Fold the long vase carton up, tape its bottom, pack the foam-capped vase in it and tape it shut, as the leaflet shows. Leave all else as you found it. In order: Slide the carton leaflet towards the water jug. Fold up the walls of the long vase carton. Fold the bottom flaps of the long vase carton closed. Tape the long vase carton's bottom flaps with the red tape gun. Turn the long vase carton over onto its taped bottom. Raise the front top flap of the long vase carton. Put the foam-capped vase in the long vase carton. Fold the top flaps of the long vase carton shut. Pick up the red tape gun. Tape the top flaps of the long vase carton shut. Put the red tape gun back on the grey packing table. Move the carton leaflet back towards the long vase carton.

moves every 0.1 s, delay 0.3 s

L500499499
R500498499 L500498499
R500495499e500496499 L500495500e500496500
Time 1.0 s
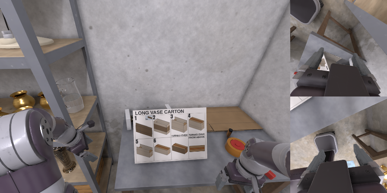C532 R585644302500600499599500486094e558544256 L437641341526593526448491585094e449546279 E509532

R500491499e500491500 L500491500e500491501
R500487500e501487501 L500487499e500487501
R500484500e500483501 L500483499e500483500
R500480499e500480500 L500479499e500480500
R500476499e499479498 L501477499e501479499
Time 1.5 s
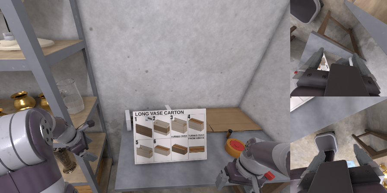C532 R585644302500600499599500486094e558545255 L437641341526593526448491585094e449546279 E509532

R500474499e499479497 L500475499e501479498
R500476499e499479499 L500475500e501479498
R501479500e500480500 L500478500e500480500
R501480500e500480501 L500480500e500480500
R500480499e500480500 L500480499e500480500
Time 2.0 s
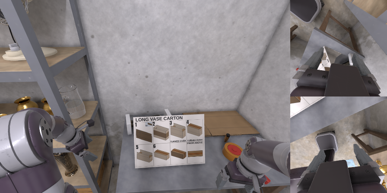C532 R585642302500600499599500486094e557545255 L437639341526593526448491585094e449546279 E509532

R500479499e500480500 L500479499e500480500
R500480499e500480500 L500480499e500480500
R500481500e500480501 L500480500e500480501
R500480500e500480500 L500479500e500480500
R500479500e500480500 L501479500e500480500
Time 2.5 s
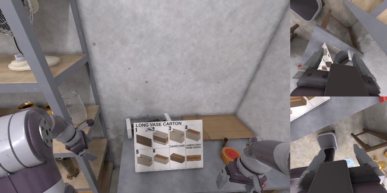C532 R585642302500600499599500486094e557545255 L437639341526593526448491585094e449546278 E509532

R500480499e500480500 L500480499e500480500
R500479499e500480500 L500479499e500480500
R500479499e500480500 L500479499e500480500
R500480499e500480500 L500480499e500480500
R500480499e500480500 L500480499e500480500
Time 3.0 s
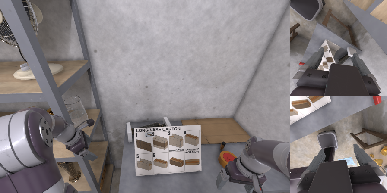C532 R585642302500600499599500486094e557545255 L437639341526593526448491585094e449546278 E509532

R501480500e500480501 L500480500e500480500
R501480500e500481500 L500479500e500480500
R500480499e500480500 L501480499e500480500
R500479499e500479500 L501479499e500479500
R500479499e500479500 L500479499e500479500
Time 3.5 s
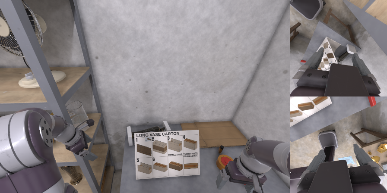C532 R585642303500600499599500486094e557545255 L437639341526593526448491585094e449546279 E509532

R500478499e500479500 L500478499e500479500
R500479499e500479500 L500479499e500480500
R500479500e500480500 L500479500e500480500
R500480500e500481500 L500480500e500480500
R500481499e500480500 L500480499e500480500
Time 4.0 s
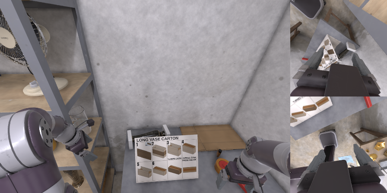C532 R585642302500600499599500486094e557544255 L437639341526593526448491585094e449545278 E509532

R500482499e501480501 L500481499e500480501
R501484499e502480503 L500483499e499480502
R501487500e502483503 L501488499e498484503
R500492499e501490501 L501492499e499491502
R500496499 L500496500
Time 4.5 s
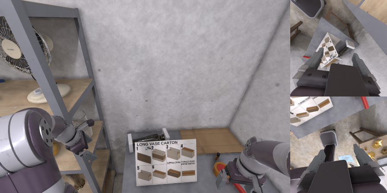C532 R585643303500600499599500486094e557545255 L437640341526593526448491585094e449546279 E509532

hold
hold
hold
hold
B502494502
B507482506
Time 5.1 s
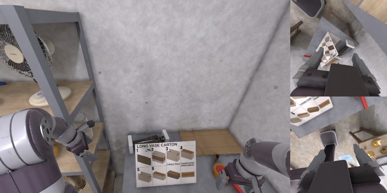C532 R585644302500600499599500486094e558544256 L437641341527593526448491585094e449546279 E509532

R503500500 B512469510
B517458514
B520450517
B522446518
B523445518
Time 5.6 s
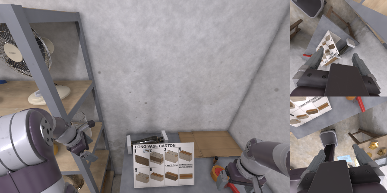C532 R586643303500600500599499486094e559544256 L438641341527593526448491585094e450546280 E509532

B521449517
B518455515
B514464512
B509475508
B504490503
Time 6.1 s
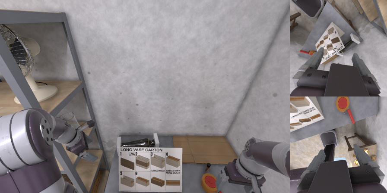C532 R584644302500600499599500486094e554544254 L436641341526593526448491585094e445546279 E509532

B508499500
B519503500
B532504500
B543505499
B552505499
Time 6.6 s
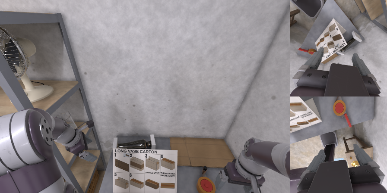C532 R584644303500600500599500486094e557544256 L436640342526593526448491585094e448546281 E509532

B556506499
B554506500
B551506500
L498498495 B542505500
B530503499
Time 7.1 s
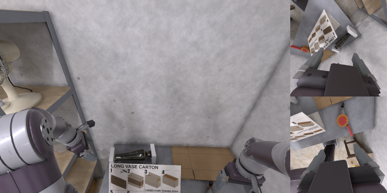C533 R585644302500600499599500486094e557544251 L437641341526593526448491585094e447546275 E509532

B516501499
B506498501
B501489503
B502477505
B504465507
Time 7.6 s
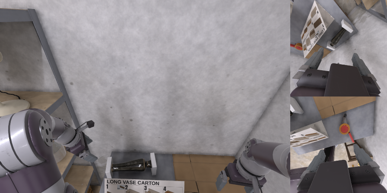C533 R585644301500600499599500486094e557544252 L437641339527593525448492585094e449545276 E509532

B505455509
B506447511
B507441512
B507438513
B507436514
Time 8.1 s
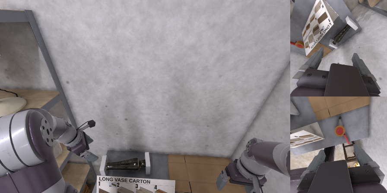C532 R586644302500600499599500486094e556544255 L438641341527593526448491585094e447545279 E509532

B507438513
B507443512
B506449511
B505457509
B504467507
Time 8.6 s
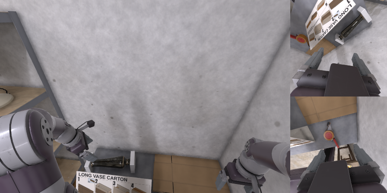C532 R584644303500600499599500486094e557544256 L437640341526593526448491585094e448546280 E509532

B502479504
B501490502
hold
hold
hold
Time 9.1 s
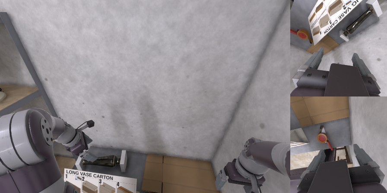C532 R584644303499600499599500486094e555544255 L436641341526593526448491585094e446546279 E509532

hold
hold
E499507
E495530
E490561
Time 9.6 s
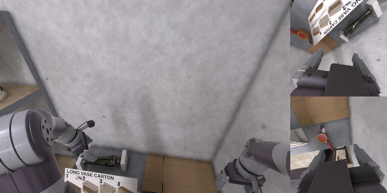C532 R585644302500600499599500486094e558544255 L437641341527593526448491585094e449546279 E509532

E486589
E484601
E486591
E491562
hold
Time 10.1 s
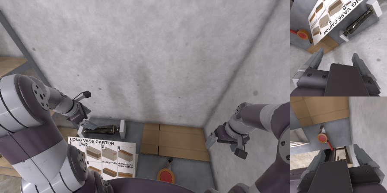C548 R582637307500600499600500490094e557538259 L432634340525593527445491583094e447539279 E507547

hold
hold
hold
hold
hold
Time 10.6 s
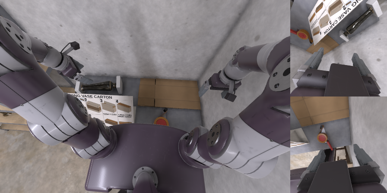C563 R578631314500600499600500494094e555532265 L428628341524593528442491581094e444533280 E504563

L494512511502503510495
L489524523503507521489
L490526531505508524500
L493522536509508523494
L501514542514508520500
L509505547518509517496
L512498542517507512500
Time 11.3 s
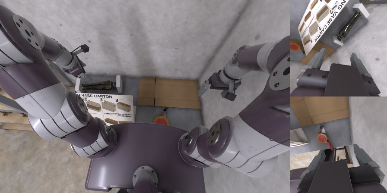C563 R578631314500600499600500494094e555532265 L424636350504595531453475584083e444535287 E504563

L512495534515505507500
L513493530515505505500
L513494525513505504495
L511494518510504503500
L509495515507503502500
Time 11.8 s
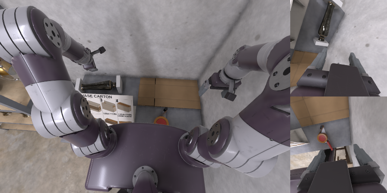C563 R578631314500600499600500494094e555532264 L427640372486582555474443578073e448542295 E504563

L508496514506503502500
L507497514506502502500
L508496513507502502500
Re500500501 L509496513507503501500e503516497
L509495513506503501493
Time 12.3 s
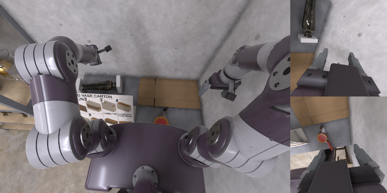C563 R578631314500600499600500494094e555532265 L432638383486571569483429569068e451555291 E504563

L512501512502505505500
L517511510496508510500
L512517499489506511500
L503517485484503509500
L499516475481501507497
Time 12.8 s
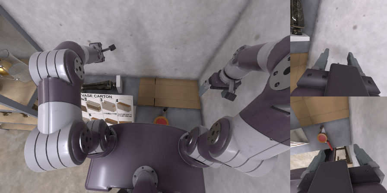C563 R578631314500600499600500494094e555532265 L437637391487563576491423563061e452559293 E504563

L497516471480500506507
L495516471480499506500
L496518470480499506500
L497518468479499505500
L497517465477500505497
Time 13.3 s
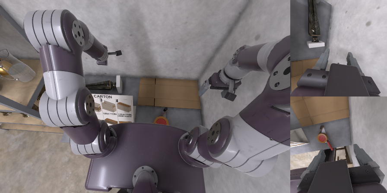C563 R578631314500600499600500494094e555532265 L440646383480580557506443582058e454546308 E504563

L497517463476500506507
L497517463475499507500
L497516462474499507500
L496515462474499507497
L495514464475499507507
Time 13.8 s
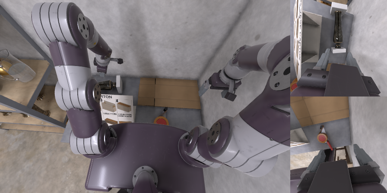C563 R578631314500600499600500494094e555532265 L437656367470593522510480598055e456547313 E504563

L495514464475499507505
L495513463475500507500
L495511467477500507500
L497506481487500504500
hold
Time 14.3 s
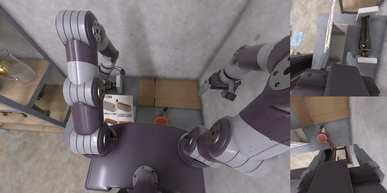C563 R578631314500600499600500494094e555532265 L435665347458587477507529595053e459557323 E504563

hold
hold
hold
hold
L494508494500500500496
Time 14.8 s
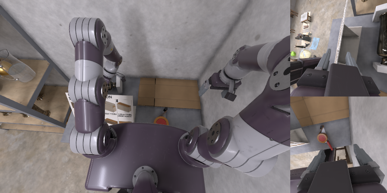C563 R578631314500600499600500494094e555532264 L434668338452578459505549587050e460564328 E504563

L489516489500500500493
L488518488
L489516489
L489515490
L490514491500500501497
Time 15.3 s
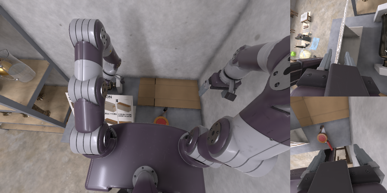C563 R578631314500600499600500494094e555532265 L432672336452578459505549587043e458566330 E504563

L491514491
L492512491
L495507495
hold
hold
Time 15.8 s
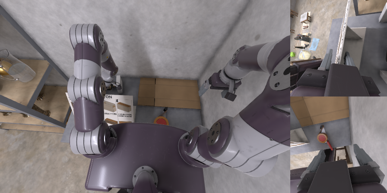C563 R578631314500600499600500494094e555532265 L426681330452577458504550587040e454572333 E504563

L501499499501500500460
hold
hold
hold
L500499498
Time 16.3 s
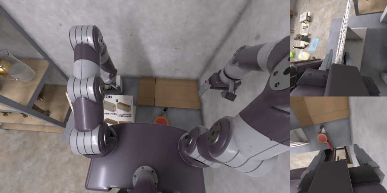C563 R578631314500600499600500494094e555532265 L425683330452577459505549587022e454573334 E504563

hold
L500498499499500500500
hold
L500499499
hold
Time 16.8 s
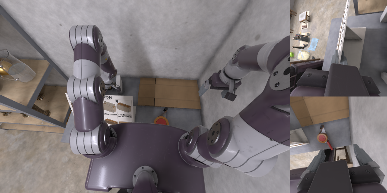C563 R578631314500600499600500494094e555532265 L425683330452578459505549587007e454573333 E504563

hold
hold
hold
L500498498
L500497498
hold
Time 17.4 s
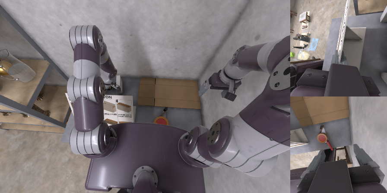C563 R578631314500600499600500494094e555532265 L425683330452578459505549587007e454573333 E504563

hold
hold
L493493497
L485488494
L474490490
L464495486
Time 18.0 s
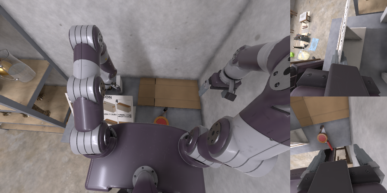C563 R578631314500600499600500494094e555532265 L425682329452578459505549587007e454572333 E504563

L460498485
L459499485
L460498485
L460498484
L460498485500501500500
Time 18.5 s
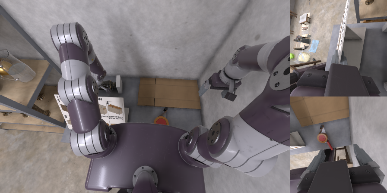C563 R578631314500600499600500494094e555532265 L409679324452578459505549587007e441569330 E504563

L460498485
L460498485
L460499485
L459499485
L463500486
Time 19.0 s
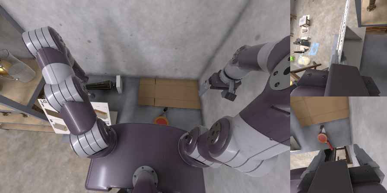C563 R579631314500600499600500494094e555532265 L387679317452578460506549587007e424569323 E504563

L477504491
L491507496500500500500
hold
L502500500
hold
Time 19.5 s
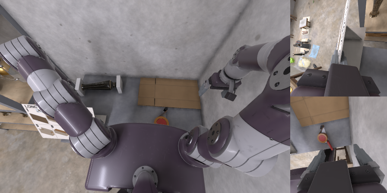C563 R579631314500600499600500494094e556532265 L368681310452578459505549587007e411572316 E504563

hold
L500499498500500500537
hold
L501498499
hold
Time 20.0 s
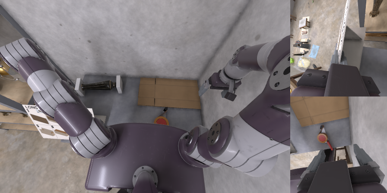C563 R579631314500600499600500494094e555532265 L367682310452578460506549587007e410573316 E504563

hold
hold
L502497500500500500503
L510485506
L518472513500500500503
L521467516
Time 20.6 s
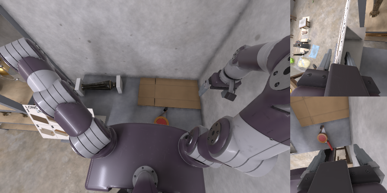C563 R579631314500600499600500494094e555532265 L367682310452578459506549587044e410573316 E504563

L521468515
L513480509
hold
hold
hold
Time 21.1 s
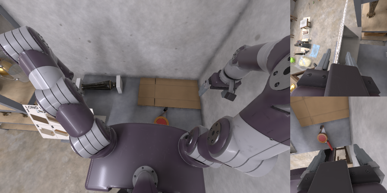C563 R578631314500600499600500494094e555532265 L375668317451578460506549587050e421562316 E504563

hold
hold
L502499499
hold
hold
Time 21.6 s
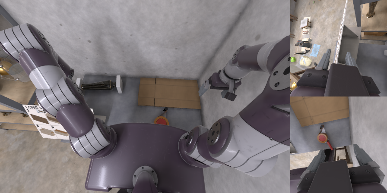C563 R579631314500600499600500494094e555532265 L376668317452578459506549587050e421562316 E504563

hold
R503511506500505499500 L511498509501511500503
R505522513500510498500 L521497518501522500505
R507527516500512498500 L528498521501526499500
R507527516500512498500 L530501522501526497500
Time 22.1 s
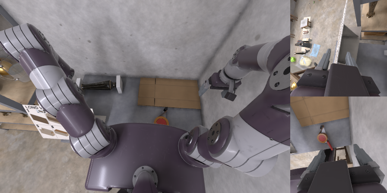C563 R579632314500600499600500493094e555532265 L377668318451578461508549587050e421562316 E504563

R505527516501512498500 L531505521500526496500
R504526515502512497500 L530508519500526496505
R504525514502512497500 L529510518500526496500
R505526515501512497500 L530513519499526495500
R505526515501512498500e504509515 L529515519498525495500e511506512
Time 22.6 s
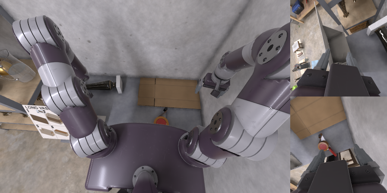C563 R581647323504600498596496471094e561536280 L392669330441580488550547573060e432558318 E504563

R505526516502513498500e507519525 L529518520498526495504
R505526516502513497500e507519527 L529521521499526494500
R504526516502513497500e506519527 L530523521498525493503
R504526516502512497500 L531523520498525493500
R505526515502512498500 L531522520498525492500
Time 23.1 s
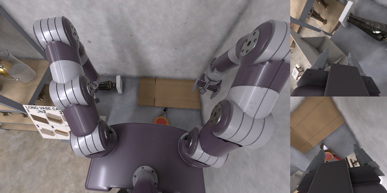C563 R584662332508600498586492449094e565546295 L408678340449585513581544538064e440561323 E504563

R505526515502513498500 L531521520497525492500
R505526515502513497500 L531519520497525492505
R504526515503513497500 L530517520496525492500
R504526516503513497500 L528515519495526493503
R505525516503512497500 L527512519494525494500
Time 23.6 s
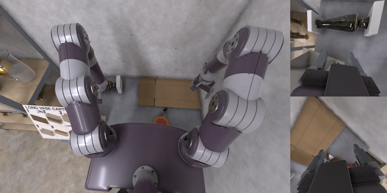C563 R586676341513599497570489430094e568557308 L426690352470591527594533494072e444569329 E504563

R505525515503512497500 L528510521494525495500
R505525516503513497500 L529509522494525496500
R504526516503513498500 L531507522493525497505
R504526515504513498500 L535506522492525499500
R505526515504513497500 L538506522492525500503
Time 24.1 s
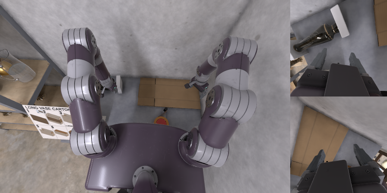C563 R589691350517598497551489415094e569572318 L442698362492597525582520447075e447575333 E504563

R505525516503513497500 L537508521493525503500
R505525516503513497500 L534511518493525504503
R505526516504513497500 L525517513493524506500
R504526516505513497500 L514522511493523509504
R504525516504513497500 L501527509494522511500
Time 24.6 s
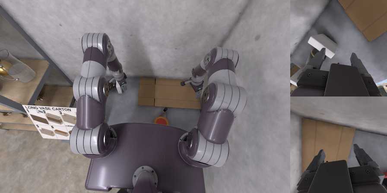C563 R591705359521598497527491404094e569588325 L460703373499599511548510413086e458582337 E504563

R504525516504513497500 L490531507495521513504
R504525515505513497500 L480534506496520515500
R504523514505512497500 L476531506497518515500
R502514508503507498500 L484518503499511510500
L494506500
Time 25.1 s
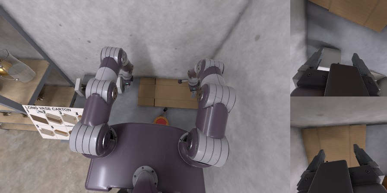C563 R594720368526597497502496400094e569606329 L462717379480598501506502400094e467601341 E504563

R500499500
hold
hold
hold
R500498499 L499499500
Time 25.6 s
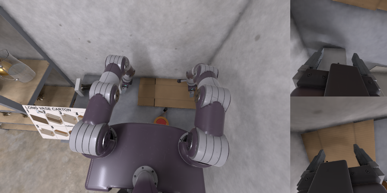C563 R595725371527596498493500400094e568616330 L457724381469595502493500400094e469613341 E504563

L498500500
R499498499500501500500
hold
hold
hold
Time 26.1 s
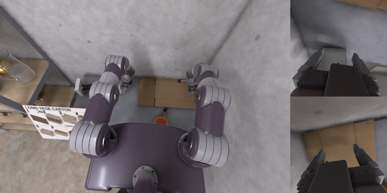C563 R595725371527596498493500400094e568616329 L456724381469595502493500400094e468613341 E504563

R500511499
R500522498
R500522498
R500516499
R500511499
R499508498
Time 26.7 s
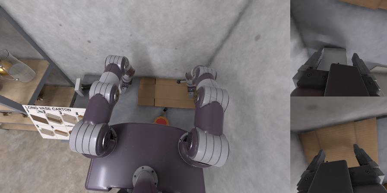C563 R595730371527596498493500400094e568621329 L456724381469595502493500400094e468613341 E504563

R499508498
hold
hold
R499505498
R499503498
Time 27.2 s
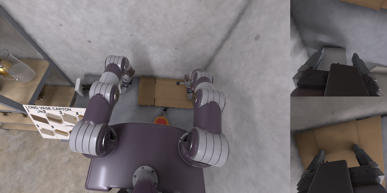C563 R595734372528596497493499400094e569627330 L457724382469595503493500400094e469613342 E504563

R499502498
hold
hold
R490502499
R480502499
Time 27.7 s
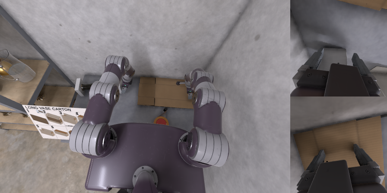C563 R595734371528596497493499400094e568626329 L456725381469595502493500400094e468613341 E504563

R476503499
R476503498 L499499499
R476503498
R476503498
R477503499
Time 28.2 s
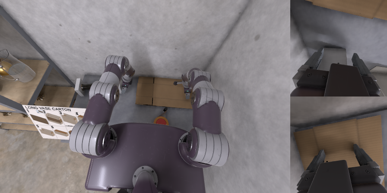C563 R589734372528596497493499400094e564625330 L456724381469595502493500400094e468613341 E504563

R476503499
R476503498
R478503498
R485503499
hold
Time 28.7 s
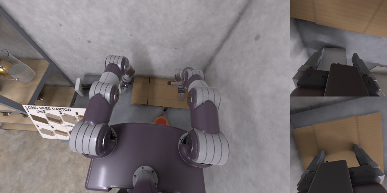C563 R577734372528596497493499400094e557625331 L456724381469595502493500400094e468613341 E504563

hold
hold
R504495497 L502504501500501500500
R511487497 L504510503
R525488497501501501500 L505511503500501500500
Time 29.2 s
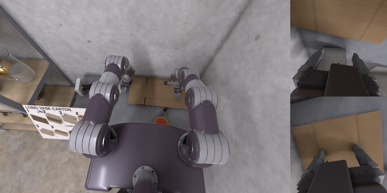C563 R571734372528596498493499400094e553624331 L456724381469595502493500400094e468613341 E504563

R538494495500502501500 L505510503500502500500
R544498494500502501500 L505511504
R544500495 L505511504501502500500
R541501496500502500500 L503510503
R537503495500502500500 L502510502
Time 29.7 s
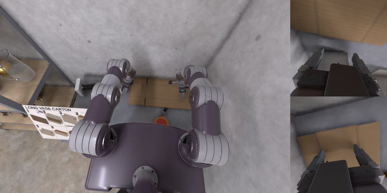C564 R582730371527596498492500400094e561620330 L458729383469595502491499400094e470619340 E504563

R523508497 L501509501
R508513498 L500507500
R500513498 L499506499
R499510499 L499508499500501499500
R499505500
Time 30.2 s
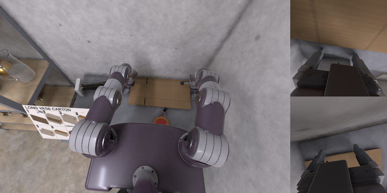C563 R601733369525597497489499401094e573624328 L460735385469595503489500401094e470628339 E504563

hold
R499502501 L499508498
hold
hold
R495502501501500502500 L499503498
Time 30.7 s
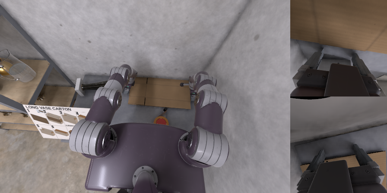C563 R602737370526597497489499401094e573630328 L460736387469595503489500401094e470630340 E504563

R492502501501500505500 L499499497
R489501501502499507500 L500497494500500500500
R487501500502498507500 L501497490500499500500
R487501499501499506500 L501499491500498500500
R488500499501500506500 L500502493
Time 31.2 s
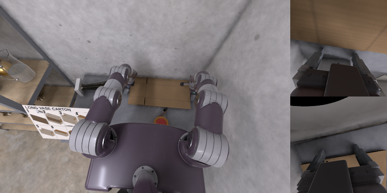C563 R600737370521598497490499401094e573629327 L460735385469595504489500401094e469628339 E504563

R490500499 L501501496
R493500499 L503500497
hold
hold
R493500499 L505501498
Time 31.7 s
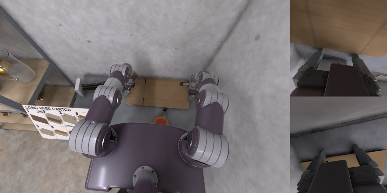C563 R596737370513599499492500400094e574628327 L460735382469595503491500400094e471626339 E504563

R492500499
hold
R492499499
R492497499
R492494500
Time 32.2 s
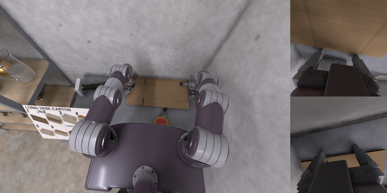C563 R596737370514599499492500400094e574627327 L460735382467594503491500400094e471626339 E504563

R492491500
R492491500
hold
R492498500
hold
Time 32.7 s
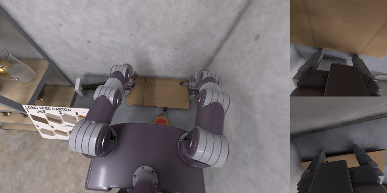C563 R596735370514599499492500400094e574625328 L460735382467594503491500400094e471626339 E504563

hold
R495503499
R499507499 L506501498
R503506498 L507500498
R505504499 L508500498500500497490
R505502499 L505498497503500495500
R503500498 L503496497507501492485
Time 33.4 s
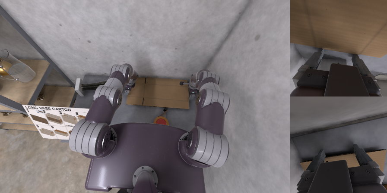C563 R597736369513599499492500400094e575627327 L461735382468595503491500400094e472626339 E504563

L500495497510501490500
L498494497512501489484
L498495496511501488500
Re500502501 L501497495509501489500e485492493
L501498494509501490485
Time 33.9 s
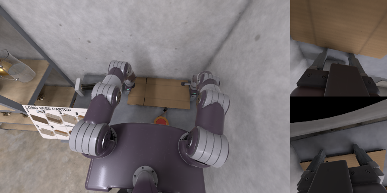C563 R599737369512599499491500400094e576628327 L463734381478597512490510401069e470619340 E504563

L500499493508501490500
L499500492508501491485
L499501492509501490500
L499501492510501489497e485525452
L500501494509501491500e489524461
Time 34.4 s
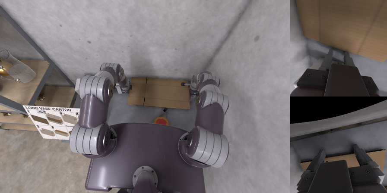C563 R599738369512599499491500400094e576629327 L463734380497595531492531405038e462617332 E504563

L502502495506501494500
R498500500 L503502497
R495500500 L505502497501500499500
hold
hold
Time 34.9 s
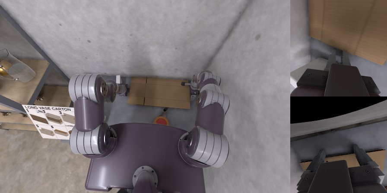C563 R599737369512599499491500400094e577627327 L463733378513588546496546412020e456626312 E504563

hold
L501503498
hold
R495500500 L503502498
R493500500 L504501498
R493500499 L504502497
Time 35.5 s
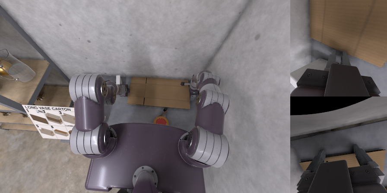C563 R598737370513599499491500400094e576627328 L464733378514587547497548412020e456626310 E504563

R495499499 L502502498
R496498499 Le501499505
R496495499
R496492500
R496490500
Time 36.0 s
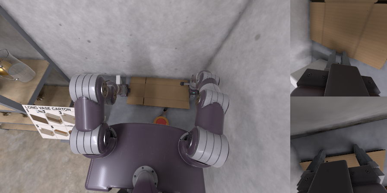C563 R597737370513599499492500400094e575627328 L465732378513587547497548412020e456626310 E504563

hold
R497496500
hold
hold
R499505499 L501498498
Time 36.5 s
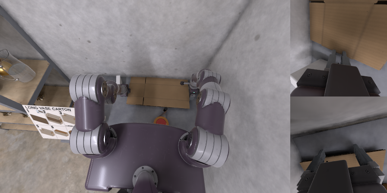C563 R597734370513599499491500400094e575624328 L465733378513587547497547412020e456626311 E504563

R500509499 L500494498
R502506500 L494495498500498505500
R502502499 L489497499500495510500
R502500498 L487499499500494511500
L487501499500494512500
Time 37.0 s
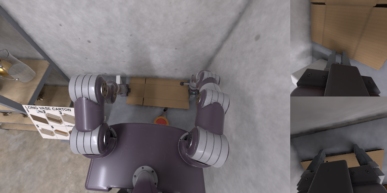C563 R597737369512599499491500400094e575626328 L465731377514588546497547412020e457624311 E504563

L489503499500494511500
R500500499500500500500 L491505499500495509500
L494506499500497506500
L498507499
hold
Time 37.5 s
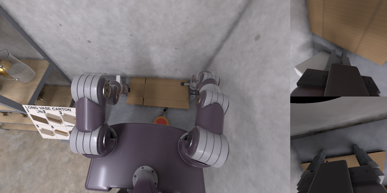C563 R598737369512599499491500400094e576627327 L459731378492588547497547412020e460625310 E504563

L500501499
hold
hold
R503499500 L505501500500502496500
R506499499 L509501500500504491500
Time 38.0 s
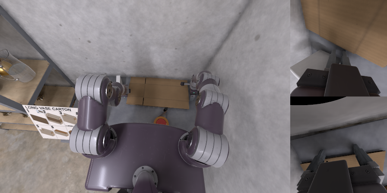C563 R598737370512599499491500400094e576628328 L458734378486587547496547412020e461628310 E504563

L510501500500506489500
L508500500500506489500
L507499500500506489500
R498499500 L505498500500505490500
R496499500 L504499499500503493500
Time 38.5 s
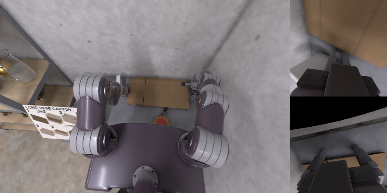C563 R599737370512599499491500400094e577628327 L460734378497588547496547412020e459627311 E504563

R496499500 L504499499
R497499500
L503500499500501499500
hold
hold
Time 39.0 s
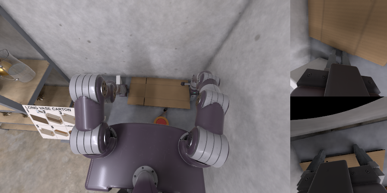C563 R599737370512599499491500400094e576628327 L463734378513588546497547412020e455626312 E504563

R495500500 L504501498
R493500500 L505501497
L506501497500500499500
R493499499
R493497499 L505502498500500498500
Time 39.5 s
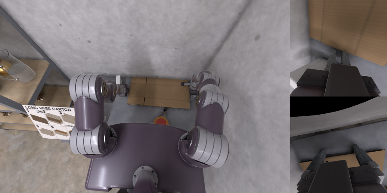C563 R599737370513599499492500400094e576628327 L463734378513588546496547412020e455626313 E504563

R493494499
R492492499 L504502498e501500505
R492492499
hold
hold
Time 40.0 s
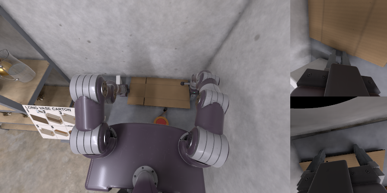C563 R598736370513599499492500400094e575627328 L463734378512588547496547412020e456627312 E504563

hold
R492499499 L505502498
L506502498
hold
hold
hold
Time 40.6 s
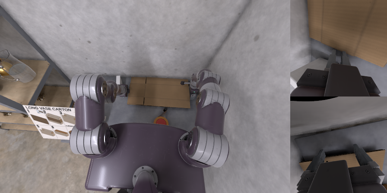C563 R598735370514599499492500400094e575625328 L463734378512588546496547412020e456627313 E504563

hold
R495504496 L499501498500500504500
R498508494 L495499498501500511500
R503506495500500501500 L492498498501500514500
R506502497 L491498498500500514496
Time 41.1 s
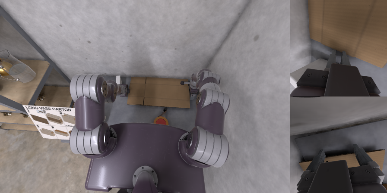C563 R597735370513599499492500400094e575625328 L463734378513588546496547412019e456626313 E504563

R504501498 L493499496494500510500
R502500498 L496500492488499505496
R500500499 L497501489485498502500
R499500499 L498501488484497500496
L498500489486498500500
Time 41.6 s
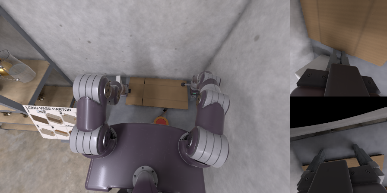C563 R599738369512599499492500400094e576628327 L460733378494590544486543411016e460625313 E504563

L498501490488498500500
L498502491488498500500
L497502489488498500500
L497502489488498500500
L499504492491499499503
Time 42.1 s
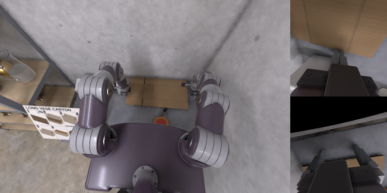C563 R599738368512599498492499400094e577628327 L460734372491598519489518402007e462614335 E504563

L501507496496500498503
L500508498499500499503
L500508498499500500497
hold
hold
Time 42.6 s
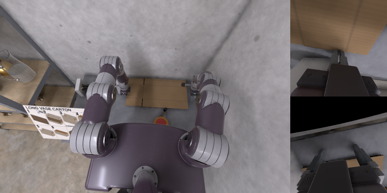C563 R599738368512599499492500400094e577628327 L459736369493600501492501400010e461614342 E504563

hold
hold
R499499499501499500500 L499500498
R498499499 L498494497500500501500
R498500498500499500500 L494494496501499505500
L491496493501499509500
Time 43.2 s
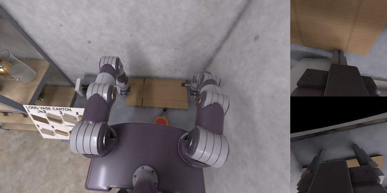C563 R599738369512599498492499400094e576629328 L459736369493600501492500400006e461615343 E504563

R499499498 L492500494501499509500
L494504496501499506500
L497506498
L499506498
L500503499
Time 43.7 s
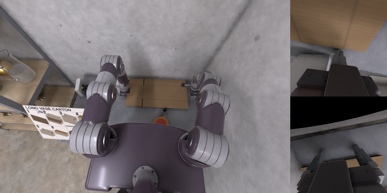C563 R599738368512599499494500400094e576627327 L456735366483599501493500400003e463613342 E504563

L500501500500500500500
hold
hold
L505501499500500496500
L510502499500500492500
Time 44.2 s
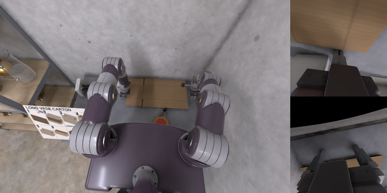C563 R599738368512599499493500400094e577627327 L456737366481598501494500400003e464616342 E504563

L512502498499500489500
L512502498499500487500
L510501498500500487500
L508500498500500488500
R498500499 L506500500500500491500
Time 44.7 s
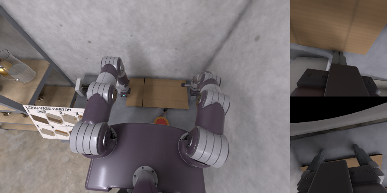C563 R599738368512599499493500400094e577627327 L459737366491600500494500400003e463615342 E504563

R496500499 L505500499500500494500
L505500499500500496500
R497500499 L504501499
hold
L503501499499501499500
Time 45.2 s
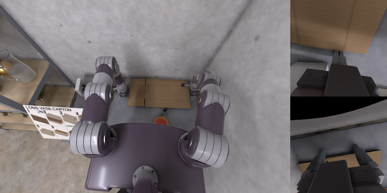C563 R599738368513599499494500400094e577627327 L463737365510600500494501400003e457615342 E504563

hold
hold
R494500499 L505501499
R493500499 L506501499
hold
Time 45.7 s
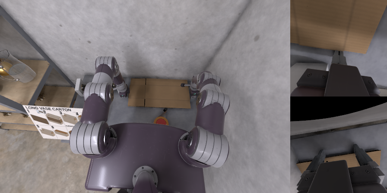C563 R599738368513599499495500400094e576627327 L463737365510600499493500400003e457615342 E504563

R493499498
R492497498
R492494498
R492493498
R492493498
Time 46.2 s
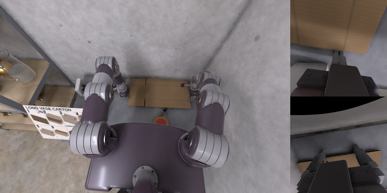C563 R599738368514599499496500400094e576627327 L463737365509600500494500400003e457615342 E504563

hold
hold
R493500497
hold
R493499497
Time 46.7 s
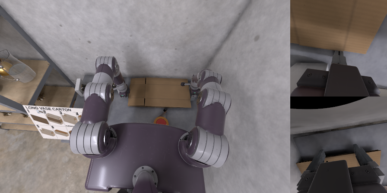C563 R598735369514599499496500400094e576624328 L463737365509600500494500400003e457615342 E504563

R492494498 L504500499501500498500
R492487498 L503500499502500498500
R493481498 L505499499502500498500
R495477498 L508498499503501498500
R496474498 L513497498
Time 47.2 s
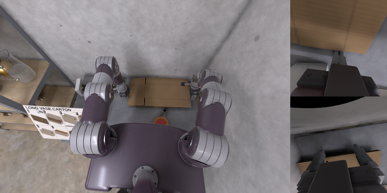C563 R598733368514599499496500400094e576622328 L463737365509600501494501400003e457615342 E504563

R496471498 L518496498
R497471498 L525495498500500498500
R497474497 L531496499500500498515
R496480497 L534497502501501498500
R495486497 L534497507502501497540
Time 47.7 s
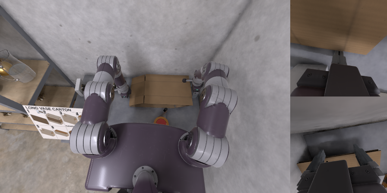C563 R598720368514599500496500400094e576608328 L467737364510599504493505400003e460613342 E504563

R495493497 L532496514502501496529
R496498497 L529495522503501494527
R497499499 L526494523503501489500
R497498499 L522494519503502484523
R496498499 L521493517503502481500
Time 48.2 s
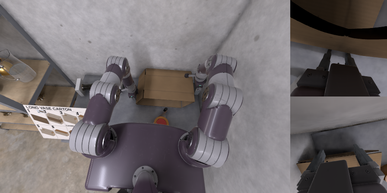C563 R598708369513599500494501400094e576598328 L482736366512599506494507400046e471614342 E504563

R495500499 L520494517502502481500
L519496510501501481500
R496502499 L517497503500500481500
R495502499 L514496501500499481500
R494503500 L511496501500499481500
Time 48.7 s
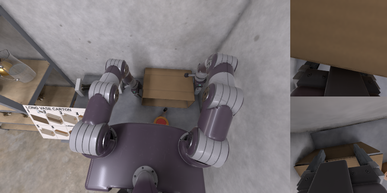C563 R596707368512599499493500400094e575597327 L494733376538592509493513401093e467618341 E504563

R493505500 L509498498499499481500
R493505500 L507498498499499483500
R495503499 L504498499500499489500
hold
R499500499
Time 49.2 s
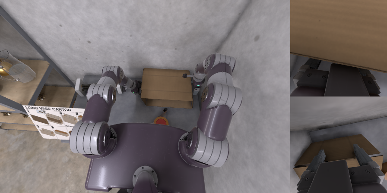C563 R594709368512599499494500400094e573598327 L501732376567574508497513401093e460629339 E504563

hold
hold
hold
hold
hold
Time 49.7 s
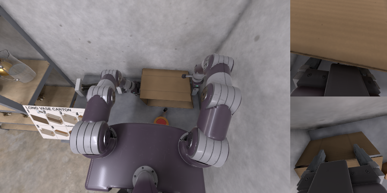C563 R593710368512599499494500400094e573599328 L502732377573567508499513401093e457633338 E504563

hold
R500499499 L500499498500500501500
R502497499 L496500499500500507500
R505494499 L492501499500500514500
R506494499 L489501499501500518500
R505495498 L487501499501500519500
R504496498 L486500499501500519500
R503497499 L486500498501500518477
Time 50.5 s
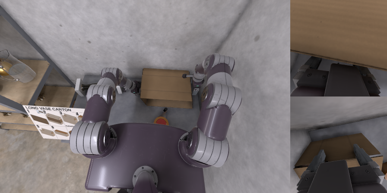C563 R594709368512599499494500400094e574598327 L500732377566574508497513401093e459629339 E504563

R502498499 L483502493500499519500
R501500499 L480504486498498519460
R501501499 L479503482498498518473
R501502499 L477502481498499516460
R501505499 L474502478497499513465
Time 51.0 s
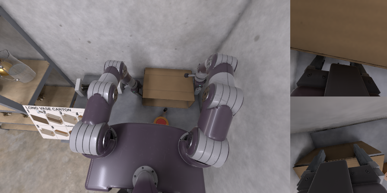C563 R597708368512599499493500400094e575597327 L493733376538592510494513401070e466618340 E504563

R501506499 L472501477497499509494
R501499499 L479492483498500505500
R501490498 L489480492
R500482499 L494466496
R497477499 L495455498
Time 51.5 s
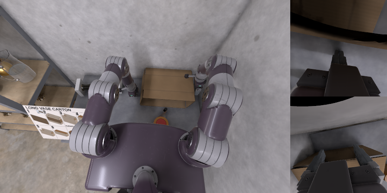C563 R598710368512599499493500400094e576599327 L479735365514599505494506400004e467611341 E504563

R495475499 L494451498
R494474499 L494450498
R494475499 L494450498
R494478499 L495454498
R496486500 L497470498
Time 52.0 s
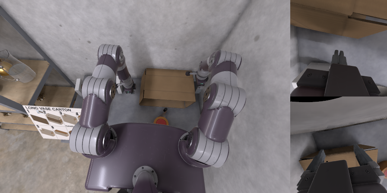C563 R597701368512599499493500400094e575591325 L476716365513599505493506400004e466594339 E504563

R499494500
hold
hold
L499499499
R499499498
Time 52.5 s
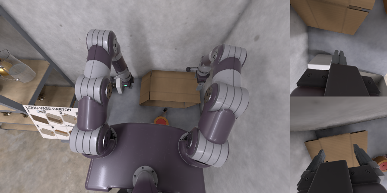C563 R595692368512599499493500400094e573584324 L475698365512599505493506400004e464578335 E504563

hold
hold
R492490507503489500500 L496496499
R484482515505479500500 L493493500
R482481515506476500500 L492492500
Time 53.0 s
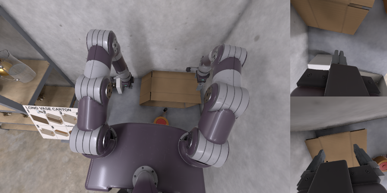C563 R595692368512599499493500400094e573584324 L475698364512599505493505400004e464578335 E504563

R482483514506475499500 L492492499
R485485512506475497500 L492491499
R487488510507476496497 L492491499
R489491506507476495500 L492492499
R491493501507477494500 L492492499
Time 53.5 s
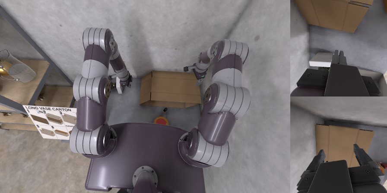C563 R588685375511599512528508404094e569578322 L472695365512599505493506400004e462575334 E504563

R492496497508478494500 L492492500
R492499494508477494500 L492492500
R492501492508477493500e501492499 L493492499e497498498
R490503490509477494500 L493492499e495496497
R487503489509477495500 L492492500e495496497
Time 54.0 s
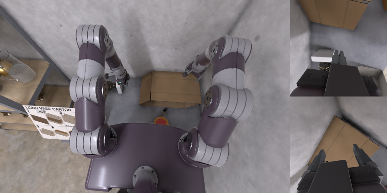C563 R583681378511595530568514428091e566572319 L467691365512599505493506400004e459572332 E504563

R486504487509477495497 L492492500e494496498
R487503487510478494507 L492492499e495496498
R487502488510478494500 L493491499e495496498
R489503488510478493500 L493491500e495495497
R490503488510478492500 L492492500e495495497
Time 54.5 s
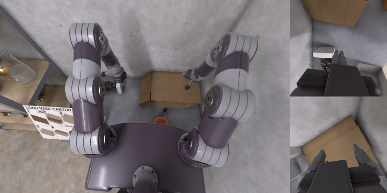C563 R576683372503586551595513472088e568569317 L463686365512599505493505400004e455568330 E504563

R490503488510479492500 L492492499e495496498
R490503486510480491503 L493492499
R489504485511480490500 L493492500
R487505484511480489494 L492492500
R484506482510480489500 L492492500
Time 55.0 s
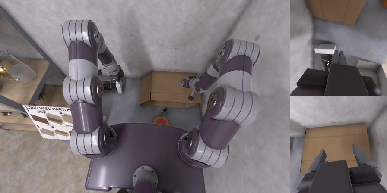C563 R571685367492577564599502511088e571573316 L459682366512599505493506400004e453566329 E504563

R482506480510479489500 L492492499
R481506478510480489500 L492492499
R480506477511480489500 L493492499
R479506476511480488500 L493491500
R480507475512481488503 L492491500
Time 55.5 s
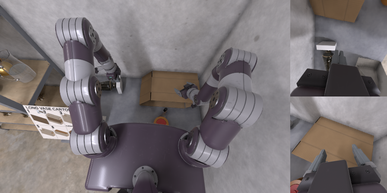C563 R563688358479566572586476546085e575581314 L455678366512599505493506400004e451563327 E504563

R481508476513481489500 L492492500
R483509478513482488496 L493492499
R487512481514483487500 L493492500
R492514483515484487493 L492492500
R496518485515486487500 L492492500
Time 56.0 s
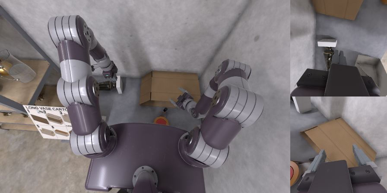C563 R552692345465556575556448564088e578592313 L451674366512599505493505400004e449561325 E504563

R499521487516486486500 L493491499
R501523487516487485500 L493491499
R502523488515489486500 L493493499
R501514492509494492500 L496496499
R501504496503499497503 L498498499
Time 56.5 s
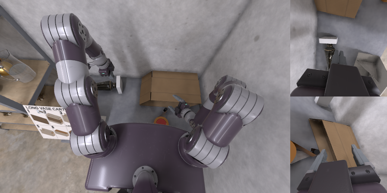C563 R548701337455544578520420557081e585610307 L447670367512599505493506400004e446558323 E504563

hold
hold
R500500499500500500496
R500500499
hold
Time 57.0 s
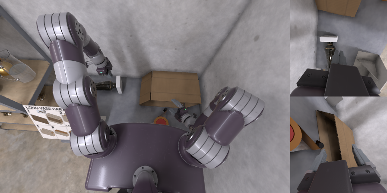C563 R548708334453538580504411545084e589620302 L445668367512599505493505400004e445557322 E504563

hold
L500499499
R500499502500500500495
R502499512
R503500523500500500496
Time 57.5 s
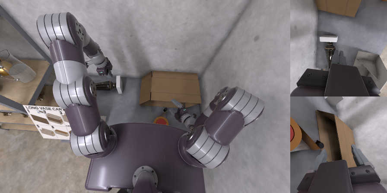C563 R548708334453538579504411545080e589620302 L445668367512599505493505400004e445557322 E504563

R503500528
R504500528500500500495
R504500528
R504500526
R503499515
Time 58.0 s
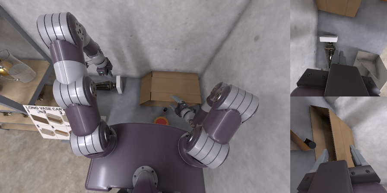C563 R550708344453538579504411545066e585619307 L445668367512599505493505400004e445557322 E504563

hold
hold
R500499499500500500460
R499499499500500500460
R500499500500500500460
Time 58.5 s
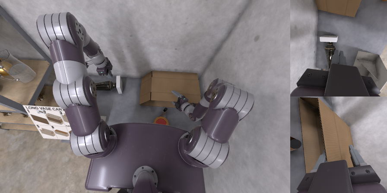C563 R551708353453538579504411545066e582618312 L445668367512599505493505400004e445557322 E504563

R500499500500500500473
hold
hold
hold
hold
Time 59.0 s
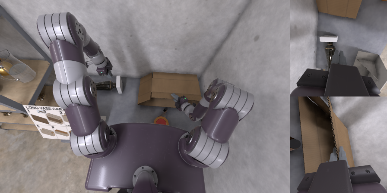C563 R551708354453537580504410544011e582618312 L445668367512599505493505400004e445557322 E504563

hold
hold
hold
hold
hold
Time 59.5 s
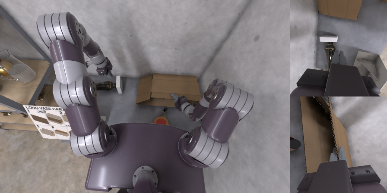C563 R551708353453538580504410544007e582618312 L445668367512599505493505400004e445557322 E504563

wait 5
R500500498
hold
hold
hold
R495484503494499500500
R490468506489500501500
R486462505486499501500
R483463502484499502500
R482466500483499502500
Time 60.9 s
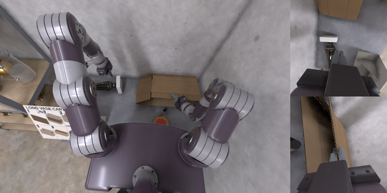C563 R550706354453540579504412547007e581614312 L445668367512599505493505400004e445557322 E504563

R481469498483499502500
R479472498482500502500
R478475499482500502500
R478478501482499502500
R477480502482499502500
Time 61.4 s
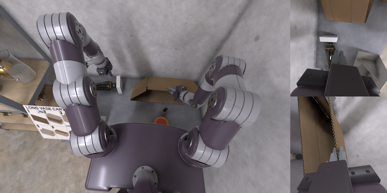C563 R542687355452560564506429570007e570584314 L445668367512599504493505400004e446557322 E504563

R476483502482500502500
R475485502482500502500
R473487502482500502500
R472489504483500503500
R478489510486500502500
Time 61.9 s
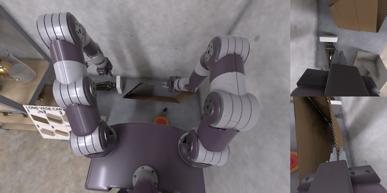C563 R530676355451577541508457590007e557565313 L445668367512599505493505400004e446557322 E504563

R486489518489500501500
R495489523493500501500
R502489526496500501500
R504493527497501501500
R504499527497501501500
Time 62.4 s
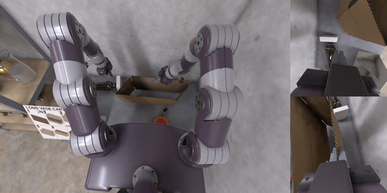C563 R518671360449584517509486599007e549561317 L445668367512599505493505400004e446557322 E504563

R503506527497500501500
R503512525497500501500
R502517521497501501500
R502520517498501500500
R502519512
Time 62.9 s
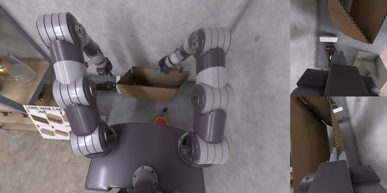C563 R519669376448585510509494599007e550569324 L445668366512599505493505400004e446557322 E504563

R502514507
R501507502
R500503499
hold
hold
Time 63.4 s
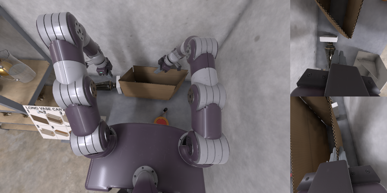C564 R520679385448585507510498600007e551582330 L445668366512599505493505400004e446557321 E504563

L503493492495502505523
L509487485490504508533
R501500499500500501500 L529484489493503498500
L549484495497502485505
R500499499 L559486500499501477500
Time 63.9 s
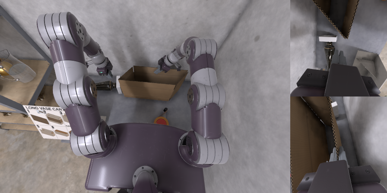C563 R520680385448585507510498599007e551583331 L446667365509600501492502400013e447557321 E504563

L556491504501500475500
L538506504501499482500
L519522502501499490496
L507531499
L501533499500500498493
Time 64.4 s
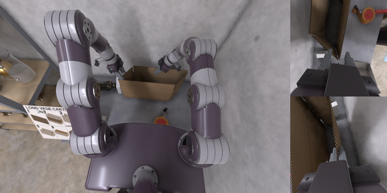C563 R519680385448585507510498599007e550583331 L469661363533594495488498401043e453555321 E504563

R500498498500500500500 L501501498500500500500
L501500498500500500503
R501499499
hold
hold
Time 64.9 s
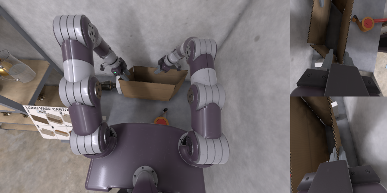C563 R520680385448585506510499599007e551583331 L474667364541591494489499401036e453560325 E504563

R500499499 L500498494
L500497489
L500500488
L500507490
L501513494
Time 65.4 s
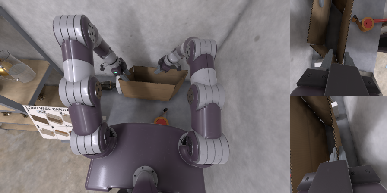C564 R520680385448585506510499599007e551583331 L474667362541591495489500401039e453559323 E504563

L501518498
L502519499
L503519498
L502519498501499500500
L502518498
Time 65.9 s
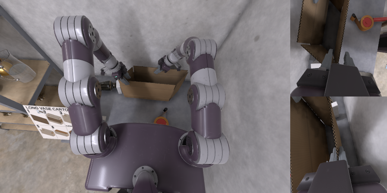C563 R519680385448585506510499599007e550583331 L474672360541591495489500401039e452562326 E504563

L501511499
hold
L500499499500500500500
L500499498500500500461
L500499499
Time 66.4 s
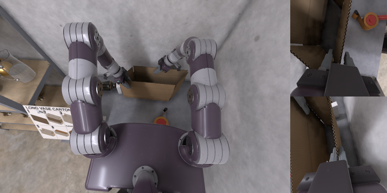C563 R519680385448585506510499599007e551583331 L476682359541591496489500401039e453568330 E504563

hold
hold
hold
hold
hold
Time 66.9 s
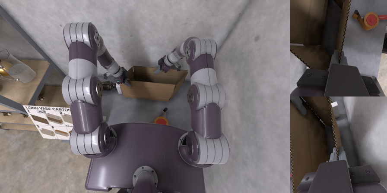C563 R519680385447585506510499600007e551583331 L475682360542591496489500401007e453569330 E504563

hold
hold
hold
L501499498
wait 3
R493499498501501500500 L509498487
R485499497 L519498476500501500500
R481499495501502500500 L525499476
R480499496 L529499482499502500500
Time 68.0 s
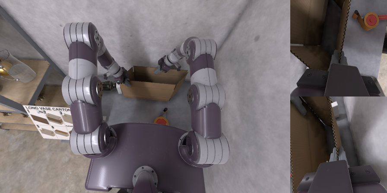C563 R519680385447585506510499600007e550583331 L476682359542591496489500401007e454568329 E504563

R479499496500501500500 L533499490499502500500
R479500497500502500500 L534499499500502500500
R480500497 L532499508
R481499497 L528499513500502500500
R488498498500501500500 L517499510
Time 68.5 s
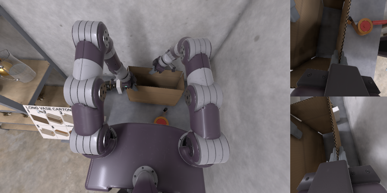C563 R510680384448585508512498599007e545582330 L490681350541591495487500401007e463566327 E504563

R496498499
hold
hold
hold
hold
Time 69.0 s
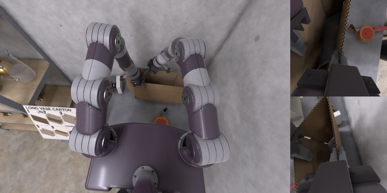C564 R502680382448585508513499599007e540582329 L501681355541591494486500401007e470568327 E504563

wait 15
L498499497
L489499492
L480499487
L475499487
L473500489
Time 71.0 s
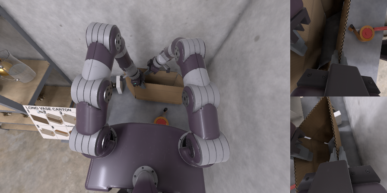C563 R502680382448585508513499599007e540582329 L500681355541591494486500401007e470568328 E504563

L472499491
L473499493
L473499496
L474499497
L484499498
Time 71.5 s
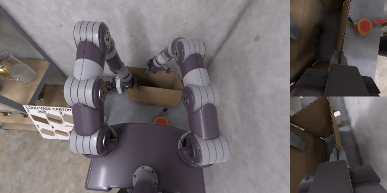C563 R502680383448585508514499599007e540582330 L488681350541591494485500401007e461566327 E504563

R500499499501500500523 L494499498500500500523
hold
hold
R501500499
hold
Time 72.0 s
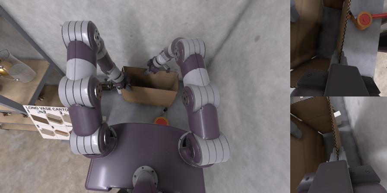C563 R502680383448585508513499599009e540582330 L478681349541591494485500401015e455565327 E504563

hold
hold
R500478498500501500509 L501479499500500500509
R500457498500500500514 L501458499500500500514
R501450497 L501450498
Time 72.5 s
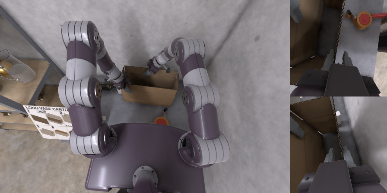C563 R502680383448585508514499599030e540582330 L478681349541591494485500401030e454565327 E504563

R501453497 L501454498
R500471499 L501471499
R500491500
hold
hold
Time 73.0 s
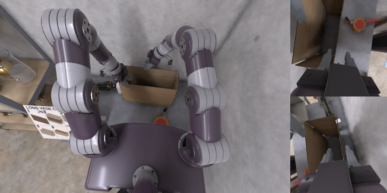C563 R502659383448585509514498599044e541569324 L478661350541591495486501401044e455552317 E504563

L500499498500500499500
L500498497
R501497497
R501497497
hold
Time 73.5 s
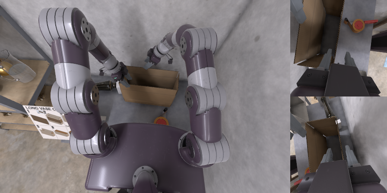C564 R502659383448585508514499599044e541568323 L478660349542591494485500401044e455551315 E504563

hold
hold
hold
R512487499502498499500 L485487513503499510500
R523474501503496498500 L470476527505499520500
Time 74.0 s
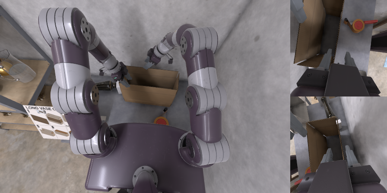C563 R502658382448585508514499599044e541568323 L478660349542591494485500401044e454551315 E504563

R529471501503495498500 L466478531507499524500
R531474501503494498500 L466488533509500525500
R533478501504494497500 L468503534511502524500
R535481501504494497500 L469517537512505522500
R536488500503493497500 L474529535513509517500
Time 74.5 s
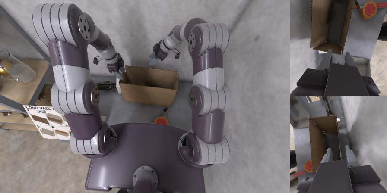C563 R512649383449586509508494600044e545563321 L465653361515599502486504401044e456547312 E504563

R539495499503492497500 L479537532515512511500
R540498497503492497500 L481540526517515503500
R540499495504493497500 L482538519518516496500
R539500493504493497500 L486531512518515490500
R539501492503492498500 L489523509517513485500
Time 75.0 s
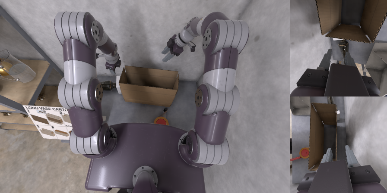C563 R531643383452588509494487599044e554559318 L450667380488596526468521408044e457556321 E504563

R538504492503492498500 L495516508515512481500
R535508493503493498500 L502513507511512479500
R531517492502494498500 L508513506503512479500
R526527492501495498500 L512514506496513479500
R521532493501496499500 L513508507488514483500
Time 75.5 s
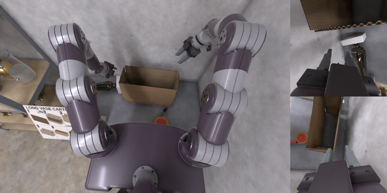C563 R554645380455589508478481596044e566560317 L445682387525582552458558430044e438572330 E504563

R518534493502497499500 L513500507482515489500
R517534493502497499500 L511489503478514497500
R516535493501497499500 L509480499477511503500
R516535493501497499500 L504474496477507508500
R514532493501497499500 L499474495480504511500
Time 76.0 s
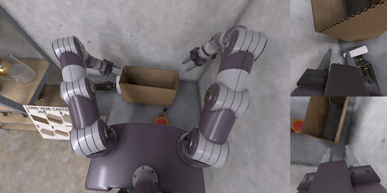C564 R565660377456589507471479593044e573567319 L451685391554580527456554428044e432585334 E504563

R508519496 L497483496488502509500
R503506498501500499500 L499493498
L500498498499500500500
hold
hold
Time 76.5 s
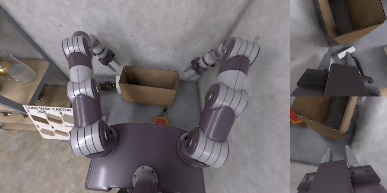C564 R571675375456590505466478592044e577578323 L451674391543590495444522420044e438586337 E504563

hold
R500500500
R499500501
hold
R500499499
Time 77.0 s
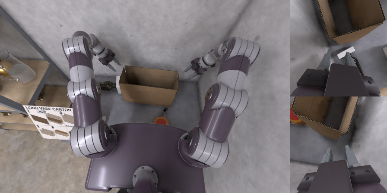C563 R571675375457590506466478592044e578577323 L452674391543590494445522420044e439586337 E504563

hold
L500499499
R496499499 L504499499
R489499500500501501500 L512500498500501499500
R482500501501501503503 L519500497500501497503
R478501501501500505500 L522500497499500495500
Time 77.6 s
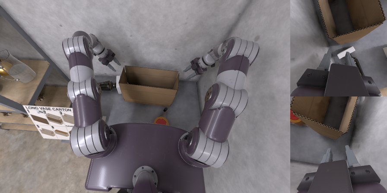C563 R571675375457590506466478592044e578578323 L452674391543590495445522420044e439586337 E504563

R478501501500501508493 L522501496498498492494
R480502502498505510500 L520502496496495491500
R483502502495509511490 L518502496493491491487
R485502501493512511500 L515501497490488492500
R486502500492514511493 L514501497488486492493
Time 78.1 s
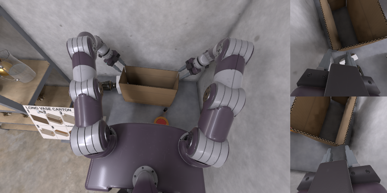C563 R561676376449586507471475592038e575579325 L463675390552585493448525418038e442587338 E504563

R486502500490515511500 L514502497487485492500
R485502500489515511495 L514503496486485493494
R486502501489514510500 L514503497487486494500
R486505500490512510493 L515505496488488492493
R486509501495507512500 L515509496492493490500
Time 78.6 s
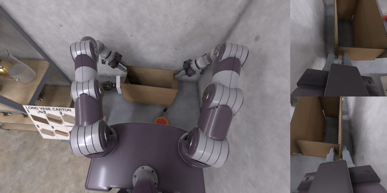C563 R553678377435575509499487599022e576584326 L470677389565575491472512405021e442593339 E504563

R488511501499502510500 L514512497497498491500
R494506500501500506500 L509510497
hold
hold
hold
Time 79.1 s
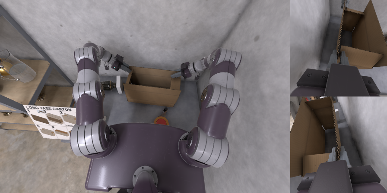C563 R547681379424564510513500599014e577593329 L476679389577563490487500401014e441601341 E504563

R506500498 L510504497
R513500497 L516504496
R516500497 L519504495
R515501497 L518503495
R509501498 L512503496
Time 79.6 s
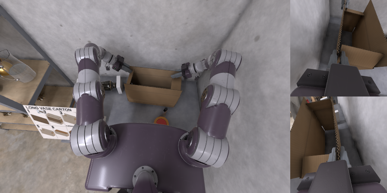C563 R549681378423563511513500599014e578594329 L478679388578562490487501401014e442601341 E504563

hold
hold
R499500499500500499486 L502497498500500504504
L502493497500500506506
L504490497501500506500
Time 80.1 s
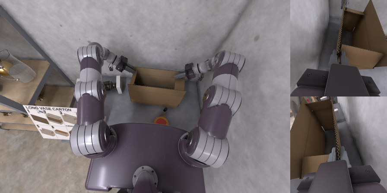C563 R554681378423563511513500599014e581595328 L483680387577563490487501401014e445599341 E504563

R498501499 L504490497501500505500
R492501499 L501493498
R485501500 L496498499
R480501502 L492502500500500499500
R479501502 L491505500500500497496
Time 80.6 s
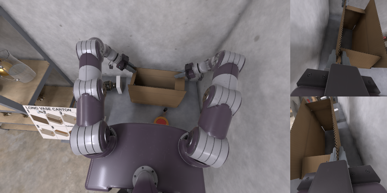C563 R553681377423563510513500599007e581595328 L484676386572569491487500401020e447592340 E504563

R480501502 L491507500500500496500
R481500501 L491508500500500495497
R482500501 L493510500499500495500
R485501501 L495511500499500495500
R491501500 L498511499500500494500
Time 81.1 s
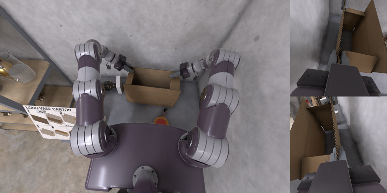C563 R544681379423563511513500599007e576593329 L479678387574566490487500401014e444595340 E504563

L502510498500500493500
L502507498
L501504498500499499503
hold
L499501499500500500495
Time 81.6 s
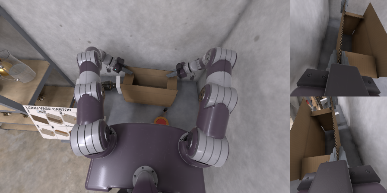C563 R540681379423563510513500599007e573592330 L478683388581557489486500401014e440608341 E504563

hold
hold
hold
R498500500500501500514
R498500500500501500506
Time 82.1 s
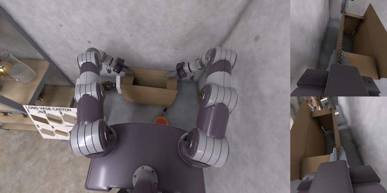C563 R540681379423563510513500599007e572593330 L478683388581557489487499401012e440608341 E504563

R499501499
hold
R503501498501500500500
R509502497501499501500 L500500497
R514502496501499502500
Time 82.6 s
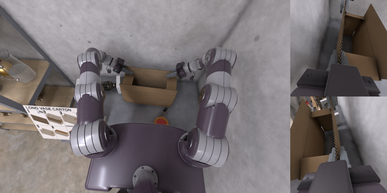C563 R540681379423563511514500599013e572593330 L478683388581557489487500401012e440608341 E504563

R515503496501500503500
R513506497500500503503 L501502498
R508510498500500503503 L501503498
R505511499503500502496 L500506498502500500503
R502510498505500500500 L499507498505499500500
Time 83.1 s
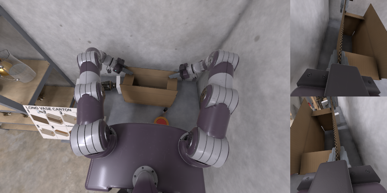C563 R545682378420559511513500599013e576595329 L478683387581557489487500401012e441607341 E504563

R500506498509500498493 L499506499510499499495
R500503499515500497500 L499503499515500499500
R500502500518500497500 L499501499518500499500
R500501499519500497500 L499499499519499498497
R500500498520500497500 L499498499520499498500
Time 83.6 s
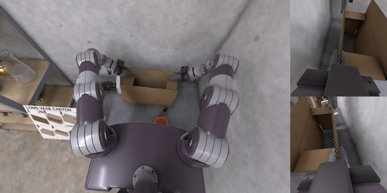C563 R547686378419557516513489599010e579600329 L478685387582557496488511401010e440607341 E504563

R500498498520500497497 L499497499520500498500
R500498498515501497500 L499497499516499498500
R500499499508501499500 L499498499508499499500
hold
hold
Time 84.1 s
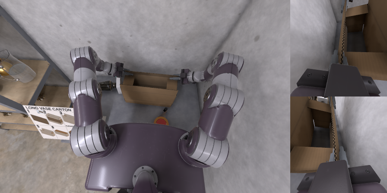C563 R547686377422552534510457590008e580596327 L478685386584552513488543410008e438600339 E504563

L499499500502499500505
hold
hold
R501499500
L499497498
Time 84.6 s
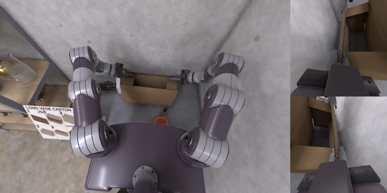C563 R546686377422551535510455589008e580595326 L478685386585551516488547412013e437599339 E504563

L497493496
L496490493
L496488492
L497491494
L499496497
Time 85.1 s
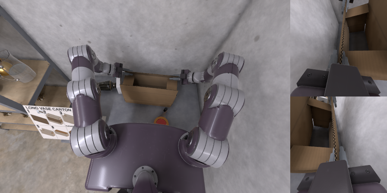C563 R546686377422551535510455589009e580595326 L477683385585550517489547413013e437597339 E504563

hold
L500499499
L500499499500500500487
hold
hold
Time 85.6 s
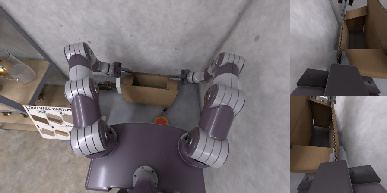C563 R547686377422551535510455589008e580595326 L476680384585551517489547413013e436593338 E504563

hold
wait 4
R500499500503502500506
R500496499502502499500e501494502 Le500503500
R498487492501502497500
R497476486500504494500
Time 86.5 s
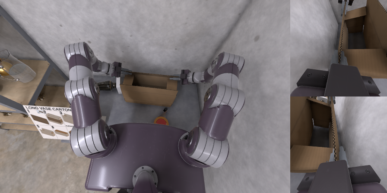C563 R547686377422551535510455589008e580595326 L476680384584551516488547412007e436593338 E504563

R496468483500505491500
R496465481499505489503
R496462479498507488500
R497462481497509489504
R502470488494513492500
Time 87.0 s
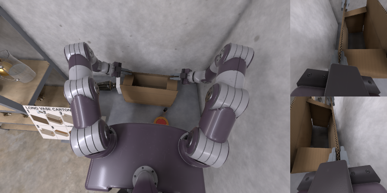C563 R546677373429557541512452587014e577580323 L476680383584551516488546412007e436593337 E504563

R508479496491519495504 L500500499502500499500
R510483501490522496500 L500501499508500499500
R511484502490523497503 L500503498514500498500
R512484501490523497500 L499504497517500498500
R512485500490523497504 L499505496519499497500
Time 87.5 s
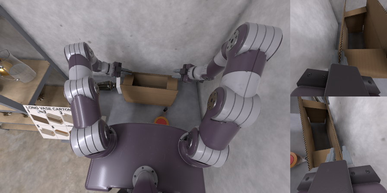C563 R547660366451572549524457587025e568556310 L477680384584551516489546412007e436593338 E504563

R511486500489523497500 L500506496519499497500
R510486501489523498505 L501506497519499496500
R508488502492520499500 L502507498518498496500
R505490504494518500500e495496496 L503508497517498496500e495517504
R503490505495518502504 L502505498517498495500
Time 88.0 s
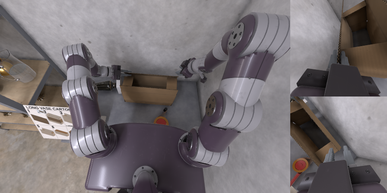C563 R554652367477584549559471576032e560545302 L476680383585545526488566426014e434594337 E504563

R500488507496521505500 L500502497517499497500
R495489509497522509505 L500501496516500498500
R489491513500521512500 L500501497510500499500
R485494516503520515504
R481494520505518517500 L501500499502500500500
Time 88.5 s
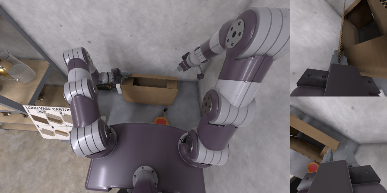C563 R556646369492589545584481552041e556542298 L476682381587532538493584446007e432600337 E504563

R479495521507516518504
R478496521508515518500
R480495520509515517504 L500500499
R480495520510515517500
R480495521510515518504
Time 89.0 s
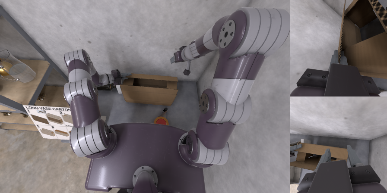C563 R547643379485584553598506518054e553544301 L476683381587528540494588452007e431602337 E504563

R479495522510515518500
R480496521509516518504
R480497519508516518500
R479498516506516518504
R478500511502517518500
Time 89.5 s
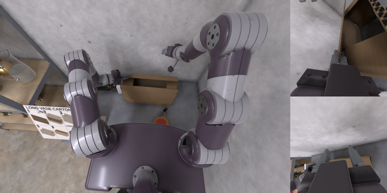C563 R535641391478567571592538493062e549548307 L476683381587528540494588452007e431602338 E504563

R477502505499517518504
R476506497494516517500
R476508491489515516503
R478510485485513515500
R479511480482511514500
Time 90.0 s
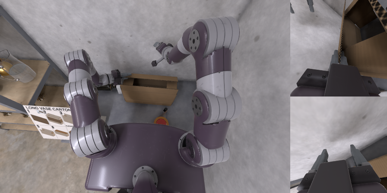C563 R523641398481556581569566470074e541554311 L476683381587528540494588452007e431602337 E504563

R479511477481509513500
R480511477482507511500
R488507484488504507500
R497501494495501502505
hold
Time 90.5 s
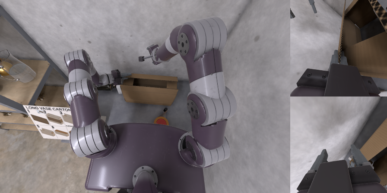C563 R510647390482573567538567437077e534553309 L476683381587528540494588452007e431602337 E504563

R500499499500500500497
hold
Re502504497
Re502507495
R500500497499500500503
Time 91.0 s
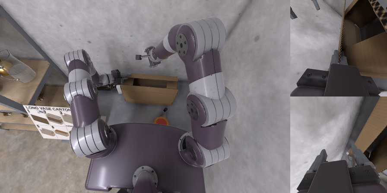C563 R507649387481578559532562428079e533553308 L476683381587528540494588452007e431602337 E504563

R493504489492503504500
R484509480484507510506
R479511475481508513500
R476509473480507514500
R478510473479507513500
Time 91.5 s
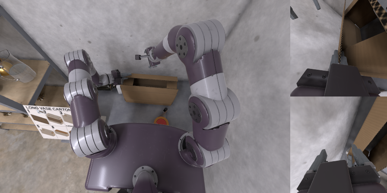C563 R506650385481581555529559424082e533553307 L476683381587528540494588452007e431602337 E504563

R478510474479508513505
R479510474479508512500
R479509474479508512503
R478509473479508513500
R479508475480508512500
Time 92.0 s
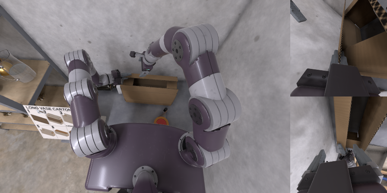C563 R494656371466590527504530405090e531557308 L476683381587528540494588452007e431602337 E504563

R487505484487505508500
R496501493
hold
R501499499500500501500
hold
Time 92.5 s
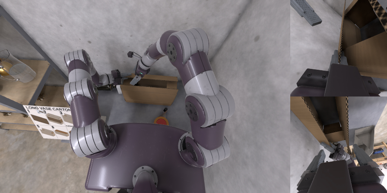C563 R483661359451587502488495401093e529562312 L476683381587528540494588452007e432602337 E504563

hold
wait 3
R502500498
hold
hold
hold
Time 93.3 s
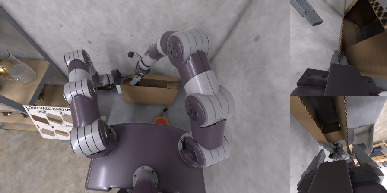C563 R483661359450586501488494401093e530562313 L476683381587528540494588452007e431602337 E504563

R501511498500499500500
R501523497500498500500
R502525499500498500500
R502521502499499500500
R502513507498499500500
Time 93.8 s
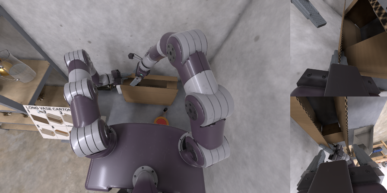C563 R483665359450587500489494401093e529563314 L476683381587528540494588453007e431602338 E504563

R502506510496500501500
R502503510494500501500
R502505509493500501482
R502507509494501501500
R502508510497501500482
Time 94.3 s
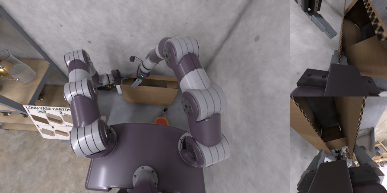C563 R484673362449586494491488401094e529572319 L476683381587528540494588452007e432602337 E504563

R502509510504500499500
R502509508509500499490
R502508504512500499500
R503507503512500498493
R507507502511500496500
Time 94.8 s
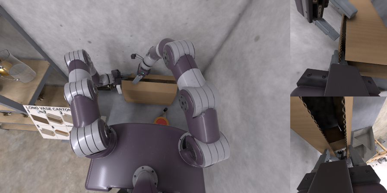C563 R484676366449585489491482402056e530580324 L476683382587528541494588452007e432603337 E504563

R513506502509500495500
R524505500505500492500
R534505498502500488500
R539505497501500487500
R540505495500500486500
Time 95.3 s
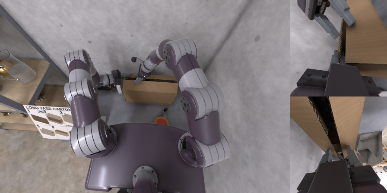C563 R488678368453588503491498400050e530577322 L477683382587528541494588452007e432603338 E504563

R540504495499500486500
R540505495499500486500
R540506494499500485500
R539506494499500486500
R527506495499500490500
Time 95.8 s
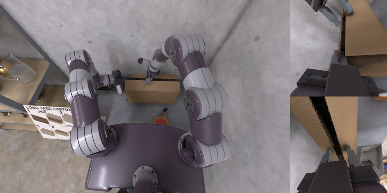C563 R506678367473596503490500400049e534572321 L477683382587527541495588453007e432603338 E504563

R513506497
hold
hold
L496497499501501501509
L496497499501501501514
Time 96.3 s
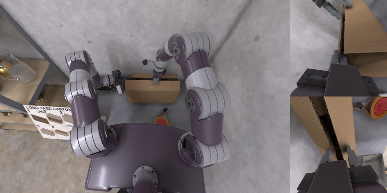C563 R517679366487599502490501400050e536569321 L477683381587526541495588453007e432603338 E504563

R504505497 L496497498501501501506
R504506498500499499496 L495499495
R507510500500497499500 L485495492500501501500
R511514502500496500496 L474490487
R511517502499495500500 L468487484
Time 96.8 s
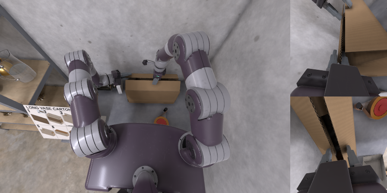C563 R518679366488599502490501400049e536569321 L476683381588526541495589454013e432603338 E504563

R510520501499496499500 L469486486500500501514
R508523500499498499500 L473481491
R505521499 L481478498500501500522
R505521498 L485476501
R504520497 L486477501
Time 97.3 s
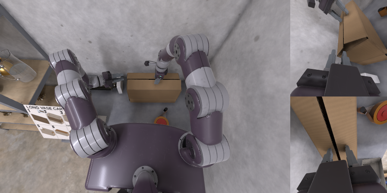C563 R521683369488599501497501400043e538573324 L462677375587527541494588454028e422598333 E504563

R504515496 L492485500
hold
hold
hold
hold
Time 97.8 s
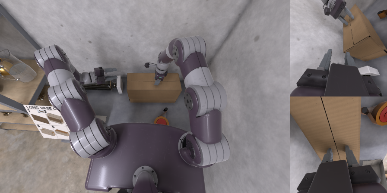C563 R522686369488599501497501400042e538576326 L455668374587528540493588454044e417589329 E504563

hold
L503499502
hold
hold
L502500501
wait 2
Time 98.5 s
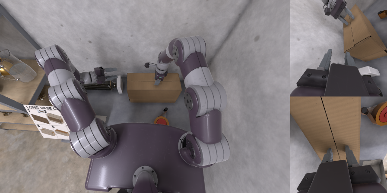C563 R522686369488599501497500400042e538576326 L455668375588527540494588454044e418589329 E504563

R503513497
R503515497
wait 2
R501511497
R498507497
R492507497500501501500
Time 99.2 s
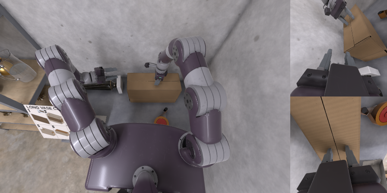C563 R522686370488599501497500400042e538577326 L455668375588527540494588454044e418590330 E504563

R485507497501503501500
R484510497501503501500
R487513497
R491513497
hold
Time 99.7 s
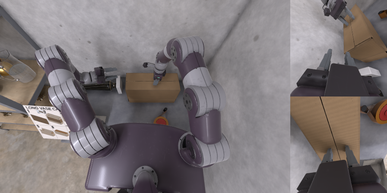C563 R518686369489599501495500400043e534576325 L454668375587528540493588454044e416590329 E504563

hold
R496513497500501502500 B500499501
R496513498 B499497503
R495513499500502502500 B498494506
R495513499 B498492507
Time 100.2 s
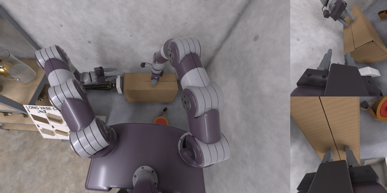C563 R515686369490599501494501400043e533577325 L454668375587528540493588454044e416590329 E504563

R495513499 B498493506
hold
hold
hold
hold
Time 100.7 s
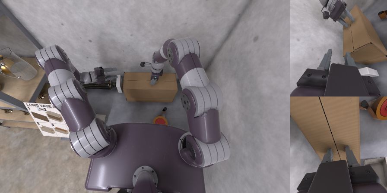C563 R514686371489599501491500400043e532578326 L454668375587528540493588454044e416590329 E504563

hold
R501500500500500500500
hold
hold
hold
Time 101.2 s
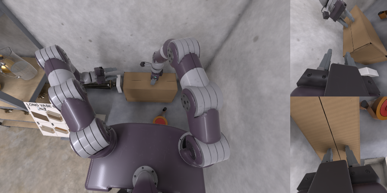C563 R515686370490599501491500400043e533578326 L454668375587527540493588454044e416590329 E504563

hold
hold
hold
hold
hold
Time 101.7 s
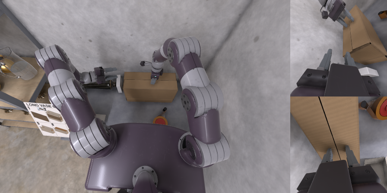C563 R515685370490600501491500400044e533577325 L455668375587527540493588454044e417589329 E504563

hold
hold
L501499499
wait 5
L502499499
L504498498497500499500
L509498496493500496500
L514498494488499494500
L519497491483498492500
L524497487478497491500
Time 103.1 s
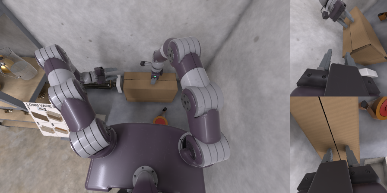C563 R515685370490600501491500400044e533577325 L456667374588527539495587451044e417589329 E504563

L527497483475497490500
L530497479473497489500
L532498475470497488500
L533500471469498489500
L532500469469498490500
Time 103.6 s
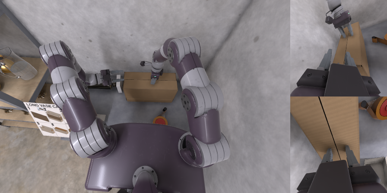C563 R515685370490599501491500400044e533577325 L467666367590527534511561422044e422586330 E504563

L530502467470497490500
L527503468473498492500
L523503470476499494500
L518502474480499495500
L514502479485499496500
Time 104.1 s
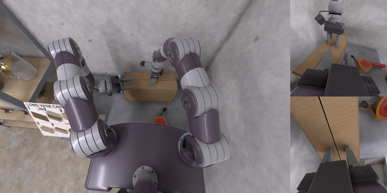C563 R515685370490599501491500400044e533577325 L486667349594525524524500403044e431585333 E504563

L509502487491499497500
L505501493495500499500
hold
hold
hold
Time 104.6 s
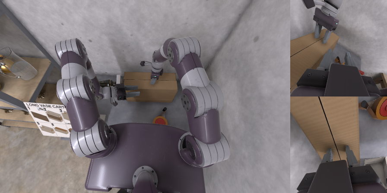C563 R515685370490599501491500400044e533577325 L492668340595524520526475407044e434587334 E504563

hold
Le503501488
L500501499
hold
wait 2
R500507498 L495505488499506508504
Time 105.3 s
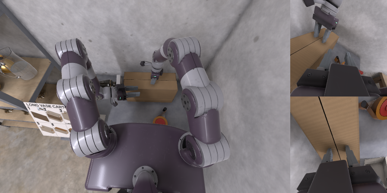C563 R515685370490599501491500400044e533577325 L492669340595525519526475407044e434587334 E504563

R500510498 L488511477499513517500
R500512498 L485513474499516520500
R500513498 L484514474498516521500
L483514474498516522500
L483513474498516521500
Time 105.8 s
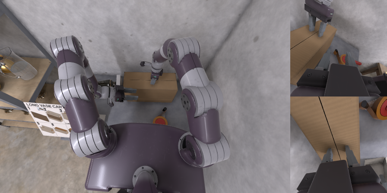C563 R515686371490600501491500400043e533577325 L488672334591540508518477404048e433582333 E504563

L482513474498516521500
L482513475498516521500
L481512475498516522500
L481511475498516522500
L481511476498516521500
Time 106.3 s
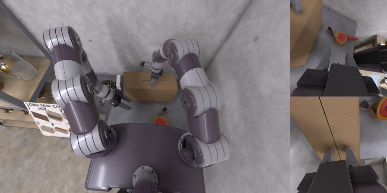C563 R515686371490600501491500400043e533578326 L478679320568571483499478402048e437571329 E504563

L482511478499517521505
L487510481501518520500
L493509484504519518500
L502508489507520515500
L510506496509521511500
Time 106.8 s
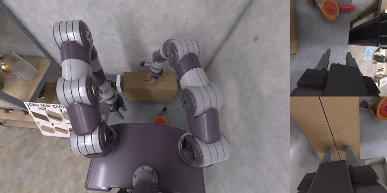C563 R515686371490600501491500400043e533578326 L468685307530590467479473406053e448565329 E504563

L519504502511522506500
L527503508512522502500
L533502512513521498504
L538502514513520495503
L543504511511520492500
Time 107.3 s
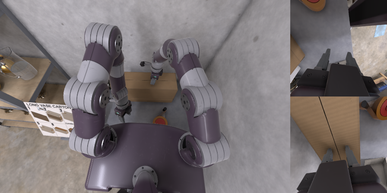C563 R515686371490600501491500400043e532578326 L473689305499598479449481416053e472565324 E504563

L546506507509521490500
L548511499507521489500
L550517492503520488503
L547521483498518488500
L543524477495516488500
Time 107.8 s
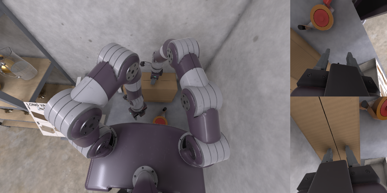C563 R515686371490600501491500400043e532578326 L495692310506600499419504441056e484566303 E504563

L540526473492514488500
L538527471491512489500
Re500506503 L537526470490512489500e518535499
Re500506503 L537527470490512489503e524535503
L538527471490512489500
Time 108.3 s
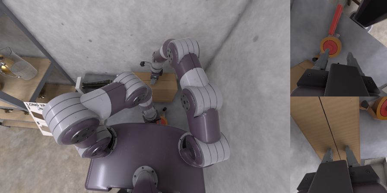C563 R515686371490600501491500400043e532578326 L519706298523596488407518468059e490583293 E504563

L534525472491511490500
L521515482494507493500
hold
hold
hold
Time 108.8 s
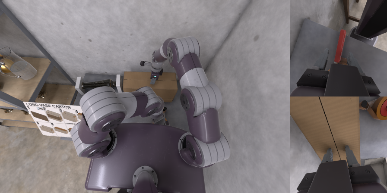C563 R514686371490600501491500400043e532577326 L538720281533588466406529485062e502602292 E504563

hold
hold
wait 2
L500499502
hold
hold
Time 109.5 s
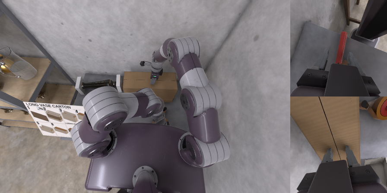C563 R515686371490600501491500400043e532577326 L538720281535587465406531485062e502604292 E504563

L500500501
hold
L500501501499500501503
L500504504498500507500
L500508507497501514493
L501511508497501517500
L501512508498500516500
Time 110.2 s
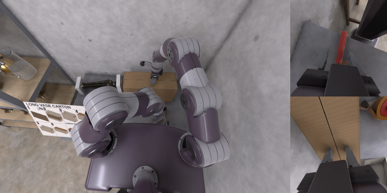C563 R515686371490600501491500400043e532577326 L539720282533587464406529484065e503604293 E504563

L500515505499500513500
L500518502499500509500
L500520500
L500520498500500501503
L501512498
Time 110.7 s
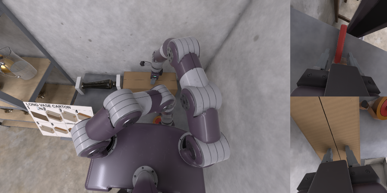C563 R514686371490599501491500400043e532577326 L539727285508591460401502485057e515608298 E504563

L500504499500500500496
hold
L500499501500500499460
L500499501500500499460
L500500501500500500473
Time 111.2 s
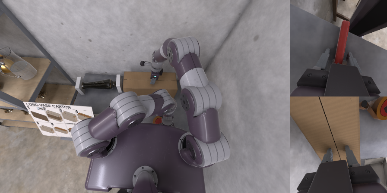C563 R514686371490599501491500400043e532577326 L539734284506591460401500485056e518616298 E504563

hold
hold
hold
hold
hold
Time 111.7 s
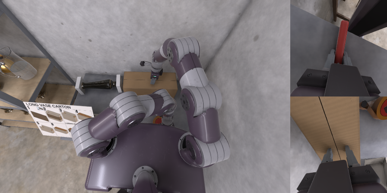C563 R514686371490599501491500400043e532577326 L539734284506591460401500485026e517616298 E504563

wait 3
Le506497503
Re500506503 Le510496505
Le509496505
Re500506503 Le509497505
L500493501
L499480501500499499500
L498469503497496497500
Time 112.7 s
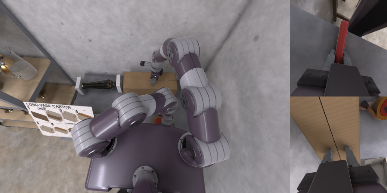C563 R514686371490599501491500400043e532577326 L539734284506591460401500485026e520615300 E504563

L496464507491490494500
L497464510487485490500
Re500505502 L500465513488483486500e474484527
L505468516491483485500
L510469519493482485500
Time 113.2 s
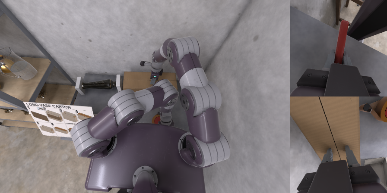C563 R514686371490599501491500400043e532578327 L538723285515588455403504477026e518605305 E504563

L513471520495482484500
L516472521497481484500
L519473521498480484500
L522474521498481484500
L525476519498481485500
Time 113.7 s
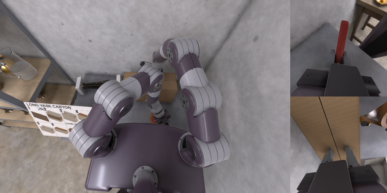C563 R515686371490600501491500400043e532578326 L542706293554569452420524445026e504599315 E504563

L528477518497481485500
L529478517497481484500
L530478516496481484500
L530478515496481484500
L530478517496482483500
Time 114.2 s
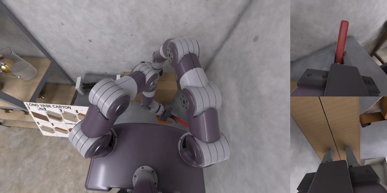C563 R515686371490600501491500400043e532578326 L555692303585545474455539420026e501599315 E504563

L529478520495482483500
L527477524494481484500
L526476528494481484500
L524476531495481484500
L522476534495480485500
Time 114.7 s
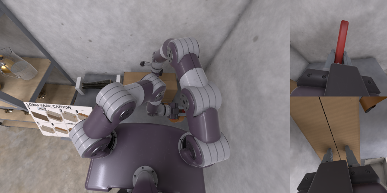C563 R514686371490600501491500400043e532578326 L573679315599511508503538408026e510606305 E504563

L520477537495480485500
L517479539496480486500
L514479540498479486500
L510478540499478487500
L506478540501477489500
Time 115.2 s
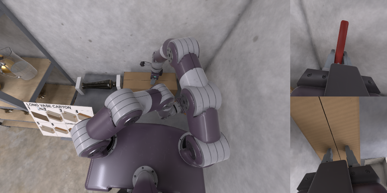C563 R514686371490599501491500400043e532578326 L584668331591487540542525413026e516611300 E504563

L503476537503477491500
L499474535504477493500
L495474532503476495500
L492473530503476496500
L489473527502476497500
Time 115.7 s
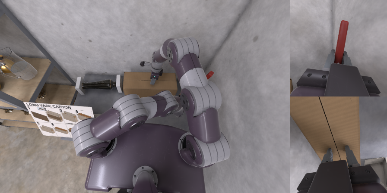C563 R514686371490599501491500400043e532578326 L589655356558466574581514443026e522619297 E504563

L486474525500476497500
L486482520499479498500
L488497513498485500500
L492506506498491500500
L497504502
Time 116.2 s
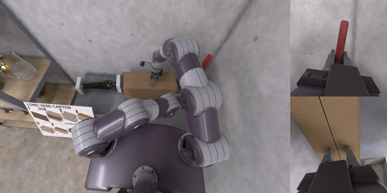C563 R514686371490599501491500400043e532578326 L583642371521460589598512482026e525621297 E504563

hold
hold
hold
hold
L500498500
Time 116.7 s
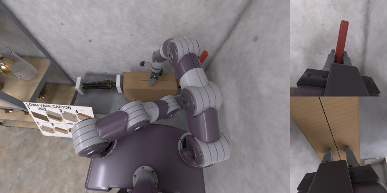C563 R514686371490599501491500400043e532578326 L579643374507462592599512497026e525626297 E504563

hold
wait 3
Re500506503 Le504495502
hold
Re500506503 Le505494502
L498500501
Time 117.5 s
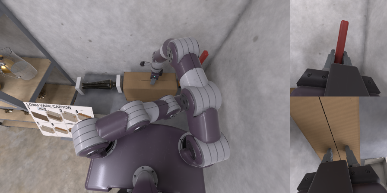C563 R514686371490599501491500400043e532578326 L580642374507462592599512497026e525626297 E504563

L497507501
L495514501501500501500
L493517501
L492514502500500501500
L491508502
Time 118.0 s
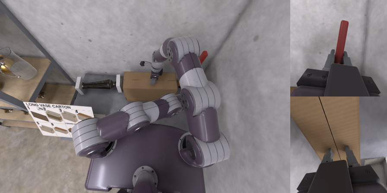C563 R514686371490599501491500400043e532577326 L579644374507462592599512497026e527624297 E504563

L489503501
L487500501
L486500501
L490500502500499504500
hold
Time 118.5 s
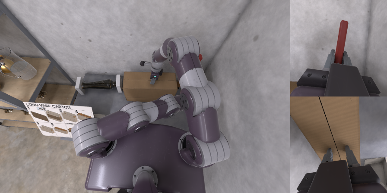C563 R514686371490599501491500400043e531577326 L574649375507461592599510497027e525626299 E504563

hold
Re500506503 L498499501e502493503
L498494501
L498487501
L498484501
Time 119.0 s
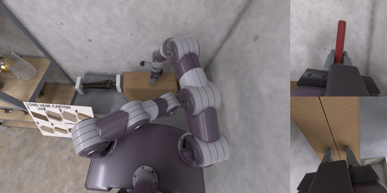C563 R514686371490599501491500400043e532577326 L572649375506461592599510497027e525625299 E504563

L498483501
L497484501
L497484501
L498490501
L498496501
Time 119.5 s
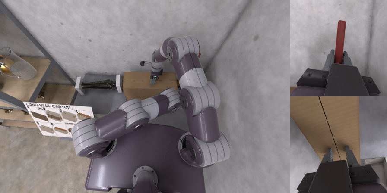C563 R514686371490599501491500400043e532577326 L572642375507461592599510497028e526617300 E504563

hold
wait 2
Le497501499
Re500506502 Le492505497
Le491507496
Le490507496
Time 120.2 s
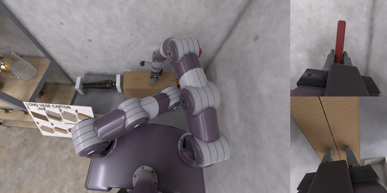C563 R514686371490599501491500400043e532577326 L572639375507461592599510497028e526613300 E504563

Le490509496
L498500501e489509495
Le488511495
hold
hold
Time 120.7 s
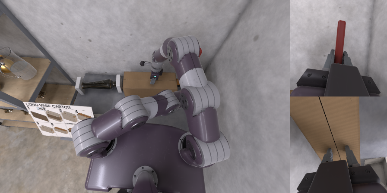C563 R514686371490599501491500400043e532577326 L572639375507461592599510497028e522618297 E504563

hold
L499493501
L499487501
L501486501500500502500
L503487501500500500500
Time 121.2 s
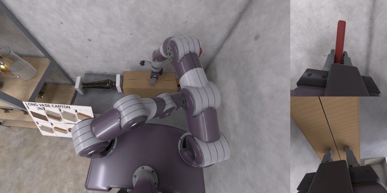C563 R514685371490599501491500400043e532576326 L572638375507461592599510497028e519621296 E504563

L502488501500500499500
L499488500500500498500
L495488500500500496500
R500511498 L492490501500500496500e496493499
L490493502500500496500
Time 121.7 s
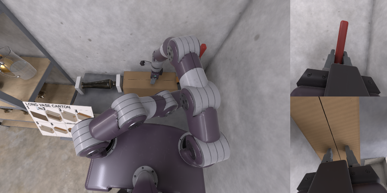C563 R514685371490599501491500400043e532576326 L573631375507461592599510497026e520616296 E504563

L488495501500499496500
L487497501500499496500
L487498501501500496500
L487499502501500497500
L487500502500499498500
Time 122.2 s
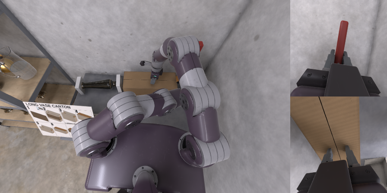C563 R514685371490599501491500400043e532577326 L568628375504462592600503497026e518611296 E504563

L490502501500499498500
L494505500
L497503501500500499500
hold
hold
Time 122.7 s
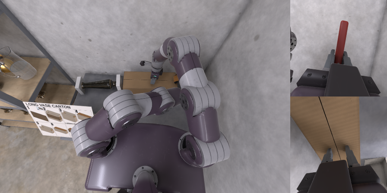C563 R515685371490599501491500400043e532577326 L562629375502461592600499498026e515609296 E504563

hold
R498488498
R495464498
R496448499503499501500 L499499499
R500444498506499501500
R503443497507499501500
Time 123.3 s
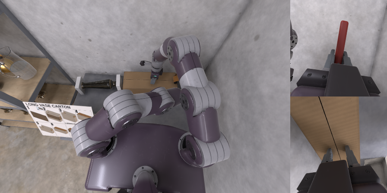C563 R514683370490600500491500400044e532575325 L562630375502461592600498498026e515609296 E504563

R504443498507499501500
R505443499507499500500
R506445499507499500500
R506443499507499501500
R506444498507499501500 L497499499
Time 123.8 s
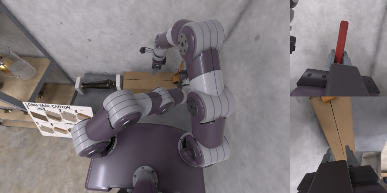C563 R515654370488599511492510401044e536554311 L562630375502461592600499498026e515609295 E504563

R507443498509498501500 L489499499
R509446497512498501500 L480499499500500498500
R511455497515498501500 L473498500501500495500
R513465498517498501500 L468499500501500492500
R514476498518498502500 L462499500500499487500
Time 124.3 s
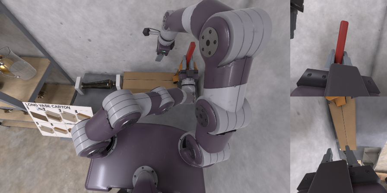C563 R519624370486596525494525403044e541540294 L560630375502462592600499497026e514608295 E504563

R515484498518497502500 L456501501500499483500
R514488498518497502500 L454504501500499482500
R514490498518498502500 L453507501500499482500
R515490497517498501500 L454509501500499483500
R515493497516498501500 L455510501500499486500
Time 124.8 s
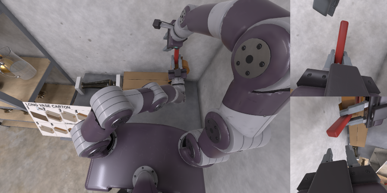C563 R527607370480582553497554416044e547533276 L542629375496462592598480496026e507602296 E504563

R509512499505499500500 L456509500500499490500
R500535501491500500500 L456508500499499494500
R495547503484500500500 L455507502499498496500
R494550503482500500500 L454507503500498497500
R495549502482500501500 L456507502500499497500
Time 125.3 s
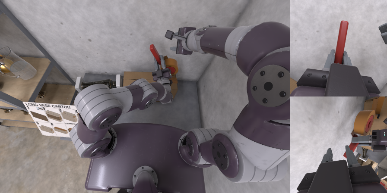C563 R534605369476565572498574432044e550534268 L518633376485466593587450496026e497598298 E504563

R495548501482500501500 L456507500500499497500
R496547500482500500500e499508524 L456506499500499498500e491490520
R496547500482500500500 L456506500499499498500
R496547501482500501500e498524546 L456506500499499498500
R495546501483500501500e499512526 L457506500500499498500e480499514
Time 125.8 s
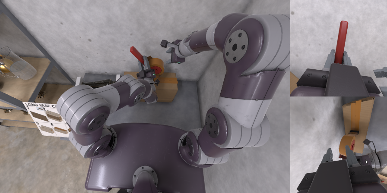C563 R532632370475585547497548412044e549539290 L495636377480468593580440497026e487594298 E504563

R495546500483500501500 L458506500500499498500
R495548500483499501500 L460506499500499499500
R496546500487500500500 L461505499500499500500
R497545499492500500500 L461505500500499500500
R498540499496500500500 L461505499499499500500
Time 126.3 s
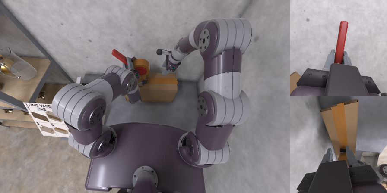C563 R530659370474595515497515401044e548555312 L472639377477471593574432497026e478591307 E504563

R499534499 L461505499499499500500
R500526499 L461505499500499500500
R500518499e500509503 L461505499500499500500e471504512
R500512499 L461505500499499500500
L463506502499499499500
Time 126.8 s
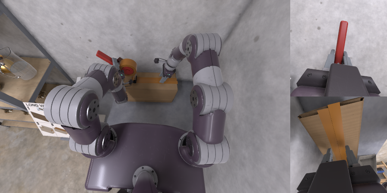C563 R529683370474597500497499400044e547574326 L452641378475473593569428497026e464591309 E504563

L475505502
R500512499500500501500
hold
hold
L495502502499500502500
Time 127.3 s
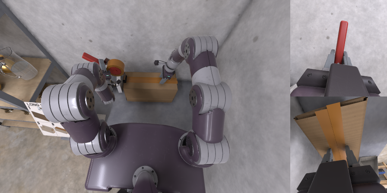C563 R530685372475597501497500400043e548577328 L433644379473474593564423497026e450593314 E504563

L489503502499500501500
L487503502499500501500
L488503502499500500500
L488505503500500496500
L489511502500500493500
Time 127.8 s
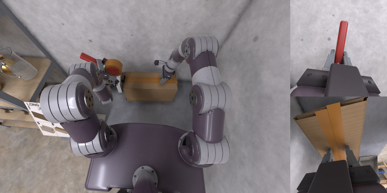C563 R530685372474597501497500400043e548577328 L429645379473474593564424498026e447593314 E504563

L489515501500500491500
L490516501500500491500
L493517501499500491500
L497518501499500490500
L503518501499500488500
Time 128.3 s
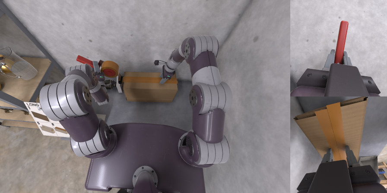C563 R530685372474597501497500400043e548577328 L423650379472477593559419498026e443597314 E504563

L508517501500500488500
L508511501500500491500
hold
hold
hold
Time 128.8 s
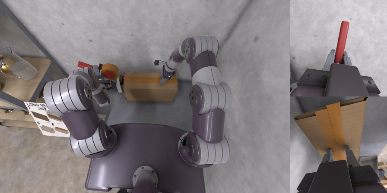C563 R530685372475597501497500400043e548577328 L421660379467482593545411499027e443603316 E504563

L507500500
L508500501
L507499501
hold
hold
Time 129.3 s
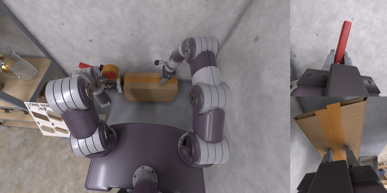C563 R530685372475597501497500400043e548577328 L422661379467483593543410499028e444604316 E504563

hold
L506500501
L507500501
hold
hold
hold
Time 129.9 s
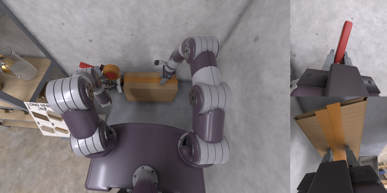C563 R530685372475597501497500400043e548577328 L423661379467483593543410499029e445604316 E504563

L505506500
L505512500
L505513500
L505512500
L505508500
hold
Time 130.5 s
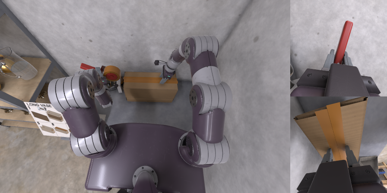C563 R530685372475597501497500400043e548577328 L423664379467482593543410498029e445606317 E504563

hold
L499498501499501497500
L494496501499501499500
L490494501500500502500
L489493501501500503500
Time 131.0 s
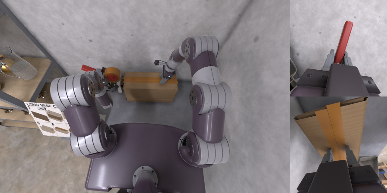C563 R530685372474597501497500400043e548577328 L423666379467483593543410499029e445610317 E504563

L490492502501500504500
R500512498 L493489502500500506500
L498483501500500509500
L503478501501500512500
L505476501501500514500
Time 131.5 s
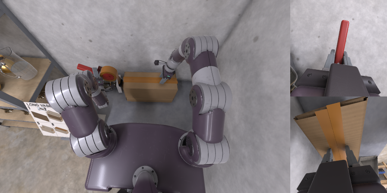C563 R530685372474597501497500400043e548577328 L418663379469481593549413498026e440608316 E504563

L505478501501500514500
L504486501501500508500
hold
hold
hold
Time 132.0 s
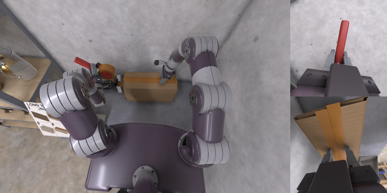C563 R530685372474597501497500400043e548577328 L418653379475473593569427498026e438602314 E504563

hold
L501499501
L501499496494497501500
L501499486485493504500
L503500476479492505500
Re500508502 L507502469477492505500e510461492
L512506466476493504500
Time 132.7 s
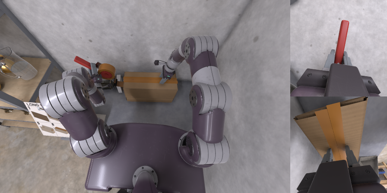C563 R530685372474597501497500400043e548577327 L418652378474476593570429502026e438600313 E504563

L519511464475495503500
L527517463476497500500
L533523466477498497500
L537531470477499495500
L537538474478499494500
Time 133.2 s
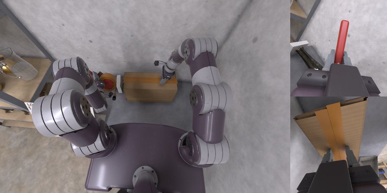C563 R530686372474597501497500400043e548578328 L425658359463519591574447541026e448578307 E504563

L535544479479499494500
L534548482480499494500
L534547483480499494500
L535545482481499494500
L537543480481498494500
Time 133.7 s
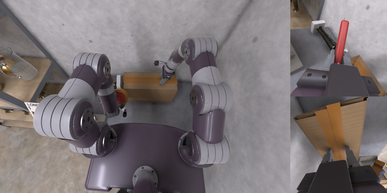C563 R530686372474597501497500400043e548578328 L443678344463555575570463562026e469579310 E504563

L538540478482498494500
L538539477482497495500
L535540476482496496500
L533540475483496495500
L532541475484497495500
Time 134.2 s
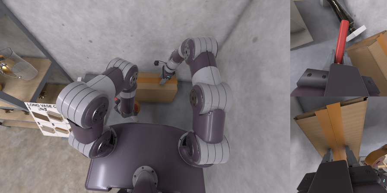C563 R530686372474597501497500400043e547578328 L460700334465577553565479573026e485587310 E504563

L525539480487498495500
L514535489492499496500
L505530496
L502524500
L501518501
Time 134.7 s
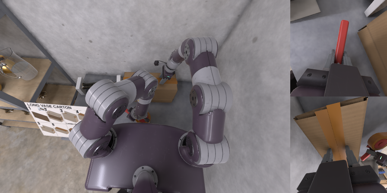C563 R530686372474597501497500400043e547578328 L476722321466590527559498581026e500602310 E504563

L501513501
L501508501
hold
hold
hold
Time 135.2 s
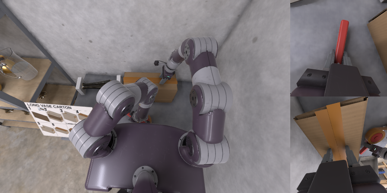C563 R530686372474597501497500400043e547578328 L477735320468591524559499581026e501615311 E504563

R500494498 L500501501500500502530
R500477498500499500504
R500468501504495496500
R500472498507491492504 L500496498
R502482497510488489500 L502481495
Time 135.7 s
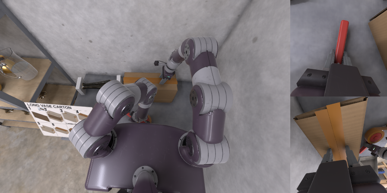C563 R530686371474597500497499400044e547577327 L477736319468592524559499581031e501615310 E504563

R506491498513486487504 L504464495
R512496499515485487500 L504457497500501500500
R515498499515484489504 L502458501502504500506
R516498498515484491500 L496466511505511498500
R516497496516484492503 L490474521507519496504
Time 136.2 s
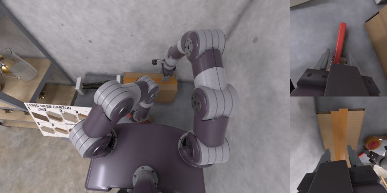C563 R531675370488599511516513402055e543565319 L479728318468591525559499581056e502607308 E504563

R512497493516482494500 L486479523509522495500
R508497491515481497504 L485481522510522494504
R507496491514480500500 L485479520511523493500
R506496491513480501504 L486478519511522493505
R508497492513480500500 L488476519511522493500
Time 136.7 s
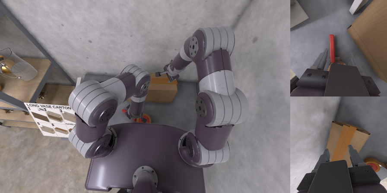C563 R539674369496592538549535420062e545560313 L475711325481590540577488563066e490590307 E504563

R511497493513479500505 L490475521510522493504
R515498494513479500500 L491475522510522493500
R518498494513480499505 L492475523510523493505
R519497492513480498500 L491476523511523493500
R516495491514481499504 L490477522511522492505
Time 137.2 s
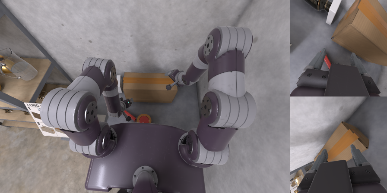C563 R544672365477580555573552456075e556560312 L469698337514580558592468521079e461584310 E504563

R512497491514480500500 L490477523511522491500
R509501492514480499505 L490477522511521490505
R506507493513480499500 L489478520510521489500
R503512493513480500505 L489480515508520490500
R500516491512480501500 L493488507504513494500
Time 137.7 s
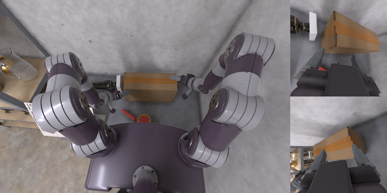C563 R552670361455565561583556501084e573565312 L464685349550564559586456475089e437580310 E504563

R499517490511481501500 L498496502
R500511492507488501500
L500499499
hold
R499499499500500500500
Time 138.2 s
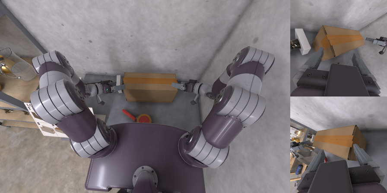C563 R554677357432551553574551545094e587580314 L460678356572550548569450448094e426582313 E504563

hold
hold
hold
hold
R500499500 L500499498
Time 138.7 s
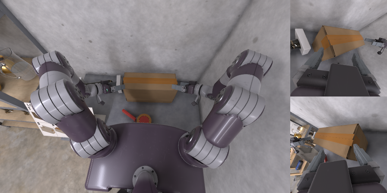C563 R553678356430549552571551548094e588582315 L460678356572550548569450448094e426583313 E504563

R499499500 L500499497
hold
hold
hold
R500508498 L506507502
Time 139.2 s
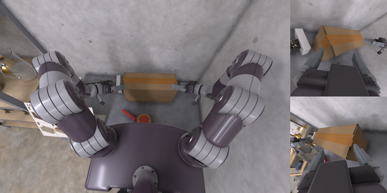C563 R553678357430549552572551548094e587582315 L460678355572550548569450448094e426582313 E504563

R500517498 L512515505
R500521498 L515519506
R499519498 L514517505500500500500
R495512498 L513511502
R491505498 L512504500
R488501498 L512501498
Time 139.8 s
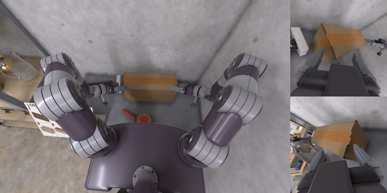C563 R553684356430549552571551548094e588588316 L464683358572550548569450448094e428588316 E504563

R488500499 L511500498
R493499499 L507499499
R495499499500500500500 L505499498
R496499499
hold
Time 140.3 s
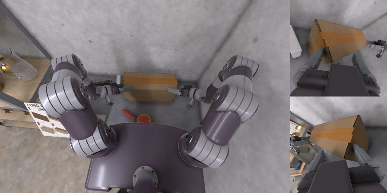C563 R549688356431550552572550548094e586591318 L471686359572550548570450448094e433590319 E504563

R496498499 L504499498
R496493500498498502500 L504493499498502498500
R495487501495498502500 L504487501495502498500
R495484504490499503500 L504485503490502499500
R496484506486499503500 L505485506485503499500
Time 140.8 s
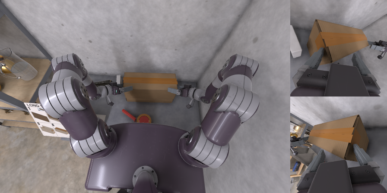C563 R549688356432551553573549547094e585590318 L471686359571551549571451449094e433590318 E504563

R496484508483498503500 L505485508483503498500
R495485509482498503500 L505485508482502498500
R495489509483498503500 L505489507482502498500
R495494508483499503500 L506495507483502498500
R495498508482499503500 L506500507483502498500
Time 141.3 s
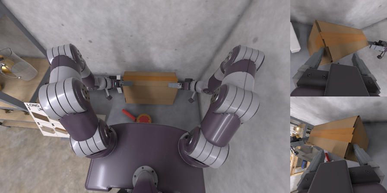C563 R549681359432560541573559535094e581580318 L471679362571560537571441461094e436579320 E504563

R495501509482499503500 L506502507482502498500
R495502509483499504500 L506502507482502498500
R495503508483499504500 L506503507483502498500
R495507505485500503500 L505508503485502497500
R494513502489500503500 L505513500489501497500
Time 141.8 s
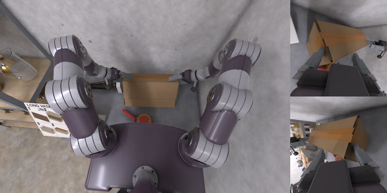C563 R549678365431570519573567514094e577578322 L471676367570570516572433482094e439577325 E504563

R494518502 L505519500494501497500
R494523503 L506523502
R495524509 L506524508
R495520517 L507520516
R495518520500501503500 L507518518
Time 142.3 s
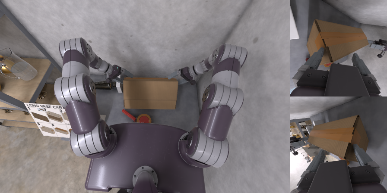C563 R550684368431572502572569499094e576587327 L471682371569572499572431498094e439585332 E504563

R494518519 L506517517
R494517515 L506516514
R494516511 L506516511
R494516510 L506515509
R494516510 L506515509
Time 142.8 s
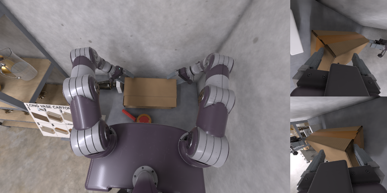C564 R550695377431573501573569498094e576603331 L471693379569572498572431498094e440600336 E504563

R494516511 L507516510
R494515510 L507514509
R494510505 L506509504
hold
hold
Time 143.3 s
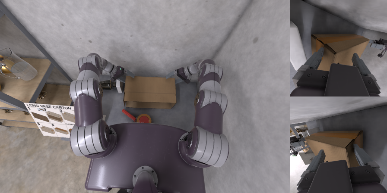C563 R550703384431573501573569498094e575619331 L471702386569572498572431498094e440613339 E504563

hold
R501501497 L498499498
R508499496 L491498499
R511491497 L483491500
R508481498 L480481499
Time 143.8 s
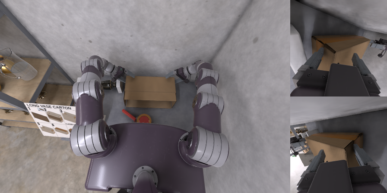C563 R550706386431572502572569498094e574624331 L471704388569572498572431498094e441617339 E504563

R504473498 L479473499
R501468498 L479468499
R500466498 L478467499
R500468498 L480469500
R500480498 L488480499
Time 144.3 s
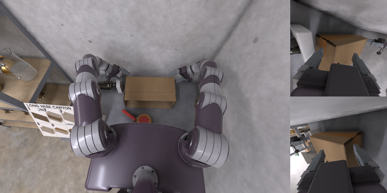C564 R554699385429571502571571498094e577619330 L463697388571570498570429498094e435613337 E504563

hold
L500499499
hold
R499498498501499500500 L500499499502500501500
R494498492508496497500 L497502498510500505500
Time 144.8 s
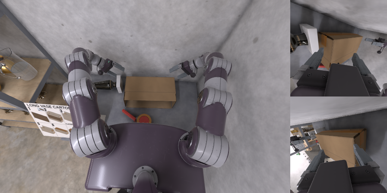C563 R554687386429571502571571498094e577606331 L455686388571570498570429498094e431605337 E504563

R490497484516493493500 L494505497518501509500
R487497477518491491500 L490507494521502514500
R485498474517490490497 L487509491520502517500
R484498475516490488500 L486510494518502518500
R483499476516489488500 L485510500517503520500
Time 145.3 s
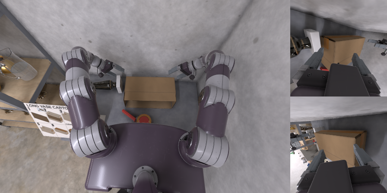C564 R551687381434574509575565514094e574593329 L453688388564576511577438485094e431595333 E504563

R481499479515488488500 L484510508515503522500
R479500482515488488500 L483510514513503522500
R479500483515488488500 L482510515509504523500
R478499483514487488497 L480510512506504525500
R478498483514486489507 L479508507503505526500
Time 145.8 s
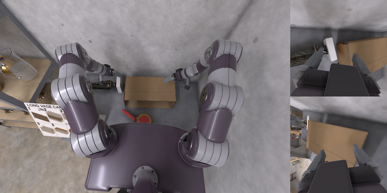C563 R542687370446582520580542544091e567579325 L446693388539586533590472466094e435588330 E504563

R480497483514485491500 L479504502500506525500
R484497485513487493500 L484500500499506519500
R487497487511489495500 L490497501500505513500
R488497489510490496500 L492497501500504511500
R485498487513489497503 L491496499500504512500
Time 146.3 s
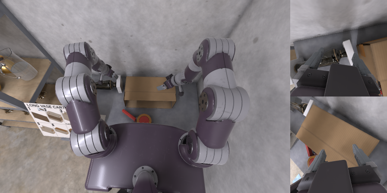C563 R531687361458585531571510570088e555573318 L434698393502592539588517456094e441588333 E504563

R482500483516487497497 L489494498499506514500
R483502481518486496500 L487491496497508516500
R483504480518487496500e491514489 L487489494495510518500e504498501
R483507479519488496500 L490489492493512516500
R485510479519489496500 L494491490490513512500
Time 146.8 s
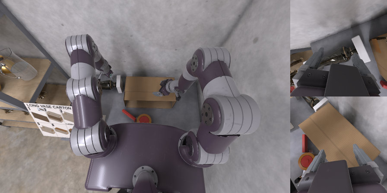C563 R522686354456579542554485583085e549574309 L428696394484590540577537448094e443584337 E504563

R487510481519490495500 L496494491490512507500
R489511482520490495497e489528501 L498495493491511502500e499499500
R490512485520491494507e487531508 L498496494491510500500e498498499
R491512488520492493500e484533509 L498497495491509500500e499500500
R492513490520493492500e483536505 L494496496492509499500e497501500
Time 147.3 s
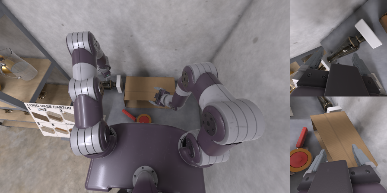C563 R514691344452566558533452582085e543584303 L423691390470590532553544427094e446581336 E504563

R493513491520493491500e483537503 L489495497492509498500e496500499
R493512490520493491500e484538500 L485493498491510497500e493502499
R493511490519494492500e484537499 L483493498490512496500
R495507493512496495503e489525500 L480492496489513494500e490504498
L478489495488515492500
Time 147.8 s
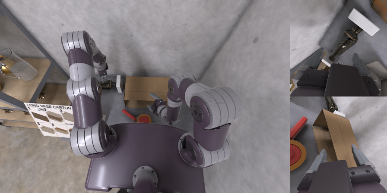C563 R509698338450548572511421561082e535602306 L420689388475595521539529413094e442580335 E504563

R501500498501500500495 L480486495489517488500
L485485495492517486500
L492489496496512490500
hold
hold
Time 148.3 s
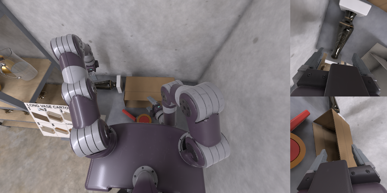C563 R507701335449538577501411545080e531613306 L409684386493600504517505402094e431583334 E504563

hold
hold
hold
R501499511500500500495
R501499522500500500491
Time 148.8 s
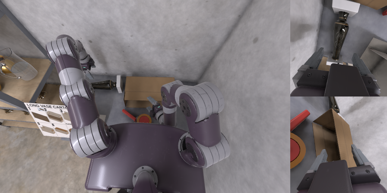C563 R507701335449538577501411545080e531613306 L407682385502600500507500400094e427585333 E504563

R502500526
R503500525500500500495
R503499525
R502498523
R501498514
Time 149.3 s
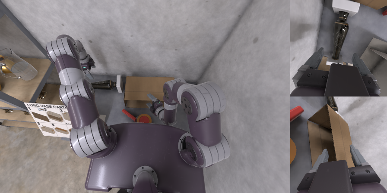C563 R507702343449538577501411545071e534612309 L407682386502600501507500400094e428585333 E504563

R501499504
hold
R501499499500500500460
R501499499500500500460
R501499499500500500460
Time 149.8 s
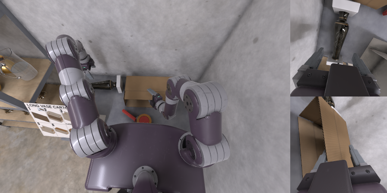C563 R508702353449538577501411545066e537611312 L407682385502600501507500400094e427585333 E504563

R501499499500500500474
hold
hold
hold
hold
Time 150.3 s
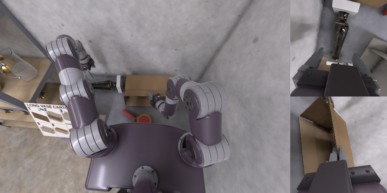C563 R507701353449537577501410544009e537611312 L407682385502600501507500400094e427585333 E504563

hold
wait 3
R500491509491501501500
R500481518484501501500
R499479511481501501500
R498480496481502501500
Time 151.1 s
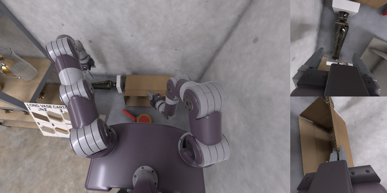C563 R508700354449537577501410544009e537611312 L407682386502600501507500400094e428585333 E504563

R498482486481501502500
R497484482480501502500
R497488484480501502500
R497490487480501502500
R498491491480501502500
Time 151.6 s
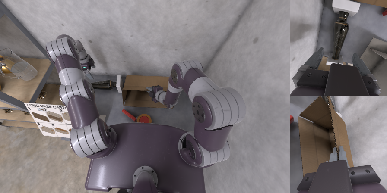C563 R507689355450559563504428570008e538589311 L407682385502600500507500400094e428585333 E504563

R497492494480501503500
R497493495480501503500
R497494494481501503500
R497494496482502503500
R498495499484501502500
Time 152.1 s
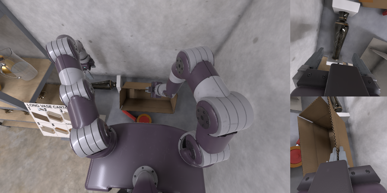C563 R505683350450576542507456589008e538573310 L407682386502600501507500400094e428585333 E504563

R499498508487501501500
R502502519492501501500
R504503527495500501500
R505503528497500501500
R504503528498500501500
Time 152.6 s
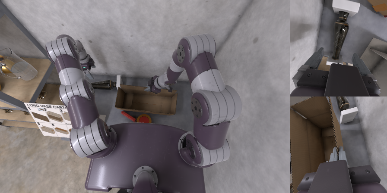C563 R504682352449584519511485598007e538568316 L407682385502600501507501400094e428585333 E504563

R504503528499501501500
R504505527498501501500
R504508526497500500500
R504511526497500500500
R504513524498501501500
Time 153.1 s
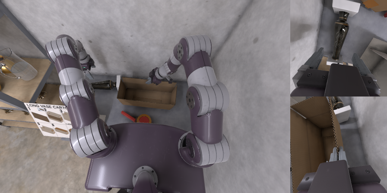C563 R506685368448584513511491599007e541575325 L407682385502600501507500400094e427585332 E504563

R503517520498501501500
R502520516498501501500
R502518511
R501514507500500501500
R501511501
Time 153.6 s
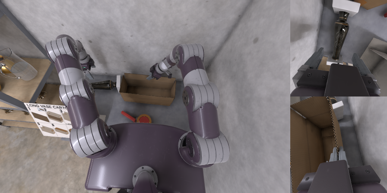C564 R507693381448585508511498599007e543589331 L407682385502600501507500400094e427585332 E504563

hold
hold
hold
R500504494
R500502494
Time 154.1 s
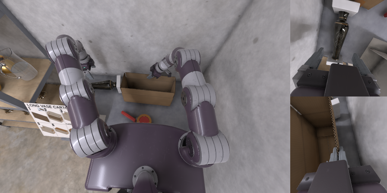C563 R508697386448585508511497599007e543597334 L407682385502600501507500400094e428585333 E504563

R500500496
hold
hold
R500501497500500501527
hold
hold
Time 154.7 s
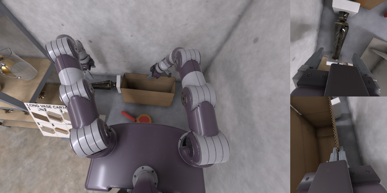C563 R508697385448585507511498599007e543597334 L407682385502600501507500400094e428585332 E504563

hold
R500495498500500500506
R500478498
R502460499501500500504
R510455497501498500500
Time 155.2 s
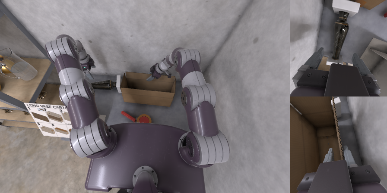C564 R507697384447585507511499599040e543597334 L407682385502600501507500400094e427585332 E504563

R520459495501496500500
R534469494503493499500
R546479492504490499500
R553488491504488498500
R555496490504488497500
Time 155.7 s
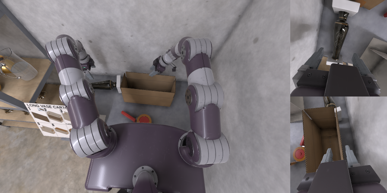C563 R516677383448585507506495600044e549580329 L407682385502600501507500400094e428585333 E504563

R555499491505489496500
R556498492506490496500
R555497492507490495500
R554497492507489495500
R555498492506488495500
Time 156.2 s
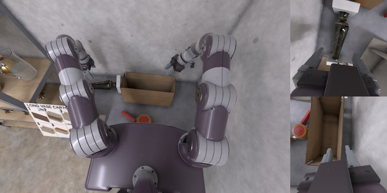C564 R542674380450587505487487598044e561576327 L407682385502600500507500400094e427585332 E504563

R552498492505489496500
R532499494502493498500
hold
R501499498500500499500
R499499499
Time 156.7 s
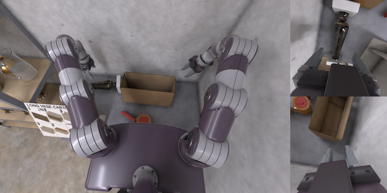C563 R569672376455589506467478592044e576576323 L407682385502600501507500400094e427585333 E504563

hold
hold
hold
hold
R501499498
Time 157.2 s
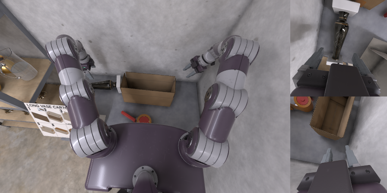C563 R570673376456590505466478592044e577577323 L407682385502600501507500400094e427585332 E504563

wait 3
R500502499 L501501499
R500508499e500510502 L501507499e500511501
R500515499e500518501 L500515499e500519501
R500521499e500523501 L500521499e500524501
R500525499e501526502 L500524499e499526502
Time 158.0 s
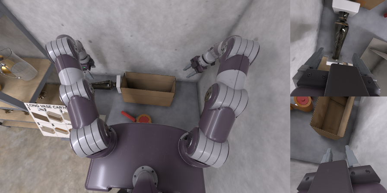C563 R570673376456590505466478592044e577577323 L407682385502600501507500400094e427585333 E504563

R500524499e501525502 L500523498e500525502
R501520499e500522501 L500520498e500523501
R501519499e500522501 L501519499e500523501
R500519499e500522500 L501519499e500523501
R500515499e499519499 L500514499e500519500
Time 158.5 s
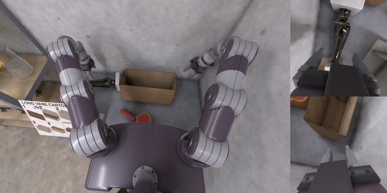C563 R570675376456590505466478592044e577578324 L407684385502600500507500400094e427586333 E504563

R500506499e499511499 L500506498e500512500
hold
hold
hold
hold
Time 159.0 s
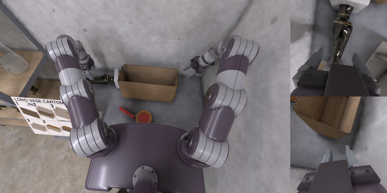C564 R570673376456590505466478592044e577576323 L407682385502600500507500400094e427585332 E504563

L500513499
L500526499
L500530498
L500529498500499500500
L500527499
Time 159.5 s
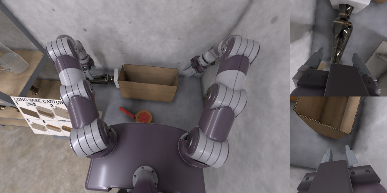C563 R570672376456590505466478592044e577576323 L407684385502600500507500400094e427586333 E504563

L501524498500500500500
L501523498
L500524498
L500524499
L500521499
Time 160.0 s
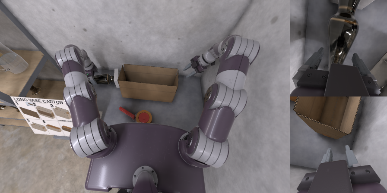C563 R570672376456590505466478592044e577576323 L407700385502600500507499400094e426599335 E504563

L501513499
hold
hold
L500498498500500500460
L500499498500500500460
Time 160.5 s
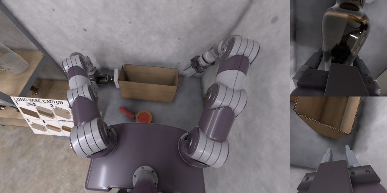C564 R570672376456590505466478592044e577576323 L407712385502600500507499400094e426610336 E504563

L500499499500500500460
L500499499500500500490
L500499499500500500490
L501499499500500500490
hold
hold
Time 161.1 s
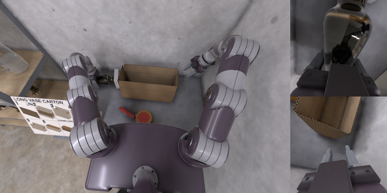C563 R570672376456590505466478592044e577576323 L407711385502600500507500400078e426610336 E504563

hold
L500499499
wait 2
L500485499
L500471500
R501499498 L500461501501500501500
L499457499501500502500
L496451500503502504500
L493448501505503507500
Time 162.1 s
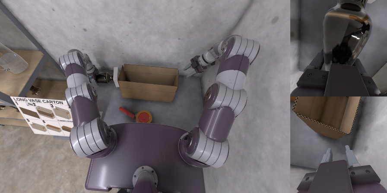C564 R570672376456590505466478592044e577576323 L407704385502600500507500400077e426604335 E504563

L494447501506503508500
L497446501507503508500
L502446502506502508500
L507446504505502508500
L511447505505501507500
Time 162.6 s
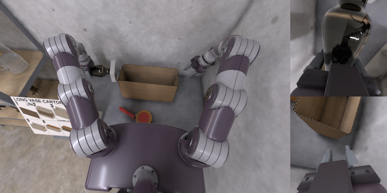C564 R570672376456590505466478592044e577576323 L404680385490599508502509400078e429581331 E504563

L514448507505500507500
L518451506505500506500
L523453505505499505500
L532460502504498502500
L540469500503499499500
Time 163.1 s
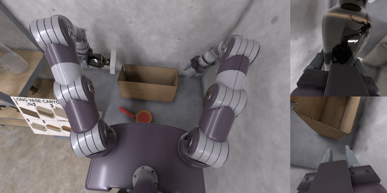C564 R570672376456590505466478592044e577576323 L409653388476595518499519402077e438561323 E504563

L546481497503500497500
L550491493502500494500
L550496491501500493500
L550497489501501493500
L550499488501501492500
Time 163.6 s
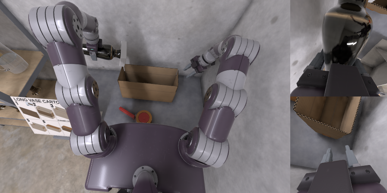C564 R570673376456590505466478592044e577576323 L429639388474594524502526403077e449550315 E504563

L551500487500501492500
L550501486499502493500
L550503486498503494500
L550505486496503494500
L550506487495504494500
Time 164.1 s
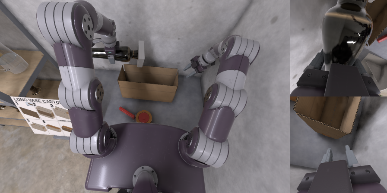C563 R570673376456590505466478592044e577576323 L456640382487596525504526404077e458546311 E504563

L549508488494504495500
L549510488493505496500
L548511488492506497500
L547512487491506497500
L546513485491506497500
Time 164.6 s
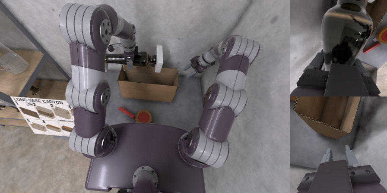C563 R570673376456590505466478592044e577576323 L482645376497599516500516401077e468547312 E504563

L542512484492507497500
L526506489495505498500
L509500496
hold
hold
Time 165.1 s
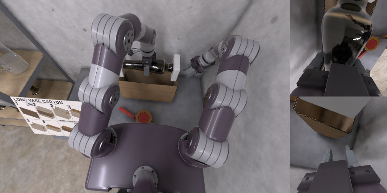C564 R570673376456590505466478592044e576576323 L506653368501600500489500401077e480556317 E504563

hold
hold
L499505498
L497514497
L497520497
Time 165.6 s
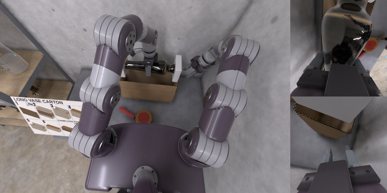C564 R570673376456590505466478592044e577576323 L507653369502600500488500401077e482557317 E504563

L498522497
L498524497
L499524497
L499525497
L499524498
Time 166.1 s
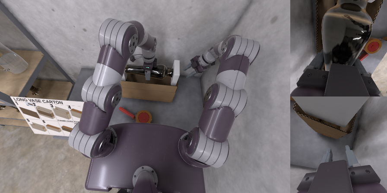C564 R570673376456590505466478592044e577576323 L506664368502600500488500401077e483561320 E504563

L498524498
L498524498
L499524498
L499523497
L499523497
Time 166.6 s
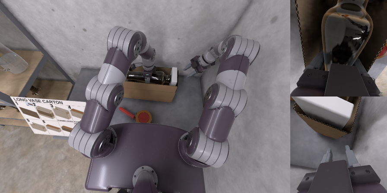C564 R570673376456590505466478592044e577576323 L506679367502600500488500401077e485570325 E504563

L499523498
L498524497
L499524498
L499520498
L499516498
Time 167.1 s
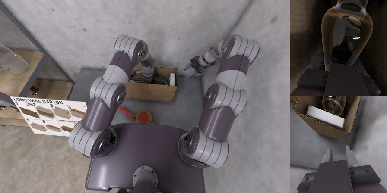C564 R570673376456590505466478592044e577576323 L506694367502600500488500401077e487580329 E504563

L499513498
L499511498
L498510498
L499508498
L499504498
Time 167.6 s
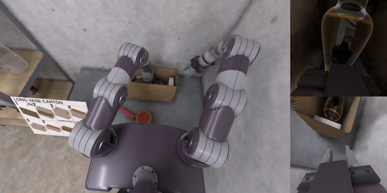C564 R570673376456590505466478592044e577576323 L506706367502600500488500401077e489590332 E504563

hold
hold
L499503499500500500514
L499503499500500500512
hold
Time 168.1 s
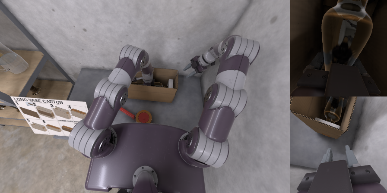C563 R570673376456590505466478592044e577576324 L506709367502600500488500401077e489593333 E504563

hold
L499498498
hold
L499497499
L499486498500500500504
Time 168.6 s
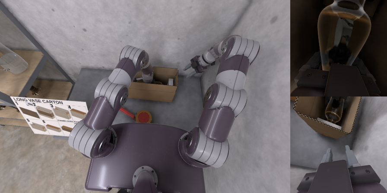C563 R570673376456590505466478592044e577576323 L506710367502600500488500401090e489594333 E504563

L499474498
L499469497
L499468496500500500497
L499463497
L500458499
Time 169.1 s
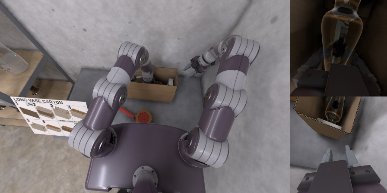C563 R570673376456590505466478592044e577576323 L506702366502600500488500401094e489589332 E504563

L500454499499500500500
L499450499
L499449499
L497449499501500501496
L488451501507501505500
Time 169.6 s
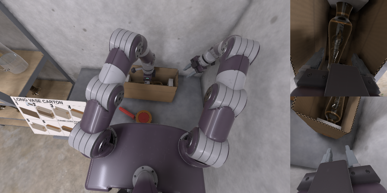C563 R570673376456590505466478592044e577576323 L506680365502600500489501401091e486572326 E504563

L477456503513501508489
L468464506518502509500
L462473509521503507493
L459486514521506500500
L459496519518509495497
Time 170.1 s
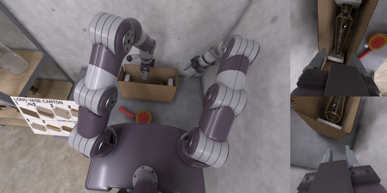C563 R570673376456590505466478592044e576576323 L499655367495599515487514402080e481553314 E504563

L463500518513510491500
L467500517511511489496
L469499514508511489500
L471498511504511489495
L470500510501513487500
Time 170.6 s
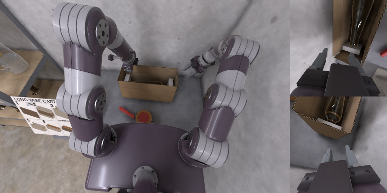C563 R570673376456590505466478592044e577577324 L479650375506589546476546414065e468545307 E504563

L467502510500515485494
L466508513496516486500
L468516517491515488494
L475525516486515493500
L482532514482515499495
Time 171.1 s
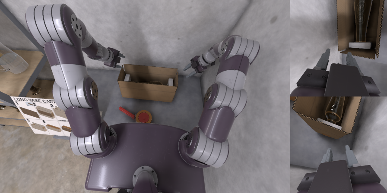C563 R570673376456590505466478592044e577576324 L463651383538581545469557423055e449549314 E504563

L487535508480514504500
L488535501480512508500
L491525497486507508500
L496511497494503505500
hold
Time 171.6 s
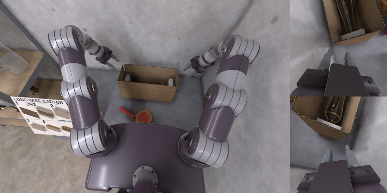C564 R570673376456590505466478592044e577576323 L451667390549587505450532419044e437574331 E504563

L502498499501500500500
hold
hold
hold
R492501505497500500500 L507501505497500500500
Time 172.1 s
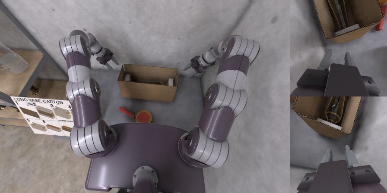C563 R570672376456590505466478592044e577576323 L449672390544590494445522419044e438585336 E504563

R485503511494499501503 L515502509494500500503
R480505510496499504500 L520503506495500497500
R477504505499501507494 L523503500497499494494
R477501501499504509500 L522501496497496492500
R479500500497507510490 L520500495495494491494
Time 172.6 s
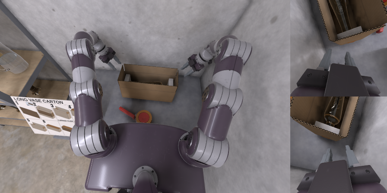C563 R566674379455589500466483592047e575580326 L454673393544589490445518418047e440590338 E504563

R483501500495511510500 L517501496492490492500
R485503501492514510494 L516503497489486492494
R485503501490515511500 L515503497488484492500
R485502501489516510494 L515502497487484493493
R486502500488516509500 L514502497486484494500
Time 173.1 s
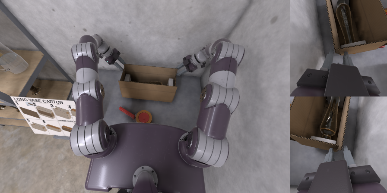C563 R555675381441581501481485597027e574585328 L464674392558581487459515410027e442595340 E504563

R486504500488515510493 L515503496486485494493
R485507500493510511500 L515506496490490491500
R486509499498505511500 L513510496495496490500
R490507499500502508500 L509508496498498493500
L505504497
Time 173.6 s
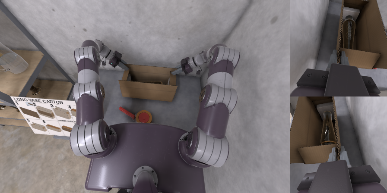C563 R548677382428569504510505599014e575591330 L471676391571569487486495401014e441601340 E504563

hold
hold
R497504499501500502503 L504503498500500497500
R497506501501500504497 L505506499500500495497
R497509500501500505500 L505509499500499495507
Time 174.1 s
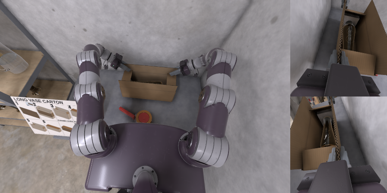C563 R546679382422563505512506599014e575596330 L474678391577563487489493401014e440606341 E504563

R498511500501500504500 L504511498501499496500
R499510499503500502500 L502511498503500498500
R500508498506500500500 L500508499506500499500
R500504498511500498500 L499505498511499499500
R501501498515500498503 L499502498515499498508
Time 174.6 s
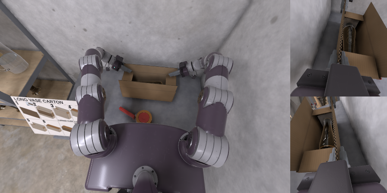C563 R544683383418557506511506599011e576603331 L476682391581557487489494401014e440613341 E504563

R501500498516500498503 L498501497516500499500
R501499498516500497495 L498501498517500499500
R500498499517500497500 L498500499518499499507
R500498499517500497500 L498498499518498499507
R501497499517501498500 L498497499518499499500
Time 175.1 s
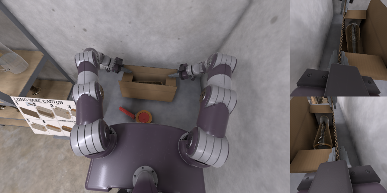C563 R544684382419556520511482598015e577599330 L476683391583556500488517402011e438607340 E504563

R501497499516501498497 L499498500517499499500
R501498500511501498507 L499499501512499499500
hold
hold
R501500501502501499504 L498500501502498500515
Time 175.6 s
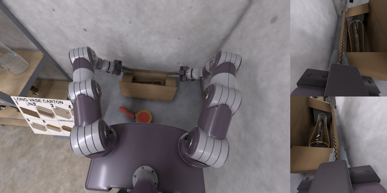C563 R544683382421551534510456589010e578595328 L476682390585551515489544411010e437600340 E504563

L498500500502498500503
hold
L498497495
L496491495
L495488494
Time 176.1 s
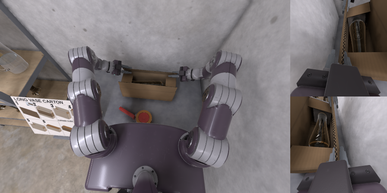C563 R544683382421551534509455589010e578595328 L476682390585550517491546412013e436599339 E504563

L496489493
L497494495
L499498498
hold
L500500499500501500487
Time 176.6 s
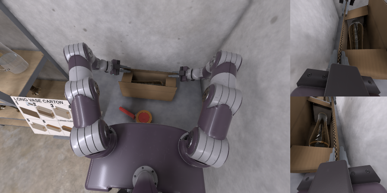C563 R544683381421551534509455589010e578595328 L474677388585550518491547412013e435594338 E504563

hold
hold
hold
hold
hold
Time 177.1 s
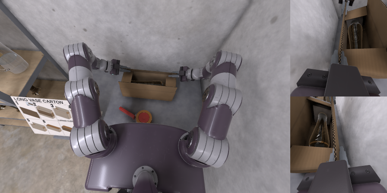C563 R544683382421551534509454589010e578595328 L474677388585550517490547412007e435594338 E504563

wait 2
R501500501502502500515
R501497500502502500505
R499490491500502497500 L500500500501499500500
R498478486500504493494
R497469482499505490500
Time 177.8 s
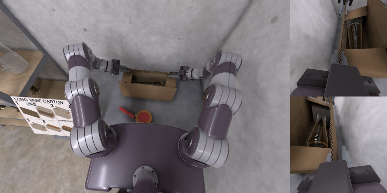C563 R545682382421550536510453588023e578594328 L474677388585551516489546412007e435594338 E504563

R495465480498505489500
R495462480498506489500
R494461481497508489505
R490469487493513496500
R486477494490519503504 L500501500503499500500
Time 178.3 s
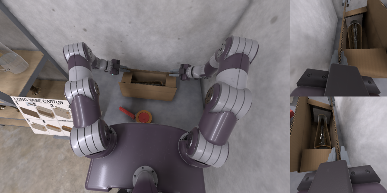C563 R543668374434562542511453588016e573574321 L474677387585551516490546412007e435594338 E504563

R485483497489521506500 L500502500508499500500
R485486496489521508504 L500504500513499499500
R486489495490521508500 L499505499517498499500
R486491496490521508504 L499506499518498498500
R485494497490521509500 L499505499517499498500
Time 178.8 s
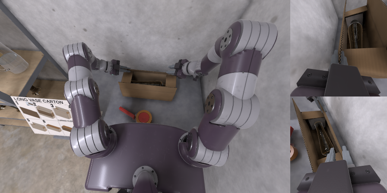C563 R537655369449570550538467586029e562554309 L474677387585549519490551414007e435594338 E504563

R485496497490521509505 L499504498516499499500
R485498496490521508500 L499503498516499498500
R484500496490521508504 L499503498516499498500
R484502497490520509500 L499503498516499498500
R484503497490521509504 L499503499516499498500
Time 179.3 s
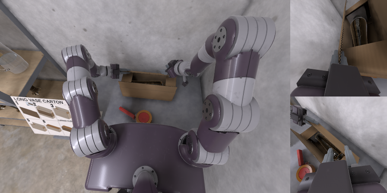C563 R528651367460573555577493564038e551548303 L474679386587537533492576435007e432597337 E504563

R484503496490521508500 L500502500510499499500
R484503494490520508504
R484502493490521508500 L500500499
R484501491489521508504
R485499490489521508500
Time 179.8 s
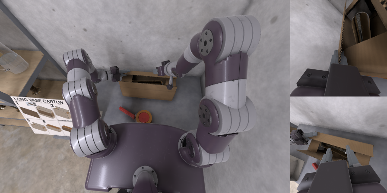C563 R521653366470578555594514532050e544547302 L474680386587529540494586450007e431601337 E504563

R486499489489521508504
R485498489489520508500
R485498489489520507504
R485498491489520507500
R484499491489520508504
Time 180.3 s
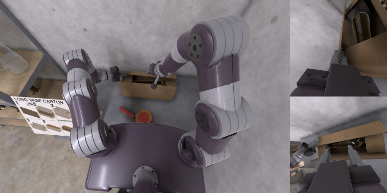C563 R512653361479585548594531487058e537546299 L474680386587529540494587450007e431601337 E504563

R482500492488520509500
R481500494488520509504
R480499497487519508500
R480499499487519509504
R480501499487518510500
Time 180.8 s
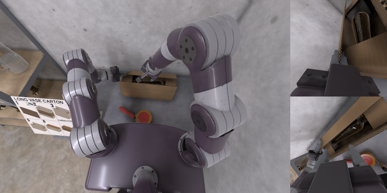C563 R503653357483592536576536445070e532545297 L474680386587529540494587450007e431601337 E504563

R481502500487518510504
R483502501486518510500
R484503502486518511504
R486504503487518511500
R487504504487517511504
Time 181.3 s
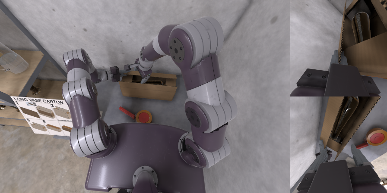C563 R491654357476596517540526412078e527550303 L474680386587529540494587450007e431601337 E504563

R488504506487517512500
R489504508487518512507
R490503509487517513500
R492502509488516513500
R496501506493510508500
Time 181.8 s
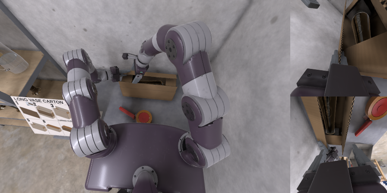C563 R484656359462592505508508401094e527555309 L474680386587529540494587450007e431601337 E504563

R500500502
hold
hold
hold
R501512499
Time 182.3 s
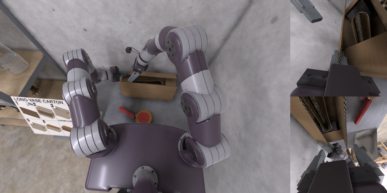C563 R480657362450586500489493401093e528561314 L474680386587529540494587450007e431601337 E504563

R501523500
R500526501
R501523503500500500500
R502514507498500500500
R502506510497500501500
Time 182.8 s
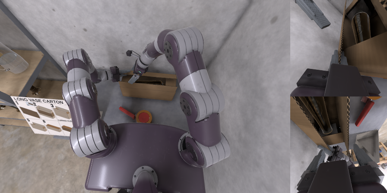C563 R480663363450586500489493401093e528564316 L474680386587529540494587450007e431601337 E504563

R502503511495500501500
R502505510493500501486
R502507510494501501500
R502508509496501500471
R501509509502501500500
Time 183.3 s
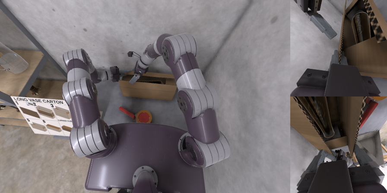C563 R481670367449586493490486402094e527573322 L474680386587529540494587450007e431601337 E504563

R501509508508500499490
R501508505511500499500
R502507503512501498491
R504507502511501497500
R509506501509500496500
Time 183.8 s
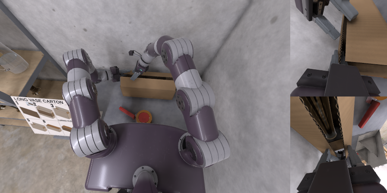C563 R481673371449586493490486401056e528578325 L474680386586529541495587450007e431601337 E504563

R521506499506500492500
R533506497502500488500
R539506495500500487500
R541506495499500486500
R542506495499499485500
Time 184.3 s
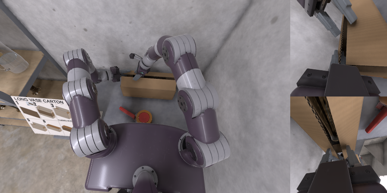C563 R489674371458591504489499401048e529573323 L475680386586529541495587451007e432601337 E504563

R542506495499499483500
R542506494499500483500
R540506493498500485500
R526506495499500489500
R513506497
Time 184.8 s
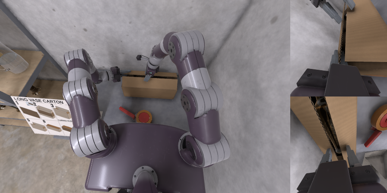C563 R505675370476597502489500401048e532569322 L475680386587528541495587451007e432601337 E504563

R507505498500500497500
hold
L496498499501501500509
hold
R504505498 L496497498501501500514
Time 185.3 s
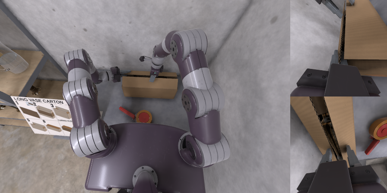C563 R513675369487599501489500401049e533568321 L475680386587528541495587451007e432601337 E504563

L495497498500500501505
L495500495
L485495492
R504506498500499499497 L474491486
R505511500500498499507 L469489483
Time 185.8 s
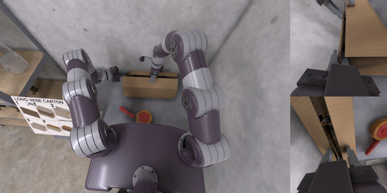C563 R513675369487599502489500401049e534568322 L474679386587528541495587451012e431601337 E504563

R508516502500496500506 L470487485500501500515
R509519503500495500500 L475481490500500500500
R509522501 L479474496499498500511
R508522501500498499500 L482474498496490500500
R506521499 L483477497493481500500
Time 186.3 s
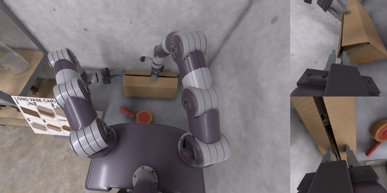C563 R515677371487599501492500400044e535570323 L460674379587528541495587451028e422596333 E504563

R505521498 L484480493491478500500
R505519497 L486484490490478499504
R505517497 L491487487489478499500
L495488486488478498500
L500489485488479497500
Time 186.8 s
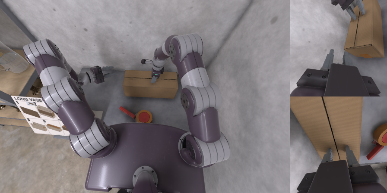C563 R516682372488599501494500400044e535575327 L449661375570534563514580442036e418577323 E504563

R505516498500499500500 L505490485488479496504
L509490485488479496500
L512490485488479496503
L512489484488478497500
L510489482488477498500
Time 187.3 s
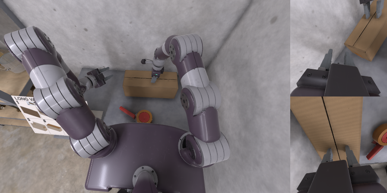C563 R516682372487599500494500400043e535575327 L448656367545545577541566437040e424564317 E504563

Re499508504 L506490478489478498500e537473473
Re499507504 L504490475489478498503e536475464
Re499507504 L503491473490477497500e534478462
Re499507505 L504494472490477496500e529482462
Re499507505 L505499472491478493500e524488465
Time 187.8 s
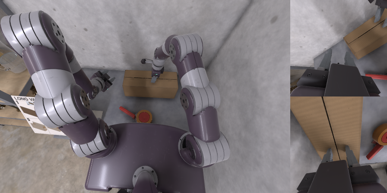C563 R516682372487599500494499400043e535575327 L451650355514560579570550449046e442548308 E504563

L507503474492478491504e519491474
L511508478492478490500e517495485
Re499506503 L514512483493479489500e516501492
L517517487494478489500e518507502
Re499508504 L520522490495478490504e521511509
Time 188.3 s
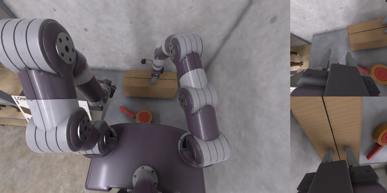C563 R516682372487599500494500400043e535575328 L452650339491572568592533477050e457540290 E504563

L522527492495478491500e527517517
Re498507503 L522530493496477492500e532521521
L522534492497477493500
L521536490497477494504
L520536487497476494500
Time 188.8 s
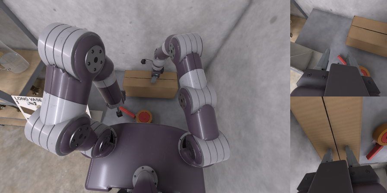C563 R516682372487599500494500400043e535575328 L462662331480581555598514516054e469545292 E504563

L519536485498476493500
L519536484498476493500
L519536484497477493504
L520536484497477492500
L519533484497478492500
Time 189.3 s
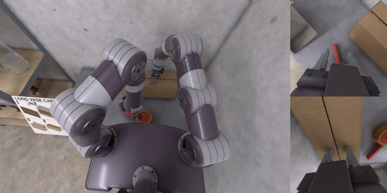C563 R515682372487599500494499400044e534575327 L472682324468586539581504558058e490562302 E504563

L513519490498487495500
L506506498
L502500502499500499500
hold
L501502502499500500496
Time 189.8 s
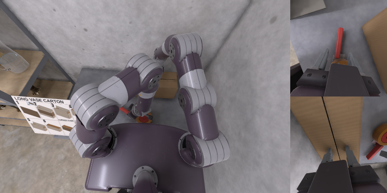C563 R515682372487599500494499400044e534575327 L479697316466591524557500582062e501576304 E504563

L500514501500498500500
L499525501500496500500
L497529501500496500500
L497528502500497500500
L498526503
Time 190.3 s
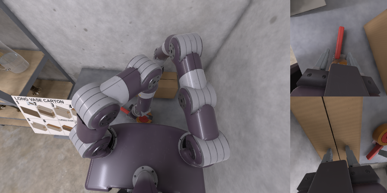C563 R515682372487599500494500400044e534575328 L479701316466591522555500584058e501578305 E504563

L498522503500500500503
L499513502
L501504502500501499495
L502500501
L502500501500500500460
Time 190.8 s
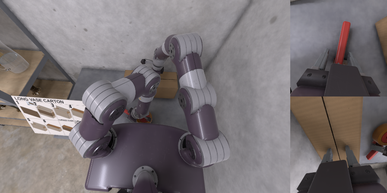C563 R515682372487599500494499400044e534575327 L477715317465591521551500586061e502593309 E504563

L502500501500500500460
L501500501500500500473
hold
hold
hold
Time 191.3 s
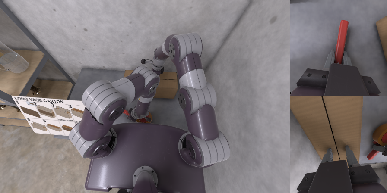C563 R515682372487599500494499400044e534575327 L477715317466591521552500585026e501594309 E504563

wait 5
L502500502
L503500503
L504500504
hold
hold
L501501501499500500500
hold
hold
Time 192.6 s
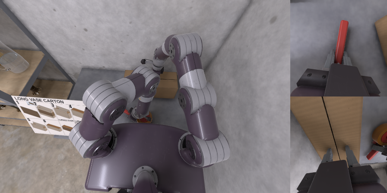C563 R515682372487599500494500400044e534575328 L477715318465591522552499585026e502594310 E504563

hold
Re500507503 Le504501506
L502494502
L504480503499500499500
L516470507501502494500
L534469513502504487500
L546470517502506483500
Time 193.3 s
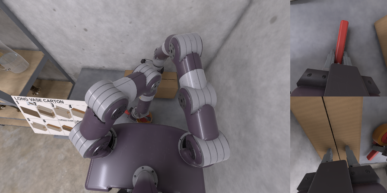C563 R515682372487599500494499400044e534575327 L477713318465591521552500585026e503594311 E504563

L550468517503508482500
L550466515504510483500
L550465513506511484500
L552466511509513484500
L554469510512514485500
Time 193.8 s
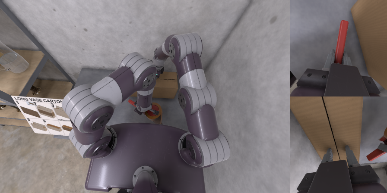C563 R515682372487599500494499400044e534575327 L497696324492596528559482578026e497574304 E504563

L556472510514515486500
L557476511515515486500
L557478514517516487500
L553481517519516490500
L548483522520514493500
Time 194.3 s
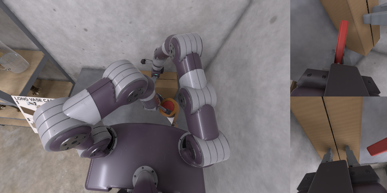C563 R515682372487599500494500400044e534575328 L524680329525585546568451554026e490566289 E504563

L543486526522512496500
L539487530523510499500
L534488533524508501500
L531489534525506502500
L527490534525503502500
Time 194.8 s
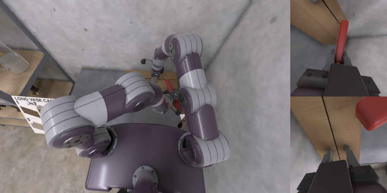C563 R515682372487599500494499400044e534575327 L549671340547559565571430512026e495575287 E504563

L525489534524501503500
L523488532524500504500
L521488530524498505500
L519486528524496505500
L517484524523495506500
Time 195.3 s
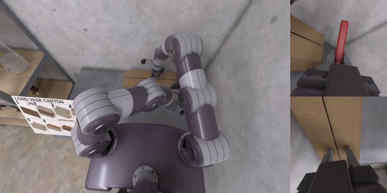C563 R515682372487599500494499400044e534575327 L564666359549527583575438475026e505590293 E504563

L516482520522493508500
L515480516521491509500
L515477512519490510500
L514475509518488511500
L513472506517487512500
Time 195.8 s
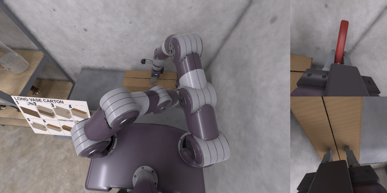C563 R515682372487599500494499400044e534575327 L573657372538492592585465462026e513608297 E504563

L512471502515485513500
L511470499513483513500
L508477497510485512500
L504492497506489510500
L502502498503493507500
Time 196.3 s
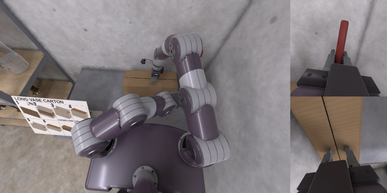C563 R515682372487599500494499400044e534575327 L579642376519468593598498479026e520619297 E504563

L501503500
L501501501
L501500501501500500500
hold
L501500502
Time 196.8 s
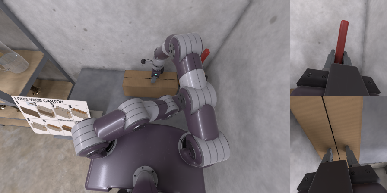C563 R515682372487599500494499400044e534575327 L580639375510462592599512494026e523625296 E504563

hold
Le501497500
Le503494501
Re500508504 Le505493502
R504516497 L501503501
R504515495 L499509500
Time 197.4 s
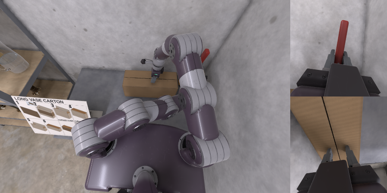C563 R515682372487599500494499400044e534575327 L580639375510462592599512495026e524625296 E504563

R504515494e498505502 L497514499500500501500e501506500
R504514493 L496516499e501504500
R504514494 L494514499500500501500e501502501
L490508500e501495503
R504513497 L487501501
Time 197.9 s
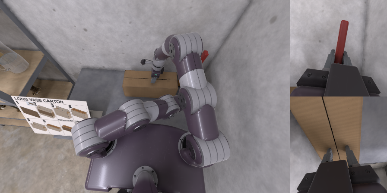C563 R515683371487599500494500400044e534574327 L579643374510462592599513495026e525625297 E504563

L485501502
L487501502
L492500502
L497501502
hold
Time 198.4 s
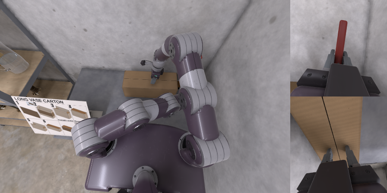C563 R514683370487599501494500400044e533574327 L574647373510462592599510494027e524622298 E504563

hold
L499494501
L500489501
L500491502
hold
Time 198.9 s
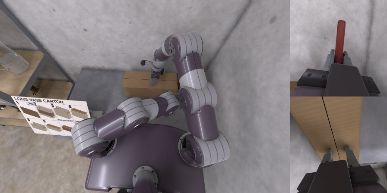C563 R515683370487599500494500400044e533574326 L572647374509462592599509494028e524621298 E504563

hold
hold
hold
Le495505498
Re500506503 Le490510496
Le490511495
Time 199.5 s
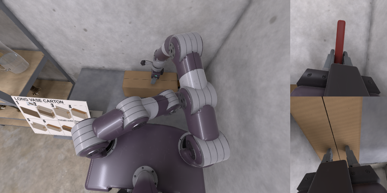C563 R515683370487599500494500400044e533574326 L572643374509462592599510494028e524618298 E504563

Le490511496
Le490511496
hold
hold
L500494501
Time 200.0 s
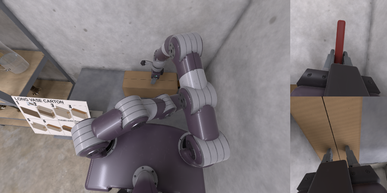C563 R515683370487599500494500400044e533574327 L572644374509462592599510494028e520623296 E504563

L500487501
L500483501
L500484502
L500484502
L501484501
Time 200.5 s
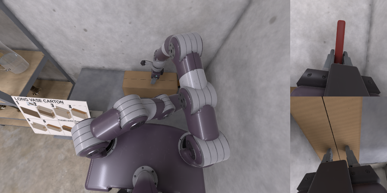C563 R515683370487599500494500400044e533574327 L572640373510462592599511494028e519622295 E504563

L503486501500499502500
L505488501500499500500
L504489501500499498500
L501490501500500498500e497499498
L498489501500500497500e493499498
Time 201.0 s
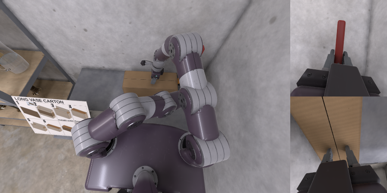C563 R515683370487599500494500400044e533574327 L573632374509462592599511495028e519615295 E504563

L494490502500500497500
L491493502501500496500
L489496502501500496500
L488498502500500497500
L488498502500499497500
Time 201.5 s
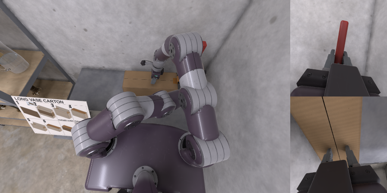C563 R515683370487599500494500400044e534574327 L571627374507462592600506495026e517613294 E504563

L488499502500499497500
L489501502500500497500
L492504502500500498500
L495506502
hold
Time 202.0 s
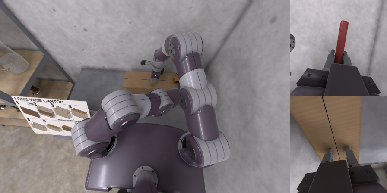C563 R515683370487599500494500400044e534574326 L564626374505461592600500495026e514609294 E504563

L501501501500500499500
hold
hold
L501499501
hold
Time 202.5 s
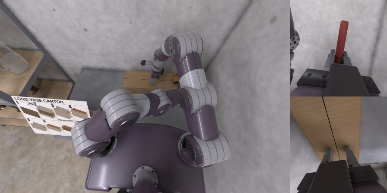C563 R515683370487599500494500400044e534574326 L562628374504461592600498495026e513609295 E504563

L501500501
L501503501
L501503501
hold
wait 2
L501502501
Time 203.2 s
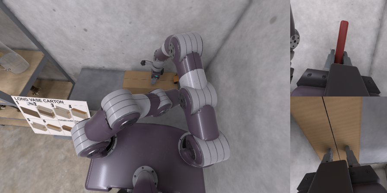C563 R515683370487599500494500400044e534574327 L562629374504461592600498495026e513610295 E504563

L501503501
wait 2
R501489499
R499466499501499500500
R498447501504499500500
R500443497505499500500
R502442497506500500500
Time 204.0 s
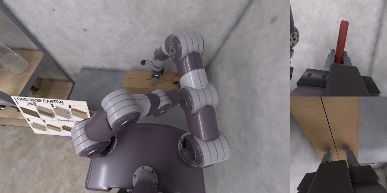C563 R514676369487599501495500400044e533568322 L562629374504461592600499495026e513610294 E504563

R505443498507500500500
R506444499508499500500
R506444499507499501500 L497502499
R505443499507499501500 L489502499
R505444498508499500500 L480502500499500498500
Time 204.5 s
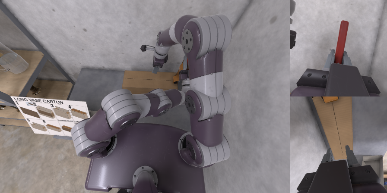C563 R516649369487598512495511401044e537552311 L562629374504461592600499495026e513610294 E504563

R506444498509500500500 L472502500499500495500
R508445498511500501500 L467502501500499492500
R511453498514499501500 L461503501500499487500
R514465498517498501500 L456505501499499483500
R514476498518499501500 L453508502498499483500
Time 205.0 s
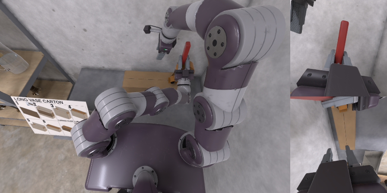C563 R520619369485595528496527404044e542539293 L554629374503461592600494494026e509607294 E504563

R514483498518499502500 L452511502498499483500
R513487499518498502500 L451513501499499484500
R513490498518499501500e504498487 L453514501499499487500e488492505
R512492498515499501500e504497481 L461512501499499493500e493490508
R511493498512499501500e502501491 L469509501499498498500e494492508
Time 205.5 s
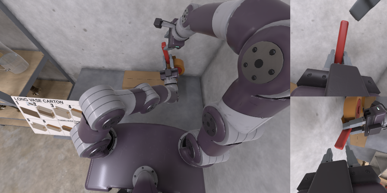C563 R527604368480580556497557418044e548531275 L530630376490464593591460494026e500601295 E504563

R509495498511500501500e502501489 L472507501498498501500e492494505
R506511500503500500500e501502504 L467507501499499500500e489493507
R500534502491500500500 L460508500499500499500
R495546503484500501500 L456508502499500499500
R494549503482500501500 L454509502499499499500
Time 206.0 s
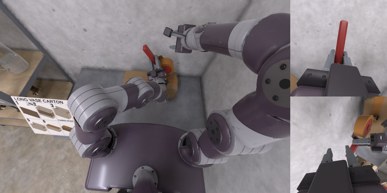C563 R533601367478564574496575434044e550530265 L512633377484467593584446495026e495596298 E504563

R495549502481500501500 L455508501499499499500
R496547501482500501500 L456508500499499499500
R496547500483500500500 L457507500499499498500
R496547500483500501500 L457507500499499499500
R496546500483500501500e499512523 L458506500500499499500e487495528
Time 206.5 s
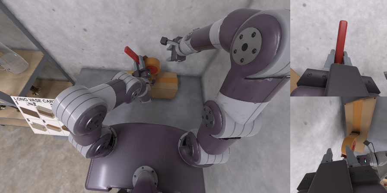C563 R532626369476583550495551414044e549534283 L489636378482469593578437495027e485592300 E504563

R496546500483500501500e498529541 L459506500500499499500e487495532
R496548502482500501500 L461506501499499500500
R496548501483500501500 L461506500500499501500
R497547499487500501500 L460506499500499500500
R498545499491500501500 L460506499499500500500
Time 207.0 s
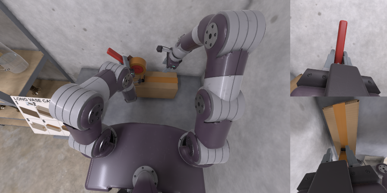C563 R530652369475595520495519402044e548547306 L467638379479472594572431496027e475589309 E504563

R499540499495500500500 L461506499499500501500
R499534499499500500500 L462506499499499501500
R499527500 L462506500499499500500
R500519500 L462505500499499500500
R500510499 L472504499
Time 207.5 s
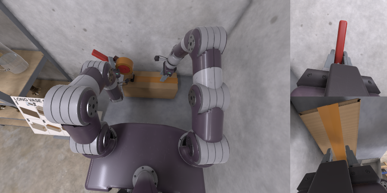C563 R529677369474597500495499400044e547567324 L446641380477474594567426496027e460589312 E504563

R500508499
hold
hold
L495501500499500502500
L488501500500500501500
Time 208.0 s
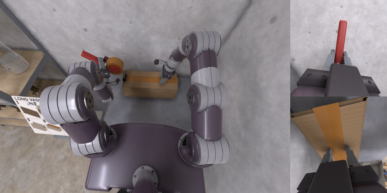C563 R529682370475597501495499400044e547572328 L433642381475475593564424496027e450591313 E504563

L486500501500500500500
L487501501499500499500
L488505501500500496500
L488511500500499493500
L489514500500499492500
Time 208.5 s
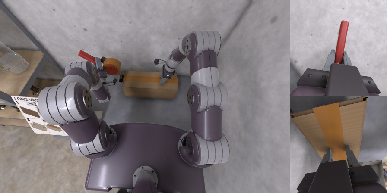C563 R529682370475597500495499400044e547572327 L428643380475475594565424497026e446591313 E504563

L490515501500500491500
L493517500499500490500
L496518500499500490500
L502518499499500489500
L507517499499500488500
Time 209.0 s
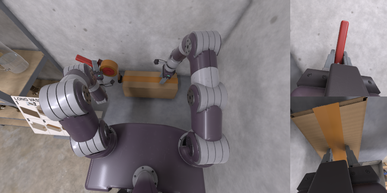C563 R529682370475597500495499400044e547572327 L422650381472479594555416497026e442596314 E504563

L507510500500500492500
hold
hold
hold
L504504499
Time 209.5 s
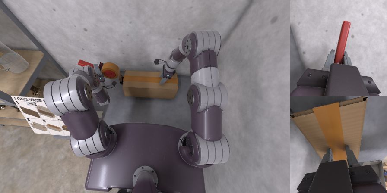C563 R530682370475597500495499400044e548572327 L422658381469483594543410498027e443601315 E504563

L504509499
L504511499
L504511499
L504510499
L504509499
L504506500
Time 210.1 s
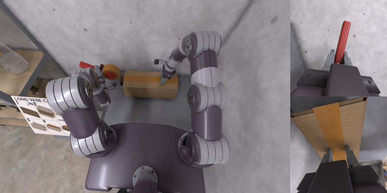C563 R530682370475597500495499400044e548572327 L422662381469483593543410498027e443605316 E504563

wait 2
L504499499
hold
L499496500500501498500
L494494500500501500500
L490491500500500503500
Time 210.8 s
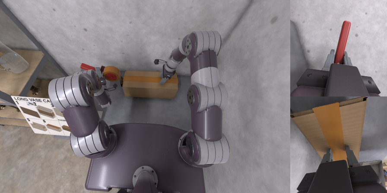C563 R530682370475597500495499400044e548572327 L422665381469483593543410498027e443608317 E504563

L490490500500500505500
L496486501501500509500
L504480501501500513500
L509477500501500514500
L511475500501500515500
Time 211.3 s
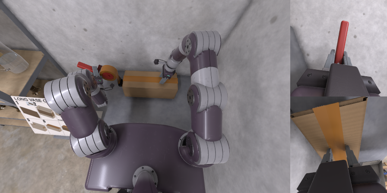C563 R529682370475597500495499400044e547572327 L418662381471481594549413498026e439606315 E504563

L511476500501500515500
L511478500502500514500
L507486500501500509500
L503494501
hold
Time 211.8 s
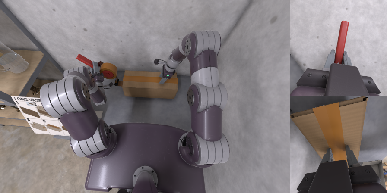C563 R529682370475597500495499400044e547572327 L422650381478473594573431497026e439600314 E504563

hold
L515491502496502509500
L529482504493504519500
L535480503492505522500
L537483499492506522500
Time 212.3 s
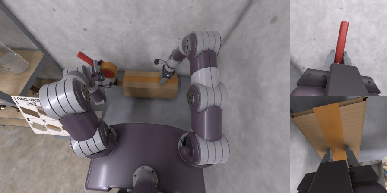C563 R530682370475597500495499400044e547572327 L424648381481471594578437497026e440599313 E504563

L537486494493509522500
L538489491494511522500
L538494487494513521500
L539499483494516519500
L540504479494519517500
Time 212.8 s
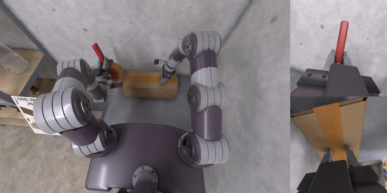C563 R529682370475597500495499400044e547572327 L443639380503482598597475493026e444585309 E504563

L540508475495520515500
Re500504502 L541511472495521514500e496490497
L542514469494523513500
L541516468494523513500
L541517467495523513500
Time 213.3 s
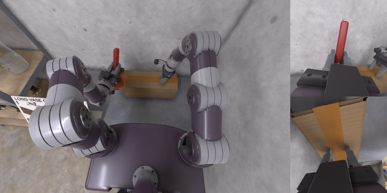C563 R529682370475597500495499400044e547572328 L464642368537499593593506463026e445576303 E504563

L540518468496522513500
L540521468496522515500
L539523469496522516500
L537523470496522515500
L535524471497522515500
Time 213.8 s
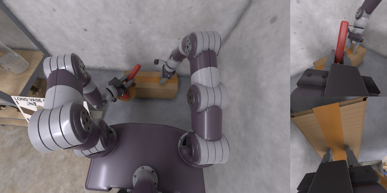C563 R529682370475597500495499400044e547572328 L485651350569520570566522429026e446572302 E504563

L534524471497523515500
L533524471496523515500
L532525471495522515500
L531525470495523514500
R500505500 L529524470495523514500
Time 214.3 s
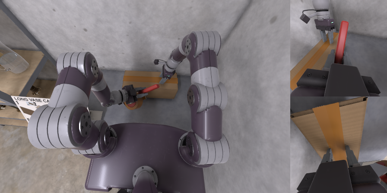C563 R529682370475597500495499400044e547572327 L504664334582543537525531408026e455571304 E504563

R501491500 L527523471494522514500
R504475499 L526523471495522514500
R516465494 L526523469496523514500
R529467487 L524522468497523514500
R539471483 L522522469499523513500
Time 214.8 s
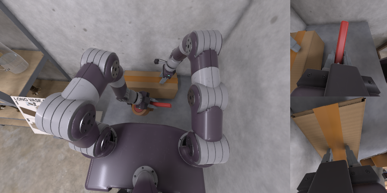C563 R529680369474597500495499400044e547571326 L520678318576565497478522405026e470573306 E504563

R545476482 L521522470501523512500
R546478482 L518521471503524511500
R545478482 L514519472504524510500
R546477481 L511519472504524508500
R542479482 L508519472504524507500
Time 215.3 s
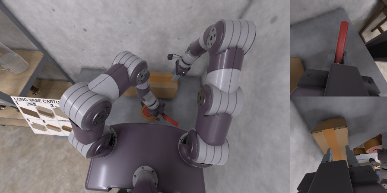C563 R548664362474596502495501400044e556558317 L533690302551580467435510424026e489578308 E504563

R526486489 L505519473505524507500
R509495495 L504519475506524506500
L502520479506522505500
L501521484506517504500
L500521490504510503500
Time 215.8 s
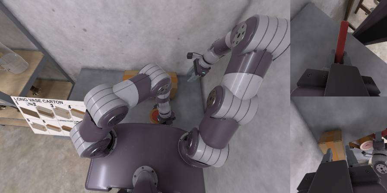C563 R567655355473596502495501400044e567551308 L538702288521588457407504463026e507585302 E504563

L500519497
L499515500
L498510500
L498504500
hold
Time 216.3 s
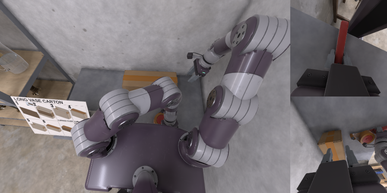C563 R567655355474597501495500400044e567551308 L540713282507591458401500485026e517595297 E504563

hold
R499499500 L498502499501500500500
hold
hold
hold
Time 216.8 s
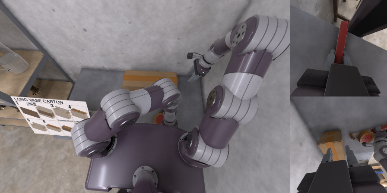C563 R567656355474597501495500400044e567551308 L540715283507591459401501484026e518597297 E504563

hold
R498499499
R497498500
hold
R499499499
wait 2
R506504502 L498503499501500501530
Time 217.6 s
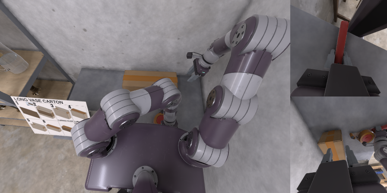C563 R567655355474597501495500400044e567551308 L540715283507591459401501484026e518597297 E504563

R512510506
R515512507
R514512506 L499497500
R514511505 L498481503
R514511505 L497464506500499500500
R514512506 L495458507499496499500
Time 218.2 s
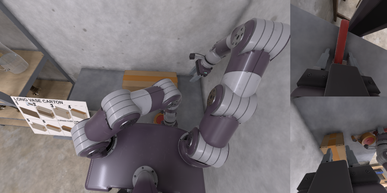C563 R572660358474596501495500400044e570555311 L540716282506591460401500484056e518598296 E504563

R514511506 L491460507497492498500
R508506504 L486468508496485497500
L481476509497478496503
Re500500500 L476480510498476496500e464481504
L473481512499475497500
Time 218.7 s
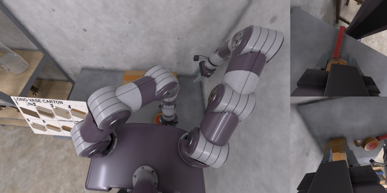C563 R580666361474596501495500400044e575562315 L537697286513590459403502475056e512582298 E504563

L471483513501475499496
L469485514502475501500
L467487513502475502500
L467488512502475503500
L467489512502475503500
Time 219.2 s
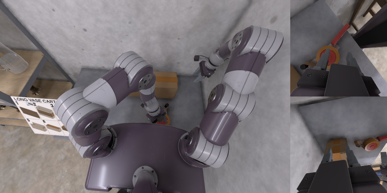C563 R580666362474597501495500400044e576562315 L523687293535588469425507434055e493571299 E504563

L468490512502476503500
L469490513502476503503
L469490514503475504500e478487488
Re500500501 L469491516504475504496e483488490
L470492517504475504500e483489490
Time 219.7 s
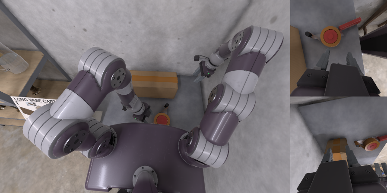C563 R580666362474597501495500400044e576562315 L506681300541591491463508407055e476562294 E504563

Re500501500 L468491517504475504500e485490489
L467490518504475504500e487489491
Re500500501 L465489518504475505500e489488494
Re500501500 L464489518505475506500e491488495
Re500502499 L463488516504475506503e491489493
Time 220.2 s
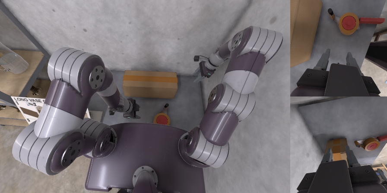C563 R580667362474597501495500400044e576563316 L489677309535593515509513401054e465556288 E504563

Re500501498 L461487514504475505500e491488492
L461486513504475505496e491489490
Re500500501 L461485512503475505495e493489491
Re500501501 L461485511503475505500e494489495
Re500502500 L461485511504474505500e494489499
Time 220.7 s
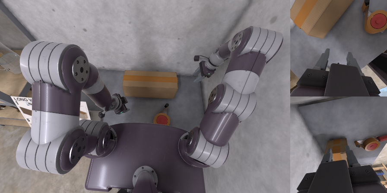C563 R580666362474597501495500400044e576563315 L470670317516593533551521417057e459549285 E504563

Re500502499 L461484511505474504500e495489502
L461485509505475504500
L461485509505475504500
L462485509505475505500
L462486508505475505500
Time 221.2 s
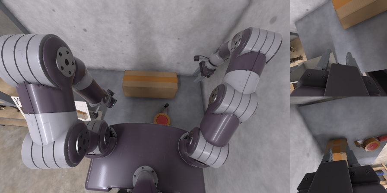C563 R580667362474597501495500400044e576563315 L450662324492591541581530450052e456543283 E504563

L461486506504474505500
L461487505504474505500e495497508
L461488504504475505500e495500506
L461488501503475505500e494501508
L463489499502475505503e493501512
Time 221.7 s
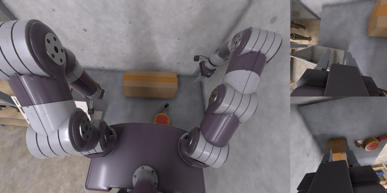C563 R580667362474597501495500400044e576563315 L430655328467586539592538494052e453539285 E504563

L463491499501474505500
L464492498500474505496
L465493497500475504500
L466494496500475504495
L466495495500474503505
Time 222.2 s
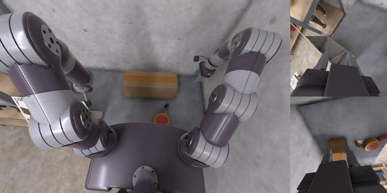C563 R580667362474597501495500400044e576563315 L410650329446582521582544538055e449540290 E504563

L466495494500474503500
L468497493499475503500
L469498493499475502500
L470499492499474502500
L472501490499475502500
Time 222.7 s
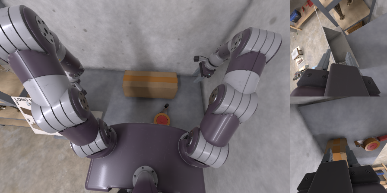C563 R581667362474597501495500400044e576563315 L391647327439579493553547571050e441542298 E504563

L474503489499475501500
L477503489500477500500
L486502493500486500500
hold
hold
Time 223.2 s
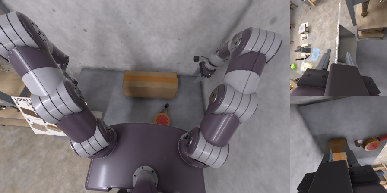C563 R581667361474597501495500400044e576563315 L376648322449578464514549586050e430549306 E504563

L501498499500500501500
hold
hold
hold
L500499498
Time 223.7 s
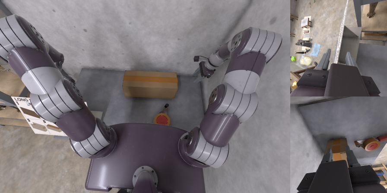C563 R581667361474597501495500400044e576563315 L373648321452577459506549587050e426552307 E504563

R501500499 L499499497
L498499497
hold
hold
L496507494500500500496
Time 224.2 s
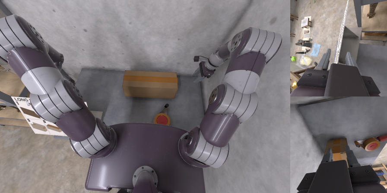C563 R581667361474597501495500400044e576563315 L373648320451577459506549587050e426552307 E504563

L491515488500501500493
L488518487
L489517488
L490515489
L491514491500500500497
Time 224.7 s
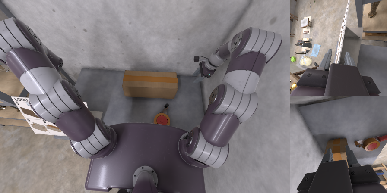C563 R581667361474597501495500400044e576563315 L370653317451577460507550586043e424553307 E504563

L492513492
L493512492
L495507494
hold
hold
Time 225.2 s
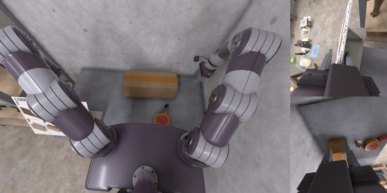C563 R581667362474597501495500400044e577563315 L365662313452578459507550586040e418559308 E504563

L501499499501501500460
L501499499
L501499499500500500500
hold
hold
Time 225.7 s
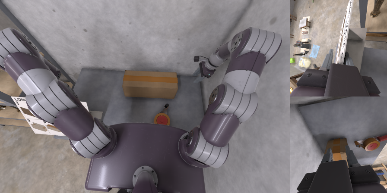C563 R581667362474597501495500400044e577563315 L364663312451578460508549587020e416560308 E504563

hold
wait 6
L502497499
hold
hold
hold
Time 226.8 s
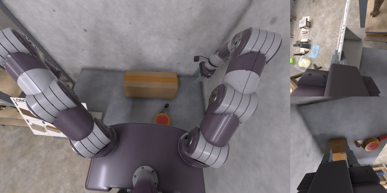C563 R581667361474597501495500400044e577563315 L364663312451578460508549587007e416560308 E504563

L508493501
L517488504
L529489509
L539494512
L542497513
R501499499 L542499513499499500500
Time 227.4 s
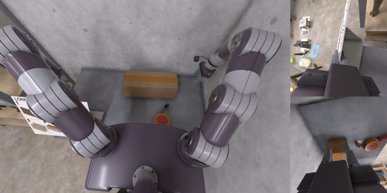C563 R581667361474597501495500400044e577563315 L368661313452578460508549587007e419558308 E504563

L543499513
L542499513500500500500
L543499513
L543499513
L543499513
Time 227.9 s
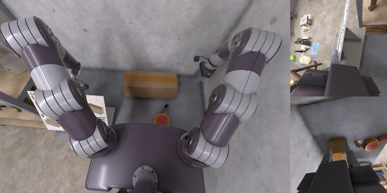C563 R581667361474597501495500400044e577563315 L389659320452578460507549587007e432555313 E504563

L542499514
L542500514
L540501512500499500500
L526505507
L510509503
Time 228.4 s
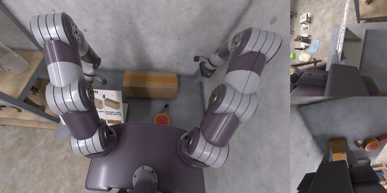C563 R581667361474597501495500400044e576563315 L415659329452578460507549587007e449556319 E504563

L502506499
L500501499
L500499499499500500500
hold
hold
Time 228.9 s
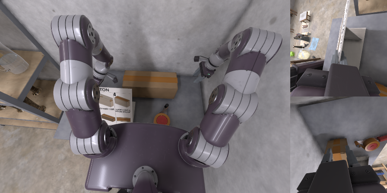C563 R581667361474597501495500400044e576563315 L424662332452578460506549587007e453558321 E504563

hold
hold
L499499499
hold
L499499499
hold
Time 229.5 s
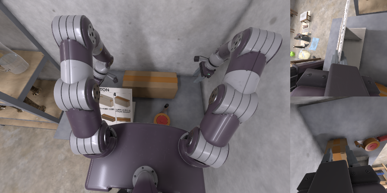C563 R581667361474597501495500400044e576563315 L424663332452578459506549587007e454559322 E504563

hold
hold
L500499498500500500537
hold
hold
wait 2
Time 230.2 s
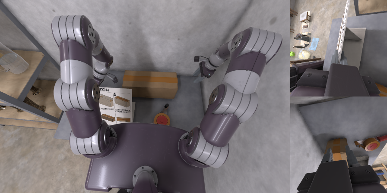C563 R581667361474597501495500400044e576563315 L424663332452578459506549587022e453559322 E504563

hold
L504492503500500500503
L513479510
L519469515500500500503
L521466516
L516474512
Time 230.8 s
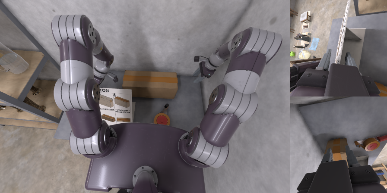C563 R581667361474597501495500400044e576563315 L425660334452577459506549587047e454558321 E504563

L507488505
hold
L499500499
hold
hold
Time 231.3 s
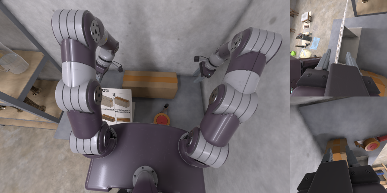C563 R581667361474597501495500400044e576563315 L433648340451577459506549587050e459553318 E504563

hold
hold
hold
hold
hold
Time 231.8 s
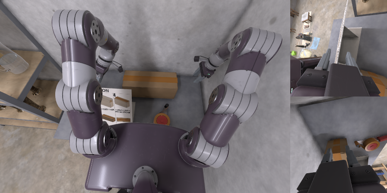C563 R581667361474597501495500400044e576563315 L433648340452577459506549587050e459553318 E504563

hold
hold
hold
hold
hold
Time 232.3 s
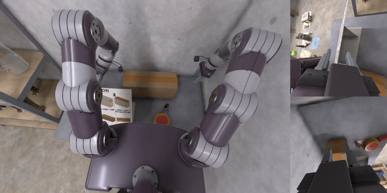C563 R581667361474597501495500400044e576563315 L433648340452577459506549587050e459553318 E504563

done
